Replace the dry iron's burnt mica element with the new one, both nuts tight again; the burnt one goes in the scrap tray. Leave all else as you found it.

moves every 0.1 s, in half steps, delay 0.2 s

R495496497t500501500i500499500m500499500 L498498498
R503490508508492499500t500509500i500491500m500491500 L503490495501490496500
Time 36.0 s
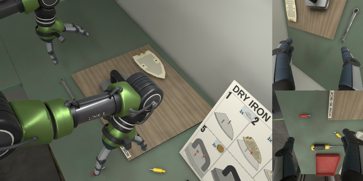C548 R489690358500600500582500557126t500425646i512574647m488574647e435604323 L441680465539588528428548450126t500575645i512426647m488426647e361618408

R514480524517482495500t500512500i500488500m500488500 L514480489504476491500
R523470539525472491500t500511500i500489500m500489500 L521470482506464487500
R526466544529466491500t500510499i500490499m500490499 L524466477507458484500
R525466546531462490500t500511500i500489500m500489500 L522464474505456485500
R520466545529460491500t500511500i500489500m500489500 L519464470503454483500
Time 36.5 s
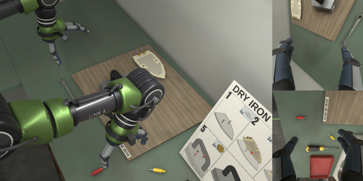C548 R493687364502599511574490567104t500438646i512560647m488560647e434605323 L444676463539585536440553440126t500575645i512426647m488426647e360619406

R516466542528460489500t500512500i500488500m500488500 L514466467501454484500
R511466541527458489500t500511500i500489500m500489500 L512466463499454482500
R507466537525458490500t500511500i500489500m500489500 L507466462497454482500
R505466538525458490500t500511500i500488500m500488500 L504468457495454483500
R500468535523456490500t500512500i500488500m500488500 L500468455493454483500
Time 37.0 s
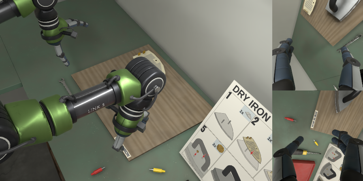C548 R497680373503595532551471581071t500455646i512544647m488544647e433608322 L448669457534580549469559425126t500575645i512426647m488426647e359623400

R498468533520456488500t500512500i500488500m500488500 L498472454491454483500
R493468530518456489500t500512500i500488500m500488500 L494472452489454486500
R491470528518456489500t500512500i500488500m500488500 L491474451487456486500
R487472527516454489500t500513500i500487500m500487500 L487476448485456486500
R484472525514454487500t500513500i500487500m500487500 L484478446485456486500
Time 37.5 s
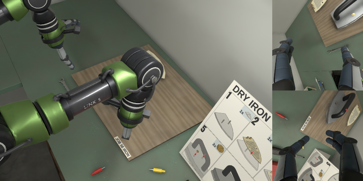C548 R497674380497589545521456587037t500472646i512527647m488527647e430611321 L447664448526580554502556417126t500575645i512426647m488426647e356626395

R482472524514454487500t500505499i500496499m500496499 L480480447483456487500
R479474520512454488500t500512496i500490497m500490497 L478482445481456487500
R477474518510452486500t500503499i500497499m500497499 L476484445479458487500
R477474516510452486500t500510497i500492498m500492498 L472486444477458488500
R474476515508452486500t500498502i500500501m500500501 L469486443476458490500
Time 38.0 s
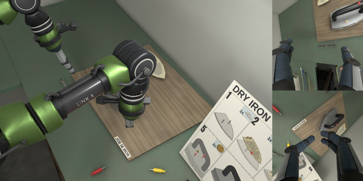C548 R494669385490586551492448585011t500486644i512514646m488514646e427613321 L444660438518584552530545416126t500575645i512426647m488426647e353629391

R472478515508454486500t500504499i500497499m500497499 L467488443474458490500
R470478514505454485500t500496501i500502501m500502501 L465490443474458492500
R470480512505452485500t500497501i500502501m500502501 L463492444472460493500
R467482510503452485500 L462494444473460495500
R467482510503452483500 L460494444471462495500
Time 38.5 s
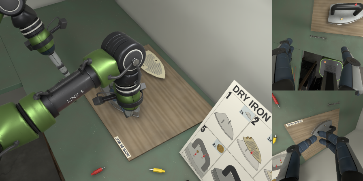C548 R488665389480585550456447573007t500488644i512512646m488512646e423617321 L437658425509592539559526424126t500575645i512426647m488426647e346633387

R467480508501454484500 L458496445471462497500
R467482506501454484500 L456496445469462497500
R467482506499454484500 L454498445469462499500
R465484506499454482500 L452498446467462500500
R464486504499454482500 L450498448467462500500
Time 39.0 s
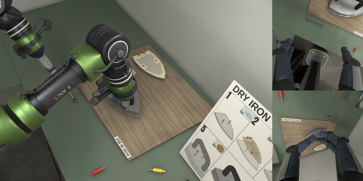C548 R481661390474587543429453553010t500486645i512513646m488513646e418620320 L429657413503598521579510439126t500575645i512426647m488426647e339636384

R464486504497454482500 L448498450468462502500
R464486502497454482500 L456500459474470503500
R464488502495454481500 L473500474
R464488500495454481500 L488498488492492501500
R464490500495454481500
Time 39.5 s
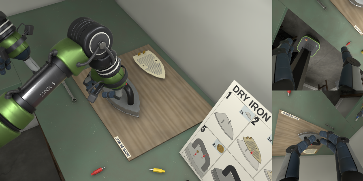C548 R474659391473591532410464527010t500486645i512513646m488513646e413624320 L420657404500600501591501458126t500575645i512426647m488426647e331639381

R464490500493454481500
R464488500493454481500
R463490498492456479500
R463490497492456479500
R463492497490456479500
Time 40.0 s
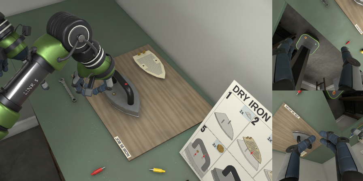C548 R467657391478596519402478497010t500486645i512513646m488513646e407627319 L420657403499600500591501459126t500575645i512426647m488426647e331639381

R463492497490456479500
R463492497490456479500
R462492495490456477500
R462492495490456477500
R460492493488458478500
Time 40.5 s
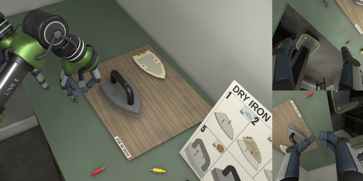C548 R460655390489599507406492468010t500486645i512513646m488513646e400630317 L419657403499600500591501459126t500575645i512426647m488426647e331639381

R469492495491466481500
R481496495
hold
hold
hold
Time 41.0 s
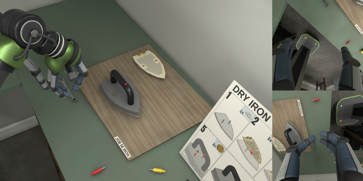C548 R455654389500600500414500449010t500486645i512513646m488513646e395633315 L419657403499600500591500459126t500575645i512426647m488426647e331639381

hold
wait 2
R495498497 L495498497
R495496497
hold
hold
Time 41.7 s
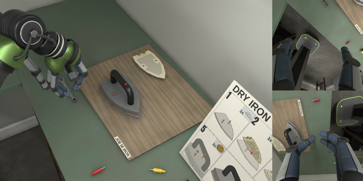C548 R455655389500600500414500449010t500486645i512513646m488513646e395633315 L419657403499600500591500459126t500575645i512426647m488426647e331639381

hold
B501500500
B506501499
B515504498
B526506496
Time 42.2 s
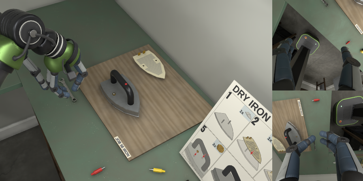C548 R455654389500600500414500449010t500486645i512513646m488513646e396633316 L420657403500600500591500459126t500575645i512426647m488426647e332639382

B535508495
B542510494
B548512494
B551512493
R495498497 B551512493
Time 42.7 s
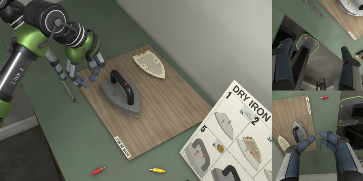C548 R471654402500600500413500451010t500486645i512513646m488513646e409633329 L435657417499600500590501457126t500575645i512426647m488426647e347639397

B549511493
B545510494
B539509494
B531507495
B522505497
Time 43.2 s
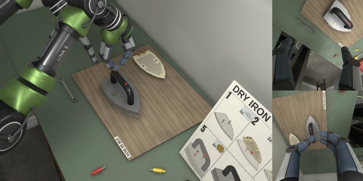C548 R490655418499600500412499453010t500486645i512513646m488513646e427633346 L455657434499600500589501455126t500575645i512426647m488426647e366639415

B512503499
hold
hold
hold
hold
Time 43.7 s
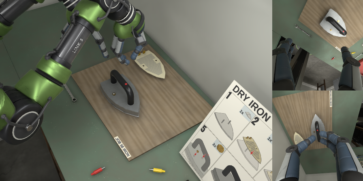C548 R495654421500600500412500453010t500486645i512513646m488513646e431633350 L459657437499600500589500454126t500575645i512426647m488426647e370639419

hold
hold
hold
hold
hold
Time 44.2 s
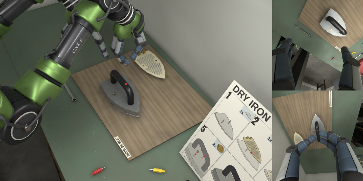C548 R495655422499600500412499453010t500486645i512513646m488513646e431633350 L460657438499600500589501454126t500575645i512426647m488426647e371639420

hold
hold
hold
hold
R498502498 L498502498
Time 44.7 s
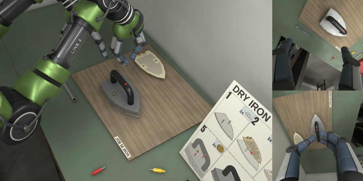C548 R495654421500600500412500453010t500486645i512513646m488513646e431633350 L460657437499600500589501454126t500575645i512426647m488426647e371639420

R498514498e502514502 L498514498e502514502
R497530496e502532502 L497530496e502532502
R498550498e502548502 L498550498e502548500
R498564498e500556498 L498564498e498556500
R500566500e500556498 L500566500e498556500
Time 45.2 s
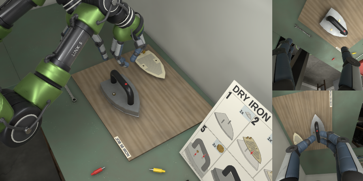C548 R495659421500600500412500453010t500486645i512513646m488513646e431637350 L460662437499600500589501454126t500575645i512426647m488426647e371643419

R498560498e500554500 L500560498e500554500
R498552498e502552502 L498554498e502554502
R498552498e502554502 L498552498e502554502
R498552498e502554502 L498552498e502554502
R498548498e503552504 L498548498e504554501
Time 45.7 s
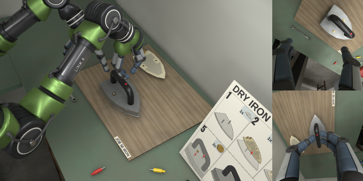C548 R495671421500600500412500453010t500486645i512513646m488513646e431649350 L460674437499600500589501454126t500575645i512426647m488426647e370654419

R500536498e505548505 L498536498e509550503
hold
hold
hold
L498500498
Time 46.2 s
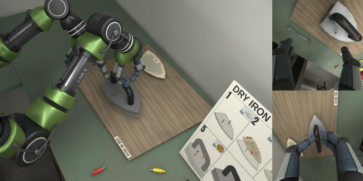C548 R495678421500600500412500453010t500486645i512513646m488513646e431657350 L460681437499600500589500454126t500575645i512426647m488426647e371663420

hold
hold
R494510511511496506500t500501500i500499500m500499500 L496540513
R492520524523492512500 L496576525
R489536528525490514500t500509497i500493498m500493498 L501604516
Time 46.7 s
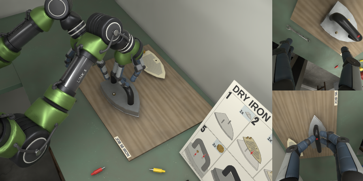C548 R495678422499600501412500453010t500486645i512513646m488513646e431657350 L460682438499600500589500454126t500575645i512426647m488426647e370663419

R488546526523492512500t500501500i500499500m500499500 L508604499
R491552518516494507500t500509497i500493498m500493498 L510590486
R494548511t500499502i500500501m500500501 L507572482502500498500
R495532505t500504499i500497499m500497499 L506544487
R496516503t500496502i500503501m500503501
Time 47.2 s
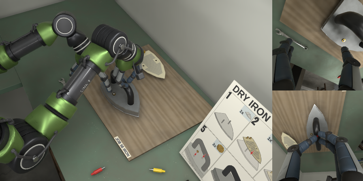C548 R493687427491599514414500448000t500493643i512508645m488508645e430659347 L461702438499600500589501454126t500575645i512426647m488426647e366664418

Ri500501501m500501501
hold
Rt500498501
hold
R498502498
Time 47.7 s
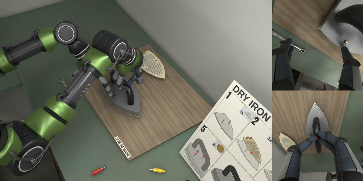C548 R493689428491599515414500448004t500489646i512510647m488509647e430659346 L462705438500600500589500454126t500575645i512426647m488426647e365664418

R498508498
R496514501
R496516501t500501500
R496518501 L498500500
R496518501
Ri500497499
Rt500502500i500496499
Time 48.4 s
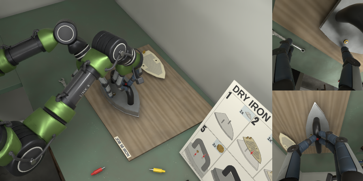C548 R493690428492598515414501448005t500488645i512512647m488511647e430659346 L461704437500600500589500454126t500575645i512426647m488426647e365664418

Rt500501500i500497499m500498499
Rt500504498i500495498m500495498
Rt500505498i500494498
Rm500494498
hold
R494518499 L500502500
R494520499 L500506500
L500508500
L498510500
L498510500
L498510502
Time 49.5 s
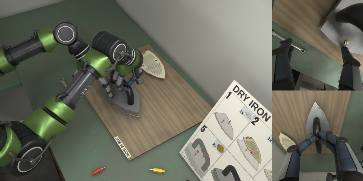C548 R493690428492598516414501448006t500488645i512512647m488511647e430659346 L461705438500600500589500454126t500575645i512426647m488426647e365664418

L498510502
L500500500
L500498500
R496520501
Lt500499501
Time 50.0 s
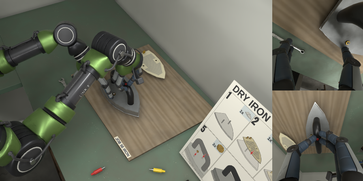C548 R493690428492598516414501448006t500488645i512512647m488511647e430659346 L461706438501600500589499454126t500576645i512426647m488426647e365664418

hold
Lt500499501
L500502502
L507502507498498502500
L514504512t500498500
L515504516
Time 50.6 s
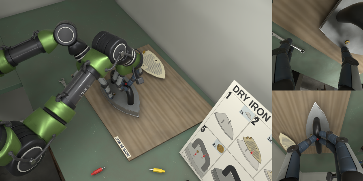C548 R493690428492598515415501448006t500488645i512512647m488511647e430659346 L461706438500600500589500455126t500575646i512426647m488426647e366664418

L513502516
L510502512t500499500
hold
L510502508
L510502510
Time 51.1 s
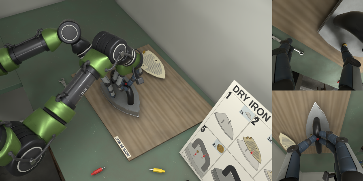C548 R493690428492598516414501448006t500488645i512512647m488511647e430659346 L463706439500600499589500454126t500574645i512426647m488426647e368664419

R494522499
L506502511
L504504511
L502504512t500496502
L500502512t500495502
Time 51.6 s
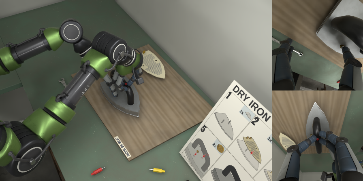C548 R493690428492598516414501448006t500488645i512512647m488511647e430659346 L465706440500600499589499454126t500578644i512426647m488426647e370663420

L500502510t500494503
L498502511t500492504
L496504511
Lt500491504
L493504507t500490504
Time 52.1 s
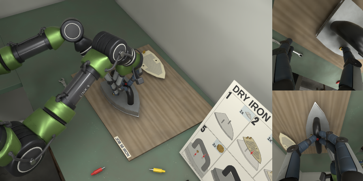C548 R493690428492598516414501448006t500488645i512512647m488511647e430659346 L466706442500600499589499455126t500579644i512426647m488426647e370663420

L491504506t500489504
L489504508
L488504514t500489504
L485502521
L474502515t500490504
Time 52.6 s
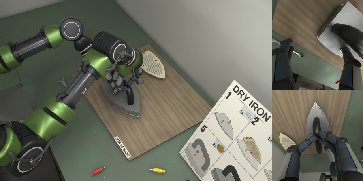C548 R493690428492598516415501448006t500488645i512512647m488511647e430659346 L465705443501600499590499456126t500576645i512426647m488426647e370663420

L465500500
L466500482t500497502
L476502466t500499501
L497504458t500501500
L513506461t500502499
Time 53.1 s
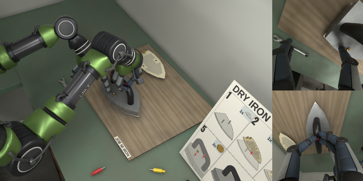C548 R493690428492598516414501448006t500488645i512512647m488511647e430659346 L459705443500600499590499455126t500569648i512426647m488426647e365664419

R496520499 L522506476t500503499
L524506496t500504498
L518506507t500504498
L512506512t500503498
L508504511t500502499
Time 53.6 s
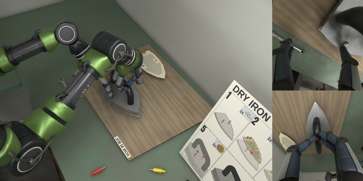C548 R493690428492598516415501448006t500488645i512512647m488511647e430659346 L463706439500600499589500455126t500573646i512426647m488426647e367664418

L510502508t500502499
L510502508
R496522499 L512502508t500502499
L510502510
L508502511t500499501
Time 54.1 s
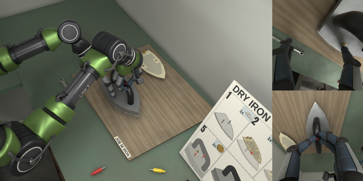C548 R493690428492598516414501448006t500488645i512512647m488511647e430659346 L464706440500600499589499454126t500577644i512426647m488426647e369664419

L506502511
L504502511t500496502
L502502512t500494503
L500502512t500493503
L498502513t500492504
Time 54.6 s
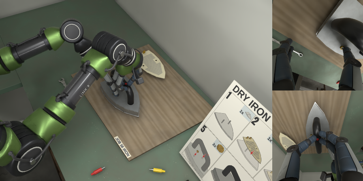C548 R493690428492598516414501448006t500488645i512512647m488511647e430659346 L465706441500600499589500454126t500580643i512426647m488426647e370663420

L496502511t500491504
L494502511t500490504
L492504510t500489504
L489504508t500489504
L489506508t500489504
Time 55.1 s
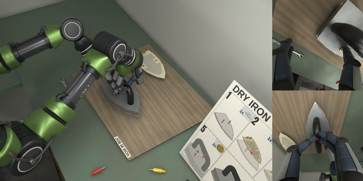C548 R493690428492598516415501448006t500488645i512512647m488511647e430659346 L465706443501600499589499455126t500578644i512426647m488426647e370663420

L488504510t500490504
L486504513
L477502508
L469502497
L468500481t500496502
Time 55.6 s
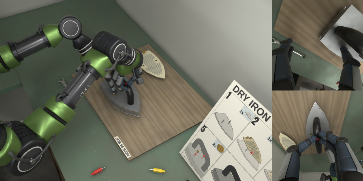C548 R493690428492598516415501448006t500488645i512512647m488511647e430659346 L463706445500600499590499456126t500572647i512426647m488426647e369663420

L477502463t500498501
L497502458t500500501
L511504459t500501500
L515504471t500502499
Lt500503498
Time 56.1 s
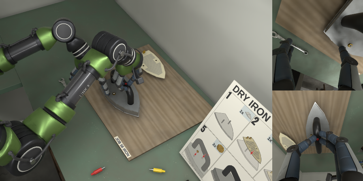C548 R493690428492598516415501448006t500488645i512512647m488511647e430659346 L460705439500600499590500455126t500570648i512426647m488426647e365664418

Lt500504498
hold
Lt500503499
hold
L505502503t500502499
L514504508502502500500
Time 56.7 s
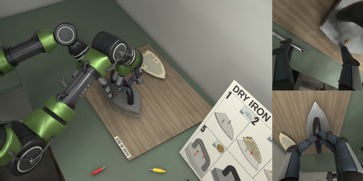C548 R493690428492598516415501448006t500488645i512512647m488511647e430659346 L461706437500600499589500455126t500575646i512426647m488426647e365664418

L517504513
L515504516
L511502514
L508502509
L507502507t500498501
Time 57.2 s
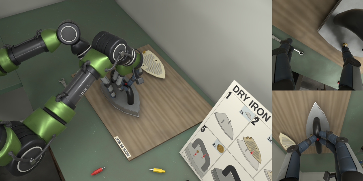C548 R493690428492598516415501448006t500488645i512512647m488511647e430659346 L464706439500600500589500454126t500577645i512426647m488426647e368664419

L508502509
L508502509
L506502509t500496502
L506502509t500495502
L504502509t500494502
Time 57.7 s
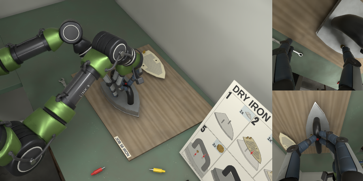C548 R493690428492598516414501448006t500488645i512512647m488511647e430659346 L465706440500600500589500454126t500579644i512426647m488426647e369663419

L502502510t500493503
L500502512t500493503
L498502513t500492503
L496502513t500491504
L494502511t500490504
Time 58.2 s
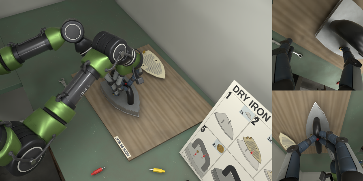C548 R493690428492598516415501448006t500488645i512512647m488511647e430659346 L466706442501600500589499454126t500579644i512426647m488426647e370663420

L492502510
L489504508t500489504
L487504506t500489504
L485504509t500489504
L486504511t500490504
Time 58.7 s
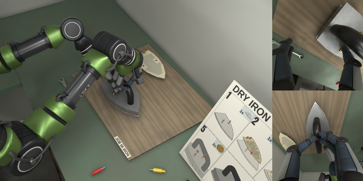C548 R493690428492598516415501448006t500488645i512512647m488511647e430659346 L466706444501600500589499455126t500576645i512426647m488426647e370663420

L481502509
L474498503t500498501
L468500490t500500501
L471502473t500501500
L485504460t500502500
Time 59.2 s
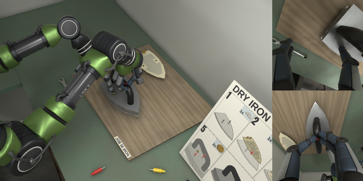C548 R493690428492598516415501448006t500488645i512512647m488511647e430659346 L461706445501600500589499455126t500570648i512426647m488426647e367664420

L504504457t500502499
L518504466t500502499
L524506486t500502499
L522506500500500502500t500502499
L514504510t500502499
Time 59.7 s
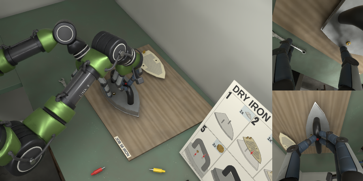C548 R493690428492598516415501448006t500488645i512512647m488511647e430659346 L462706438501600500589500455126t500573647i512426647m488426647e366664418

L510504510
L508504509
L509502506
L512502508
L512502508
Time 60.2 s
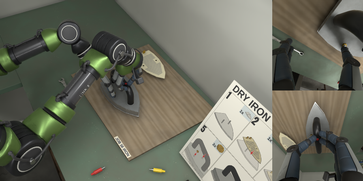C548 R493690428492598516414501448006t500488645i512512647m488511647e430659346 L464706439500600500589499454126t500575646i512426647m488426647e368664419

R495524497 L510502510
L506502511
L504502511
L502502512t500496502
L502502512t500495502
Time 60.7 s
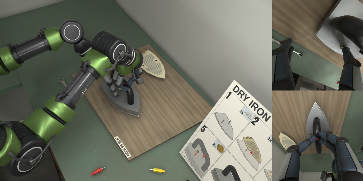C548 R493690428492598516414501448006t500488645i512512647m488511647e430659346 L465706441500600500589500454126t500579644i512426647m488426647e370663420

L500502512t500494503
L498502513t500492503
L494502511
L492502512t500491504
L490502510t500490504
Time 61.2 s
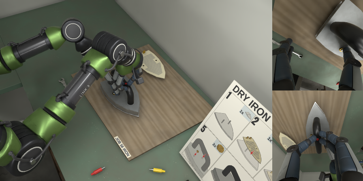C548 R493690428492598516415501448006t500488645i512512647m488511647e430659346 L466706443500600500589500454126t500579643i512426647m488426647e371663420

L487502506t500489505
R495522497 L487502508t500488505
L486502511
L481502509t500489504
L472502501t500494502
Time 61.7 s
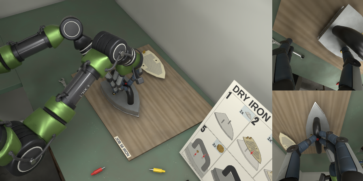C548 R493690428492598516415501448006t500488645i512512647m488511647e430659346 L464706445501600500590499456126t500572647i512426647m488426647e369663420

L470500489t500498501
L470502471t500501500
L485504460
L504504457t500502499
L516504465t500502499
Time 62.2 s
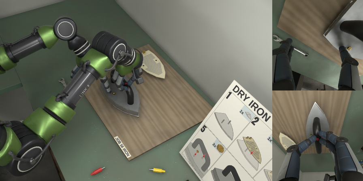C548 R493690428492598516415501448006t500488645i512512647m488511647e430659346 L460706442501600500589499455126t500571647i512426647m488426647e365664418

L514504477t500502499
Lt500502499
Lt500502499
Lt500502499
Lt500502499
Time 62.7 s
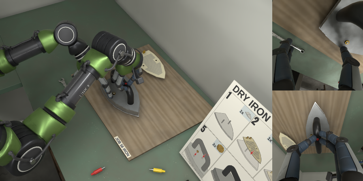C548 R493690428492598516415501448006t500488645i512512647m488511647e430659346 L461706438500600500589500455126t500574646i512426647m488426647e365664418

L502502500t500502499
L507502505
L512504510
L513504514
L509502515
L508502511
L508502509t500499501
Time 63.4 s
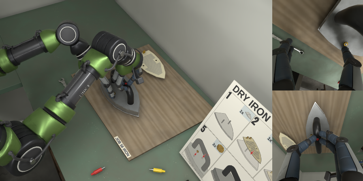C548 R493690428492598516415501448006t500488645i512512647m488511647e430659346 L463706439500600500589500455126t500576645i512426647m488426647e367664419

L510502508
L510502508t500498501
L510502508t500497502
R495524497 L508502509t500496502
L506502511t500495502
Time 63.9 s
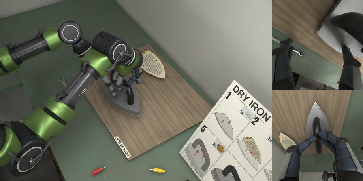C548 R493690428492598516414501448006t500488645i512512647m488511647e430659346 L465706440500600500589500454126t500578644i512426647m488426647e369663419

L504502511t500494503
L502502512t500493503
L500502512t500492503
L496502513
L494502513t500491504
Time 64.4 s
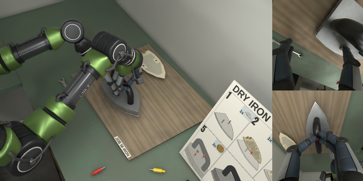C548 R493690428492598516414501448006t500488645i512512647m488511647e430659346 L466706441500600500589500454126t500579644i512426647m488426647e370663420

L492502512t500490504
L490502510t500489505
R495522497 L487504508t500488505
L485504507t500488505
L485504509t500488504
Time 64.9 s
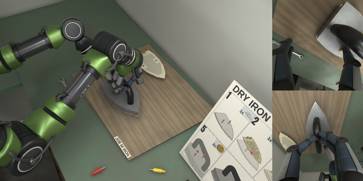C548 R493690428492598516415501448006t500488645i512512647m488511647e430659346 L466706444501600500589499455126t500578644i512426647m488426647e370663420

L483502509
L477500506t500493502
L469500497t500496501
L470502481t500498501
L477502463t500500501
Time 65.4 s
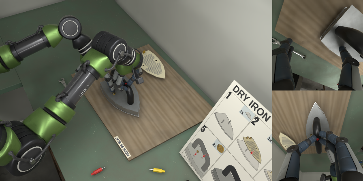C548 R493690428492598516415501448006t500488645i512512647m488511647e430659346 L463706445501600500589499455126t500569647i512426647m488426647e368664420

L494504456t500501500
L511504459t500502499
L522506476t500503499
L523506494t500504498
L517506505
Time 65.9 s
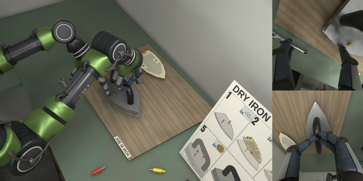C548 R493690428492598516415501448006t500488645i512512647m488511647e430659346 L460706439500600500589500455126t500570647i512426647m488426647e365664418

L512506510t500503499
L510504508t500502499
L510504508
L511502506t500501500
L510502508
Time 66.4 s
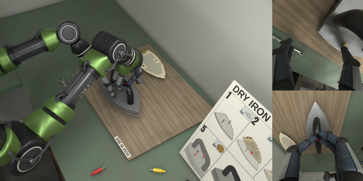C548 R493690428492598516415501448006t500488645i512512647m488511647e430659346 L463706439500600500589500454126t500575645i512426647m488426647e368664419

L510502508
L508502511t500498501
L506502511t500496502
L504502511t500495502
L502502512t500494502
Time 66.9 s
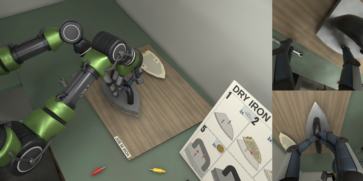C548 R493690428492598516414501448006t500488645i512512647m488511647e430659346 L465706440500600500589500454126t500579644i512426647m488426647e370663420

L500502512t500493503
L498502511t500492503
L494502511t500491503
L492502512t500490504
L490502510t500490504
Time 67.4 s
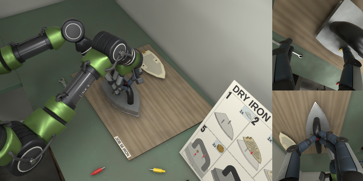C548 R493690428492598516415501448006t500488645i512512647m488511647e430659346 L466706442500600500589500454126t500579644i512426647m488426647e371663420

L487502508t500489505
L485502507t500489505
L485502507t500489504
L483500509t500491503
L476500504t500494502
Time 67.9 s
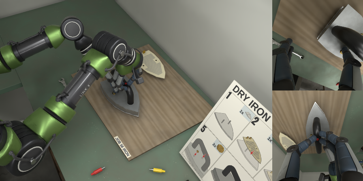C548 R493690428492598516415501448006t500488645i512512647m488511647e430659346 L465706445501600500590499456126t500574646i512426647m488426647e370663420

L469500497t500497501
L470502479t500499501
L477502463t500500501
L496504456t500501500
L511504459t500502499
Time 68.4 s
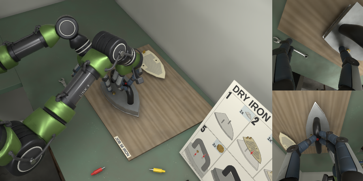C548 R493690428492598516415501448006t500488645i512512647m488511647e430659346 L460706444501600500589500455126t500570648i512426647m488426647e365664419

L515504471t500502499
Lt500503499
Lt500503499
Lt500503499
Lt500502499
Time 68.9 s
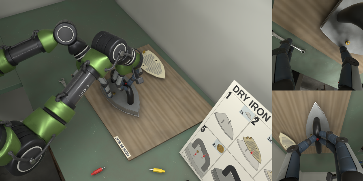C548 R493690428492598516415501448006t500488645i512512647m488511647e430659346 L461706438500600500589500455126t500573647i512426647m488426647e365664418

L500502498t500502499
L504502501
L509504506t500501499
L512504510
L510504512
L510502512t500499500
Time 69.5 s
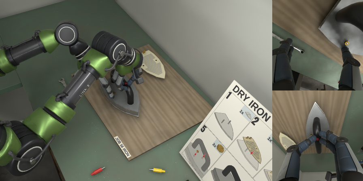C548 R493690428492598516415501448006t500488645i512512647m488511647e430659346 L462706438500600500589500455126t500576645i512426647m488426647e367664418

L510502508
L509502506t500498501
L509502506
L510502508
L510502510t500498501
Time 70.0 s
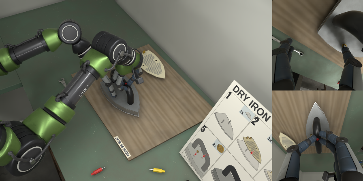C548 R493690428492598516414501448006t500488645i512512647m488511647e430659346 L464706440500600500589500454126t500576644i512426647m488426647e368664419

L508502511t500497502
R495524497 L506502511t500496502
L502502512t500494503
L500502512
L498502513t500492503
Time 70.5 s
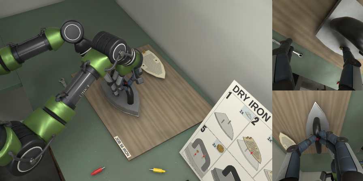C548 R493690428492598516414501448006t500488645i512512647m488511647e430659346 L466706441500600500589500454126t500579644i512426647m488426647e370663420

L496502513t500492504
L494502513t500491504
L490502512t500490504
L488502510t500489504
L485504507t500488504
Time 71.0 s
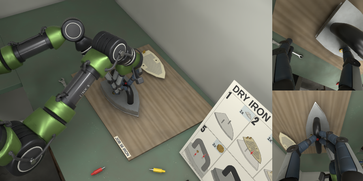C548 R493690429492598516414501448006t500488645i512512647m488511647e430659346 L466706443501600500589499455126t500579644i512426647m488426647e371663420

L485504507t500488505
R495522495 L483502509t500489504
L481500507
L472500503t500495502
L469502487t500497501
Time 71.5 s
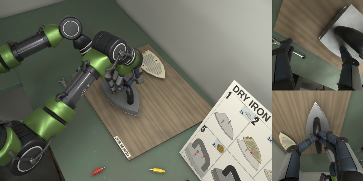C548 R493690428492598516415501448006t500488645i512512647m488511647e430659346 L464706445501600500589499455126t500570647i512426647m488426647e369663420

L470502471t500499501
L484504458t500501500
L504504457t500502499
L518506466t500502499
L523506482t500502499
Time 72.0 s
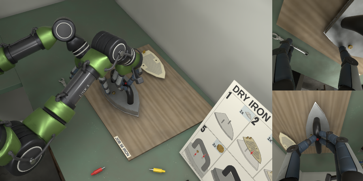C548 R493690428492598516414502448006t500488645i512512647m488511647e430659346 L460706441501600500589499455126t500571648i512426647m488426647e364664418

L520506498t500503499
L513506506t500503499
L510504508t500503499
L509504506t500502499
L509504506
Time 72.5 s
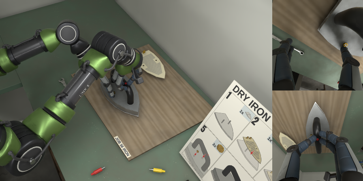C548 R493690428492598516414502448006t500488645i512512647m488511647e430659346 L463706439501600500589499455126t500575646i512426647m488426647e367664419

L511502506
L509502506
L508502509
L506502509t500498501
L504502509t500497502
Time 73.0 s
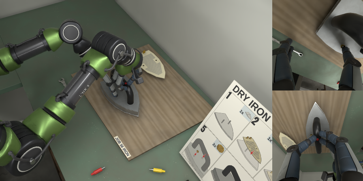C548 R493690428492598516414502448006t500488645i512512647m488511647e430659346 L465706440500600500589500454126t500578644i512426647m488426647e369663419

L504502509t500495502
L502502512t500494503
L500502512t500493503
L496502513t500493503
L494502511t500492503
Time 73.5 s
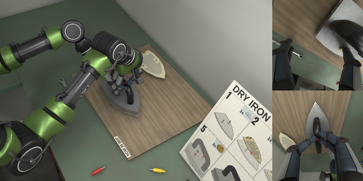C548 R493690428492598516414501448006t500488645i512512647m488511647e430659346 L466706442500600500589500454126t500579644i512426647m488426647e371663420

L492502510t500491503
L489502508
L485502505t500491504
L485502505
L485500507
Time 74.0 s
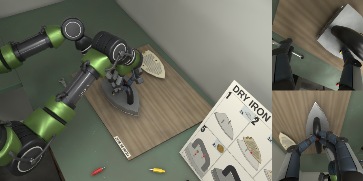C548 R493690429492598516415501448006t500488645i512512647m488511647e430659346 L465706445501600500590500456126t500575645i512426647m488426647e370663421

L483500505
L474500501
L469502487t500498501
L470502471t500499500
L484502458
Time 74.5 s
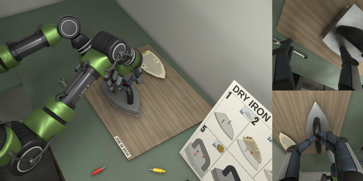C548 R493690428492598516414501448006t500488645i512512647m488511647e430659346 L461706445501600500589499455126t500571647i512426647m488426647e367664420

L504504457t500500499
L514504463t500501499
L514504477t500502499
Lt500503499
hold
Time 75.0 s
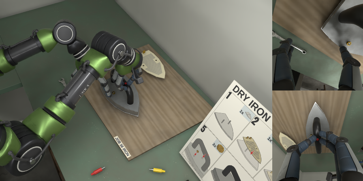C548 R493690428492598516414501448006t500488645i512512647m488511647e430659346 L461706438500600500589500455126t500572646i512426647m488426647e365664418

Lt500503499
hold
L500494500
L497458505
L492416514t500501500
L490390522
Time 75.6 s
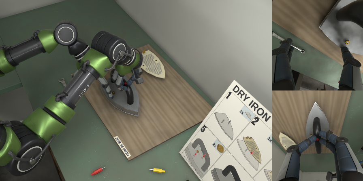C548 R493690428492598516414501448006t500488645i512512647m488511647e430659346 L461705438500600500589500455126t500575645i512426647m488426647e366664418

L489390528500502502500t500499500
L504414534498514502500
L520442541497530505500
L536468544495542505500
L545486545493546505500
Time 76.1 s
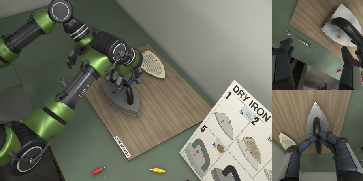C548 R493690428492598516414501448006t500488645i512512647m488511647e430659346 L461686444499600500586500449126t500575645i512426647m488426647e373662422

L549496544493548505500
L551498544493548505500
L551500544495548505500
L551500544495548505500
L552504543493546505500
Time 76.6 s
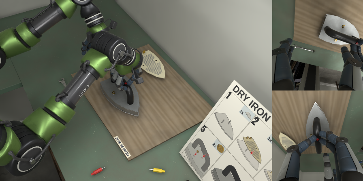C548 R493690428492598516414501448006t500488645i512512647m488511647e430659346 L470684453494600496564501423126t500575645i512426647m488426647e389654432

L552510539493546505500
L546528528494538503500
L535550514496528503500
L526578497498516500500
L520598484
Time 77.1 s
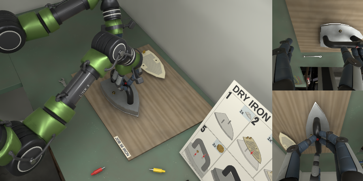C548 R493690429492598516414501448006t500488645i512512647m488511647e429659346 L480688460490599494539499408126t500575645i512426647m488426647e403643440

L509600482
R497522496 L498594478t500495503
L499554486t500497502
L498530490
Lt500499501
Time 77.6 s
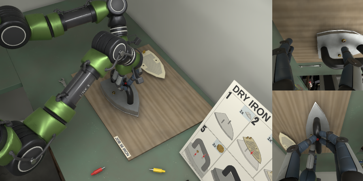C548 R493690429492598516415501448006t500489644i512512647m488511647e430659346 L483704458489599493537498407126t500575646i512426647m488426647e405641440

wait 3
Lt500501500
hold
hold
L507504503t500500499
L514506508
L518506509
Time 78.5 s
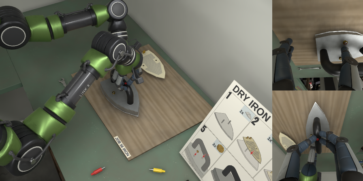C548 R493690429492598516415501448006t500489644i512512647m488511647e430659346 L483706457489599494536498407126t500576646i512426647m488426647e406641440

L516504507
L513502504
L511502502t500498501
L510500500t500497501
L511500502t500495502
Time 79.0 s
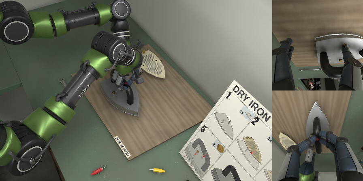C548 R493690429492598516415501448006t500488645i512512647m488511647e430659346 L486707458489599494535498406126t500578644i512426647m488426647e409637441

L511500502
Lt500494503
R497524494 L507502505
L507502505t500493504
L507502507t500492504
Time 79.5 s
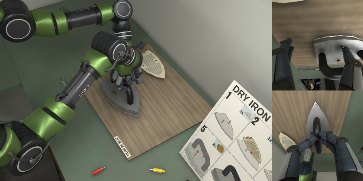C548 R493690429492598516414501448006t500488645i512512647m488511647e430659346 L487707458490599493535497406126t500578644i512426647m488426647e411635442

L505502507t500491504
L504504509t500490504
L502504510t500489504
L502504510t500489504
L498504511t500488505
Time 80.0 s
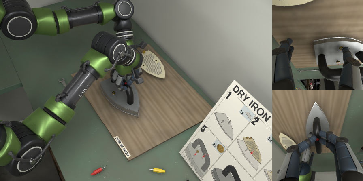C548 R493690428492598516415502448006t500488645i512512647m488511647e430659346 L488706458490599493535497406126t500579644i512426647m488426647e412634442

L496506511t500488505
L496506513t500487505
L501504518t500486505
L502502524t500485505
L488502526
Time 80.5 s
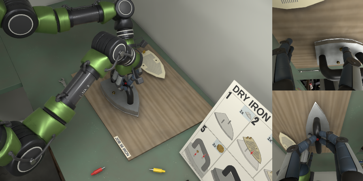C548 R493690428492598516415501448006t500488645i512512647m488511647e430659346 L489706460491599493536497407126t500578644i512426647m488426647e413632444

L474502523t500491503
L461502509t500495502
L457502489t500498501
L466504470t500500501
L481506461t500502500
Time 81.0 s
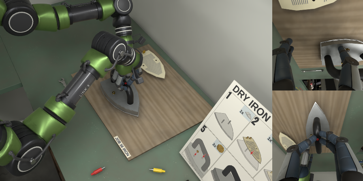C548 R493690429492598516415501448006t500488644i512512647m488511647e430659346 L486706464490599493536497407124t500567648i512426647m488426647e409636444

L500508465t500504499
L512508477t500504498
L517508491t500505498
L516506499t500505498
L512504500502500502500t500504498
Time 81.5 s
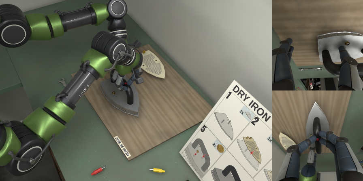C548 R493690429492598516415501448006t500488645i512512647m488511647e430659346 L484706458490599493536497407126t500571647i512426647m488426647e407639441

L512504498
L514504498t500503498
L514504498
L514502499t500504498
L516502501t500503499
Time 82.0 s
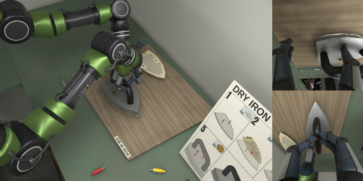C548 R493690428492598516415502448006t500488645i512512647m488511647e430659346 L485707458489599493534497406126t500574646i512426647m488426647e410636442

L515500503
L511502504
L509502506t500495502
L507500507t500494503
L506500509t500493504
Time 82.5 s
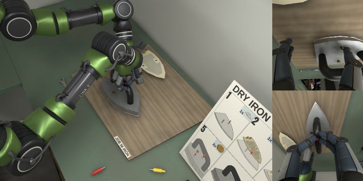C548 R493690429492598516415501448006t500488645i512512647m488511647e430659346 L488707458489599494535498406126t500581643i512426647m488426647e412634442

L504502509t500492504
L502502510t500490505
L500502512t500489505
L498502513t500488505
L496504513t500488505
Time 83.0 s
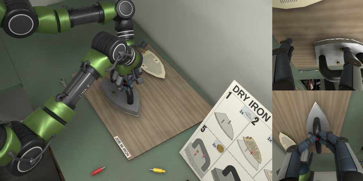C548 R493690429492598516415501448006t500488645i512512647m488511647e430659346 L489706459490599494535498407126t500580643i512426647m488426647e413632443

L497504515t500487505
L495502519
L485502519t500491503
L475500519t500495502
L464502504t500497501
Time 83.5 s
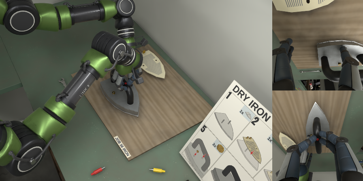C548 R493690429492598516415501448006t500488645i512512647m488511647e430659346 L489706462490599493536497407126t500571647i512426647m488426647e414631445

L459502487t500499500
L466504470t500500499
L479504461t500501499
L492504467t500502499
Lt500503499
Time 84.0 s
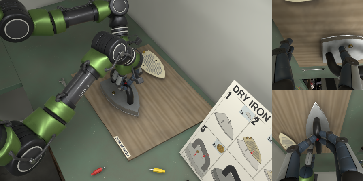C548 R493690429492598516415501448006t500488645i512512647m488511647e430659346 L483706462490599494536498407126t500569647i512426647m488426647e406640441

Lt500504499
Lt500504499
Lt500504499
Lt500503499
L504502497t500503499
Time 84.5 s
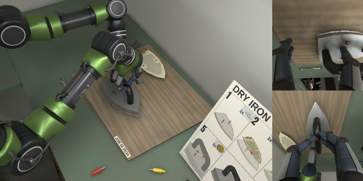C548 R493690429492598516415501448006t500488644i512512647m488511647e430659346 L483706459490599494536498407126t500574646i512426647m488426647e405641440

L511504496
L516504497
L516504501
L515502503t500499500
L513502502
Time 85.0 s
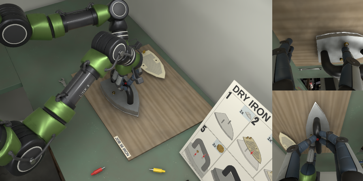C548 R493690428492598516415501448006t500488645i512512647m488511647e430659346 L484707458489599494536498407126t500577645i512426647m488426647e408639441

L512502500t500498501
L512500500t500497501
L514500499t500497502
L514500501t500496502
L515500503
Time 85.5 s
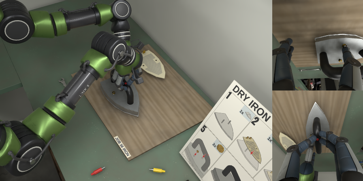C548 R493690428492598516415502448006t500488645i512512647m488511647e430659346 L486707458489599494534498406126t500578644i512426647m488426647e410636441

L511502506t500494502
L509502506t500493503
L508502509t500492503
L506500511t500491504
L506500511t500490504
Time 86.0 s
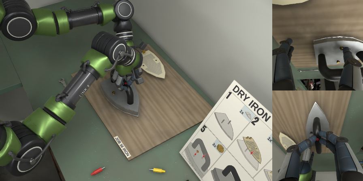C548 R493690428492598516415501448006t500488645i512512647m488511647e430659346 L488707458489599494535498406126t500580643i512426647m488426647e412634442

L502502514t500489505
L501502514t500488505
L499502514t500487505
L494504513t500487505
L494504513t500487505
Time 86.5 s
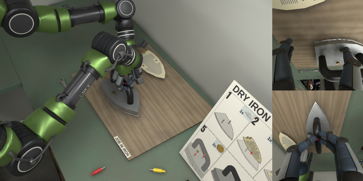C548 R493690429492598516415501448006t500488645i512512647m488511647e430659346 L490706460490599493536498407126t500578644i512426647m488426647e413632443

L495504515t500489504
L491500518
L480500522t500494502
L468500514t500496502
L459502497t500499501
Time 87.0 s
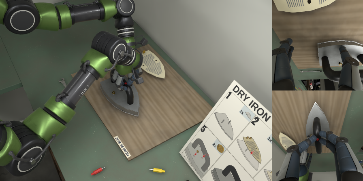C548 R493690429492598516415501448006t500488644i512512647m488511647e430659346 L489706463490599494536498407126t500569648i512426647m488426647e413631445

L462504478t500501500
L473506464
L491506461t500502499
L507506470t500502499
L516506485t500503498
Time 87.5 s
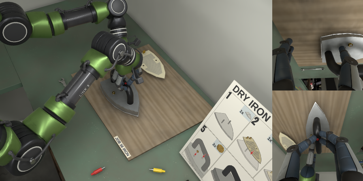C548 R493690429492598516415501448006t500488645i512512647m488511647e430659346 L483706460490599494536498407126t500570648i512426647m488426647e406640441

L518506497t500503498
L514506501t500503498
L512504500t500503499
L512502498
L514502498
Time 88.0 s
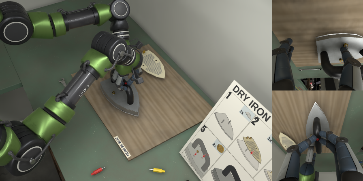C548 R493690428492598516415502448006t500488645i512512647m488511647e430659346 L485707458489599493535498406126t500574645i512426647m488426647e409638441

L516502497t500503499
L516502499
L517502503t500501500
L513500506
L509500506t500496502
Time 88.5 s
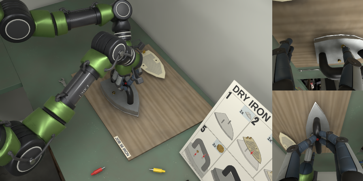C548 R493690428492598516415502448006t500488645i512512647m488511647e430659346 L487707458489599494534498406126t500580643i512426647m488426647e411635441

L507500507t500494503
L508500509t500493503
R497522494 L506500511t500491504
L504502511t500490504
L500502512t500490504
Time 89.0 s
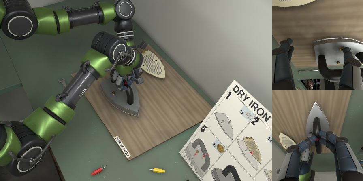C548 R493690428492598516415501448006t500488645i512512647m488511647e430659346 L489707459489599494535498406126t500580643i512426647m488426647e413633442

L498502513t500489505
L494502513t500488505
L495502515t500488505
L495500517t500488504
L489500518t500491503
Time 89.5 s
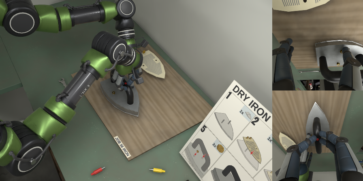C548 R493690429492598516415501448006t500488644i512512647m488511647e430659346 L490706461490599494537498407126t500575646i512426647m488426647e413632444

L479500520
L468500514t500496501
L459502497t500498501
L462502478t500500501
L473504464t500502500
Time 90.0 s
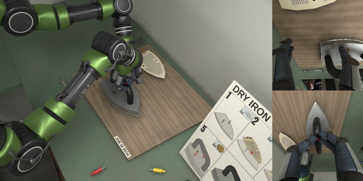C548 R493690429492598516415501448006t500488645i512512647m488511647e430659346 L486706464490599494536498407126t500569648i512426647m488426647e410635444

L487504462t500502499
Lt500503499
Lt500503499
Lt500503499
Lt500503499
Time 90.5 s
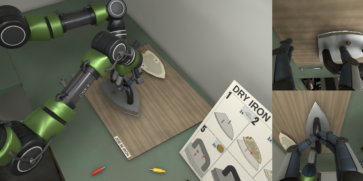C548 R493690428492598516415501448006t500488645i512512647m488511647e430659346 L483706459490599494536498407126t500572647i512426647m488426647e405641440

Lt500503498
hold
L508504497
L515504495
L518504497
L516502501
L513502502
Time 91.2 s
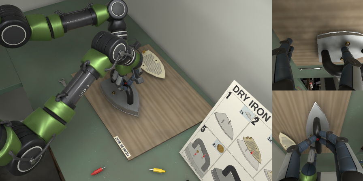C548 R493690428492598516415501448006t500488645i512512647m488511647e430659346 L484707458489599494536498407126t500576645i512426647m488426647e407639440

L512502500t500499501
L512502498
L514500499
L514500499t500498501
R497524496 L514500501
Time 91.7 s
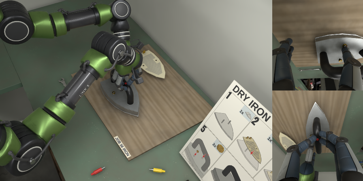C548 R493690428492598516415502448006t500488645i512512647m488511647e430659346 L486707458489599494535498406126t500577645i512426647m488426647e410637441

L513502504t500496502
L509502506t500495502
L510502508t500494503
L508500511t500492503
L506500513t500491504
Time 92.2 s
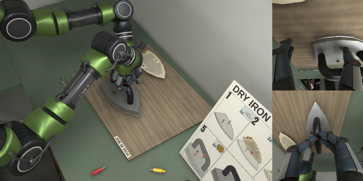C548 R493690429492598516415501448006t500488645i512512647m488511647e430659346 L488707458489599494535498406126t500579644i512426647m488426647e412634442

L504502513t500490504
L502502514t500490504
L499502514t500489504
L495502515t500488505
L493502516t500488505
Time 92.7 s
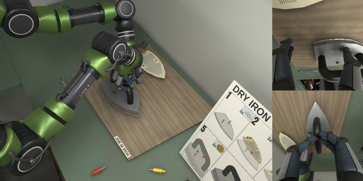C548 R493690429492598516415501448006t500489644i512512647m488511647e430659346 L490707459490599494536498407126t500579644i512426647m488426647e414632443

L493502516
R495522495 L493500518
L485500519
L475500519t500495501
L464502504t500497501
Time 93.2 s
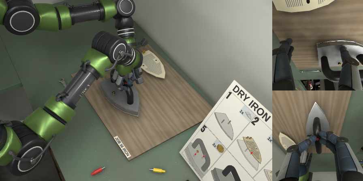C548 R493690429492598516415501448006t500489644i512512647m488512647e430659346 L489706462490599494536498407126t500571647i512426647m488426647e414631445

L457502487t500499500
L466504470t500501500
L481504461t500502499
L498506466t500503499
L510506478t500503499
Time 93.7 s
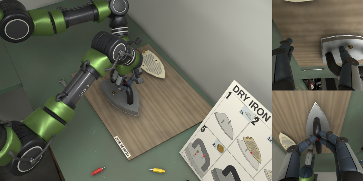C548 R493690429492598516415501448006t500489645i512512647m488511647e429659346 L483706462490599494536498407126t500570647i512426647m488426647e406640441

L515506491t500503499
L516506499t500503499
L512504500
L512502498t500502499
L514502498
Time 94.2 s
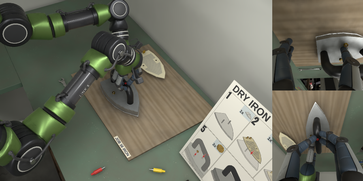C548 R493690429492598516415502448006t500488645i512512647m488511647e429659346 L485707458489599493535498407126t500574646i512426647m488426647e408638441

L514502499
L514502501
L514502501
L513500504
L511500506t500495502
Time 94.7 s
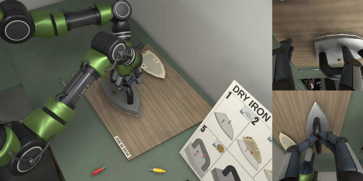C548 R493690429492598516414502448006t500488645i512512647m488511647e429659346 L487707458489599494534498406126t500579644i512426647m488426647e410636441

L510500508t500494503
L508500509t500493503
L506500511t500492504
L504502511t500491504
L501502514t500490504
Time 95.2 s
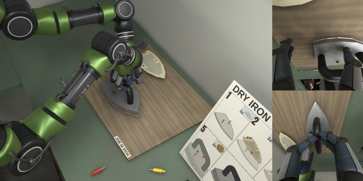C548 R493690429492598516414501448006t500488645i512512647m488511647e429659346 L489707458489599494535498406126t500580643i512426647m488426647e413633442

L499502514t500489505
R497522494 L497502515
L492502514t500489505
L493500516
L493500516t500492503
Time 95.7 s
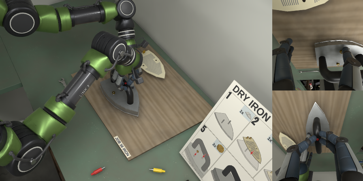C548 R493690429492598516415501448006t500488645i512512647m488511647e429659346 L490707461490599494536498407126t500576645i512426647m488426647e414631444

L485500519t500494502
L475500519t500495501
L465502506t500497500
L459502487t500499500
L466504470t500501500
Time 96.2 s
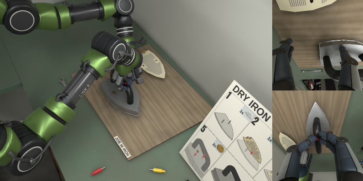C548 R493690429492598516415501448006t500488645i512512647m488511647e429659346 L487706464490599494536498407126t500570648i512426647m488426647e411634445

L479504461t500502500
L490504467t500502499
Lt500502499
Lt500503499
Lt500503499
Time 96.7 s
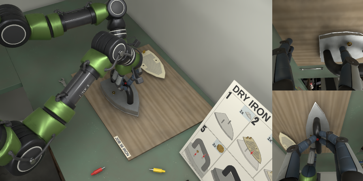C548 R492690429492598516415501448006t500488645i512512647m488511647e430659346 L482706459490599494536498407126t500572647i512426647m488426647e405641440

Lt500503499
L499502496t500502499
hold
hold
hold
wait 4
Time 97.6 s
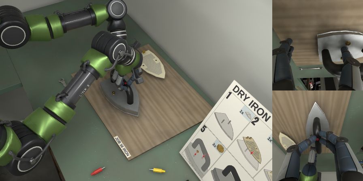C548 R493690429492598516415501448006t500488645i512512647m488511647e429659346 L483706458489599494536498407126t500575646i512426647m488426647e405641440

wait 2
R497516494t500503499i500497499m500497499 L500492498t500492500i500509500m500509500
R497510494t500501500i500499500m500499500 L499482496t500488500i500512500m500512500
R497498494t500498500i500502500m500502500 L501478496502500500500t500488500i500511500m500511500
R497488494t500497500i500503500m500503500 L503480493502498500500t500490499i500511499m500511499
R502474487498504500500t500495500i500505500m500505500 L504486489502496500500t500490500i500511500m500511500
R510462476496506499500t500491501i500509500m500509500 L505490485502494498500t500489500i500511500m500511500
R531466448491512497500t500484501i500515500m500516500 L507496484502492498500t500488500i500512500m500512500
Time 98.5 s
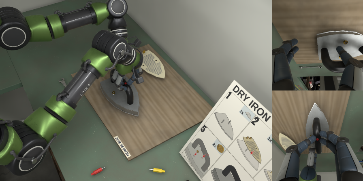C548 R493689428491599515414500448011t500486644i512515647m488514647e430659346 L483703458489599494537499407098t500559646i512443647m488443647e405642439

R552478417487518494500 L507498484502492498500t500489499i500512497m500512497
R565492399483524495500m500509500 L509502484502492500500t500489494i500512493m500512493
R570498392482526493500 L509502484502492500500t500488488i500513487m500513487
R565502397482526493500i500501500 L510502486502490500500t500488485i500512487m500512487
R558502406482524493500 L510500486500490498500t500489488i500511490m500511490
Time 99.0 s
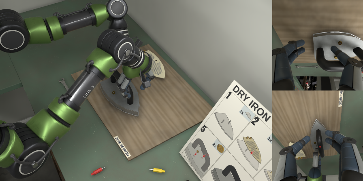C548 R503685413495600507408499460042t500470645i512529647m488529647e432659344 L485703455490599495542500409062t500541641i512462640m488462640e405643437

R542502429487518494500 L508500486500490498500t500489494i500510495m500510495
R528500454 L510500486502492498500t500489498i500509498m500509498
R514500475496504499500 L508502486502492500500t500488500i500505500m500505500
L509502484502492500500t500495500i500505500m500505500
L509502484502492500500t500495500i500505500m500505500
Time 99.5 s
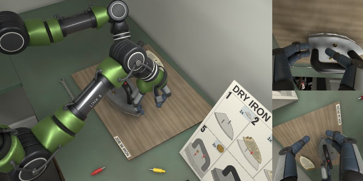C548 R512685399499600500404499471042t500470645i512529647m488529647e433659341 L488704452491599495548500412030t500524630i512477631m488477631e404643436

L509500484502492500500t500498499i500501499m500501499
L508500486502492498500t500494497i500504498m500504498
L508500486502490498500t500498499i500501500m500501500
L508502486502490498500t500496498i500504499m500504499
L509502484502492500500t500502501i500501501m500501501
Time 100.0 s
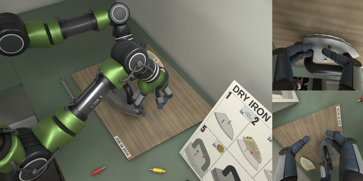C548 R512685398499600499404499471042t500470645i512529647m488529647e434659341 L490704449492600496553501415019t500517628i512481629m488481629e405644434

L509502484500492500500
L510500486500492500500t500503502
L508500486502490498500
L508500486502492498500
L508502486502492498500
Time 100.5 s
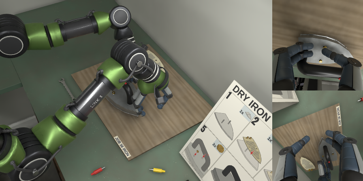C548 R512685398499600499404499471042t500470645i512529647m488529647e434659341 L492705447492600496559501419020t500519629i512482630m488482630e405644433

L510500486502492500500
L509502484502492500500
L510500486502492500500
L504500489
L501500494500496498500
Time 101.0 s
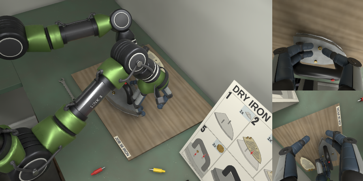C548 R512685398499600499404499471042t500470645i512529647m488529647e434659341 L495705444493600497563502423020t500519630i512482630m488482630e405644431

hold
hold
hold
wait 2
L498506498
L498512498
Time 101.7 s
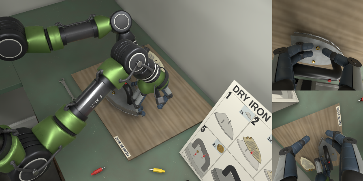C548 R512686398499600499404499471042t500470645i512529647m488529647e434659341 L495705443494600496565501424020t500519630i512482630m488482630e405645431

L498518498
L498518498m500500501
hold
L498506498
hold
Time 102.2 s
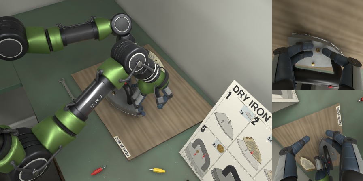C548 R512686398499600499404499471042t500470645i512529647m488529647e434659341 L495708443494600496564501424020t500519630i512482630m488482631e405644431

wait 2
Lt500495500i500505500m500506499
hold
Lt500495500
Lt500495500i500505500m500505500
Lt500495500i500505500m500505500
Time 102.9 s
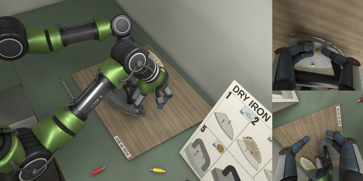C548 R512686398499600499404499471042t500470645i512529647m488529647e434659341 L495709443494600496564501424013t500515630i512486630m488486631e405644431

Lt500495500i500505500m500505500
Lt500495500i500505500m500505500
Lt500500499i500505500m500500499
Lt500499499i500502500m500501499
Lt500496498i500501499m500504498
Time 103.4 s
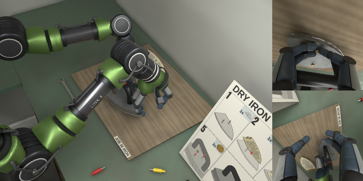C548 R512685398499600499404499471042t500470645i512529647m488529647e434659341 L495709443494600496565501424002t500510630i512492630m488490632e405644431

L498498500t500493496i500502498m500506497
Lt500491495i500504497m500508496
hold
Li500503498m500509495
Lm500510495
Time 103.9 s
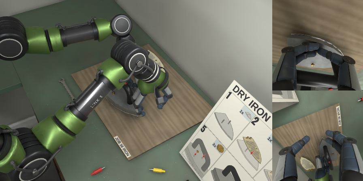C548 R512686398499600499404499471042t500470645i512529647m488529647e434659341 L495709443494600496565501424000t500508629i512496628m488490631e405644431

L496496501
hold
L496494501
L498494500
L498492500
L498492500
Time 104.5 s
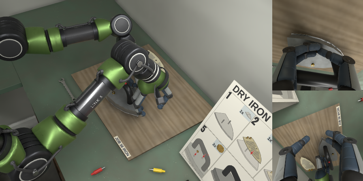C548 R512686398499600499404499471042t500470645i512529647m488529647e434659341 L495708443494600497565501424000t500508629i512497628m488490631e405644431

L498490500
L498488500t500496498m500511493
L498482498
L498470498500508500500
L498456498500522500500t500498501i500503500m500511492
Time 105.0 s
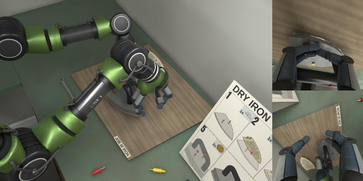C548 R512685398499600499404499471042t500470645i512529647m488529647e433659341 L495707443494600496564501424000t500504626i512497628m488491632e405644431

L498444498498536498500
L498442498498544498500
L498450498498540498500t500495498m500509494
L498464498t500497499i500501500m500507495
L498478498498512500500t500499501i500499501m500505496
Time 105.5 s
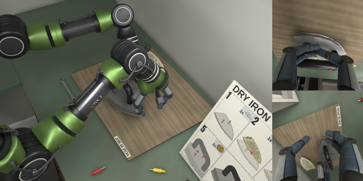C548 R512685398499600499404499471042t500470645i512529647m488529647e434659341 L495698443494600497549500413000t500504627i512497628m488491633e408642432

hold
hold
hold
L498498500t500498499i500502500m500507495
hold
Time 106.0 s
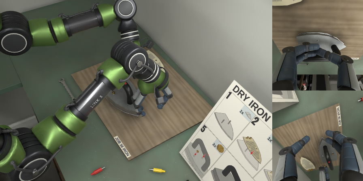C548 R512685398499600499404499471042t500470645i512529647m488529647e433659341 L495694443494600497541499409000t500504628i512496629m488491633e409641432

hold
Lt500497498i500502498m500508494
hold
Lt500496498i500503498m500509494
Lt500498500i500502500m500508495
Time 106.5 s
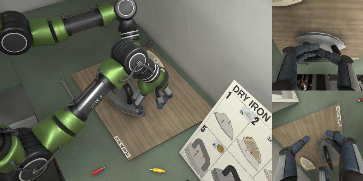C548 R512686398499600499404499471042t500470645i512529647m488529647e433659341 L495694443494600497541499409000t500504627i512496629m488491633e409641433

hold
L496494499t500497499
L489472498t500498500i500501500m500507495
L479448498
L448448495
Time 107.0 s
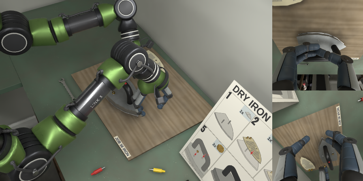C548 R512686398499600499404499471042t500470645i512529647m488529647e433659341 L495694443494600497541499409000t500503627i512496629m488491634e409641432

L417464490
L390484487
L382496487
L386512490500496500500
L400530496500492500500
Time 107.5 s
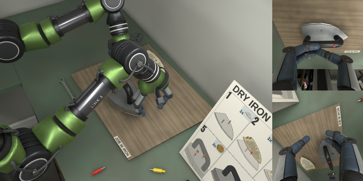C548 R512686398499600499404499471042t500470645i512529647m488529647e433659341 L482687442495600497542499409000t500503627i512496629m488491634e396651429

L418556507502482500500
L436578516504474497500
L447594524506468497500
L452602527505466495500
L458598526505468495500
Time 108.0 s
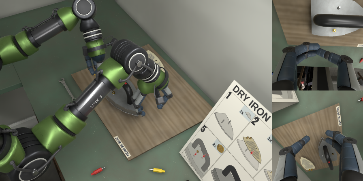C548 R512685398499600499404499471042t500470645i512529647m488529647e434659341 L465694442496600497549500413000t500503627i512496629m488491634e381659426

L463588521505472495500
L476566514503480495500
L487544508
L494524503
hold
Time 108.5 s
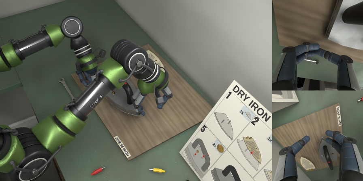C548 R512685398499600499404499471042t500470645i512529647m488529647e434659341 L457714447499600500567500426000t500503627i512496629m488491634e368663422

L498502498502500500500
L498500498
hold
hold
Lt500501500i500499500m500505495
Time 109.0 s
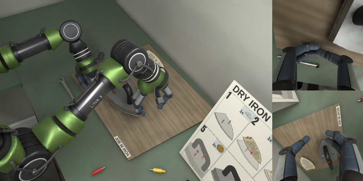C548 R512685398499600499404499471042t500470645i512529647m488529647e434659341 L457716448500600500568500426000t500503627i512496629m488491634e368664421

Lt500507502i500494501m500500497
Lt500513502i500489501m500493497
Lt500513502i500489501m500491498
Lt500512501i500491501m500491499
Lt500506500m500495499
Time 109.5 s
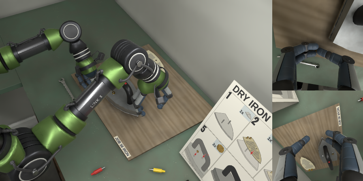C548 R512686398499600499404499471042t500470645i512529647m488529647e434659341 L457716448500600500567501426006t500512629i512489630m488488631e368664421

Lt500502500i500497500m500498500
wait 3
Lm500501500
L500496498
L506476491
L517456479
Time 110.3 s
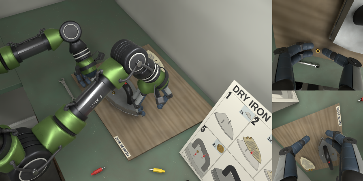C548 R512686398499600499404499471042t500470645i512529647m488529647e434659341 L457716448500600500567500426020t500519629i512482631m488482631e368664421

L535444455
L550446436
L558454427
L554462429
L541472446
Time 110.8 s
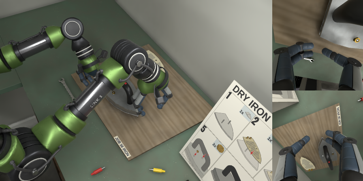C548 R512685398499600499404499471042t500470645i512529647m488529647e434659341 L463708440500600501567501426020t500519629i512482631m488482631e372663421

L524482465
L511490482
hold
hold
hold
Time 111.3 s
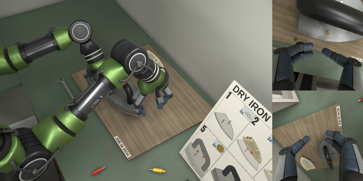C548 R512686398499600499404499471042t500470645i512529647m488529647e434659341 L470703432500600501568501426020t500519629i512482631m488482631e376661420

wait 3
L529506503503490493500
L556512506506482489500
L558518508506482489500
L541520505504486491500
L521520504
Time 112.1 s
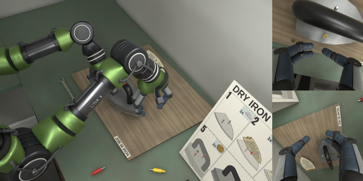C548 R512685398499600499404499471042t500470645i512529647m488529647e434659341 L475705432503600502572499430020t500519629i512482631m488482631e379661420

L508518501
hold
hold
hold
hold
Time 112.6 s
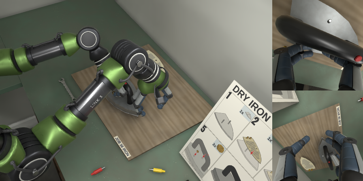C548 R512685398499600499404499471042t500470645i512529647m488529647e434659341 L479708433506600504575498434020t500519629i512482631m488482631e380660420

hold
Lt500496500i500504500m500504500
Lt500495500i500505500m500505500
Li500505500m500505500
L498500498t500495500i500505500m500505500
Lt500495500i500505500m500505500
Lt500495500i500505500m500505500
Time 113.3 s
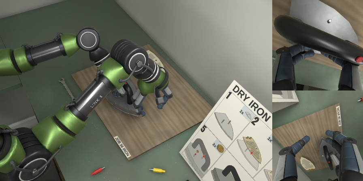C548 R512685398499600499404499471042t500470645i512529647m488529647e434659341 L480708433506600504575498433012t500515629i512486631m488486631e380660420

Lt500495500i500505500m500505500
Lt500495500i500500499m500505500
Lt500499499i500502499m500501499
Lt500498498i500504497m500501498
Li500504498m500501498
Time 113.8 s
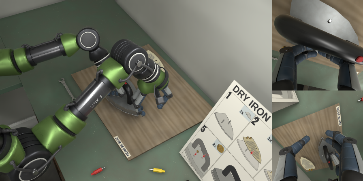C548 R512685398499600499404499471042t500470645i512529647m488529647e434659341 L479708433506600504575498434000t500508630i512490631m488494631e380660420

Lt500496498i500506498m500503499
hold
hold
hold
Lt500495497i500507497
Lm500502499
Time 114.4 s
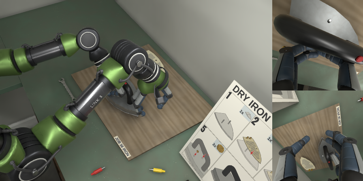C548 R512685398499600499404499471042t500470645i512529647m488529647e434659341 L479708433506600504575498434000t500508629i512490631m488497629e380660420

Lt500494496i500508496
Lt500493496i500509496
Lt500492495i500509495m500503498
hold
Li500510495
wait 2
L498498500
hold
L498496500
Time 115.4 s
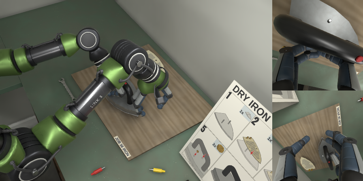C548 R512685398499600499404499471042t500470645i512529647m488529647e434659341 L480708433506600504575498434000t500507629i512490631m488498628e380660420

L498494500
hold
L498494500
L498492500
L498488498
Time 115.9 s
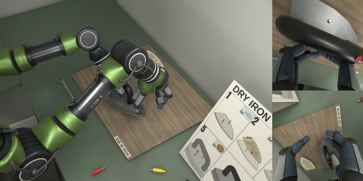C548 R512686398499600499404499471042t500470645i512529647m488529647e434659341 L479708433506600504575498434000t500507629i512490631m488498628e380660420

L498482498
L484480493500510500500
L463482484500524502500
L450486481500528502500
L454490482
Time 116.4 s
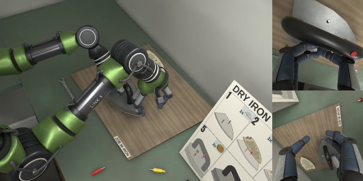C548 R512686398499600499404499471042t500470645i512529647m488529647e434659341 L478705432506600504573498432000t500507629i512489632m488498628e379661420

L470492489500510500500
L485496495
L493498497
hold
hold
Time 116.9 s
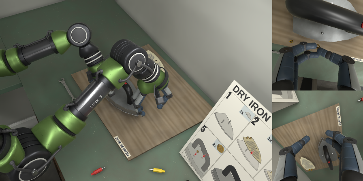C548 R512685398499600499404499471042t500470645i512529647m488529647e434659341 L472704430506600503565499424000t500507629i512489632m488498628e374662419

hold
hold
hold
L470510503497496507500
L446522506492494512500
L446546506492494512500
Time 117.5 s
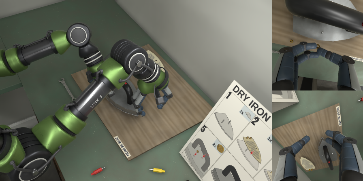C548 R512685398499600499404499471042t500470645i512529647m488529647e434659341 L471704430505600503565499424000t500507629i512489632m488498628e374662419

L464562504t500493496i500511494
L484562501
L494546501
L498526500
hold
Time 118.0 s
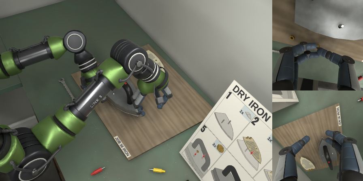C548 R512685398499600499404499471042t500470645i512529647m488529647e434659341 L464715431500600499567500426000t500507629i512490632m488498628e369663418

hold
hold
hold
Lt500496498i500506497m500501499
Lt500501500i500501500m500501500
Lt500502500i500498500m500498500
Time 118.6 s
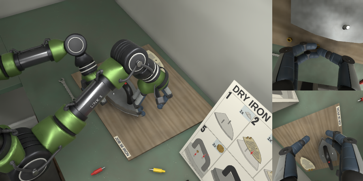C548 R512685398499600499404499471042t500470645i512529647m488529647e434659341 L464716431500600500567500426000t500507629i512490632m488498628e369663418

Lt500503500i500497500m500497500
Lt500506500i500494500m500491500
Lt500510500i500492499m500487501
Li500495499m500488502
hold
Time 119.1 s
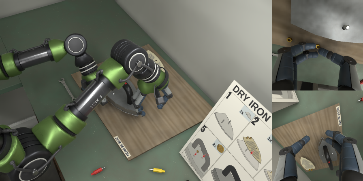C548 R512685398499600499404499471042t500470645i512529647m488529647e434659341 L464716431500600500567500426008t500513629i512485632m488491628e369663418

hold
Lm500498501
Lt500500501
hold
Lm500499500
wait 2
L488468514500494500500
L475440533502486500500
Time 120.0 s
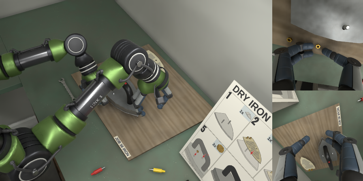C548 R512686398499600499404499471042t500470645i512529647m488529647e434659341 L464716431500600500567500426020t500519630i512482631m488482630e369663418

L454422561502478500500
L437424580500470500500
L426428586500466500500
L418428578500466502500
L412422550500468502500
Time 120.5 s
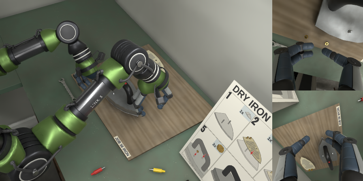C548 R512685398499600499404499471042t500470645i512529647m488529647e434659341 L457704441501600500576499435020t500519630i512482631m488482630e364665419

R495498505 L405414523500468502500
R474496537500494500500 L400410500502468502500
R450492574500486500500 L396408488500468502500
R431488604502480498500 L402412485500470502500
R423488617502478498500 L410420488500472502500
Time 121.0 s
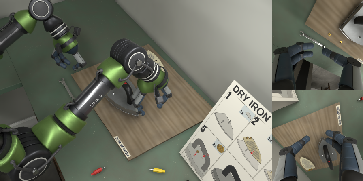C548 R510685402499600499405499469042t500470645i512529647m488529647e433659343 L438688449501600500589500454020t500519630i512482631m488482630e353666415

R422488622502478500500 L433438490500480502500
R422488620502478500500 L454458492
R427488613502476500500
R432490599502478500500
R449492576502484500500
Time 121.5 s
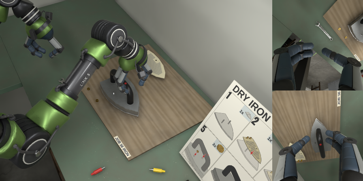C548 R495683425500600500411500455042t500470645i512529647m488529647e431656353 L424674447500600500595500469020t500519630i512482631m488482630e347666411

R466494549 L498498498
R482496524
hold
hold
hold
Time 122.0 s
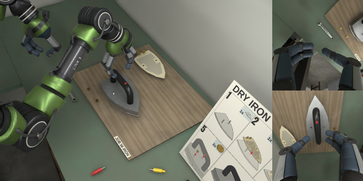C548 R487682438500600500415500447042t500470645i512529647m488529647e430654358 L423674447500600500595500469020t500519630i512482631m488482630e347666411

R500498498
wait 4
R500498498 L501498496
hold
hold
hold
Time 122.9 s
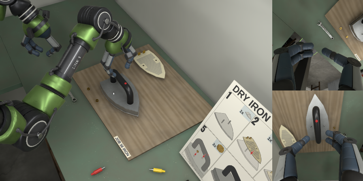C548 R487682439500600500415500447042t500470645i512529647m488529647e430654358 L423674447500600500595500469020t500519630i512482631m488482630e348666411

hold
R500522498
R500544498500502500500
R498556498
R498548498
R498538498
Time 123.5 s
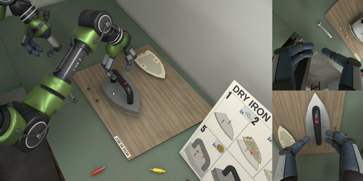C548 R487686439500600500415500448042t500470645i512529647m488529647e430654358 L423674446500600500595500469020t500519630i512482631m488482630e348666411

R500528498
hold
hold
hold
Rt500504500i500495500m500495500
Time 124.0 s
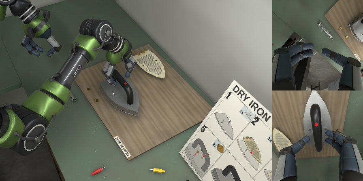C548 R487693439500600500415500448042t500470645i512529647m488529647e429655356 L423674446500600500595500469020t500519630i512482631m488482630e348666411

Rt500505500i500494500m500494500
hold
Rt500505500i500494500m500494500
Rt500505500i500494500m500494500
Rt500505500i500494500m500494500
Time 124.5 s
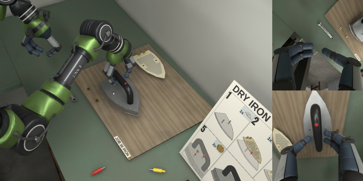C548 R487693439500600500414500448031t500475645i512523647m488523647e429655356 L423674446500600500595500469020t500519630i512482631m488482630e348666411

Rt500505500i500494499m500494499
Rt500505500i500499499m500499499
Rt500505500
R500500498t500504498i500495498m500495498
Rt500512495i500487496m500487496
Rt500520490i500481493m500480493
Rt500521490i500481493m500480493
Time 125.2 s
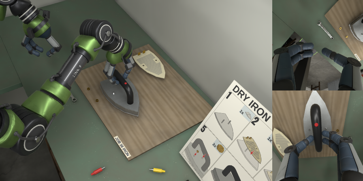C548 R487693439500600500414500448019t500482645i512518646m488518646e429655356 L423674447500600500595500469020t500519630i512482631m488482630e348666411

hold
Rm500482493
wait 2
R498482498
R500464498
R502438498
R512424498 L498498498
R541430493500502500500
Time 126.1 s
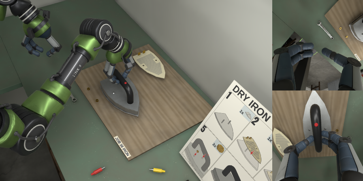C548 R487691439500600500414500448018t500482644i512517646m488517646e429655357 L423674447500600500595500469020t500519630i512482631m488482630e348666411

R576448491500504500500
R603472488500506500500
R621488484498508500500
R629498483500508500500
R631498483500508500500
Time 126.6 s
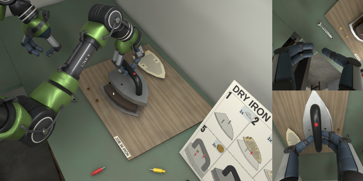C548 R499680438500600500413500450018t500482644i512517646m488517646e438649361 L423674447500600500595500469020t500519630i512482631m488482630e348666411

R629500483502508498500
R627500483502508498500
R617514485502508498500
R601528486500506498500
R567554490500504498500
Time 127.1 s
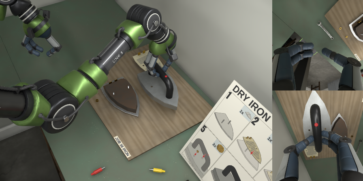C548 R526681435499600500411499455018t500482644i512517646m488517646e453639365 L423674447500600500595500469020t500519630i512482631m488482630e347666411

R535570494
R511568496
R502550498
R498526498
hold
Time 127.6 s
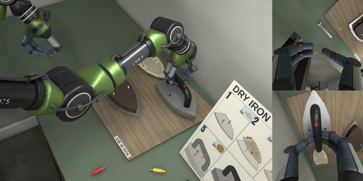C548 R538693433499600499410499457018t500482644i512517646m488517646e458634367 L423674447500600500595500469020t500519630i512482631m488482630e347666411

hold
hold
hold
hold
R496498499
hold
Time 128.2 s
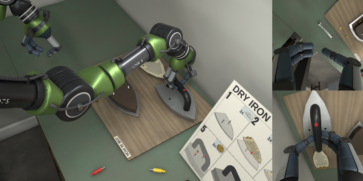C548 R538695433500600500410500457018t500482644i512517646m488517646e458634367 L423674447500600500595500469020t500519630i512482631m488482630e347666411

hold
R497500496t500511496i500491497m500490497
Rt500501500i500500501m500499500
Rt500499500i500502500m500502500
Rt500498500i500503500m500503500
R498500498t500497500i500504500m500504500
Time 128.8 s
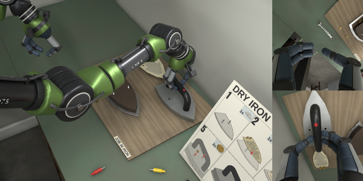C548 R537695433500600500410500457021t500480645i512518647m488518647e458634367 L423674447500600500595500469020t500519630i512482631m488482630e347666411

Rt500492500i500508500m500509500
Rt500491500
Rt500494500i500506500
hold
hold
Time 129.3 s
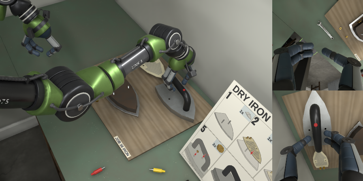C548 R537696433500600500410500457036t500472645i512526647m488526647e458634367 L423674447500600500595500469020t500519630i512482631m488482630e347666411

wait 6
R493464497t500491500i500509500m500509500
R484434499t500483500i500517500m500517500
R455428500500498500500t500476500i500524500m500524500
R423448500500494500500t500473500i500527500m500527500
R394472501500492500500t500480500i500521499m500521499
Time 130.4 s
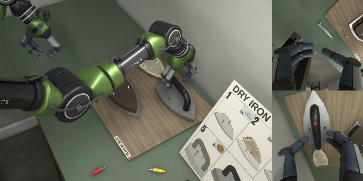C548 R536690433500600500410500457060t500461645i512538647m488538647e456636366 L423674447500600500595500469020t500519630i512482631m488482630e347666411

R381486503500492500500m500512499
R374494502500492502500
R372498503500492502500i500502500
R370500503500492502500m500501500
R372502503498490502500
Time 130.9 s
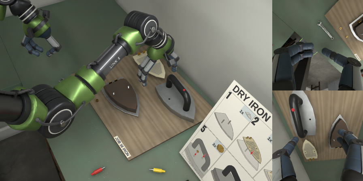C548 R515685434501600500412501453107t500437645i512562646m488561646e442648361 L423674447500600500595500469020t500519630i512482631m488482630e348666411

R387514502498492500500
R405532501500494500500
R437556499500496500500
R465572498 L500500498
R486566499
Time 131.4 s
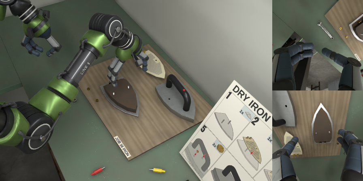C548 R492688435501600500415501448108t500437645i512563647m488562646e430655355 L423674447500600500595500469020t500519630i512482631m488482630e348666411

R494548499
R498524498
hold
hold
hold
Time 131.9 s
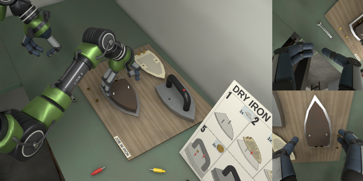C548 R489699435500600500415500447108t500437645i512563647m488562646e428657353 L423674447500600500595500469020t500519630i512482631m488482630e348666411

hold
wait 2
R498522500500502502500
R498544502500504502500
R498554502
R500548500
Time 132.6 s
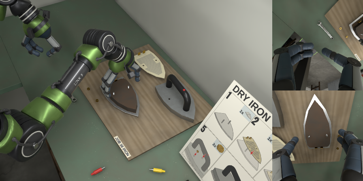C548 R489702435500600500414500448108t500437645i512563647m488562646e429657353 L423674447500600500595500469020t500519630i512482631m488482630e348666411

R500538500
R500528498
R500516498
hold
hold
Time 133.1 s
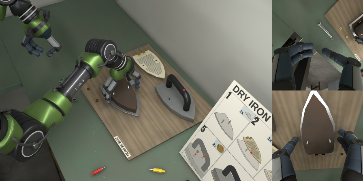C548 R489710436499600500414499449108t500437645i512563647m488562646e428657353 L423674447500600500595500469020t500519630i512482631m488482630e348666411

R498500498t500504500i500496500m500495500
Rt500505500i500495500
Rt500505500i500495500m500494500
Rt500505500i500495500m500494500
Rt500505500i500495500m500494500
Rt500505500i500495500m500494500
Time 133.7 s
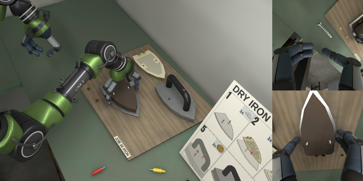C548 R489710436499600500414500449098t500442645i512558647m488557646e428657353 L423674447500600500595500469020t500519630i512482631m488482630e348666411

Rt500505500i500495500m500494500
Rt500505500i500495500m500499500
R500498498t500505500i500495500
Rt500501500i500495500
Ri500495500
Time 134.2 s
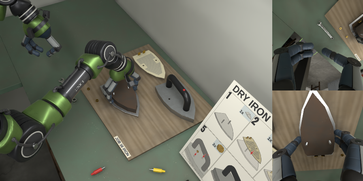C548 R489710436499600500414500449086t500449645i512551646m488552646e428657353 L423674447500600500595500469020t500519630i512482631m488482630e348666411

Rt500501500i500499500
Rt500511500i500493500m500492501
Rt500521499i500486500m500484501
Rt500528497i500480499m500478500
Ri500480499
Rt500527496i500479498m500477498
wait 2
R498492498
R498486498
R500480498500500498500
R500476498
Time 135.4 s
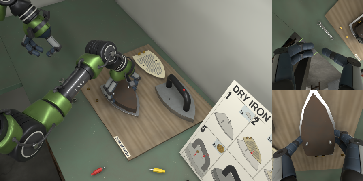C548 R489710436499600500414499449080t500452645i512547646m488551646e428657353 L423674447500600500595500469020t500519630i512482631m488482630e348666411

hold
R498478498
R498484498
R498478498
hold
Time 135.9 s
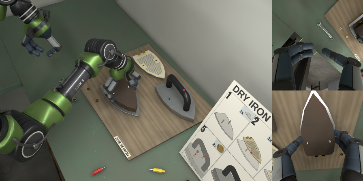C548 R489708436500600500414500449080t500452645i512547647m488551646e428657353 L423674447500600500595500469020t500519630i512482631m488482630e347666411

hold
hold
L523512506500506500500t500502500i500498500m500498500
L550524516500510500500t500511500i500489500m500490500
L571536524500516500500t500519506i500481506m500481506
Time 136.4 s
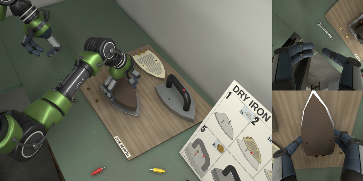C548 R489707436500600500414500449080t500452645i512547647m488551646e428657353 L423674447500600500595500469020t500519630i512482631m488482630e348666412

L578540525500516498500t500522515i500479515m500479515
L578540527500518498500t500515514
L578540525500518498500
L578538525502518498500t500504503i500496503m500495503
L578540525502518498500t500503501m500497502
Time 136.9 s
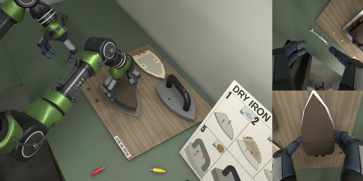C548 R489707436500600500414500449080t500452645i512547647m488551646e428657353 L438682452499600500591500459066t500542644i512459645m488459644e359665418

L578540525502518498500
L578538525500518498500
L573536523500516498500
L566536519500516498500
L555534512502512498500
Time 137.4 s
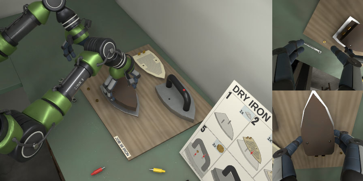C548 R489707436500600500414500449080t500452645i512547647m488551646e428657353 L454690457500600500585500447072t500545645i512457646m488456647e371662425

L545534502502510500500
L533532494
L524532486
L515532481
L511528480
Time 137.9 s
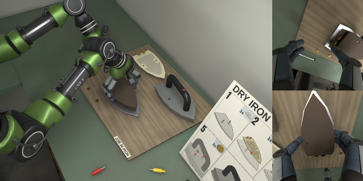C548 R489707436500600500414500449080t500452645i512547647m488551646e428657353 L465698459499600500581501441072t500545645i512457646m488456647e377660428

L505520485
hold
hold
hold
hold
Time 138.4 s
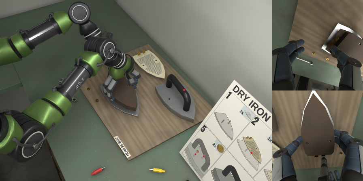C548 R489707436500600500414500449080t500452645i512547647m488551646e428657353 L467703457500600500581501441072t500545645i512457646m488456647e377660427

L497500496
L499504496
L499506496
L498508498
L498508498500500498500
L498510498
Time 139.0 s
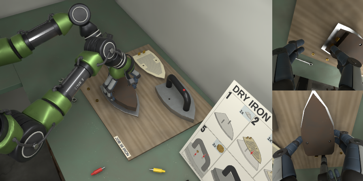C548 R489707436500600500414500449080t500452645i512547647m488551646e428657353 L468704456500600500581500441072t500545645i512457646m488456647e377660427

L498510498
L498510498
L497508496
hold
hold
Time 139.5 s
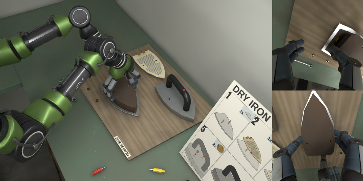C548 R489707436500600500414500449080t500452645i512547647m488551646e428657353 L467706457500600500581500441072t500545645i512457646m488456647e377660427

L498498498
L498498498
hold
L496492499t500496495i500504494m500504495
L491464504t500488484i500512484m500512484
L479434508500498500500t500488485m500512484
L456418502500492500500t500489489i500510490m500510489
L430418492500486500500t500489496i500510497m500510496
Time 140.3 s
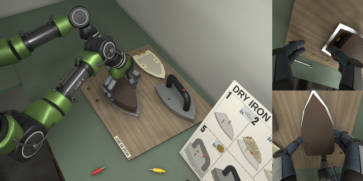C548 R489707436500600500414500449080t500452645i512547647m488551646e428657353 L467704457500600500581500441055t500537637i512465637m488465638e376661427

L409428480500482502500t500490499i500511499m500510499
L399434471500480502500t500494500i500505500m500505500
L395440468500478502500t500495498i500503499m500504499
L392442466500478502500t500497500i500503500m500503500
L392444466500478502500t500495500i500505500m500505500
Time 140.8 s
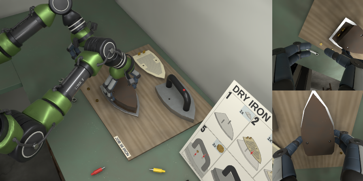C548 R489707436500600500414500449080t500452645i512547647m488551646e428657353 L452689455500600500586500450030t500524630i512478631m488477631e365664421

L392444466500478500500t500497499i500503499m500503499
L392444466500478500500t500490495i500507497m500507497
L399446467500478500500t500498499i500501499m500501499
L427460477500484502500t500496498i500504499m500504499
L459478487t500504503i500498502m500499502
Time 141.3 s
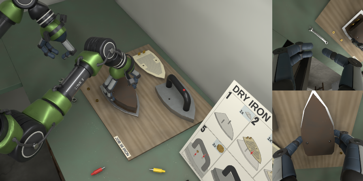C548 R489707436500600500414500449080t500452645i512547647m488551646e428657353 L430678449501600500593499464016t500516627i512483629m488483629e350666413

hold
L495496497
hold
hold
R498474498
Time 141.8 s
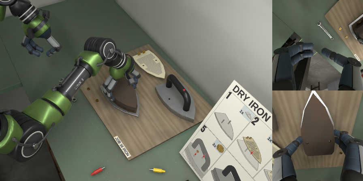C548 R489707436500600500414500449080t500452645i512547647m488551646e428657353 L423674447500600500595500469019t500519629i512482631m488483631e347666411

R498460498
R500444498
R501438494500504500500
R506442479500516500500
R511454459500528500500
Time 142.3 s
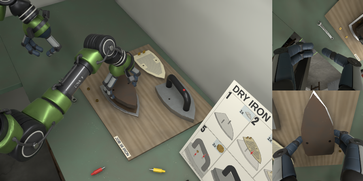C548 R489702436500600500414500449080t500452645i512547647m488551646e428657353 L423674447500600500595500469020t500519629i512482631m488483631e347666411

R518470440500538500500
R523482425500544500500
R526490420500546500500
R526492420500548500500
R525492422500548500500
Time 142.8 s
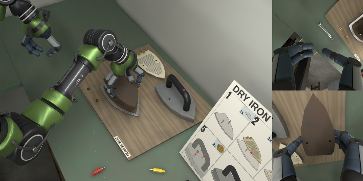C548 R492697426500600500405500469080t500452645i512547647m488551646e428658349 L423674447500600500595500469020t500519629i512482631m488483631e347666411

R523492425500548500500
R523492425500546500500
R523494425498546500500
R525494424498546498500
R525494424498546498500
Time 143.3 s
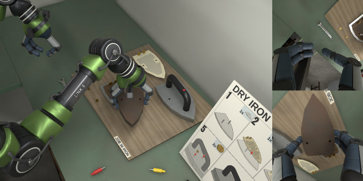C548 R498697411500600501400500503080t500452645i512547647m488551646e427660344 L423674447500600500595500469020t500519629i512482631m488483631e347666411

R525494422500548500500
R525498422500546500500
R522508429500544500500
R518524440498538500500
R509548460498526500500
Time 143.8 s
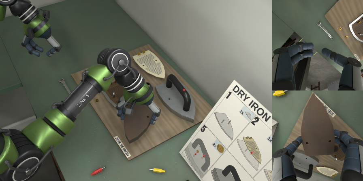C548 R503698395500600501406500535080t500452645i512547647m488551646e428661340 L423674446500600500595500469020t500519629i512482631m488482631e347666411

R504564477
R498560490
R497542496500502498500
R498520498
hold
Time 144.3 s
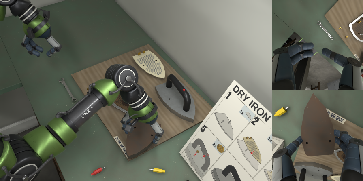C548 R505710389499600500412500548080t500452645i512547647m488551646e427662338 L423674446500600501595500469020t500519629i512482631m488483631e347666411

hold
hold
hold
R498500500t500514499i500489500m500489500
Rt500499500i500499500m500500501
Rt500498500i500501500m500501500
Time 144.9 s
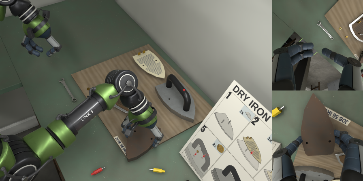C548 R505713389500600500413500549080t500452645i512548646m488551646e427662338 L423674446500600501595500469020t500519629i512482631m488483631e347666411

R498498498t500497500i500503500m500503500
Rt500497500i500504500m500503500
Rt500492500i500509500m500508500
Rt500491500m500506500
Rt500494500m500502500
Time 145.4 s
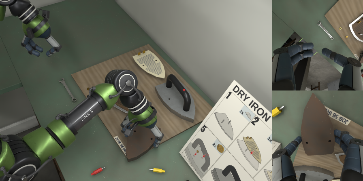C548 R505712389500600500413500549088t500448645i512551647m488555647e427662338 L423674446500600501595500469020t500519629i512482631m488483631e347666411

hold
Rm500499500
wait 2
R500456500
R504416499500498500500t500505500i500496500m500496500
R534408498502484500500t500513500i500488500m500488500
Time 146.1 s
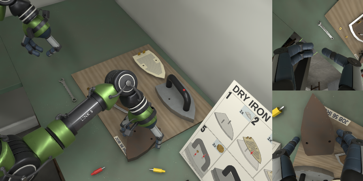C548 R505712389500600500413500549100t500441645i512558647m488558647e427662338 L423674446500600501595500469020t500519629i512482631m488482631e347666411

R561432499500472500500i500488500
R560460518500474500500t500512500i500488500m500488500
R536476540502486500500t500512500i500488500m500488500
R494488570504504497500t500512500i500488500m500488500
R460496595505518495500t500512500i500488500m500488500
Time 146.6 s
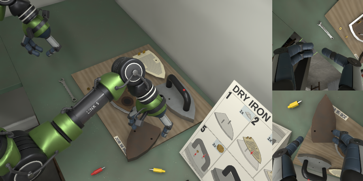C548 R513699390500600500407500538074t500455645i512545646m488546647e434659342 L423674446500600501595500469020t500519629i512482631m488482631e347666411

R438498609505528495500t500512500i500488500m500488500
R429500614505532495500t500512500i500488500m500488500
R427500617505532495500t500512500i500488500m500488500
R427502617505532495500t500502500i500498500m500498500
R427502617506532497500t500510497i500492498m500492498
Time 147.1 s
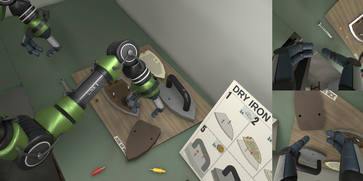C548 R506698408503600503412501548042t500471645i512530647m488530647e434656350 L423674446500600501595500469020t500519629i512482631m488482631e347666411

R427502617506532497500t500501500i500499500m500498500
R427500615506532497500t500510497i500492498m500492498
R427500613506532497500t500499502i500499501m500499501
R430500608505532495500t500504499i500496499m500496499
R438500596506532497500t500510497i500492498m500491498
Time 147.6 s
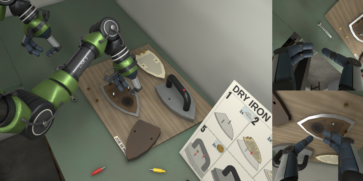C548 R491699435507600505427502569022t500481644i512520646m488520646e433647369 L423674447500600501595500469020t500519629i512482631m488482631e347666411

R452500574504522497500t500498501i500500501m500500501
R470498546m500502501
R483498521502504500500
hold
hold
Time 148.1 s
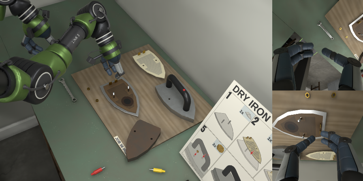C548 R481699451511599506440502580020t500481645i512518646m488518646e432636382 L423674447500600500595500469020t500519629i512482631m488482631e347666411

hold
hold
hold
hold
hold
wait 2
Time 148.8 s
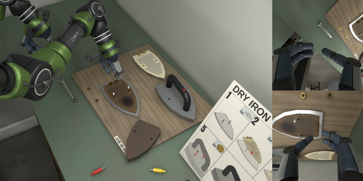C548 R480699452510599506440501580023t500479646i512519647m488520646e432636382 L423674447500600500595500469020t500519629i512482631m488482631e347666411

hold
R501526496
R501552496500502500500
R501562496
R502552498
R500530498
hold
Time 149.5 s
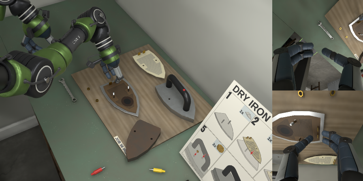C548 R480708452511599506441501580023t500479646i512519647m488520646e433634384 L423674447500600500595500469020t500519629i512482631m488482631e347666411

hold
hold
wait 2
Rt500505500i500495500m500495500
hold
Rt500506500i500494500
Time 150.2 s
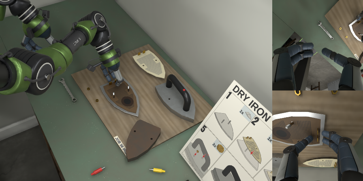C548 R480710452511599506441501580023t500479646i512519647m488520646e433633384 L423674447500600500595500469020t500519629i512482631m488482631e347666411

Rt500506500i500494500m500495500
Rt500505500i500494500m500495500
Rt500506500i500494500m500495500
Rt500506500i500494500m500495500
Rt500506500i500494500m500495500
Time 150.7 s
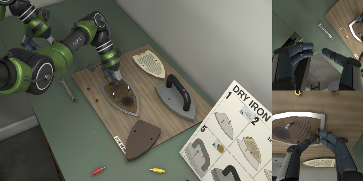C548 R480710452511599506441501580005t500489646i512510647m488512647e433633384 L423674447500600500595500469020t500519629i512482631m488482631e347666411

Ri500499499m500495500
Rt500500499m500495500
Rt500507496i500493496m500497498
Rt500513493i500487495m500493496
Rt500517491i500484494m500490494
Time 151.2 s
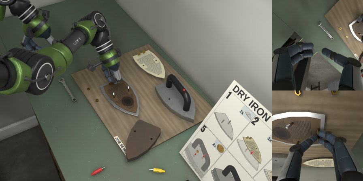C548 R480710452510599506441501580000t500492646i512509647m488507647e433633384 L423674447500600500595500469020t500519629i512482631m488482631e347666411

Rt500516492
hold
hold
R501488496
R501476496
R499462496
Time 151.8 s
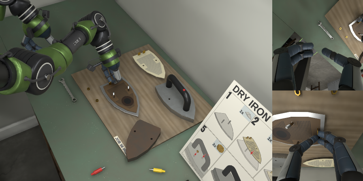C548 R480710452510599506441501581000t500493645i512508647m488506646e433633384 L423674447500600500595500469020t500519629i512482631m488482631e347666411

R499454496
R500452498
R501452494
R511454470
R524460439
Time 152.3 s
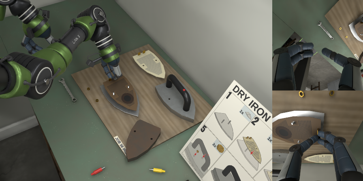C548 R480702452510599506441501581000t500493645i512508647m488506645e432636382 L423674447500600500595500469020t500519629i512482631m488482631e347666411

R536474406500502500500
R544486382 L499498496500500500500
R550496369500504500500
R553498365
R553500365500504500500
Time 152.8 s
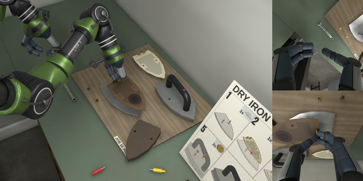C548 R487696437510599507441501581000t500493645i512507647m488507646e432648368 L423674447500600500595500469020t500519629i512482631m488482631e347666411

R553500365
R553500365
R553500367498502498500
R551500367498504498500
R551502365
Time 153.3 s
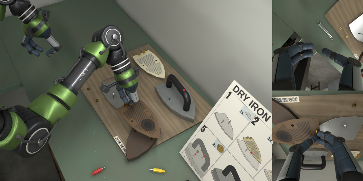C548 R498697410510599507443500582000t500493645i512507647m488507646e431657350 L423674447500600500595500469020t500519629i512482631m488482631e347666411

R551502365500504500500
R553500365
R553500367500504498500
R553500367
R551500367498504498500
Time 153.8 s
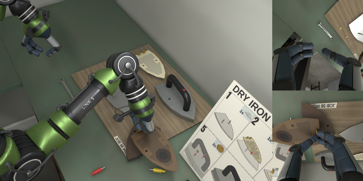C548 R509697382510599507445500583000t500493645i512507647m488507646e429661337 L423674446500600500595500469020t500519629i512482631m488482631e347666411

R551500367
R551500367
R551500365498504498500
R551500367
R551500367500504498500
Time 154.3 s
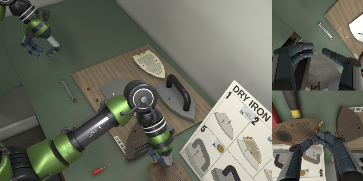C548 R520697355510599506446500584000t500493645i512507647m488507646e429663329 L423674446500600500595500469020t500519629i512482631m488482631e347666411

R551500367
R551498367500504500500
R551498365
R548500373
R534500408498502498500
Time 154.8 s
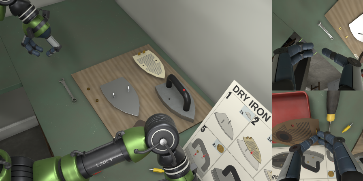C548 R531698328510599507448500586000t500493645i512506647m488507646e434662323 L423674446500600500595500469020t500519629i512482631m488482631e347666411

hold
R505498481
hold
hold
hold
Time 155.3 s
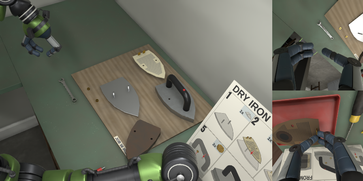C548 R536698313511599506449500586000t500493645i512506647m488507646e437661320 L423674446500600500595500469020t500519629i512482631m488482631e347666411

Rt500515493i500486493m500489495
hold
R497498505
hold
hold
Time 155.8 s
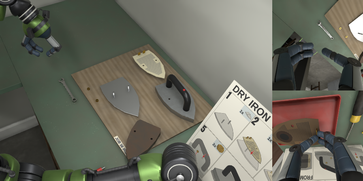C548 R536698313511599505449501586000t500493645i512506647m488507646e437661320 L423674446500600500595500469020t500519629i512482631m488482631e347666411

hold
hold
R498530498
R499560496
R499576496
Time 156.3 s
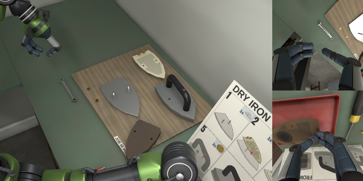C548 R536699314511599505449501586000t500493645i512506647m488507646e437661320 L423674446500600500595500469020t500519629i512482631m488482631e347666411

R499568496
R498550498
R496532499
R496516501
R498506500
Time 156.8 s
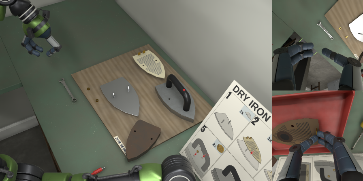C548 R537712313511599505449501586000t500493645i512506647m488507646e435662320 L423674446500600500595500469020t500519629i512482631m488482631e347666411

hold
hold
hold
Rt500508497i500493497m500494498
Rt500499500i500499500m500499500
Rt500498500i500502500m500501500
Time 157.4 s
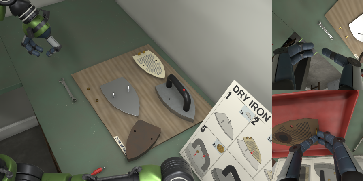C548 R537713313511599505449501586000t500493645i512506647m488507646e435662320 L423674446500600500595500469020t500519629i512482631m488482631e347666411

Rt500497500i500503500m500503500
Rt500497499i500504499m500504499
Rt500492500i500509500m500508500
Rt500492500i500509500m500508500
hold
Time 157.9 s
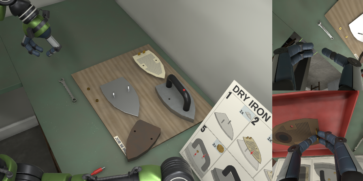C548 R537713313511599505449501586006t500488645i512510646m488511646e435662320 L423674446500600500595500469020t500519629i512482631m488482631e347666411

hold
hold
Rt500499500
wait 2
R496458501
R494420503
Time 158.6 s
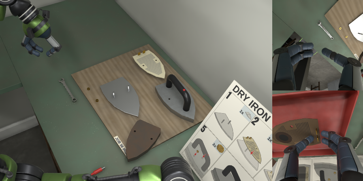C548 R537713313511599505449501586019t500481645i512518647m488518646e435662320 L423674446500600500595500469020t500519629i512482631m488482631e347666411

R483400519498494502500
R471410540497488507500
R451436566496482511500
R438456586494476513500
R429470600493474516500
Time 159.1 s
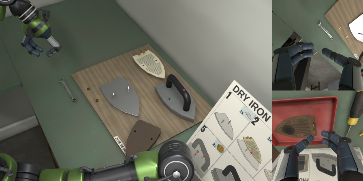C548 R533697319508600505445501583019t500481645i512518647m488518646e435662321 L423674446500600500595500469020t500519629i512482631m488482631e347666411

R425474605491472518500
R424478607491470518500
R423478605491470518500
R423478605493470518500
R423478605493472518500
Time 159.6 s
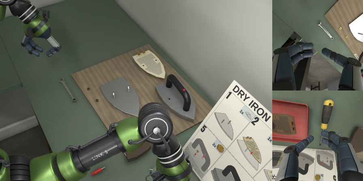C548 R518692340497600499430499571019t500481645i512518647m488518646e430663326 L423674446500600500595500469020t500519629i512482631m488482631e347666411

R424478607493472518500
R427478601493474518500
R446484573496480513500
hold
hold
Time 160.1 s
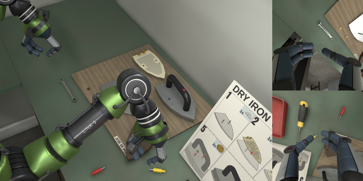C548 R503688360487599491418494557019t500481645i512518647m488518646e428663332 L423674446500600500595500469020t500519629i512482631m488482631e347666411

hold
hold
R498498498500500500500
hold
R499498496 L500500498 B500500501
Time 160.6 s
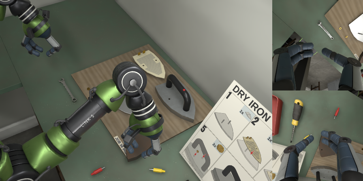C548 R502687362485599491417492555019t500481645i512518647m488518646e428663332 L423674446500600500595500469020t500519629i512482631m488482631e347666411

R499500494500502500500 L502500498500502500500 B500500503
R500500490 L505500495 B500499505
R499500486500504500500 L509498494500504500500 B500499507
R499498482500504500500 L511498492500504500500 B500499508
R498498478500504500500 L513498492500504500500 B499499509
R498498476500506500500 L514500489500506500500 B499499511
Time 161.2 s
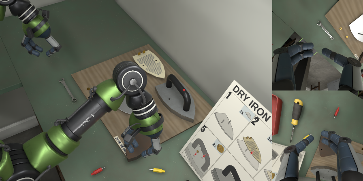C548 R502688362485599491417492555019t500481645i512518647m488518646e429663333 L423674447500600500595500469020t500519629i512482631m488482631e347666411

R497498472500506500500 L516500489500506500500 B500498512
R498500468500508500500 L518500487500508498500 B500498514
R500500465500508500500 L522498488500508498500 B499498515
R499500462500508500500 L524498486500508500500 B499498516
R499498460500508500500 L526498485500508500500 B499498517
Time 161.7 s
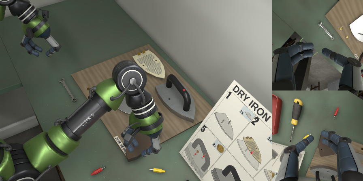C548 R502687363485599491417492555019t500481645i512518647m488518646e429663333 L423674447500600500595500470020t500519629i512482631m488482631e347666411

R498498458500510500500 L527500483500510500500 B499498519
R500498455498510500500 L529500483500510500500 B500498520
R500498453498510498500 L531498482500510500500 B500497521
R499500451500510498500 L531498482500510500500 B499497521
R499500449500512500500 L533498480500512498500 B499497522
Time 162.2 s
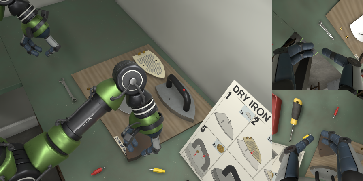C548 R502687363485598491416492554019t500481645i512518647m488518646e429664334 L422674447500600500595500470020t500519629i512482631m488482631e347666411

R498498445500512500500 L533498478500512498500 B499497523
R498498445500512500500 L535498480500512498500 B499497524
R498500445500512500500 L535500480500512500500 B499497524
R498500445500512500500 L537500479500514500500 B499497524
R500498443500514500500 L537500479500514500500 B499497524
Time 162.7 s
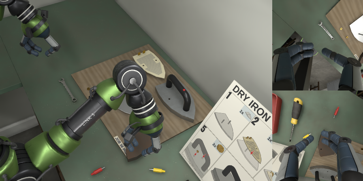C548 R502687363485599491416492554019t500481645i512518647m488518646e429665334 L422674447500600500596500470020t500519629i512482631m488482631e346665410

R500498443498514500500 L539498479500514498500 B499497524
R498498443498514500500 L537498479500512498500 B499497525
R498498443500512498500 L537498479500512498500 B499497525
R498498443500512498500 L537500479500512500500 B500497524
R498500443500512500500 L537498479500512500500 B500497524
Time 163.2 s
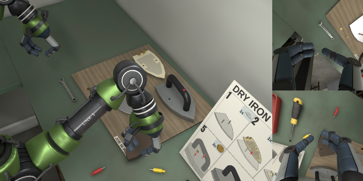C548 R502687363485598491416492554019t500481645i512518647m488518646e429665336 L422674447500600500595500470020t500519629i512482631m488482631e346665409

R500500445500512500500 L537498479500512500500 B499497524
R501498447500512500500 L535500480500512500500 B499497523
R498498445498512500500 L533498478500512498500 B499497522
R497498448498512500500 L533498480500512498500 B499498522
R497498452498512500500 L531498482500512500500 B499498521
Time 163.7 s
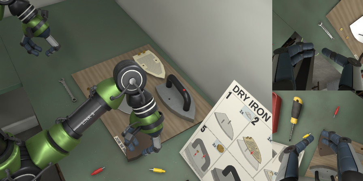C548 R502687363485599491416492554019t500481645i512518647m488518646e428666337 L422674447500600500596500471020t500519629i512482631m488482631e347664408

R498498454500512500500 L529498483500512500500 B499498520
R498498456500510500500 L529500483500510500500 B499497519
R498500456500510500500 L527500483500510500500 B500497518
R499500460500508498500 L525500483500510500500 B500498517
R500500464500508498500 L524498486500508500500 B499498515
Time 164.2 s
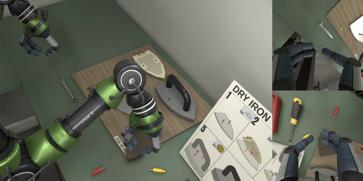C548 R502687363485598491416492554019t500481645i512518647m488518646e427666339 L422674447500600500595500470020t500519629i512482631m488482631e347663407

R498498468500508500500 L520498488500508498500 B499498514
R498498468500508500500 L518498487500506498500 B500499513
R499498470500506500500 L516500489500506498500 B500499512
R498498476500506500500 L515500491500506500500 B500499510
R498498478 L513498492 B500499508
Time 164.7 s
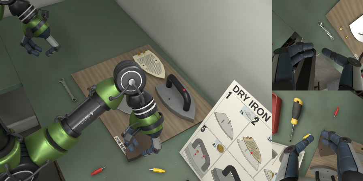C548 R502688363485599491417492555019t500481645i512518647m488518646e426666340 L422674447500600500595500470020t500519629i512482631m488482631e347662406

R499498482500504500500 L511498492500504500500 B499499507
R499498484 L507498495 B499499506
R498498488 L505498495 B500499504
L501498496500502500500
hold
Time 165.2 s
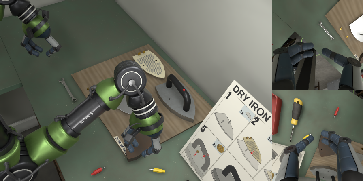C548 R502687362485599492417492554019t500481645i512518647m488518646e426666340 L423674447500600500595500470020t500519629i512482631m488482631e348661406

hold
hold
R490504532502486500500
R483508566504470497500t500496500i500505500m500505501
R477512596506458497500t500487500i500513500m500513501
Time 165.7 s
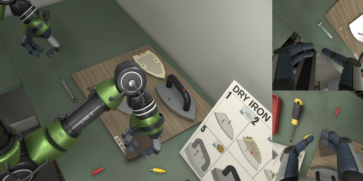C548 R502688362485599491416492554019t500481645i512518647m488518646e426666340 L423674446500600500595500469020t500519629i512482631m488482631e348661406

R474514604508456497500t500479500i500521500m500521500
R475514608509454496500t500474500i500526500m500526500
R475514608509454496500t500473500i500528500m500528500
R474514606509454496500t500474500i500527500m500527500
R474514606508454497500
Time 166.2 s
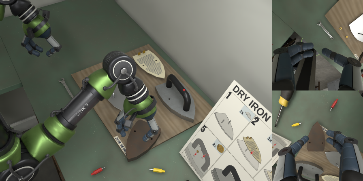C548 R499690382490599491404493528064t500458646i512540647m488540647e426666341 L423674447500600500595500469020t500519629i512482631m488482631e348661406

R475514608508454497500i500510499
R475514608508452497500m500503499
R475514608509454496500
R474514606509454496500
R474514606509454496500
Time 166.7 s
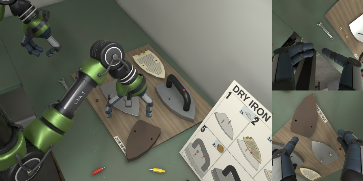C548 R494694404495600493400494495108t500437646i512562647m488562647e428666344 L423674446500600500595500469020t500519629i512482631m488482631e348661406

R474514606509454496500
R475514608509454496500
R475516608508454499500
R477518596508460499500
R476520580506468499500
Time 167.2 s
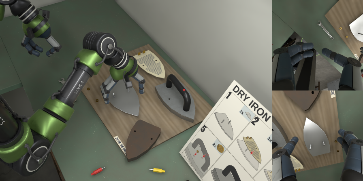C548 R489697426499600497407498463108t500437646i512562647m488562646e431665351 L423674446500600500595500469020t500519629i512482631m488482631e348661406

R476526559
R479528544
R483524529
R487516517
hold
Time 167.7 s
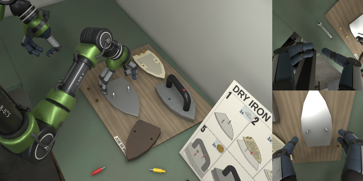C548 R485702441500600499415499448108t500437646i512562647m488562646e433664356 L423674446500600500595500469020t500519629i512482631m488482631e348661405

hold
hold
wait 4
R508476513
R522458533
R544460565
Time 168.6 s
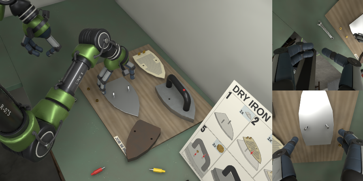C548 R484704443499600500415500448108t500437646i512562647m488562646e433664357 L423674446500600500595500469020t500519629i512482631m488482631e348661406

R561478591
R572494607
R575500613502500498500
R575502613
R575502611502502498500
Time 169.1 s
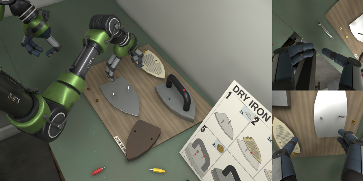C548 R495699458499600499415499448108t500437646i512562647m488562646e443657375 L423674447500600500595500469020t500519629i512482631m488482631e348661406

R572502605
R564502596
R548502573
R529500546
R514498522
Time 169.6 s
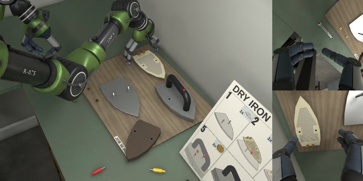C548 R510700480500600499414499448108t500437646i512562647m488562646e455641396 L423674446500600500595500469020t500519629i512482631m488482631e348661405

hold
hold
hold
hold
hold
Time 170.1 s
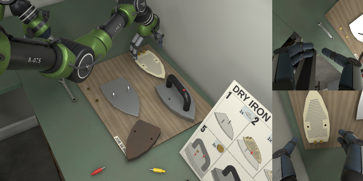C548 R513700484500600500414500448108t500437646i512562647m488562646e456637399 L423674446500600500595500469020t500519629i512482631m488482631e348661405

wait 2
R496522503
R497542507
R497552507
R497546507
R496538503
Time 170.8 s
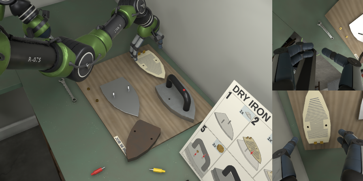C548 R513704485500600500414500448108t500437646i512562647m488562646e457635401 L423674446500600500595500469020t500519629i512482631m488482631e348661405

R496526501
R495516497
R497506496
hold
Rt500503500i500496500m500495500
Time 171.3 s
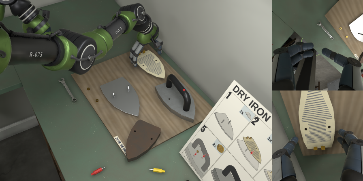C548 R512711486500600500414500448108t500437646i512562647m488562646e458633403 L423674446500600500595500469020t500519629i512482631m488482631e348661405

Rt500504500i500495500
Ri500495500m500494500
Rt500504499i500495500m500494500
Rt500504499i500495500m500494500
Rt500504500i500495500m500494500
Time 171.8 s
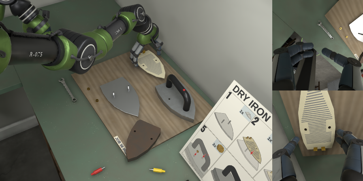C548 R513712486500600500414500448100t500440646i512558646m488557646e458633403 L423674446500600500595500469020t500519629i512482631m488482631e348661405

Rt500506500i500494500m500494500
Rt500506500i500494500m500494500
Rt500505500i500494500m500499500
Rt500501500i500494500
Rt500506501m500494501
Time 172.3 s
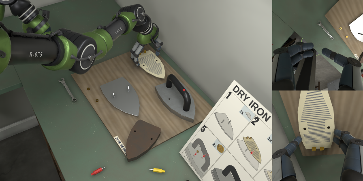C548 R512712486500600500414500448084t500448645i512549646m488550646e458633403 L423674446500600500595500469020t500519629i512482631m488482631e348661405

hold
Rt500507500
Rt500506500i500495501m500494500
Rt500507500i500495501m500493500
Rt500507499i500493500m500492499
Rt500508500i500492500m500491500
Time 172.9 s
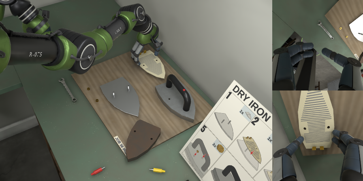C548 R512711486500600500414500448074t500454646i512546647m488546647e458633403 L423674446500600500595500469020t500519629i512482631m488482631e348661405

Rt500508499i500491499m500491499
Rt500509500i500491500m500491500
Rt500510499m500490499
Rt500511499i500490499m500489499
Rt500512499i500489499
hold
Rt500514498i500488499m500487499
hold
Rt500516498i500486499m500486499
hold
Rt500518498i500485499m500484499
hold
Rt500520497i500483498m500483498
hold
Rt500521497i500482498m500481498
Rt500522497i500481498
Rt500523496m500480497
Rt500524496i500480498m500479497
R497500496
R497492496
R497478496
R497454494
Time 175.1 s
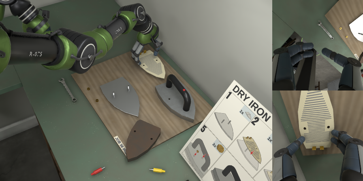C548 R512711486500600500414500448070t500457645i512544647m488543647e458633403 L423674446500600500595500469020t500519629i512482631m488482631e348661405

R492436487
R475440462
R455456433
R439476409
R433488398500498500500
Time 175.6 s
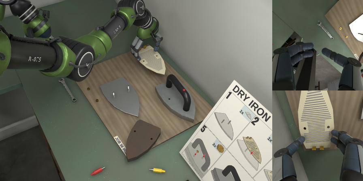C548 R511702483500600500414501448070t500457645i512544647m488543647e454642395 L423674447500600500595500469020t500519629i512482631m488482631e348661405

R430496393
R430498393
R428500391
R428500391
R430500391
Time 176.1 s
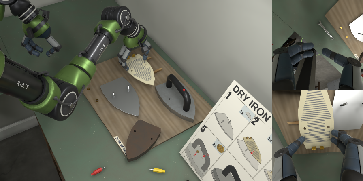C548 R497700463501600501415501448070t500457645i512544647m488543647e442658374 L423674446500600500595500469020t500519629i512482631m488482631e348661405

R433500396
R452500425
R472500458
hold
hold
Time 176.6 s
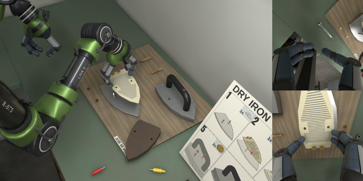C548 R485700444501600501415501448070t500457645i512544647m488543647e433664357 L423674446500600500595500469020t500519629i512482631m488482631e348661406

hold
hold
R496504501500498500500
R492510503
R492514503
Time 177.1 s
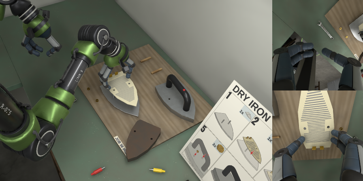C548 R484700443500600500415500448070t500457645i512544647m488543647e433664357 L423674447500600500595500469020t500519629i512482631m488482631e348661406

R496512503
hold
hold
hold
hold
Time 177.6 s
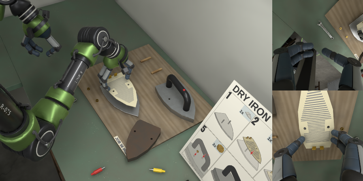C548 R484703444500600500415500447070t500457645i512544647m488543647e432664357 L423674447500600500595500469020t500519629i512482631m488482631e348661406

R498500498
R498502498
R498504498
R498506498
R498506498
R498506498
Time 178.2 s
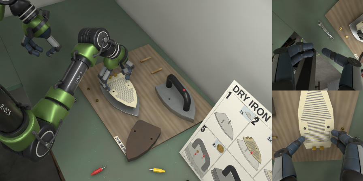C548 R484704443500600500415500447070t500457645i512544647m488543647e432664357 L423674446500600500595500469020t500519629i512482631m488482631e348661406

R498504498
hold
hold
hold
R498514498
R498530498
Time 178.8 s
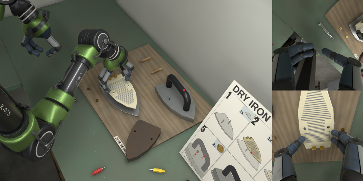C548 R484705443500600500415500447070t500457645i512544647m488543647e432664357 L423674446500600500595500469020t500519629i512482631m488482631e348661406

R498536498
R498530498
R500518498
hold
hold
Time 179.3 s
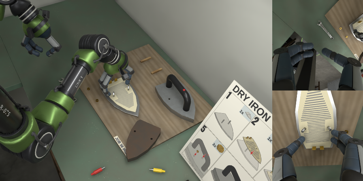C548 R484710443500600500415500447070t500457645i512544647m488543647e432664356 L423674446500600500595500469020t500519629i512482631m488482631e348661406

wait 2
R498498498500498500500t500515499i500488499m500487499
Rt500498501i500503501m500503501
Rt500486501i500513500m500514500
R498498498500500500500t500483500i500515500m500516500
Ri500516499m500517499
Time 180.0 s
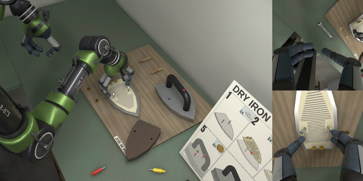C548 R484711443500600500416500446070t500457645i512544647m488543647e432664356 L423674446500600500595500469020t500519629i512482631m488482631e348661406

Rt500494499i500507499m500507499
Ri500501500m500501500
Ri500499500m500498500
hold
Ri500499500
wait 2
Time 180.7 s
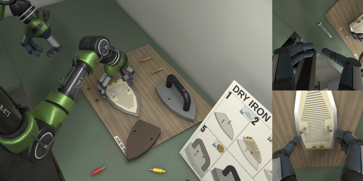C548 R483711443500600500416500446100t500441645i512558647m488558647e432664356 L423674446500600500595500469020t500519629i512482631m488482631e348661406

R516488475t500496500i500504500m500504500
R530480452500502500500
R533478447
R523484459
R512490477
R504496489
hold
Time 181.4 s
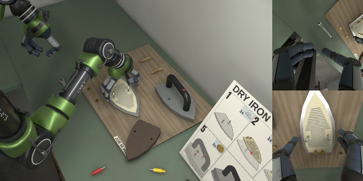C548 R488708436500600500415500447108t500437645i512562647m488562647e431665352 L423674446500600500595500469020t500519629i512482631m488482631e348661406

hold
hold
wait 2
R499472496500502500500
R502448489500508500500
R509442472500520500500
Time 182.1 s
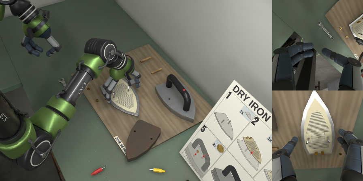C548 R489708435500600500415500447108t500437645i512562647m488562647e431665352 L423674446500600500595500469020t500519629i512482631m488482631e348661406

R516458450500532500500
R519478436500540500500
R522492429500544500500
R522500429498544500500
R522502429498546500500
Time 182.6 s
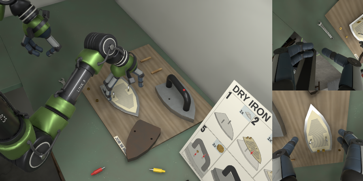C548 R492699428500600501407500463108t500437645i512562647m488562647e430665349 L423674446500600500595500469020t500519629i512482631m488482631e348661406

R522502431498546500500
R522502429500546498500
R522502431500544498500
R524502431500544498500
R524502429498546500500
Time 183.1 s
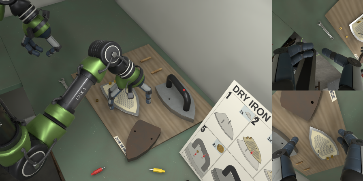C548 R496700413500600500400500495108t500437645i512562647m488562647e428666345 L423674447500600500595500469020t500519629i512482631m488482631e348661406

R522502429498546500500
R522502429498546500500
R522502431500546500500
R521502435500544500500
R518502440500542500500
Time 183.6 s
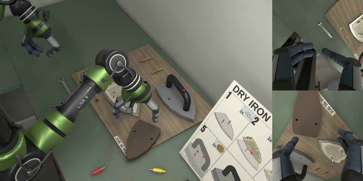C548 R502701399500600500404500527108t500437645i512562647m488562647e427666342 L423674446500600500595500469020t500519629i512482631m488482631e348661406

R512502455498530498500
R509500470
R503500483
R501498492500502500500
hold
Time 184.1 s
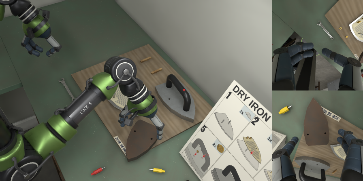C548 R505701389500600500412500548108t500437645i512562647m488562647e427666342 L423674446500600500595500469020t500519629i512482631m488482631e348661406

hold
hold
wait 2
R498522498500502500500
R495544497
R495554495
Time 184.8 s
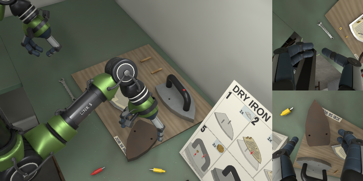C548 R505701389500600500412500548108t500437645i512562647m488562647e427666342 L423674446500600500595500469020t500519629i512482631m488482631e348661406

R495550497500502500500
R498538498
R498528498
R498516498
hold
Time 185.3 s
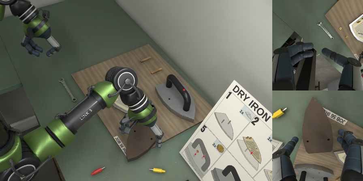C548 R505711388499600500413499549108t500437645i512562647m488562647e425666340 L423674446500600500595500469020t500519629i512482631m488482631e348661406

hold
Rt500504500i500496500m500496500
Rt500505500m500495500
Rt500505500i500496500
Rt500505500i500496500m500495500
Rt500505500i500495500m500495500
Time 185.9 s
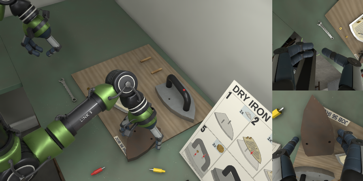C548 R505713388499600500413499550101t500441645i512559647m488558647e425666340 L423674446500600500595500469020t500519629i512482631m488482631e348661406

Rt500505500m500495500
Rt500505500i500495500m500495500
Rt500505500i500495500m500495500
Rt500505500i500495500m500495500
Rt500505500i500495500m500501500
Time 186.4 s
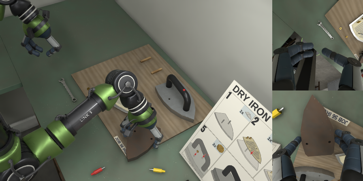C548 R505713388499600500413499549086t500449645i512552647m488552647e425666340 L423674446500600500595500469020t500519629i512482631m488482631e348661406

Rt500501500i500495500m500501500
Ri500495500
Ri500499500
Rt500511500i500494500m500492500
Rt500521498i500486499m500485500
Rt500528496i500480498m500479499
hold
Rt500527496i500478498m500478499
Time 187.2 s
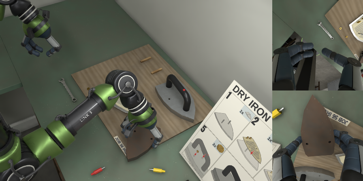C548 R505713388499600500413499550080t500452645i512547646m488551646e425666340 L423674446500600500595500469020t500519629i512482631m488482631e348661406

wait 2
R496480501500500498500
R496460501
R495432505500498498500
R494412511500494498500
R488412526500482498500
R481430544500468500500
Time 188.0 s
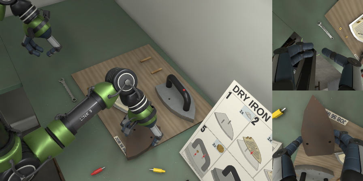C548 R505708389500600500413500549079t500453645i512547647m488551646e426666341 L423674447500600500595500469020t500519629i512482631m488482631e348661406

R476456559500460500500
R474476568500456500500
R474486570502454500500
R474490570502454500500
R474492568502454500500
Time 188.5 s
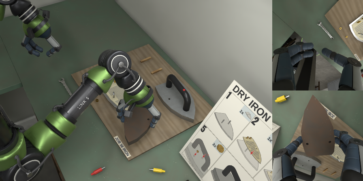C548 R501698399500600499404500527079t500453645i512547647m488551646e428666343 L423674447500600500595500469020t500519629i512482631m488482631e348661406

R472492570502454500500
R472492570502454500500
R472490570500454500500
R474490568500454500500
R474490570502454500500
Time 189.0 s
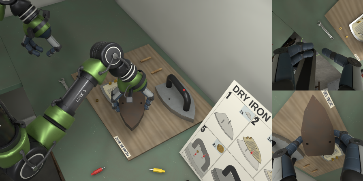C548 R496699413500600499400500495079t500453645i512547647m488551646e429666346 L423674446500600500595500469020t500519629i512482631m488482631e348661405

R472490568502454500500
R472490568502454500500
R472490568502454500500
R475490565502456500500
R480490546502468500500
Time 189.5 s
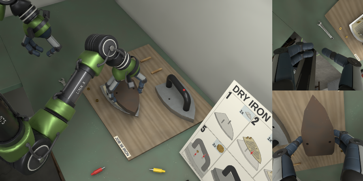C548 R491699428500600499407500463079t500453645i512547647m488551646e431665351 L423674447500600500595500469020t500519629i512482631m488482631e348661405

hold
R493490507
hold
hold
hold
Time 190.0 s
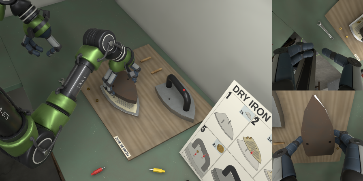C548 R489699435501600500415500447079t500453645i512547647m488551646e432665353 L423674447500600500595500469020t500519629i512482631m488482631e348661405

hold
hold
R496488499
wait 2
R498498498500504500500
R498508498500508500500
R500512498500510500500
R498508498
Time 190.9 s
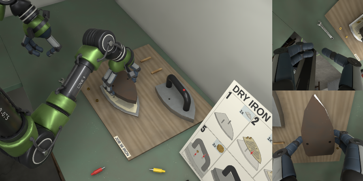C548 R489699435500600500414500448079t500453645i512547647m488551646e432665353 L423674446500600500595500469020t500519629i512482631m488482631e348661405

hold
R498494498500500500500
hold
hold
hold
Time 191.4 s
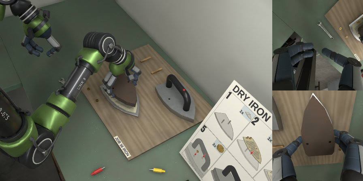C548 R489702435500600500413500451079t500453645i512547647m488551646e432665353 L423674447500600500595500469020t500519629i512482631m488482631e348661405

R496490499
R496492499
R496496499
R498496498
R498498498
R498496498
R498496498
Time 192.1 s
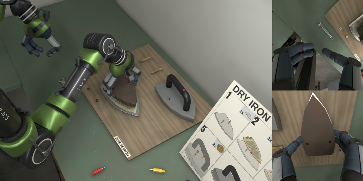C548 R489703435500600500413500451079t500453645i512547647m488551646e432665353 L423674447500600500595500469020t500519629i512482631m488482631e348661405

hold
hold
hold
R496506499
R496522499
R495526497
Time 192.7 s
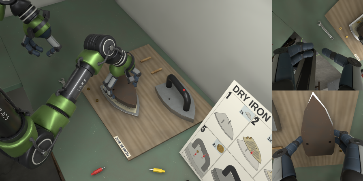C548 R489704435500600500413500451079t500453645i512547647m488551646e432665353 L423674447500600500595500469020t500519629i512482631m488482631e348661405

R498518498
R498504498
hold
R498492498
hold
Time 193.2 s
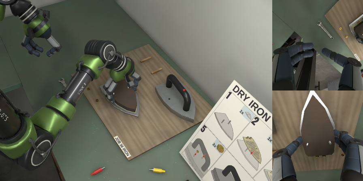C548 R489710435500600500413500451079t500453645i512547647m488551646e431665352 L423674447500600500595500469020t500519629i512482631m488482631e348661405

hold
R498498498t500520498i500483499m500483500
Rt500507500i500494500m500494500
Rt500499500i500501500m500501500
Rt500498500i500502500m500502500
Rt500497500i500503500m500503500
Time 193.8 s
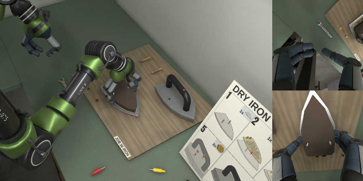C548 R489710435500600500413500451081t500452645i512548647m488552646e431665352 L423674446500600500595500469020t500519629i512482631m488482631e348661405

Rt500496500i500504500m500504500
Rt500489500i500509500m500509500
Rt500491500m500506500
Rt500494500m500501500
Ri500502500
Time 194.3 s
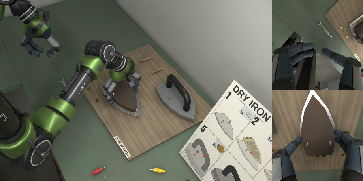C548 R489710435500600500413500451096t500444645i512555647m488559646e431665352 L423674446500600500595500469020t500519629i512482631m488482631e348661406

hold
hold
R493462505500498500500t500496500i500504500m500503500
R490424512500496500500
R487400517500494500500m500503500
R486402515500492500500
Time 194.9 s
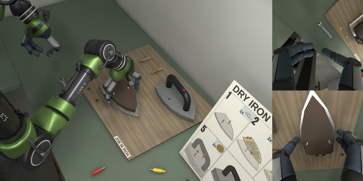C548 R488705436500600500413500450105t500438645i512561647m488560646e432665353 L423674446500600500595500469020t500519629i512482631m488482631e348661406

R490424510
R493448505
R494472503
hold
hold
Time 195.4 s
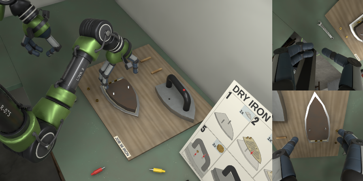C548 R487691438500600500415500447108t500437645i512562647m488561646e433664357 L423674446500600500595500469020t500519629i512482631m488482631e348661406

hold
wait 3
R509468496t500510500i500492500m500491500
R528442495500502500500t500513500i500488500m500488500
R568442492500506500500t500513500i500488500m500488500
R603466488500508500500t500513500i500488500m500488500
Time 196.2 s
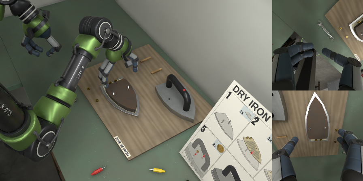C548 R487688438500600500415500447100t500441645i512559647m488558646e435664359 L423674446500600500595500469020t500519629i512482631m488482631e348661406

R629488485500508500500t500513500i500488500m500488500
R641498483500510500500t500513500i500488500m500488500
R643502482500510500500t500512500i500488500m500488500
R641502483500510500500t500511500i500488500m500488500
R633502484500510498500t500505500i500494500m500495500
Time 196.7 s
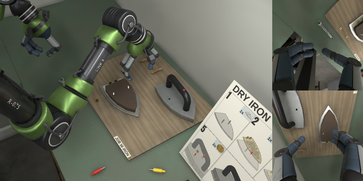C548 R510683436499600500412499452062t500461645i512540647m488540646e446660366 L423674447500600500595500469020t500519629i512482631m488482631e348661405

R620502487500508498500t500504500i500495500m500495500
R590500490502506498500t500502500m500498500
R557500492t500509498i500493499m500493499
R528498495t500502500i500498500m500498500
Rt500508499i500493499m500494499
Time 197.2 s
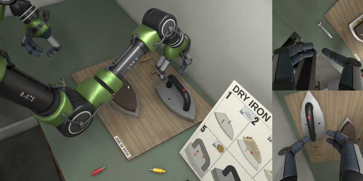C548 R535684434499600500410499457045t500469645i512531647m488531647e459654371 L423674446500600500595500469020t500519629i512482631m488482631e348661405

Rt500496501i500501500m500501500
Rt500497501
R498498498t500495501
hold
hold
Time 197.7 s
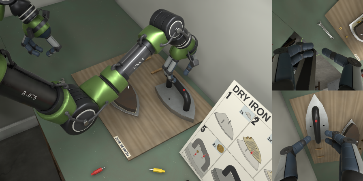C548 R537684433500600500409500458040t500471645i512528646m488528646e459654371 L423674446500600500595500469020t500519629i512482631m488482631e348661405

hold
R498520500
R498542500
R498554500
R498548500
R498538500
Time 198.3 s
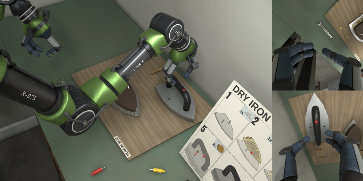C548 R537690433500600500409500458042t500470646i512529646m488529646e459654370 L423674446500600500595500469020t500519629i512482631m488482631e348661405

R498528498
hold
R498506498
hold
Rt500504500i500496501m500497501
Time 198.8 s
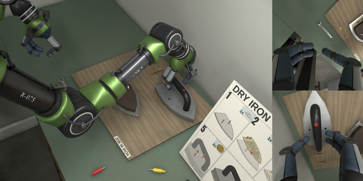C548 R538695433500600500409500458042t500470646i512529646m488529646e458655369 L423674446500600500595500469020t500519629i512482631m488482631e348661405

Rt500505500m500496501
Rt500505500i500495500
Rt500505500i500494500m500495500
Rt500505500i500494500m500494500
Rt500505500i500494500m500494500
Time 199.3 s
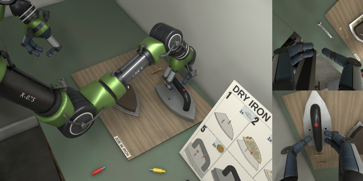C548 R538696433500600500409500458032t500475646i512524647m488525647e458655369 L423674446500600500595500469020t500519629i512482631m488482631e348661405

Rt500505500i500494500m500494500
Rt500505500i500494500m500494500
Rt500505500i500499500m500494500
Rt500505498i500495498m500496498
Rt500513494i500488495m500490495
Rt500521489i500482492m500483492
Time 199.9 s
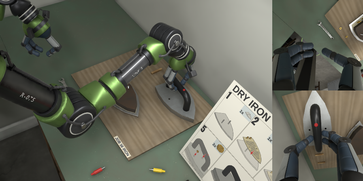C548 R538695433500600500409500458021t500481646i512519647m488518648e458655369 L423674446500600500595500469020t500519629i512482631m488482631e348661405

Rt500522489i500481492m500482492
Rm500482493
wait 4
R498494500
hold
hold
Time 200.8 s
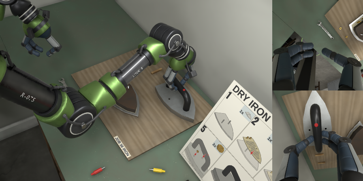C548 R538696433500600500409500458018t500483644i512518646m488518646e458655369 L423674446500600500595500469020t500519629i512482631m488482631e348661405

R498474498
R494450499
R484424501
R464412502
R428428505500496500500
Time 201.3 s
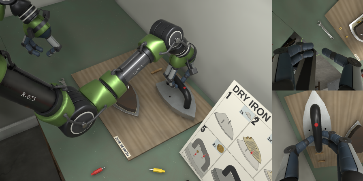C548 R537690434500600500409500458018t500483644i512518646m488518646e458654370 L423674446500600500595500469020t500519629i512482631m488482631e348661405

R394456509498494500500
R368480510498490500500
R356492512498490500500
R352496512500490500500
R352498512500490500500
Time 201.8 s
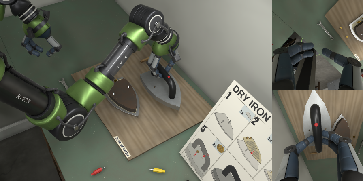C548 R517681436500600500411500454018t500483644i512518646m488518646e449659367 L423674446500600500595500469020t500519629i512482631m488482631e348661405

R352500512500490500500
R362500511500490500500
R399500506
R443498502
hold
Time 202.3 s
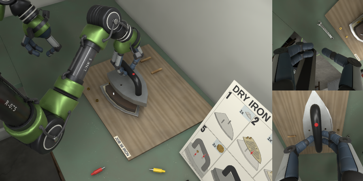C548 R489681438501600500415501448018t500483644i512518646m488518646e436663361 L423674446500600500595500469020t500519629i512482631m488482631e348661405

hold
hold
R498496500500500502500
hold
R498496498
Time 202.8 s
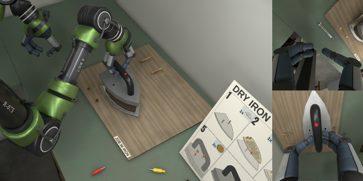C548 R487682438500600500415500447018t500483644i512518646m488518646e435663360 L423674447500600500595500469020t500519629i512482631m488482631e348661406

hold
R498510498
R496534499500504498500
R496548499
R495546497
R496530499
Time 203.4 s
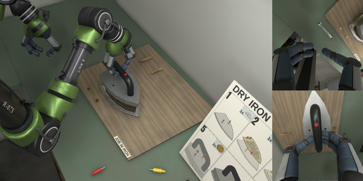C548 R487685439500600500414500448018t500483644i512518646m488518646e434664359 L423674446500600500595500469020t500519629i512482631m488482631e348661405

hold
hold
hold
hold
hold
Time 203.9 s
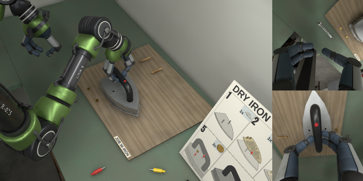C548 R487690438500600500414500449018t500483644i512518646m488518646e433664357 L423674446500600500595500469020t500519629i512482631m488482631e348661405

R500496498
Rt500520491i500481492
R500498498
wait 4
R498498498
R498500498
R498502498
R498504498
R498504498
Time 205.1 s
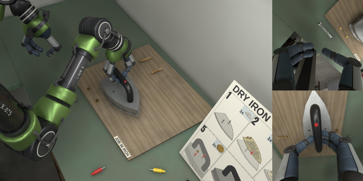C548 R487691438500600500414500449018t500483644i512518646m488518646e433664357 L423674446500600500595500469020t500519629i512482631m488482631e348661405

R498504498
hold
hold
hold
hold
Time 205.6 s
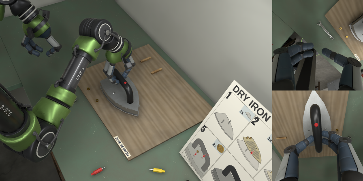C548 R487692438500600500414500449018t500483644i512518646m488518646e433664357 L423674446500600500595500469020t500519629i512482631m488482631e348661405

R498502498
R498506498
R498506498
R498502498
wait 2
R498500498t500510496i500490496m500491497
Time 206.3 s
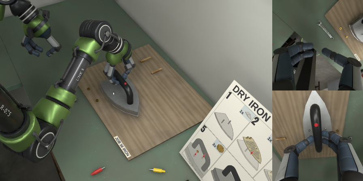C548 R487694438500600500414500449018t500483644i512518646m488518646e433664356 L423674446500600500595500469020t500519629i512482631m488482631e348661405

Rt500501500i500500501m500499500
Rt500499500i500502500m500502500
R498500498t500498500i500503500m500503500
Rt500497500i500504500m500504500
Rt500492500i500508500m500508500
Rt500491500
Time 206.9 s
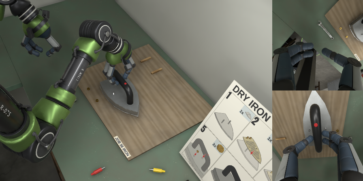C548 R487694438500600500414500449024t500479645i512520647m488520646e433664356 L423674446500600500595500469020t500519629i512482631m488482631e348661406

Rt500494500
hold
hold
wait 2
R503464491500502500500
R509434480
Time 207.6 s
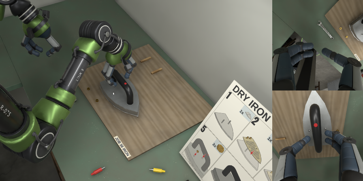C548 R487694438500600500414500449039t500472645i512527647m488527646e433664356 L423674446500600500595500469020t500519629i512482631m488482631e348661406

R528430452500508500500
R547450422500514500500
R563474397498518502500
R569486386500520500500
R572492381498520500500
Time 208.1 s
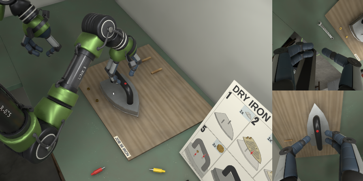C548 R493684428500600500411500455039t500472645i512527647m488527646e434664354 L423674447500600500595500469020t500519629i512482631m488482631e348661406

R572494379500520500500
R572496379498520500500
R567496386500520500500
R546496419498514498500
R524496455
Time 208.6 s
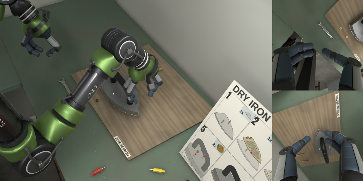C548 R508683404499600500405499468039t500472645i512527647m488527646e434665347 L423674446500600500595500469020t500519629i512482631m488482631e348661406

hold
hold
R498498498
hold
hold
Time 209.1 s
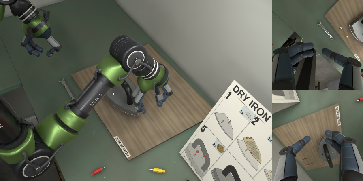C548 R512683399500600499404500471039t500472645i512527647m488527646e434665347 L423674447500600500595500469020t500519629i512482631m488482631e348661406

R496498503 L496498499 B500500499
R495498505 L494498501500498500500 B500500497
R494498509502498500500 L491500504 B500501495
R494498513 L489500504500496500500 B500501494
R493498518500496500500 L485500505500496500500 B500501492
R491498520500496500500 L483498505500496500500 B501501490
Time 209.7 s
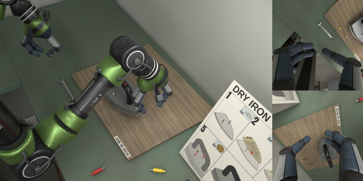C548 R512683398500600500404500471039t500472645i512527647m488527646e433665346 L423674446500600500595500469020t500519629i512482631m488482631e348662406

R490500524500494500500 L481498507500494500500 B501501489
R489500528500494500500 L479498510500494500500 B501501488
R487498531500492500500 L477498510500492500500 B500502487
R488496533500492500500 L473498509500492500500 B500502485
R484496537500492500500 L469500510500492500500 B500502484
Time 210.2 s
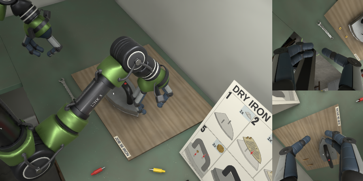C548 R512683398500600500404499472039t500472645i512527647m488527646e434665345 L424674446500600500595500469020t500519629i512482631m488482631e348662407

R485498539502492500500 L470500512500492500500 B501502482
R483500544502490500500 L470498514500490500500 B501502481
R484500546500490500500 L468498516500490500500 B501503480
R482498548500488500500 L466500516500490500500 B501503480
R483496550500488500500 L462500515502490500500 B501503479
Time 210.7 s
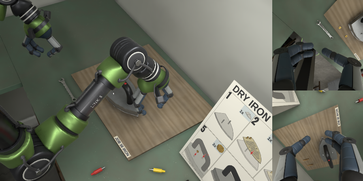C548 R512683397500600500404500472039t500472645i512527647m488527646e434665344 L424674446500600500595500469020t500519629i512482631m488482631e348663408

R481496552502488500500 L462498515502488500500 B501502478
R481498552502488500500 L462498515500488500500 B501503477
R479500555500488500500 L462498517500488500500 B501503477
R480500556500488500500 L459500520500488500500 B501503476
R480498558500488500500 L459500520500488500500 B501503476
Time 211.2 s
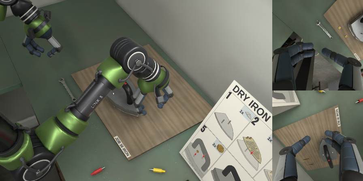C548 R512683397500600500404500472039t500472645i512527647m488527646e435664343 L424674446500600500595500468020t500519629i512482631m488482631e348664409

R480498558502488500500 L458500518500486500500 B501503476
R478498559502488500500 L458500518500486500500 B501503475
R480498558500488500500 L458498518500486500500 B501503475
R480498558500486500500 L458498518500488500500 B501503475
R480498556500486500500 L458498518500488500500 B501503476
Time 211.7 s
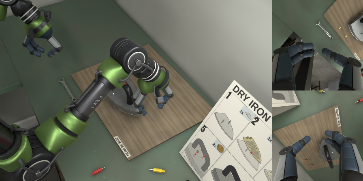C548 R512683397500600500404500473039t500472645i512527647m488527646e435663342 L424674446500600500595500468020t500519629i512482631m488482631e348665410

R480498556502486500500 L458498518502488500500 B501503476
R480498556502488500500 L458500518500488502500 B501503476
R480498556500488500500 L460500517500488502500 B501502477
R481498554500488500500 L462500517500488500500 B501502478
R481498552500488500500 L462498517500488500500 B501503478
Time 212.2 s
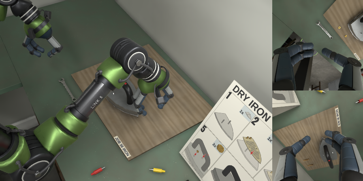C548 R512683396500600500404500473039t500472645i512527647m488527646e435662341 L424674446500600500595500468020t500519629i512482631m488482631e348666411

R483498550500488500500 L464498517500488500500 B501503478
R481498550500490500500 L464498517500488500500 B500503479
R484498548502490500500 L466500514500490500500 B500502481
R483498544502490500500 L468500512502490500500 B501502482
R487498541502490500500 L470500512502490502500 B501502483
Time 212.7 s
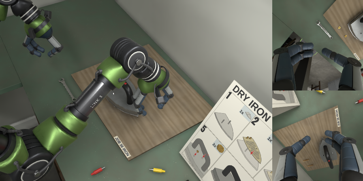C548 R512683396500600499404499473039t500472645i512527647m488527646e434661341 L424674446500600500595500468020t500519629i512482631m488482631e348666412

R487500539500492500500 L474498513500492502500 B501502484
R488500537500492500500 L474498513500492500500 B501502485
R488498533500494500500 L475498510500494500500 B500502487
R489498528500494500500 L477500508500494500500 B500501488
R488498524500494500500 L479498506500494500500 B500501489
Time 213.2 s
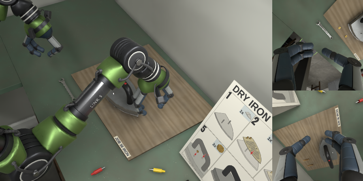C548 R512683397500600500404500472039t500472645i512527647m488527646e434660341 L424674446500600500595500468020t500519629i512482631m488482631e348666412

R491498520 L483498505500494500500 B501501491
R493500519502496500500 L487500504 B500501493
R495498515502496500500 L489500506500496500500 B500501494
R494498511 B500501495
R495498507500498500500 L492498501
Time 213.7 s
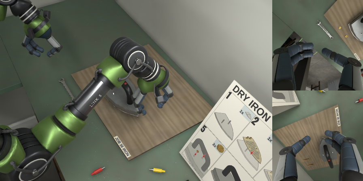C548 R512683397500600500404500472039t500472645i512527647m488527646e434659341 L424674446500600500595500468020t500519629i512482631m488482631e348666411

hold
hold
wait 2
Rt500503501i500496500m500496500 L504502497500502500500
R498498502t500511501i500488500m500488500 L532520486500510500500
R497498505500498500500i500488500 L564540472500522500500
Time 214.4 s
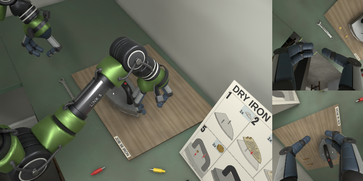C548 R512683398500600500404500472038t500472645i512527647m488527646e434659341 L423674446500600500595500469020t500519629i512482631m488482631e348666411

Rt500509500i500492500m500492500 L589556464500530500500
Rt500507497i500494498m500495498 L598562460500534500500
Rt500504500i500496500m500497500 L602562457500534498500
Rt500506498i500495499m500496499 L602562457500534498500
Rt500512495i500490496m500491497 L602564457500536498500
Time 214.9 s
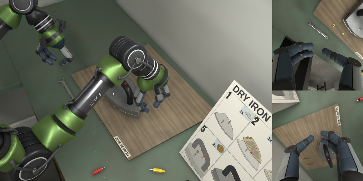C548 R512683398500600500404499471014t500484645i512515646m488516646e434659341 L438683441499600500588501453020t500519629i512482631m488482631e355666415

Rt500501500i500499500m500499500 L602564457500534498500
Rt500505499i500495499m500496499 L593572461499532496500
Rt500493504i500505503m500503503 L580578467499528496500
Rt500495502 L553588478500520498500
L528588487
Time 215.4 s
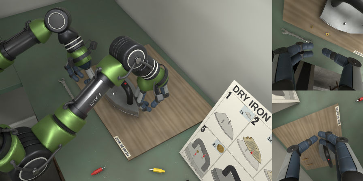C548 R512683398500600500404500471001t500491643i512509645m488510645e434659341 L458697433499600500575501434020t500519629i512482631m488482631e368664418

Rm500501500 L509572494
Ri500501500 L502550498
L498526498
L498512498
hold
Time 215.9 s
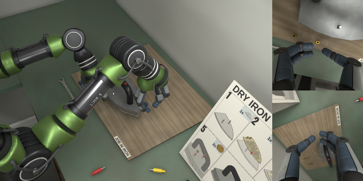C548 R512683398500600500404500471010t500486645i512513647m488513647e434659341 L464711430499600500570500429020t500519629i512482631m488482631e369664418

hold
hold
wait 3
L498502500500512498500
L498506502500524498500
L498510502500528498500
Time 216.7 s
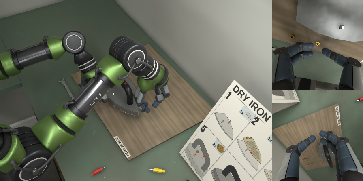C548 R512683398500600500404499471010t500486645i512513647m488513647e434659341 L464712430500600500570500429020t500519629i512482631m488482631e369664418

L498514502500524500500
L498516500
L498518500500508500500
hold
hold
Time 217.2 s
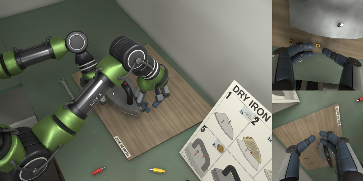C548 R512683398500600500404499471010t500486645i512513647m488513647e434659341 L464715431500600500559500419020t500519629i512482631m488482631e371663419

hold
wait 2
L498500498
L498502498
L498504498
hold
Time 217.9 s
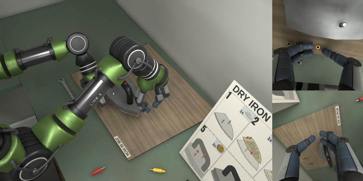C548 R512683398499600500404499471010t500486645i512513647m488513647e434659341 L464717431500600500558500418020t500519629i512482631m488482631e371663419

hold
L498502500t500496501i500504500m500504500
Li500505500m500505500
Lt500496501i500505500m500505500
Lt500495500i500505500m500505500
Lt500495500i500505500m500505500
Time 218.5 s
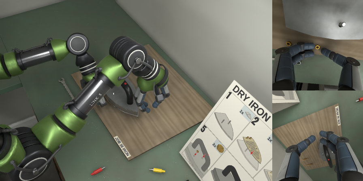C548 R512683398500600500404499471010t500486645i512513647m488513647e434659341 L464717431501600500558499418012t500515630i512486631m488486631e371663419

Lt500495500i500505500m500505500
Lt500495500i500505500m500505500
L496500501t500495500i500505500m500505500
Lt500500499i500501499m500500499
L498502500t500499498i500503497m500501498
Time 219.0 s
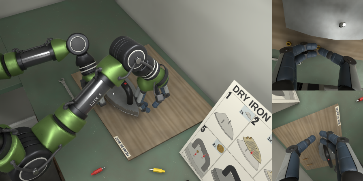C548 R512683398500600500404499471010t500486645i512513647m488513647e434659341 L464717431501600500558499418000t500509629i512491631m488493631e371663419

Lt500498498
Lt500497499i500503498m500502499
Li500504499
Lt500496499i500505498m500502500
hold
hold
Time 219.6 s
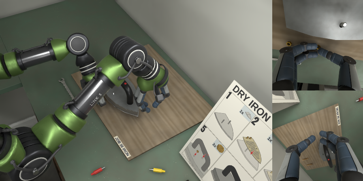C548 R512683398500600500404500471010t500486645i512513647m488513647e434659341 L464717431501600500558500418000t500509628i512491631m488495629e371663419

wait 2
L498498500
L498494500
L498486498
L498476498
L502454498
L508436497500498500500
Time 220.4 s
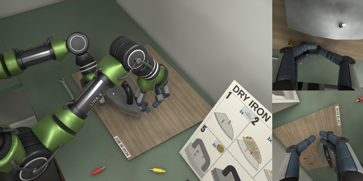C548 R512683398499600500404499471010t500486645i512513647m488513647e434659341 L464715431501600500558500418000t500508629i512491631m488496629e371663419

L526436495505490493500
L539452493508484490500
L541470493506486491500
L531482492
L515490495501496496500
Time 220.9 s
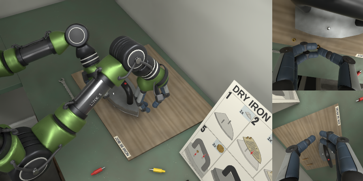C548 R512683398500600500404499471010t500486645i512513647m488513647e434659341 L469705430504600503563500422000t500508629i512491631m488496629e373662419

L506496499
R498498500 L500498500
hold
hold
hold
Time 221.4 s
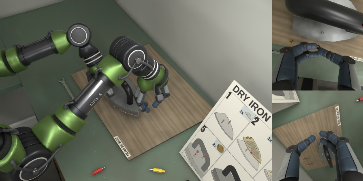C548 R512683398500600500404499471010t500486645i512513647m488513647e434659341 L471704430506600504564499423000t500508629i512491631m488496629e374662419

hold
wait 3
L496500501
hold
hold
hold
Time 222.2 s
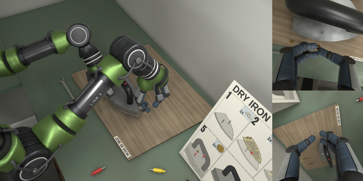C548 R512683399500600500404499471010t500486645i512513647m488513647e434659341 L471704430506600504564499423000t500508629i512491631m488496629e374662419

L526498512
L549500522
L551506523
L533512514
L515512505
L504508501502500500500
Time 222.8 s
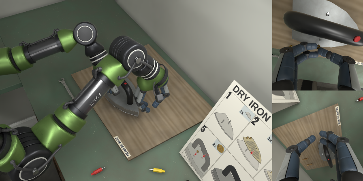C548 R512683399500600500404499471010t500486645i512513647m488513647e434659341 L478705433506600503564499423000t500508629i512491631m488496629e381660421

L500504500
L498504498
hold
L498504500
L498504500
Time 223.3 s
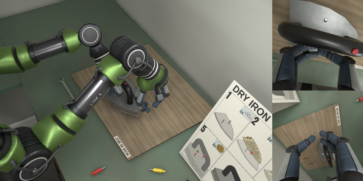C548 R512683398500600500404500471010t500486645i512513647m488513647e434659341 L479707433506600504564500423000t500508629i512491631m488496629e382660421

hold
L498502498
L498504498
hold
hold
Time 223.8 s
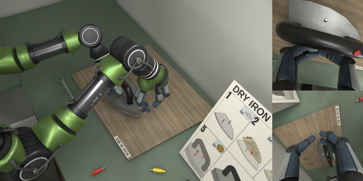C548 R512683398500600500404499471010t500486645i512513647m488513647e434659341 L479707433506600504564500423000t500508629i512491631m488496629e381660421

hold
hold
Lt500497498i500504498
Lt500499499i500501499
Lt500501500i500499500m500499500
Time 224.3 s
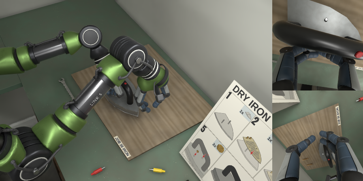C548 R512683398499600500404499471010t500486645i512513647m488513647e434659341 L479708433506600504564500423000t500509629i512491631m488496629e381660421

Lt500502500i500497500m500497500
Lt500504500i500496500m500496500
Lt500509500i500491500m500489501
Li500493500m500489501
Lm500491501
Lm500495501
Lt500501501
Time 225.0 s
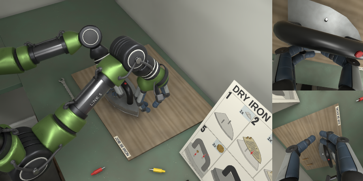C548 R512683399499600500404499471010t500486645i512513647m488513647e434659341 L479708433506600504564500423017t500518629i512483631m488485630e381660421

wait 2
L494488501
L488478500498500500500
L464474504495498505500
L439480511492494510500
L418500531494496511500
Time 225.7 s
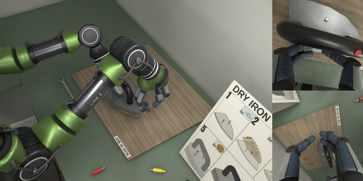C548 R512683399499600500404499471010t500486645i512513647m488513647e434659341 L478706433505600504564499423019t500519630i512482631m488483631e380660421

L411520548496500509500
L416536562497506505500
L428540564498508502500
L446534552
L466522535
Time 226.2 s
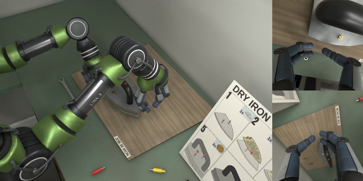C548 R512683398499600500404499471010t500486645i512513647m488513647e434659341 L463708441500600500564500424019t500519630i512482631m488483631e371663422

L481512518
hold
hold
hold
hold
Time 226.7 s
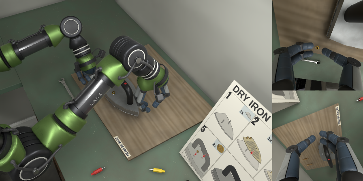C548 R512683399500600500404499471010t500486645i512513647m488513647e434659341 L457712447500600500563500422019t500519630i512482631m488483631e369663422

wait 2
L498500498500486500500
L498502498500472500500
L496506501500460500500
L496508501500456498500
L496510501502458498500
L498510500502464498500
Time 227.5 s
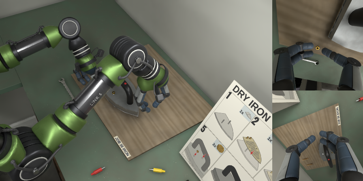C548 R512683399500600500404499471010t500486645i512513647m488513647e434659341 L457713448499600500574500433019t500519630i512482631m488483631e366664421

L498514498502476500500
L498516498
L498512498
hold
hold
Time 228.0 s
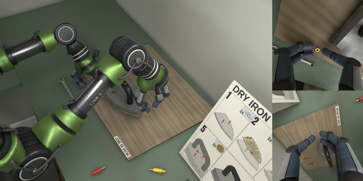C548 R512683399500600500404499471010t500486645i512513647m488513647e434659341 L456716448500600500586500448019t500519630i512482631m488483631e363665419

hold
L498500500
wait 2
L498500498
L498502498
Lt500501499
hold
L498502498
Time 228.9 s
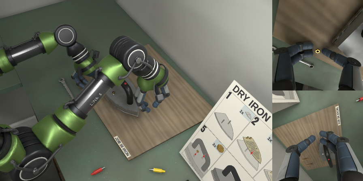C548 R512683399500600500404499471010t500486645i512513647m488513647e434659341 L456717448500600500586500449019t500518629i512482631m488483631e363665419

hold
Lt500501501
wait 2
Lt500496501i500506499m500505500
hold
Lm500505500
L498502500t500495500i500505500m500505500
Lt500495500i500504500m500505500
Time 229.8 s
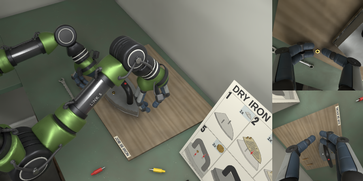C548 R512683398500600500404499471010t500486645i512513647m488513647e434659341 L456717448500600500586500449013t500516629i512486630m488486631e363665419

Li500504500m500505500
Lt500496500i500505500m500505500
Lt500498501m500501500
Lt500501500i500505500
Lt500499499i500500499m500502498
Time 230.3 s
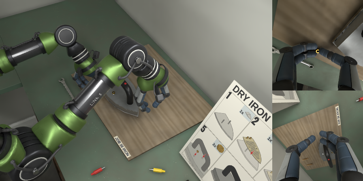C548 R512683398500600500404499471010t500486645i512513647m488513647e434659341 L457717448500600500586500449003t500511629i512491630m488491631e363665419

Lt500498498i500500499m500504498
hold
Lt500497499
hold
Li500501499m500504498
Lt500497499
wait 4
L498498498
L498492498
L498486498
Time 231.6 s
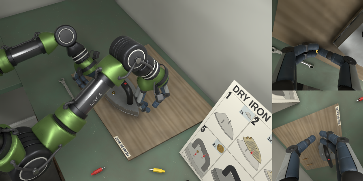C548 R512683399500600500404499471010t500486645i512513647m488513647e434659341 L456717448500600500586500449000t500509628i512495629m488491631e363665419

L500476500
L500456498498502500500
L504438497498508500500
L509428492498520500500
L516428487496532503500
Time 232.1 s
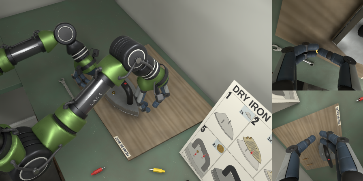C548 R512683399500600500404499471010t500486645i512513647m488513647e434659341 L456712448500600500585500448000t500509628i512495629m488491631e364665419

L523432482497540505500
L529434479497544505500
L529440479495546505500
L531444478494548503500
L533446480494548503500
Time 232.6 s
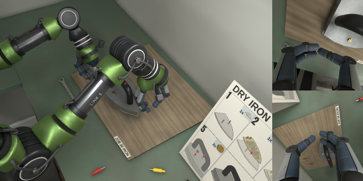C548 R512683399500600500404499471010t500486645i512513647m488513647e434659341 L461699445498600498571500429000t500509628i512495629m488491631e374662423

L541448480494546503500m500505497
L550456485496538503500
L561466491496530503500
L579480498
L596488505
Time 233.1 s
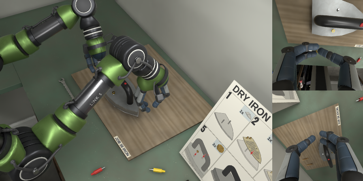C548 R512683399500600500404500471010t500486645i512513647m488513647e434659341 L469688441495600496545499411000t500509628i512495629m488491631e388656428

L609496507
L612504510
L587524507
L556540504
L525542502
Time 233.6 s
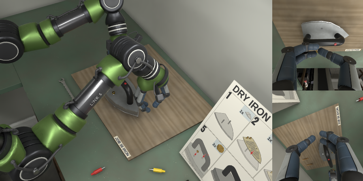C548 R512683399500600500404500471010t500486645i512513647m488513647e434659341 L490688442493600496540499409000t500509628i512495629m488491631e407643432

L511532502
hold
L500508500
hold
hold
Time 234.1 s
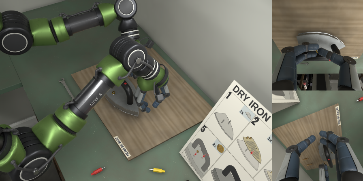C548 R512683398500600500404500471010t500486645i512513647m488513647e434659341 L495694443494600496541499409000t500509628i512495629m488491631e409641433

hold
hold
hold
L498532502
L496562503
L496570503
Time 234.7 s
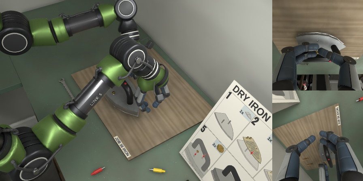C548 R512683398500600500404499471010t500486645i512513647m488513647e434659341 L495696443494600496541499409000t500509628i512495629m488491631e409641433

L496556503502502500500
L498532500
L498516498
L498506498
L498504498
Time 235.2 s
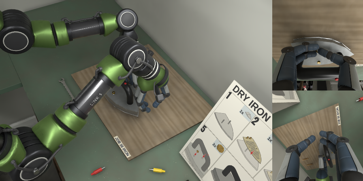C548 R512683399500600500404499471010t500486645i512513647m488513647e434659341 L495706443494600497540499408000t500509628i512495629m488491631e410640433

hold
L498502500
L498502500
L496504501
hold
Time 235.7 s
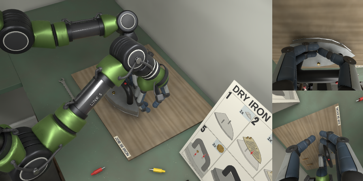C548 R512683399499600500404499471010t500486645i512513647m488513647e434659341 L495707443494600497540499408000t500509628i512495629m488491631e410640433

L496502499
hold
hold
Lt500498499m500502499
Lt500499500m500500501
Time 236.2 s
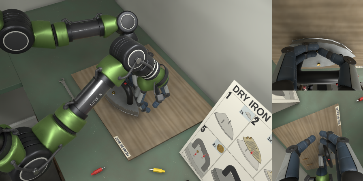C548 R512683398500600500404499471010t500486645i512513647m488513647e434659341 L495708443494600497540499408000t500509628i512495629m488491631e410640433

L498500500t500502500i500498500m500498500
Lt500503500i500497500m500497500
Lt500505500i500495500m500495500
Lt500508501i500490501m500491500
Lm500493500
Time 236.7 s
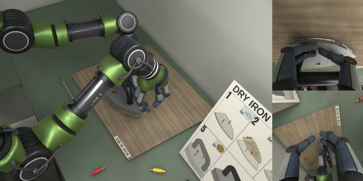C548 R512683399499600500404499471010t500486645i512513647m488513647e434659341 L495708443494600497540499408004t500512628i512492629m488489631e410640433

Li500493502
Li500496501
hold
hold
hold
L498490498
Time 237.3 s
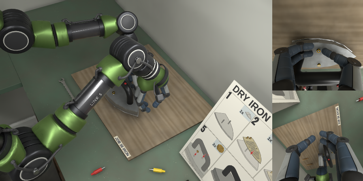C548 R512683399500600500404499471010t500486645i512513647m488513647e434659341 L495708443494600497540499408019t500519629i512483630m488482631e410640433

L498484498
L498478498
L496480499
L496484499
hold
hold
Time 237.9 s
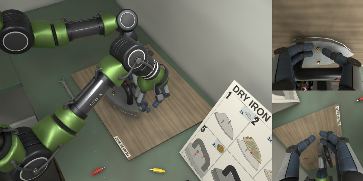C548 R512683398499600500404499471010t500486645i512513647m488513647e434659341 L495705443494600497540499408019t500519629i512483630m488482631e410640433

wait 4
Lt500503503i500497503m500498502
Lt500515512i500486512m500486511
Lt500535518i500465518m500466517
Lt500548514i500456514m500456514
Lt500541506i500461506m500461506
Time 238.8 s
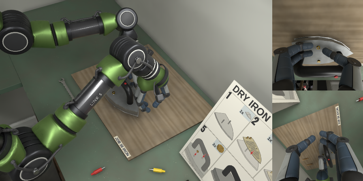C548 R512683398500600500404499471010t500486645i512513647m488513647e434659341 L495705443494600497540499408034t500526636i512475638m488475638e410640433

Lt500525499
Lt500511498i500486498m500486498
hold
Lt500502499m500495499
R487498517504496499500i500499500m500499500 L485496517498500502500
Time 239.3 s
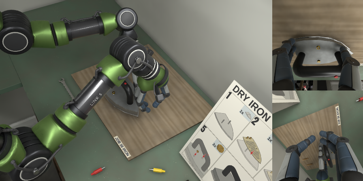C548 R512683399500600500404499471010t500486645i512513647m488513647e434659341 L495705443494600497540499408126t500574646i512429648m488429647e410640433

R468496546509488503500t500506498i500495498m500495498 L462490549497504505500
R450494574513482504500t500503500i500496500m500497500 L441486578495506505500
R439492592515478505500t500505498i500496498m500496498 L431486592495506505500
R435494601516476507500t500511495i500491496m500491497 L439498578495506505500
R431494604516474507500t500501500i500499500m500499500 L460514550497504505500
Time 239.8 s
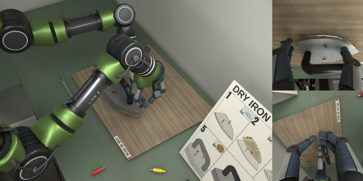C548 R507682406498600504406500465004t500489645i512510646m488510646e433659343 L489703451492600495538499408126t500575645i512427647m488426647e407641437

R438504594516476507500t500505498i500495499m500496499 L480522522
R449520576513480506500t500495504i500504503m500504503 L491516506
R463534553511488504500t500501500i500499500m500499500
R477540531t500496503i500504502m500503502
R486534515
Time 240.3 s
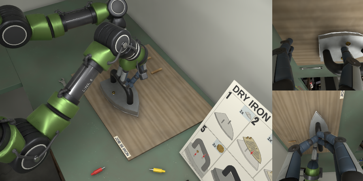C548 R495684426492599513413500450000t500493644i512506645m488507646e431658347 L483706460489599493536497407126t500575645i512427647m488426647e405641441

R493522505502498500500
hold
Rt500499500m500501500
hold
hold
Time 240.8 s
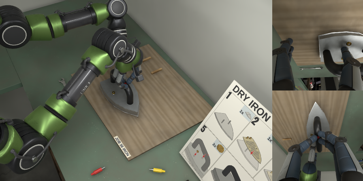C548 R493689429491598515414500448002t500490646i512509647m488509647e430658347 L483706460489599493536498407126t500575645i512427647m488426647e405641441

hold
Ri500499500
R500506500
R498512500
R498514500
R498514500i500498499
R498514500i500497499
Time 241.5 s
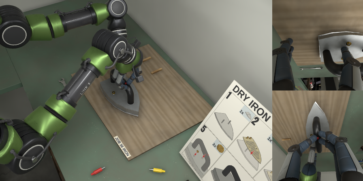C548 R493690429492598515414501448004t500489646i512511647m488510647e430659347 L483706460489599493536498407126t500575645i512427647m488426647e405641441

R498516500i500496499
R498516500 L500500500
Rt500501500i500495499m500498500
Ri500494498m500497499
hold
Ri500493498
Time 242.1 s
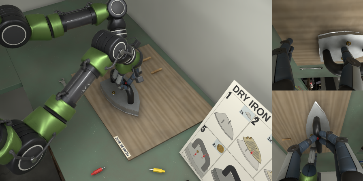C548 R493690429492598516414501448006t500489645i512512647m488511647e430658347 L483706459489599494536498407126t500575645i512427647m488426647e406641441

Rm500496499
R498516498i500492498 L504500509
R498518500t500502500 L509500529
R498520500i500491497m500495498 L521500539
Ri500490497 L534500532
Rm500494498 L541500515
Ri500489497 L541500491
L531502478
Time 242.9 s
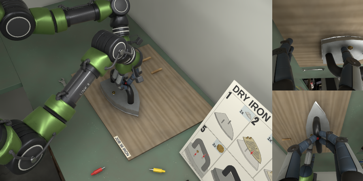C548 R493690429492598516414501448006t500489645i512512647m488511647e430658347 L486706464489599493536498407126t500575645i512427647m488426647e413631446

Ri500488496m500493498 L512502476
Rt500503500 L496502480
Ri500487496 L488502488
Rm500492497 L488502492
Ri500486495 L490502492
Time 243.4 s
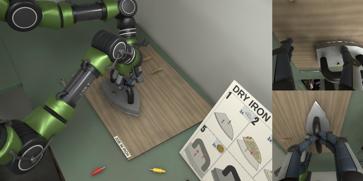C548 R493690429492598516414501448005t500489646i512512647m488511647e430658347 L490706461489599494536498407126t500575645i512427647m488426647e414631444

L490502490
Rm500491497 L488502490
Ri500485495 L488502490
Ri500484494 L486504490
Rt500504499m500490496 L487504494t500497502
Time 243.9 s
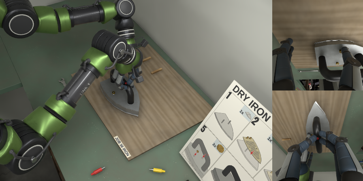C548 R493690429492598516414501448005t500489646i512512648m488511647e430658347 L490706459490599493537498407126t500577644i512427647m488426647e412634443

Ri500484493 L487504496t500495503
L488504500
Ri500483493m500490496 L486504501t500493503
L486504502t500492503
Rt500505499i500483492 L487504506
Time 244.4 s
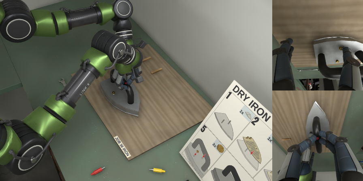C548 R492690429492598516414501448005t500488646i512512647m488511647e430658347 L487706458490599493537497407126t500579644i512427647m488426647e410637441

R498520500i500482492m500489495 L489504508t500491503
L490504512
Rt500506499 L492502514t500491504
Ri500481491 L495502515
Rm500489495 L495500515
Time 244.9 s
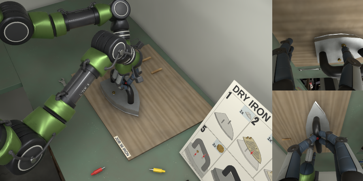C548 R492690429492598516414502448005t500488646i512511647m488510647e430658347 L485706458489599493536497407126t500575645i512427647m488426647e408638441

Rt500507498 L490500514
L491498518t500498501
Ri500480491 L499500527t500499500
Rm500488495 L514500530t500500499
Rt500508498i500480490 L533500527t500501499
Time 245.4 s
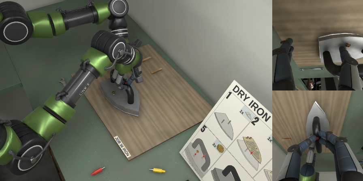C548 R492690429492598516414501448005t500488646i512511647m488510647e430658347 L483706461490599493536497407126t500571648i512427647m488426647e408638443

Ri500479490 L543500511t500502499
L541500491t500503499
L528502477t500503499
Rt500509497i500478489 L512504474
Rm500487494 L496504480
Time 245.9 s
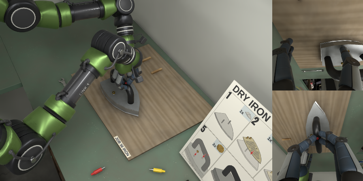C548 R492690429492598516414501448005t500488646i512511647m488510647e430659347 L490706464489599493536498407126t500573646i512427647m488426647e416628446

L490502488t500501500
Ri500477489 L486502492
Rt500510497 L488502492t500501500
Ri500477488 L490504490
L490504490
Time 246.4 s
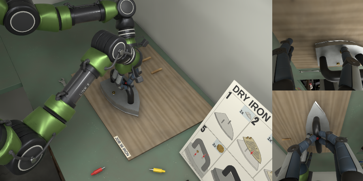C548 R492690429492598516414501448005t500488646i512511647m488510647e430659347 L490706461490599494537498407126t500575646i512427647m488426647e413632443

Ri500476488 L488504490t500499500
Rt500511497m500486494 L487504494t500497501
Rt500511496i500476487 L487504496
Ri500475487 L487504498t500495502
L488504500t500494502
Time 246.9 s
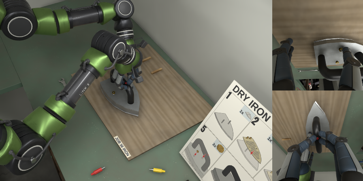C548 R492690429492598516414501448005t500488646i512511647m488510647e430659347 L489706459490599493537497407126t500579644i512427647m488426647e411635442

Rt500512496 L488504500t500493503
L487504504t500492503
Ri500474487 L489504506
Ri500474486 L489504508t500491504
Rt500513496m500486494 L490504510t500491504
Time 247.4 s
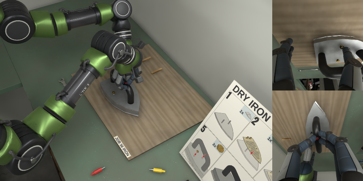C548 R492690429492598516414501448005t500488646i512511647m488510647e430658347 L486706458490599493536497407126t500578644i512427647m488426647e409637441

Rt500513495 L492504512t500491504
Rt500514495 L495502515t500491504
Ri500473485m500486493 L495500515
L490498514
Rm500485493 L488500510t500498501
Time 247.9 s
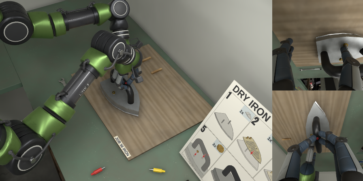C548 R492690429492598516414502448005t500488646i512511647m488510647e430658347 L485706459490599493535497407126t500572647i512427647m488426647e408638442

Rt500515494 Lt500499500
Lt500501499
Ri500472484 Lt500501499
Lt500502499
Rt500516494 Lt500503499
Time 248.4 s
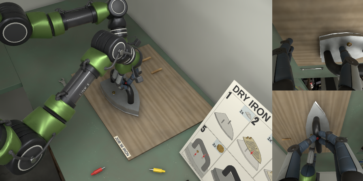C548 R492690429492598516414501448005t500488646i512511647m488510647e430658347 L483706461490599493536498407126t500572646i512427647m488426647e407639442

L500500500t500503499
Rt500516493i500471483 Lt500503499
L503500508
Rt500517493 L510500521
L523500526
Ri500470483 L537500524
Rt500518493m500484494 L542500509
Ri500470482 L541500491
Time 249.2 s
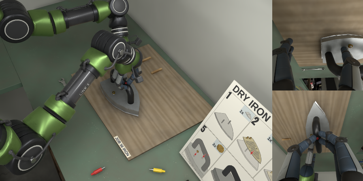C548 R492690429492598516414501448005t500488646i512511647m488510647e430658347 L485706464489599493536498407126t500575646i512427647m488426647e411634445

Rm500484493 L528502477
Rt500518492m500484493 L512504474
Rt500519492i500469482 L496504480
L488502488
L486502492
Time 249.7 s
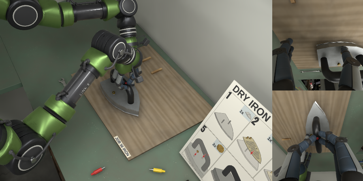C548 R492690429492598516414501448005t500488646i512511647m488510647e430658347 L491706461489599494536498407126t500575646i512427647m488426647e416629445

Rt500520491i500469481 L491502494
L490504492
Ri500468481 L490504492
L488504492
Rt500521491 L488504492
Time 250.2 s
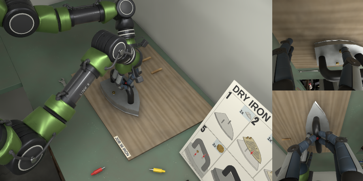C548 R492690429492598516414501448005t500488646i512511647m488510647e430658347 L490706460490599493537497407126t500577645i512427647m488426647e413633443

L487504494t500497502
Rt500521490i500468480 L487504496t500496502
Ri500467480 L488504500t500495503
Rt500522490 L488504502t500493503
L489504504
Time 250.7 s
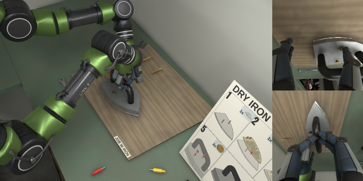C548 R492690429492598516414501448005t500488646i512511647m488510647e430658347 L488706458490599493537497407126t500579644i512427647m488426647e411636442

L491502506t500492503
Ri500467479m500484492 L491502508t500491503
Rt500523489i500466479 L492502510
L492502514t500492503
L495502515t500492503
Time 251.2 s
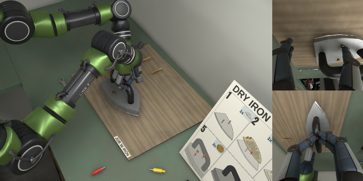C548 R492690429492598516414501448005t500488646i512511647m488510647e430658347 L486706458490599493536497407126t500577645i512427647m488426647e409638441

Rt500524489 L495502515
L490500514
Rt500524488i500465478m500483492 L491498518t500497501
L499498527t500499500
L514500530
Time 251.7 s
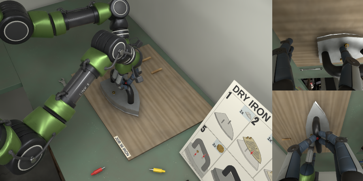C548 R492690429492598516414501448005t500488646i512511647m488510647e430658347 L484706460490599493536497407126t500571647i512427647m488426647e408638442

Rt500525488 L533500527t500501500
L543500511t500502500
Ri500464477 L541500491t500503499
Rt500525487 L528502477t500503499
Rt500526487 L510504474t500503499
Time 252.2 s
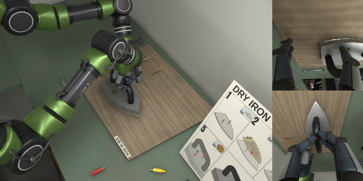C548 R492690429492598516414501448005t500488646i512511647m488510647e430658347 L489706464489599493536498407126t500572647i512427647m488426647e415629446

L496504480
L488504488t500502499
L486502492
L489502494
L490504492
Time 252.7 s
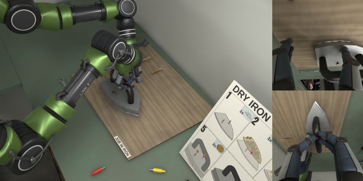C548 R492690429492598516414501448005t500488646i512511647m488510647e430658347 L490706460490599494536498407126t500576645i512427647m488426647e414632444

L490504492t500498501
Rt500527486i500464476m500482492 L490504492
L491504494t500496502
L489504496
L489504498t500494503
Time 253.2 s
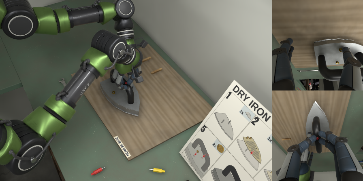C548 R492690429492598516414501448005t500488646i512511647m488510647e430658347 L489706459490599493537497407126t500579644i512427647m488426647e412635442

L488504500
L488504502t500493503
L488504502
L489504504t500492503
L489504508t500492503
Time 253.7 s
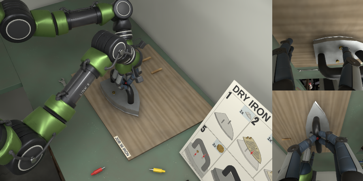C548 R492690429492598516414501448005t500488646i512511647m488510647e430658347 L487706458490599493536497407126t500578644i512427647m488426647e410637441

L490504510t500491503
L492504512
Rt500527485m500482491 L494504513t500491503
L495502515t500492503
L490500514
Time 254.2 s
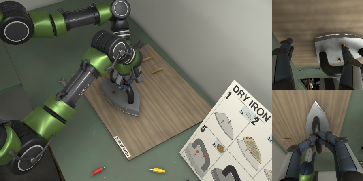C548 R492690429492598516414501448005t500488646i512511647m488510647e430658347 L485706458490599493536497407126t500575645i512427647m488426647e409638442

L490498512t500497502
L491500506t500499501
Rm500481491 L494500503t500501500
Lt500501500
Lt500502499
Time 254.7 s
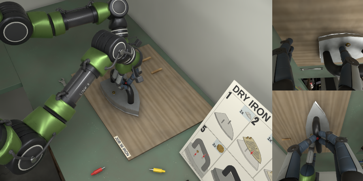C548 R492690429492598516415501448005t500488646i512511647m488510647e430658347 L484706461490599493536497407126t500570647i512427647m488426647e407639442

Lt500502499
Lt500503499
Lt500503499
L502502502
hold
L504502501
hold
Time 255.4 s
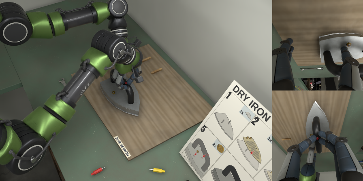C548 R492690429492598516415501448005t500488646i512511647m488510647e430658347 L483706461489599493536498407126t500575646i512427647m488426647e407639442

hold
Lt500500499
Rt500528485
L501502504
Rm500480491 L505500515
L511500527
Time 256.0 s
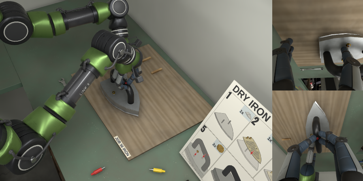C548 R492690429492598516415501448005t500488646i512511647m488510647e430658347 L484706461489599493536498407126t500575645i512427647m488426647e408638442

L525500528t500500501
L538500520
L540500499
L535502481
L520504474
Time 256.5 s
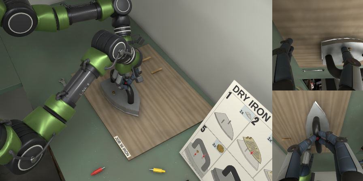C548 R492690429492598516415501448005t500488646i512511647m488510647e430658347 L488706465489599493536498407126t500575646i512427647m488426647e415629446

L504504475
Rt500528484 L489504484
L484504491
L487502494
Rm500480490 L491502494t500499500
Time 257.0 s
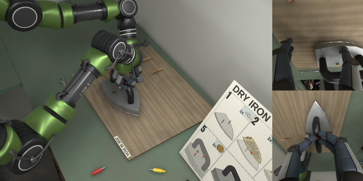C548 R492690429492598516415501448005t500488646i512511647m488510647e430658347 L491706461490599493536498407126t500575646i512427647m488426647e415630444

L490504492
L490504492
Rm500479490 L488504492t500499500
L489504494
L487504496t500497501
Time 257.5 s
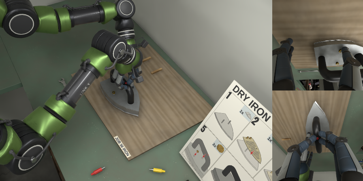C548 R492690429492598516415501448005t500488646i512511647m488510647e430658347 L490706459490599493537497407126t500577645i512427647m488426647e413634443

L487504498t500496502
L488502500t500494502
L488502502t500494503
L489502504t500493503
L487504506t500492504
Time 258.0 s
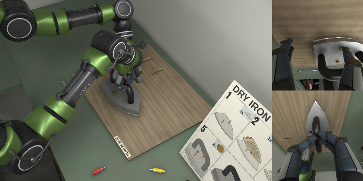C548 R492690429492598516415501448005t500488646i512511647m488510647e430658347 L488706458490599493537497407126t500578644i512427647m488426647e411636442

L487504508
L490504510t500491504
L492504514t500490504
Rm500479490 L492504514t500489504
L489502516
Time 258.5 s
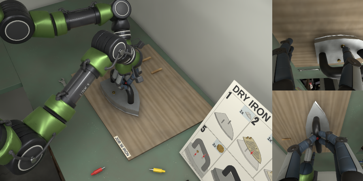C548 R492690429492598516415501448005t500488646i512511647m488510647e430658347 L486706458490599493536497407126t500578644i512427647m488426647e409637442

R498522500 L487502517t500489504
L494502525
L505500530t500497501
L523500528t500499501
L538500520t500501500
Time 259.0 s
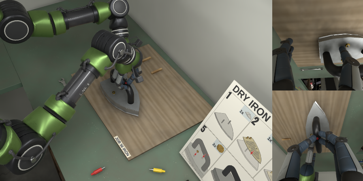C548 R492690429492598516415501448005t500488646i512511647m488510647e430658347 L484706462490599493536497407126t500570647i512427647m488426647e409637443

L541502501t500502500
L538504483t500502499
L520504476t500503499
R498520500m500478489 L502506475
L489506484t500503499
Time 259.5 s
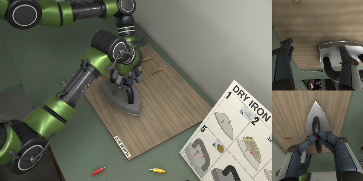C548 R492690429492598516415501448005t500488646i512511647m488510647e430658347 L491706463489599493536497407126t500572647i512427647m488426647e417626446

L484504491t500502499
L487504494
L491502494
L490504492
L490502490
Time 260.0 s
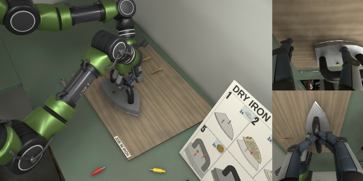C548 R492690429492598516415501448005t500488646i512511647m488510647e430658347 L490706460490599493537497407126t500575646i512427647m488426647e414632444

L488504492
L489504494
L487504496
L487502498t500496502
L488502500t500495502
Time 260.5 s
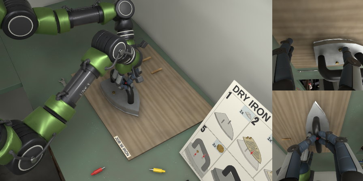C548 R492690429492598516415501448005t500488646i512511647m488510647e430658347 L489707459490599493537497407126t500578644i512427647m488426647e412635442

L488502502
L489504504t500493503
L489504506
L489504508t500492504
L490504510t500491504
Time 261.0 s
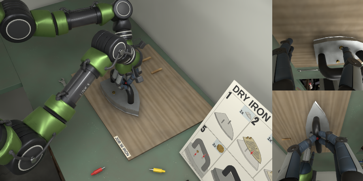C548 R492690429492598516415501448005t500488646i512511647m488510647e430658347 L487706458490599493536497407126t500579644i512427647m488426647e410636442

L492504512t500490504
L492504514t500489504
Ri500464476 L488502514t500489504
R498522500m500478489 L484500515t500488505
hold
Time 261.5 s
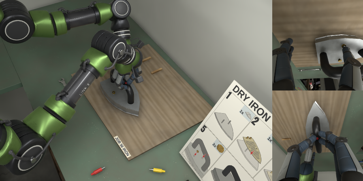C548 R492690429492598516415501448005t500488646i512511647m488510647e430658347 L486706459490599492536496407126t500578644i512427647m488426647e409637442

L493500505t500496502
Rm500477489 Lt500498501
Lt500500499
Lt500501499
Lt500502499
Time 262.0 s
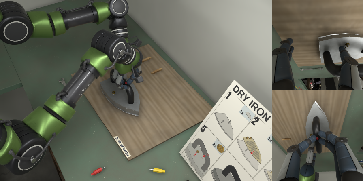C548 R492690429492598516415501448005t500488646i512511647m488510647e430658347 L484706461490599493536497407126t500570647i512427647m488426647e407639442

L502502510t500502499
L506502521t500503499
L519500529
L533500525t500502500
L543500511502500500500t500501500
L541502491t500501500
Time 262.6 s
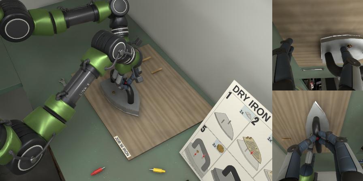C548 R492690429492598516415501448005t500488646i512511647m488510647e430658347 L485706464489599493536498407126t500574646i512427647m488426647e411633445

Rm500477488 L529502479
L510504474
L494504479
R498520500 L485504486
L486504492
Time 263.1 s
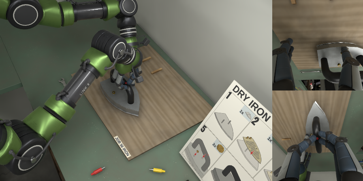C548 R492690429492598516415501448005t500488646i512511647m488510647e430658347 L491706462490599494536498407126t500576646i512427647m488426647e416629445

L489504494t500499500
L491504494
L490504492
L489504494
L489504496t500496501
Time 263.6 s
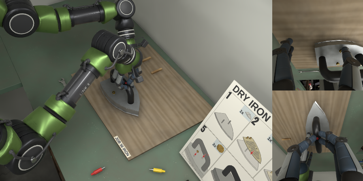C548 R492690429492598516415501448005t500488646i512511647m488510647e430658347 L490706460490599494537498407126t500578644i512427647m488426647e413633443

L489504496
L489504498t500495502
L488504500t500494503
L488504502t500493503
L488504502
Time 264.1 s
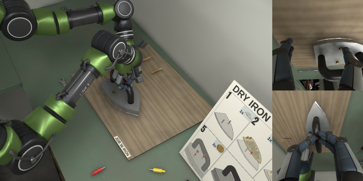C548 R492690429492598516415501448005t500488646i512511647m488510647e430658347 L488706458490599494537498407126t500578643i512427647m488426647e411635442

L487504504t500492504
L487504506t500491504
L490504510
L492504512t500490505
L494506513t500489505
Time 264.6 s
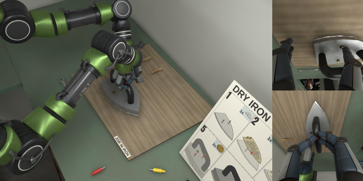C548 R492690429492598516415501448005t500488646i512511647m488510647e430658347 L487706458490599493536497407126t500578644i512427647m488426647e409637442

R498522500 L490504514
L486502515t500488505
Rt500528485 L487502521t500488504
L497502529t500493502
L512502530t500496501
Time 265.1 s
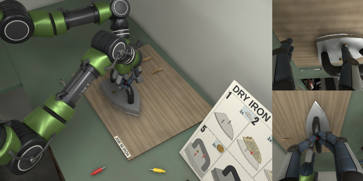C548 R492690429492598516415501448005t500488646i512511647m488510647e430658347 L485706460490599493535497407126t500571648i512427647m488426647e408638442

Rm500476488 L531502527t500498500
L541502513t500499500
L541504493t500501499
L529504479t500503499
L508506474t500504499
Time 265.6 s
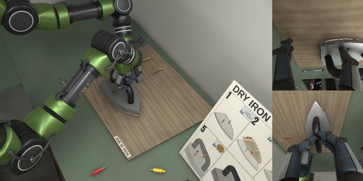C548 R492690429492598516415501448005t500488646i512511647m488510647e430658347 L489706464490599493536497407125t500569648i512427647m488426647e416628446

L492506477t500504499
L483506485t500504499
L484504491
L488504492t500502499
L490506492
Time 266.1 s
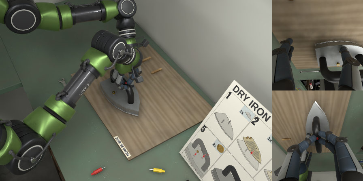C548 R492690429492598516415501448005t500488646i512511647m488510647e430658347 L490706461490599494536498407126t500574646i512427647m488426647e414632444

R498520500 L490506492
L491504494
L491504496t500497501
L491504497t500496502
L489502498t500495502
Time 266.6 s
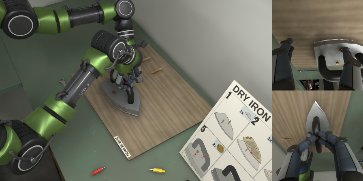C548 R492690429492598516415501448005t500488646i512511647m488510647e430659347 L489706459490599494537498407126t500578644i512427647m488426647e412634442

L490502500t500494503
L490504500t500493503
L490504502t500493503
L489504504t500492503
L489504506t500492504
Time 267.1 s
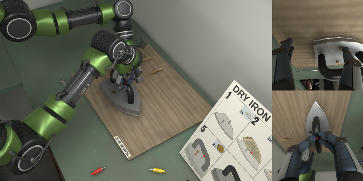C548 R492690429492598516415501448005t500488646i512511647m488509647e430658347 L488706458490599494537498407126t500578644i512427647m488426647e411636442

L489504508t500491504
L492504510t500490504
L492504510
Ri500464476 L488504512t500488505
R498522500 L480502514t500487505
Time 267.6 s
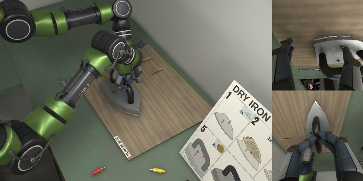C548 R492690429492598516415502448005t500488646i512511647m488509647e430658347 L487706459490599493536497407126t500579644i512427647m488426647e410637442

L478502514
Lt500487505
L493502505t500494502
Lt500497501
Lt500498501
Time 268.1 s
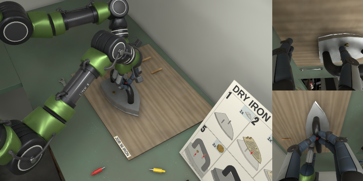C548 R492690429492598516415502448005t500488646i512511647m488509647e430658347 L484706461490599493536497407126t500569648i512427647m488426647e407639442

Lt500499500
L499502504t500501500
L503502516
L511502528t500502499
L526502530t500502499
L538502522
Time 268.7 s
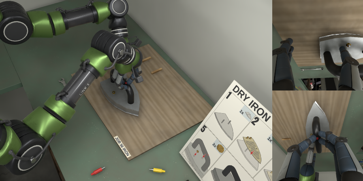C548 R492690429492598516415502448005t500488646i512511647m488509647e430658347 L484706462490599494536498407126t500572647i512427647m488426647e408637443

L543502500t500501500
L538502483t500501500
L518504474
Rm500476487 L500504476
R498520500 L486504480t500501499
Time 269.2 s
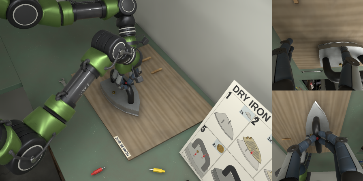C548 R492690429492598516415501448005t500488646i512511647m488509647e430658347 L491706463489599494536498407126t500574646i512427647m488426647e417627446

L483504487
L486504492
L489504494
L491504494t500498501
L491504494
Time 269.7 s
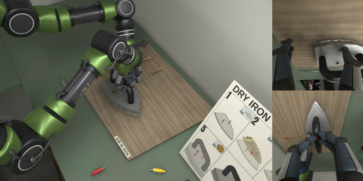C548 R492690429492598516415501448005t500488646i512511647m488510647e430658347 L490706460490599494537498407126t500577644i512427647m488426647e413633443

Lt500497502
L491504496t500496502
L492504499t500494503
L492504499t500493503
L490502502
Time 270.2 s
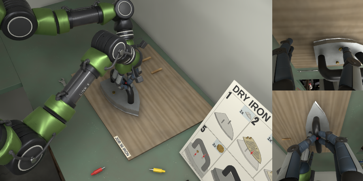C548 R492690429492598516415501448005t500488646i512511647m488509647e430658347 L489707459490599493537498407126t500579644i512427647m488426647e411635442

L490504502t500492503
L489504504t500492503
L489504506t500491504
L489504508t500491504
L492504510t500490504
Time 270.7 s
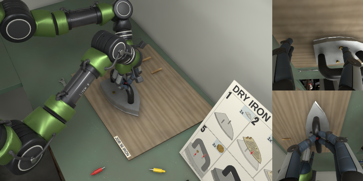C548 R492690429492598516415501448005t500488646i512511647m488509647e430658347 L488706458490599493536497407126t500578644i512427647m488426647e410636442

L492504510t500489504
L492504512t500488505
L486504515t500488505
R498522500 L478502516t500487505
L480502514t500486505
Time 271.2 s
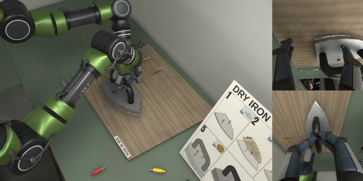C548 R492690429492598516415502448005t500488646i512511647m488509647e430658347 L486706459490599493536497407126t500578644i512427647m488426647e409637442

R498522500
Lt500496501
Lt500498501
Lt500499500
Lt500501500
L498480502t500502499
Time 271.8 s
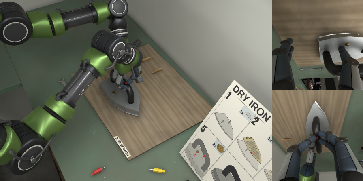C548 R492690429492598516415501448005t500488646i512511647m488509647e430658347 L484706461490599493536497407126t500569648i512427647m488426647e407639442

L499436504t500503499
L497400505t500504499
L494386503t500504499
L483404497500490500500t500503499
L469430485502476500500t500502499
L455460474504464497500
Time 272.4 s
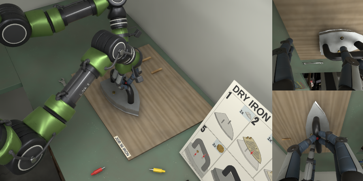C548 R492690429492598516415501448005t500488646i512511647m488509647e430658347 L483691461490599494536498407126t500573646i512427647m488426647e405641441

L447480465506456497500
L444492461506454497500
L444498459506452497500
L444500459505452495500
Rm500475487 L444500459505454495500
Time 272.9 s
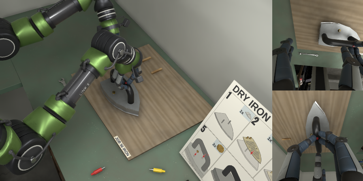C548 R492690429492598516415501448005t500488646i512511647m488509647e430658347 L474684455494600496560500420126t500575646i512427647m488426647e392653434

L444502459507454495500
L444506459507454495500
L450518460506458497500
L465540464504466497500
L482568469502478498500
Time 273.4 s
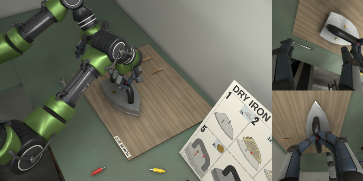C548 R492690429492598516415501448005t500488646i512511647m488509647e430658347 L462684447499600499583501444126t500575646i512427647m488426647e375662424

L499594474502488500500
L506600479
L507586484
L506562489
L505538495
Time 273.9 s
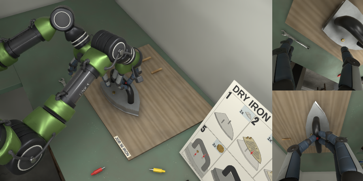C548 R492690429492598516415502448005t500488646i512511647m488509647e430658347 L460699441499600500589501455126t500575646i512427647m488426647e367664419

L502522498
hold
hold
hold
hold
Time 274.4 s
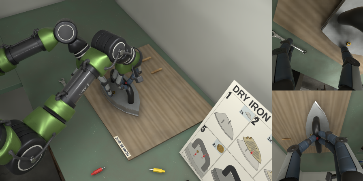C548 R492690429492598516415502448005t500488646i512511647m488509647e430658347 L461706440500600500589501455126t500575646i512427647m488426647e366664418

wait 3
L493502518
L490502536
L498502547
L516502546
L532502531500500500500
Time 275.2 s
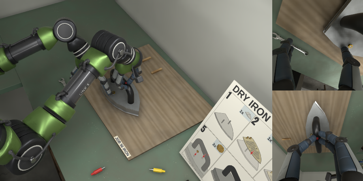C548 R492690429492598516415502448005t500488646i512511647m488509647e430658347 L459706444500600500589500455126t500575645i512427647m488426647e366664419

L541502513
L532504496
L520504486
L505504483
L499504484
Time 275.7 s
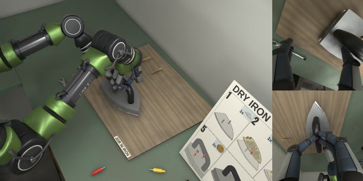C548 R492690429492598516415501448005t500488646i512511647m488509647e430658347 L465706447500600500589500455126t500575645i512427647m488426647e371663421

L498504488
L500504488
L499504486
R498520500 L499504486
L499504484
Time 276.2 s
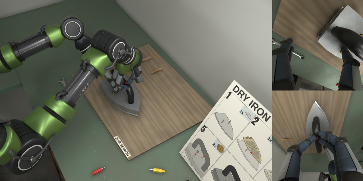C548 R492690429492598516415501448005t500488646i512511647m488510647e430658347 L466706445501600500590500456126t500575646i512427647m488426647e371663421

L497504482
L493502485
L492502487
L490502492t500495502
L489502494t500494503
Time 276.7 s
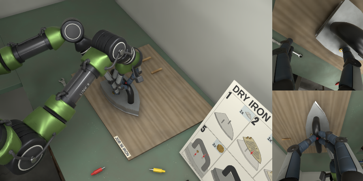C548 R492690429492598516415501448005t500488646i512511647m488509647e430658347 L466706442500600500590500456126t500579644i512427647m488426647e370663420

L487502496t500493503
L487502498t500492503
L488502500t500491504
L486502502t500490504
L487502506
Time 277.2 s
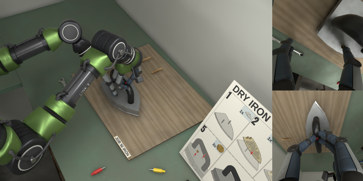C548 R492690429492598516415501448005t500488646i512511647m488509647e430658347 L464706440500600500589500455126t500578644i512427647m488426647e368664419

L487502508t500491504
R498522498 L487502506t500492503
L483500507
L482500515
R498522500 L485500527t500497501
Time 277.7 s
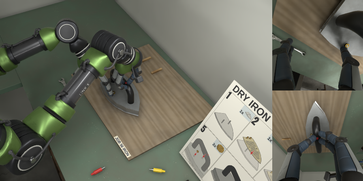C548 R492690429492598516415502448005t500488646i512511647m488509647e430658347 L461706441501600500589499454126t500572647i512427647m488426647e366664419

L498502537t500499500
L515502540t500501500
L532502529
L541504515t500502500
L532504496t500502499
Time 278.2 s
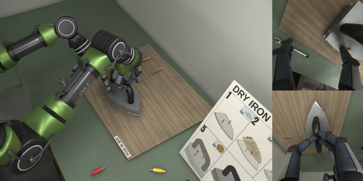C548 R492690429492598516415502448005t500488646i512511647m488509647e430658347 L461706447500600500589500455126t500571647i512427647m488426647e368664421

L520506486t500502499
L505506483t500502499
L499504484t500502499
L498504486
L500504488
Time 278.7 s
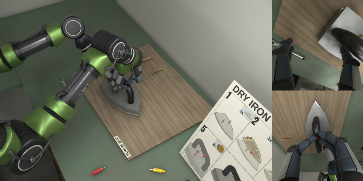C548 R492690429492598516415502448005t500488646i512511647m488509647e430658347 L466706445500600500589500455126t500574646i512427647m488426647e371663421

L499504486t500501499
L499504484
L497504484
R498520500 L495504483t500501500
L493502485
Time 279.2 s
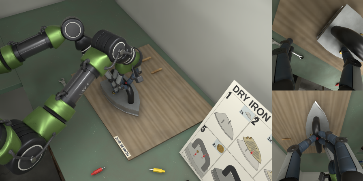C548 R492690429492598516415501448005t500488646i512511647m488510647e430658347 L466706444500600500590500457126t500577644i512427647m488426647e371663420

L492502487t500496502
L490502492t500494503
L489502494t500493503
L489502496t500493504
L487502496t500491504
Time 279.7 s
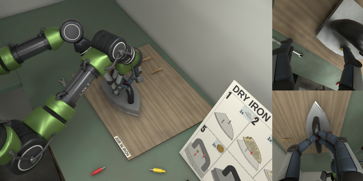C548 R492690429492598516415501448005t500488646i512511647m488509647e430658347 L465706441500600500589500455126t500580643i512427647m488426647e369663419

L487502498
L486502501t500490505
L487502504t500490504
L487502508t500490504
L485502507t500490503
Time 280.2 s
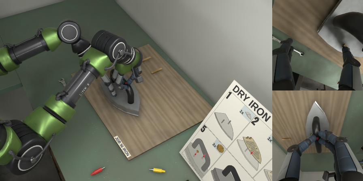C548 R492690429492598516415502448005t500488646i512511647m488509647e430658347 L463706440500600500589500454126t500577645i512427647m488426647e368664419

L483500505
R498522500 L486500502t500495502
Lt500497501
L496502499t500499501
Lt500501500
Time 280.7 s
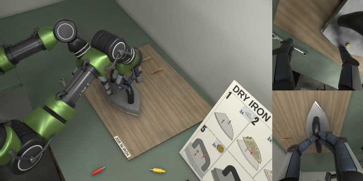C548 R492690429492598516415502448005t500488646i512511647m488509647e430658347 L460706441501600500589500455126t500570647i512427647m488426647e365664418

hold
Lt500502499
L497502507t500502499
L491502520t500502499
L496502533t500502499
L509502541t500502499
L527502538
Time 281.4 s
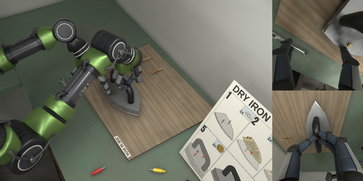C548 R492690429492598516415502448005t500488646i512511647m488509647e430658347 L459706442500600500589500455126t500574646i512427647m488426647e365664419

L541502523t500501499
L540502505
L527504489
L511504482
L499504482
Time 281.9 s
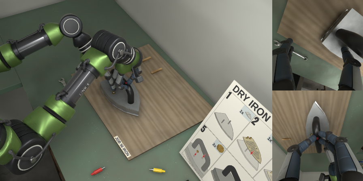C548 R492690429492598516415502448005t500488646i512511647m488509647e430658347 L465706447500600500589500455126t500575645i512427647m488426647e371663422

L496504487
L498504488t500500501
L500502488t500499501
L499502486
L498502486
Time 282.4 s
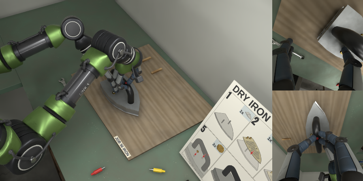C548 R492690429492598516415501448005t500488646i512511647m488510647e430658347 L466706445500600500590500456126t500577645i512427647m488426647e371663421

R498520500 L496504487
L494504489t500496502
L492504489t500494503
L492502491t500493503
L491502494t500492504
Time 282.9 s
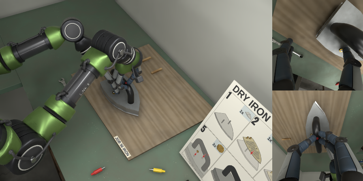C548 R492690429492598516415501448005t500488646i512511647m488509647e430658347 L466706442500600500590500456126t500580644i512427647m488426647e370663420

L489502496t500491504
L487504496t500490504
L487504498
L486504501t500489504
R500520498 L487504504
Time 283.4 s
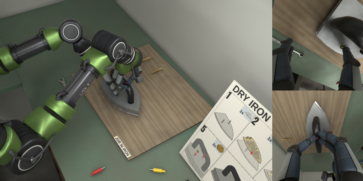C548 R492690429492598516415501448005t500488646i512511647m488509647e430658347 L464706441500600500589500455126t500578644i512427647m488426647e368664419

Rm500475486 L487502508t500490504
R498522498 L487502508
L485500507
L481500509t500495502
L481500520t500497501
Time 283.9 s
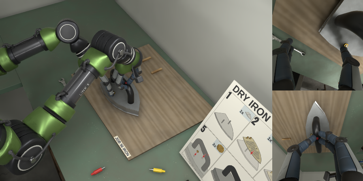C548 R492690429492598516415502448005t500488646i512511647m488509647e430658347 L462706441501600500589499454126t500571647i512427647m488426647e366664419

R498522500 L490502532t500499500
L505502542t500500499
L525504536t500501499
L538504522t500502499
L539504503t500503499
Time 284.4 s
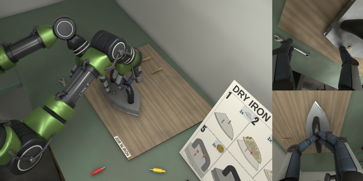C548 R492690429492598516415502448005t500488646i512511647m488509647e430658347 L460706446500600500589500455126t500570647i512427647m488426647e367664420

L527504489t500503499
L511506482t500503499
L499504484t500503500
L496504487t500502500
L498504488t500502500
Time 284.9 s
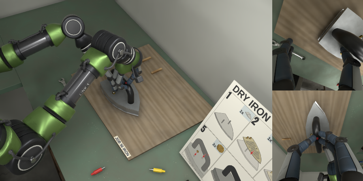C548 R492690429492598516415502448005t500488646i512511647m488509647e430658347 L466706446500600500589500455126t500574646i512427647m488426647e371663421

L500504488
L499504486
L498504486t500499500
R498520500 L496504487
L494502489t500495501
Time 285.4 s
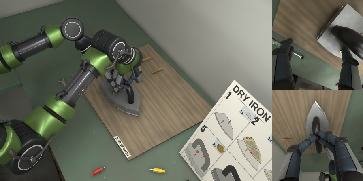C548 R492690429492598516415501448005t500488646i512511647m488509647e430658347 L466706444501600500590500456126t500579645i512427647m488426647e370663420

L494502489t500494502
L492502491t500493503
L491502494t500492503
L489502496t500491504
L489502496t500490504
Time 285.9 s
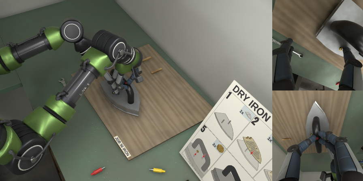C548 R492690429492598516415501448005t500488646i512511647m488509647e430658347 L465706442500600500590500456126t500579643i512427647m488426647e370663420

L487504498t500490504
L486504501t500490504
L487504504t500490504
L487504508t500490504
R500522498 L487502508
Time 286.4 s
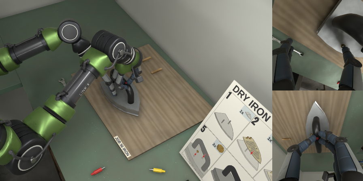C548 R492690429492598516415502448005t500488646i512511647m488509647e430658347 L463706440501600500589499454126t500577644i512427647m488426647e368664419

L485500505
L486500501
Rm500475487 L490502500t500497502
R498522500 L494502499t500499501
Lt500500501
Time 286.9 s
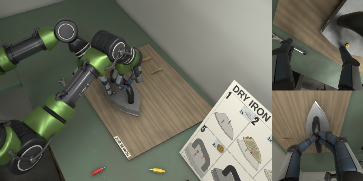C548 R492690429492598516415502448005t500488646i512511647m488509647e430658347 L461706441501600500589499455126t500570647i512427647m488426647e366664418

Lt500501500
Lt500501499
L498504502t500502499
L494502513t500502499
L492502526t500502499
L503502538t500502499
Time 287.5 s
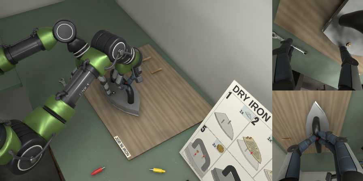C548 R492690429492598516415502448005t500488646i512511647m488509647e430658347 L460706441500600500589500455126t500572647i512427647m488426647e365664418

L518502542t500501499
L534502530
L541502513
L534504496
L520504484
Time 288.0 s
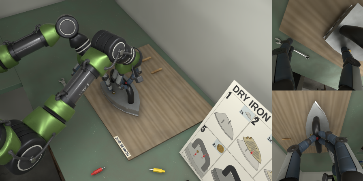C548 R492690429492598516415502448005t500488646i512511647m488509647e430658347 L462706447500600500589500455126t500575645i512427647m488426647e370663421

L505504481
L497504484
L496504489
L498504488
L498504486
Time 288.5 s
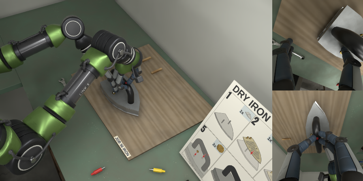C548 R492690429492598516415502448005t500488646i512511647m488509647e430658347 L465706445500600500590500456126t500576645i512427647m488426647e371663421

L498502486
L498504486
R498520498 L496504487t500497502
L494504489t500496503
L492504491t500494503
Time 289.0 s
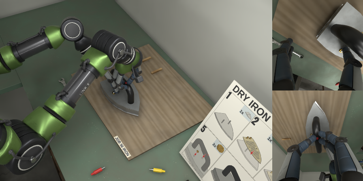C548 R492690429492598516415501448005t500488646i512511647m488509647e430658347 L466706443501600500590500456126t500579644i512427647m488426647e370663420

L493504493t500493503
L491504494t500492503
L489504496t500491504
L487504498t500490504
L488504500t500490504
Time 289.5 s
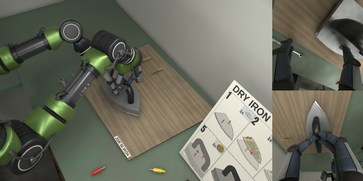C548 R492690429492598516415502448005t500488646i512511647m488509647e430659347 L465706441501600500589499455126t500579644i512427647m488426647e369664419

R500522498 L486504502t500489504
L487504504
L487504508t500490504
L487500506
L483500505
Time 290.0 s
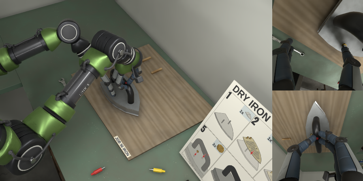C548 R492690429492598516415502448005t500488646i512510647m488509647e430658347 L463706440501600500589499454126t500574646i512427647m488426647e367664419

L482500513
L484502525t500498501
R498522500 L498502537t500499500
L515502540t500501500
L532502531t500501499
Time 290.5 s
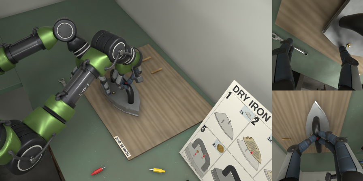C548 R492690429492598516415502448005t500488646i512511647m488509647e430658347 L460706443501600500589499455126t500570648i512427647m488426647e366664419

L541504513t500502499
L532506496t500502499
Rt500527486 L518506485t500503499
L503506481
L497504482t500502499
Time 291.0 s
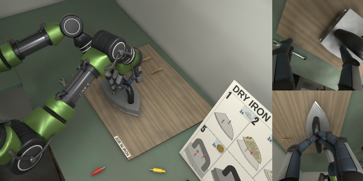C548 R492690429492598516415502448005t500488646i512511647m488509647e430658347 L465706447500600500589500455126t500572646i512427647m488426647e371663421

L496504487t500502499
L498504488
L498504488
L498504486
L498504486t500498501
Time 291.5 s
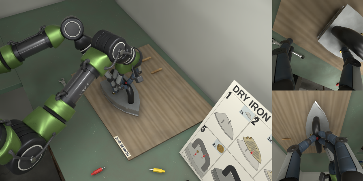C548 R492690429492598516415501448005t500488646i512511647m488509647e430658347 L465706444501600500590500456126t500577645i512427647m488426647e370663420

L496504489
L494504491t500495502
L494504491t500494503
L493504493
L491504496t500493504
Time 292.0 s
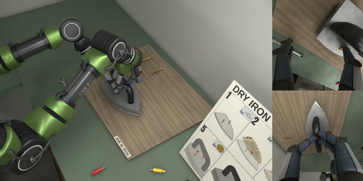C548 R492690429492598516415502448005t500488646i512511647m488509647e430658347 L465706442501600500590499456126t500579644i512427647m488426647e370663420

R500520498 L489504498t500492504
L489504498t500491504
R500522498 L490506500
L488506502t500490504
L487506504t500490503
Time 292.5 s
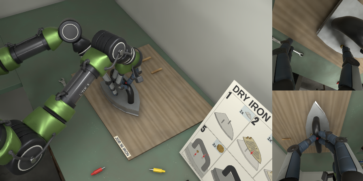C548 R492690429492598516415502448005t500488646i512511647m488509647e430658347 L464706441501600500589499455126t500578645i512427647m488426647e368664419

L487504506t500490503
L485504505
L484500503
L486500499t500497501
Lt500498501
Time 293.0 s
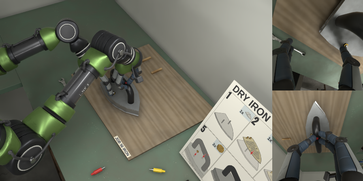C548 R492690429492598516415502448005t500488646i512510647m488509647e430658347 L462706441501600500589499454126t500571647i512427647m488426647e366664419

L496502499t500500501
Lt500501500
R498522500 Lt500502500
Lt500502499
L497502507t500503499
L493502519t500503499
L498502533t500503499
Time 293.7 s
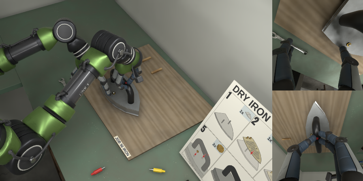C548 R492690429492598516415502448005t500488646i512510647m488509647e430658347 L460706441500600500589500455126t500572647i512427647m488426647e365664418

L510502543t500502499
L527502538
L538502522t500500499
L537502503
L524504488
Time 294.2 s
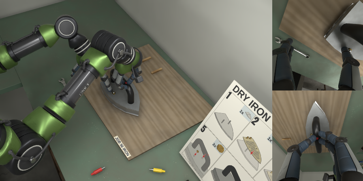C548 R492690429492598516415502448005t500488646i512510647m488509647e430658347 L462706447500600500589500455126t500576645i512427647m488426647e369663421

L511504482
L501504482
L498502486
L498504488t500499501
L498504488
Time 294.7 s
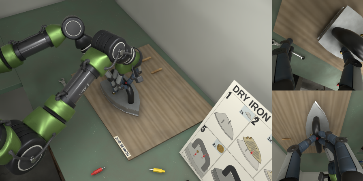C548 R492690429492598516415502448005t500488646i512510647m488509647e430658347 L465706445500600500589500455126t500576644i512427647m488426647e371663421

L498504488
L498504488t500497502
L496504489t500496502
L494504491t500494503
L495504493
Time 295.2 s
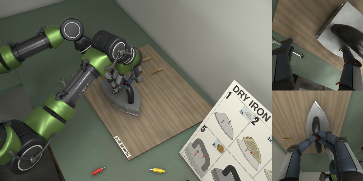C548 R492690429492598516415502448005t500488646i512510647m488509647e430658347 L465706443501600500590499456126t500579644i512427647m488426647e370663420

L493506493t500493503
L493506493t500492503
Rm500476487 L491506496t500491504
L489506498
L488506500t500491504
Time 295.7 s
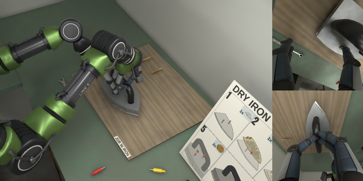C548 R492690429492598516415502448005t500488646i512510647m488509647e430658347 L465706441501600500589499455126t500578644i512427647m488426647e369664419

L488504502
L489506504t500490504
L489506506
L487504506t500491503
L485500505
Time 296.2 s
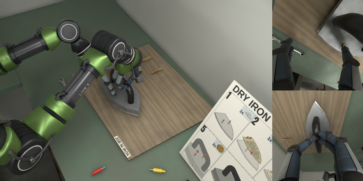C548 R492690429492598516415502448005t500488646i512510647m488509647e430658347 L463706441501600500589499454126t500574646i512427647m488426647e367664419

L481500509t500495501
L481502520t500498500
L490502532t500500499
L507502539t500501500
L525502536t500502500
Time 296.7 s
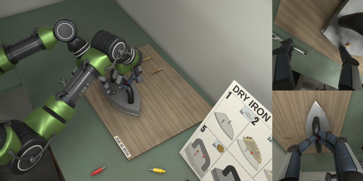C548 R492690429492598516415502448005t500488646i512510647m488509647e430658347 L460706443500600500589500455126t500570647i512427647m488426647e365664419

L538502522t500503500
L537504503
L524506486t500502499
L510506478t500502499
L500506478
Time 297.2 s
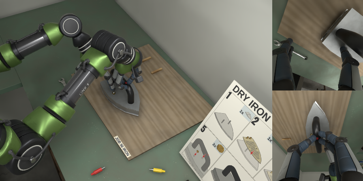C548 R492690429492598516415502448005t500488646i512510647m488509647e430658347 L465706447500600500589500455126t500573647i512427647m488426647e371663421

L497504484
L498504486
hold
L498504488
L496506489
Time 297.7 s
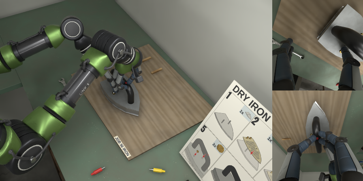C548 R492690429492598516415502448005t500488646i512511647m488509647e430658347 L465706444501600500590499456126t500576645i512427647m488426647e370663420

Rm500476488 L496506489
L496506491t500496502
L495504493t500495502
Lt500494503
L493504495t500493503
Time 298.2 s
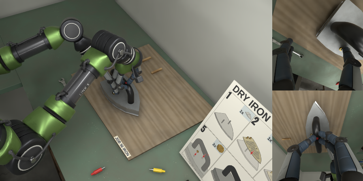C548 R492690429492598516415502448005t500488646i512510647m488509647e430658347 L465706442501600500590499455126t500579644i512427647m488426647e370663420

L491504497t500492503
L491504497t500491503
L490504500t500491503
L490506502t500491504
L491506504t500491504
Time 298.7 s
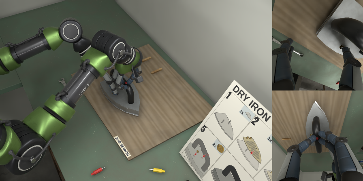C548 R492690429492598516415502448005t500488646i512510647m488509647e430658347 L465706441501600500589499455126t500578644i512427647m488426647e369664419

L491506506
L486504502t500490504
L478502500t500489504
L475502498
L484502499
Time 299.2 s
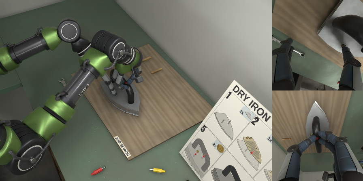C548 R492690429492598516415502448005t500488646i512510647m488509647e430658347 L463706441501600500589499454126t500576645i512427647m488426647e367664419

hold
Lt500499501
Lt500501500
hold
L498504502t500502499
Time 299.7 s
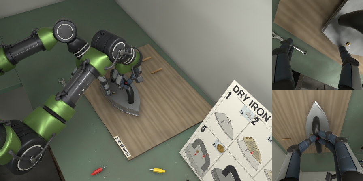C548 R492690429492598516415502448005t500488646i512510647m488509647e430658347 L460706441500600500589500455126t500570648i512427647m488426647e365664418

L494502513t500503499
L491502528t500504499
L501502538t500503499
L518502542t500502499
L534502530
L541502513
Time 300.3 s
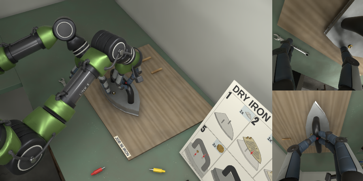C548 R492690429492598516415502448005t500488646i512510647m488509647e430658347 L459706444500600500589500455126t500575646i512427647m488426647e366664419

L531504494
L517504481
L502504477
L496504480
L496504487
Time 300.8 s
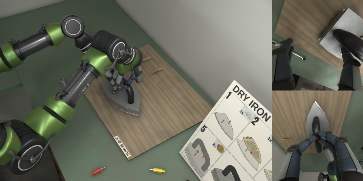C548 R492690429492598516415502448005t500488646i512510647m488509647e430658347 L465706446500600500589500455126t500575645i512427647m488426647e371663421

L498504488
L498504490
L498506490t500497502
L498506490t500496502
L497506492t500494503
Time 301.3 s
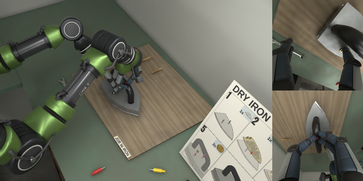C548 R492690429492598516415502448005t500488646i512510647m488509647e430658347 L465706444501600500590499456126t500578644i512427647m488426647e370663420

L497504494t500493503
L495504495t500492503
L493504495
L491504496t500491504
L489506498
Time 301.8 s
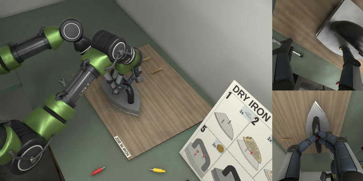C548 R492690429492598516415502448005t500488646i512511647m488509647e430658347 L465706442501600500589499455126t500578644i512427647m488426647e369663420

L490506500t500490504
L490506502
L491506504t500490504
L491506506t500490504
L489506506
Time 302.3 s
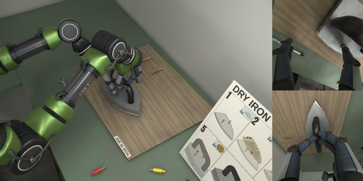C548 R492690429492598516415502448005t500488646i512510647m488509647e430658347 L464706441501600500589499455126t500577645i512427647m488426647e368664419

L482504503t500489504
L478504500
Rm500477488 L484502499
L489502498t500497501
Lt500499500
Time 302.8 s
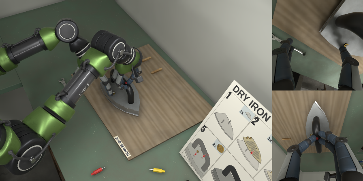C548 R492690429492598516415502448005t500488646i512510647m488509647e430658347 L461706441501600500589499455126t500570648i512427647m488426647e366664418

Lt500501500
hold
Lt500502499
R498518498t500519488i500473480m500486490 L490482502t500502499
R498512498t500509490i500480483m500493491 L476446504t500503499
R498502498t500502492i500491488m500503494 L455414508500496500500t500503499
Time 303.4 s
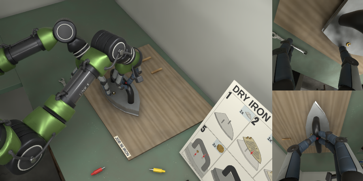C548 R492690429492598516415502448005t500488646i512510647m488509647e430658347 L460706441500600500589500455126t500571647i512427647m488426647e365664418

R500490500t500490496i500503494m500517498 L431396512500494500500t500503499
R503474493498502500500t500476501i500518501m500535504 L413396514500492500500
R507460484498506498500t500460506i500531508m500541507 L409402512
R519462460493510497500t500456505i500548510m500543504 L423420510500494502500
R540474428489518496500t500460503i500550504m500535502 L444444506
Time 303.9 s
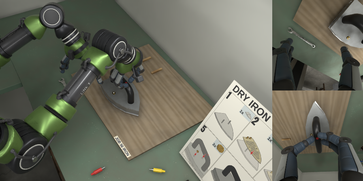C548 R493689430491598515414500448020t500479640i512512639m488521642e430658347 L451691443501600500590500457126t500574646i512427647m488426647e361665417

R558490402485524495500i500538500m500523500 L466466504
R567500388483526495500
R565502389481528495500t500495499i500508498m500507499
R561502396481528493500
R548502414485524495500
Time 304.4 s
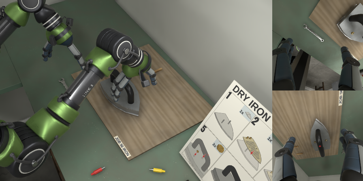C548 R502685413496600508408499461126t500427646i512572647m488571647e432659343 L440679444500600500592500460126t500575646i512427647m488426647e357666416

R534502439
R520500462
R509500480498502498500
hold
hold
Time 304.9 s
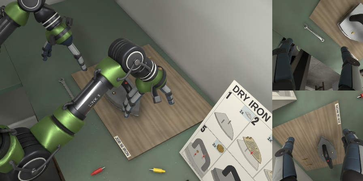C548 R511685399499600500404499473126t500425646i512574647m488574646e433659341 L440679444500600500592500460126t500575646i512427647m488426647e357666416

hold
hold
hold
hold
hold
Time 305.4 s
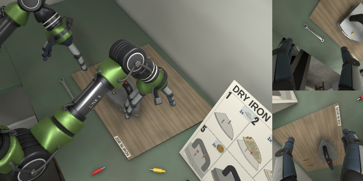C548 R511685398499600500404499473126t500425646i512574647m488574646e433659341 L440679444500600500592500460126t500575646i512427647m488426647e357666416

hold
R500500498 L498498498
hold
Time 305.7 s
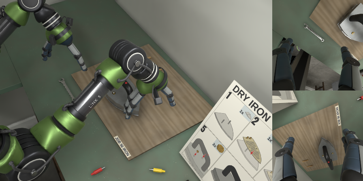C548 R511685398499600500404499473126t500425646i512574647m488574646e433659341 L440679444500600500592500460126t500575646i512427647m488426647e357666416

L496498499
hold
hold
hold
hold
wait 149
done
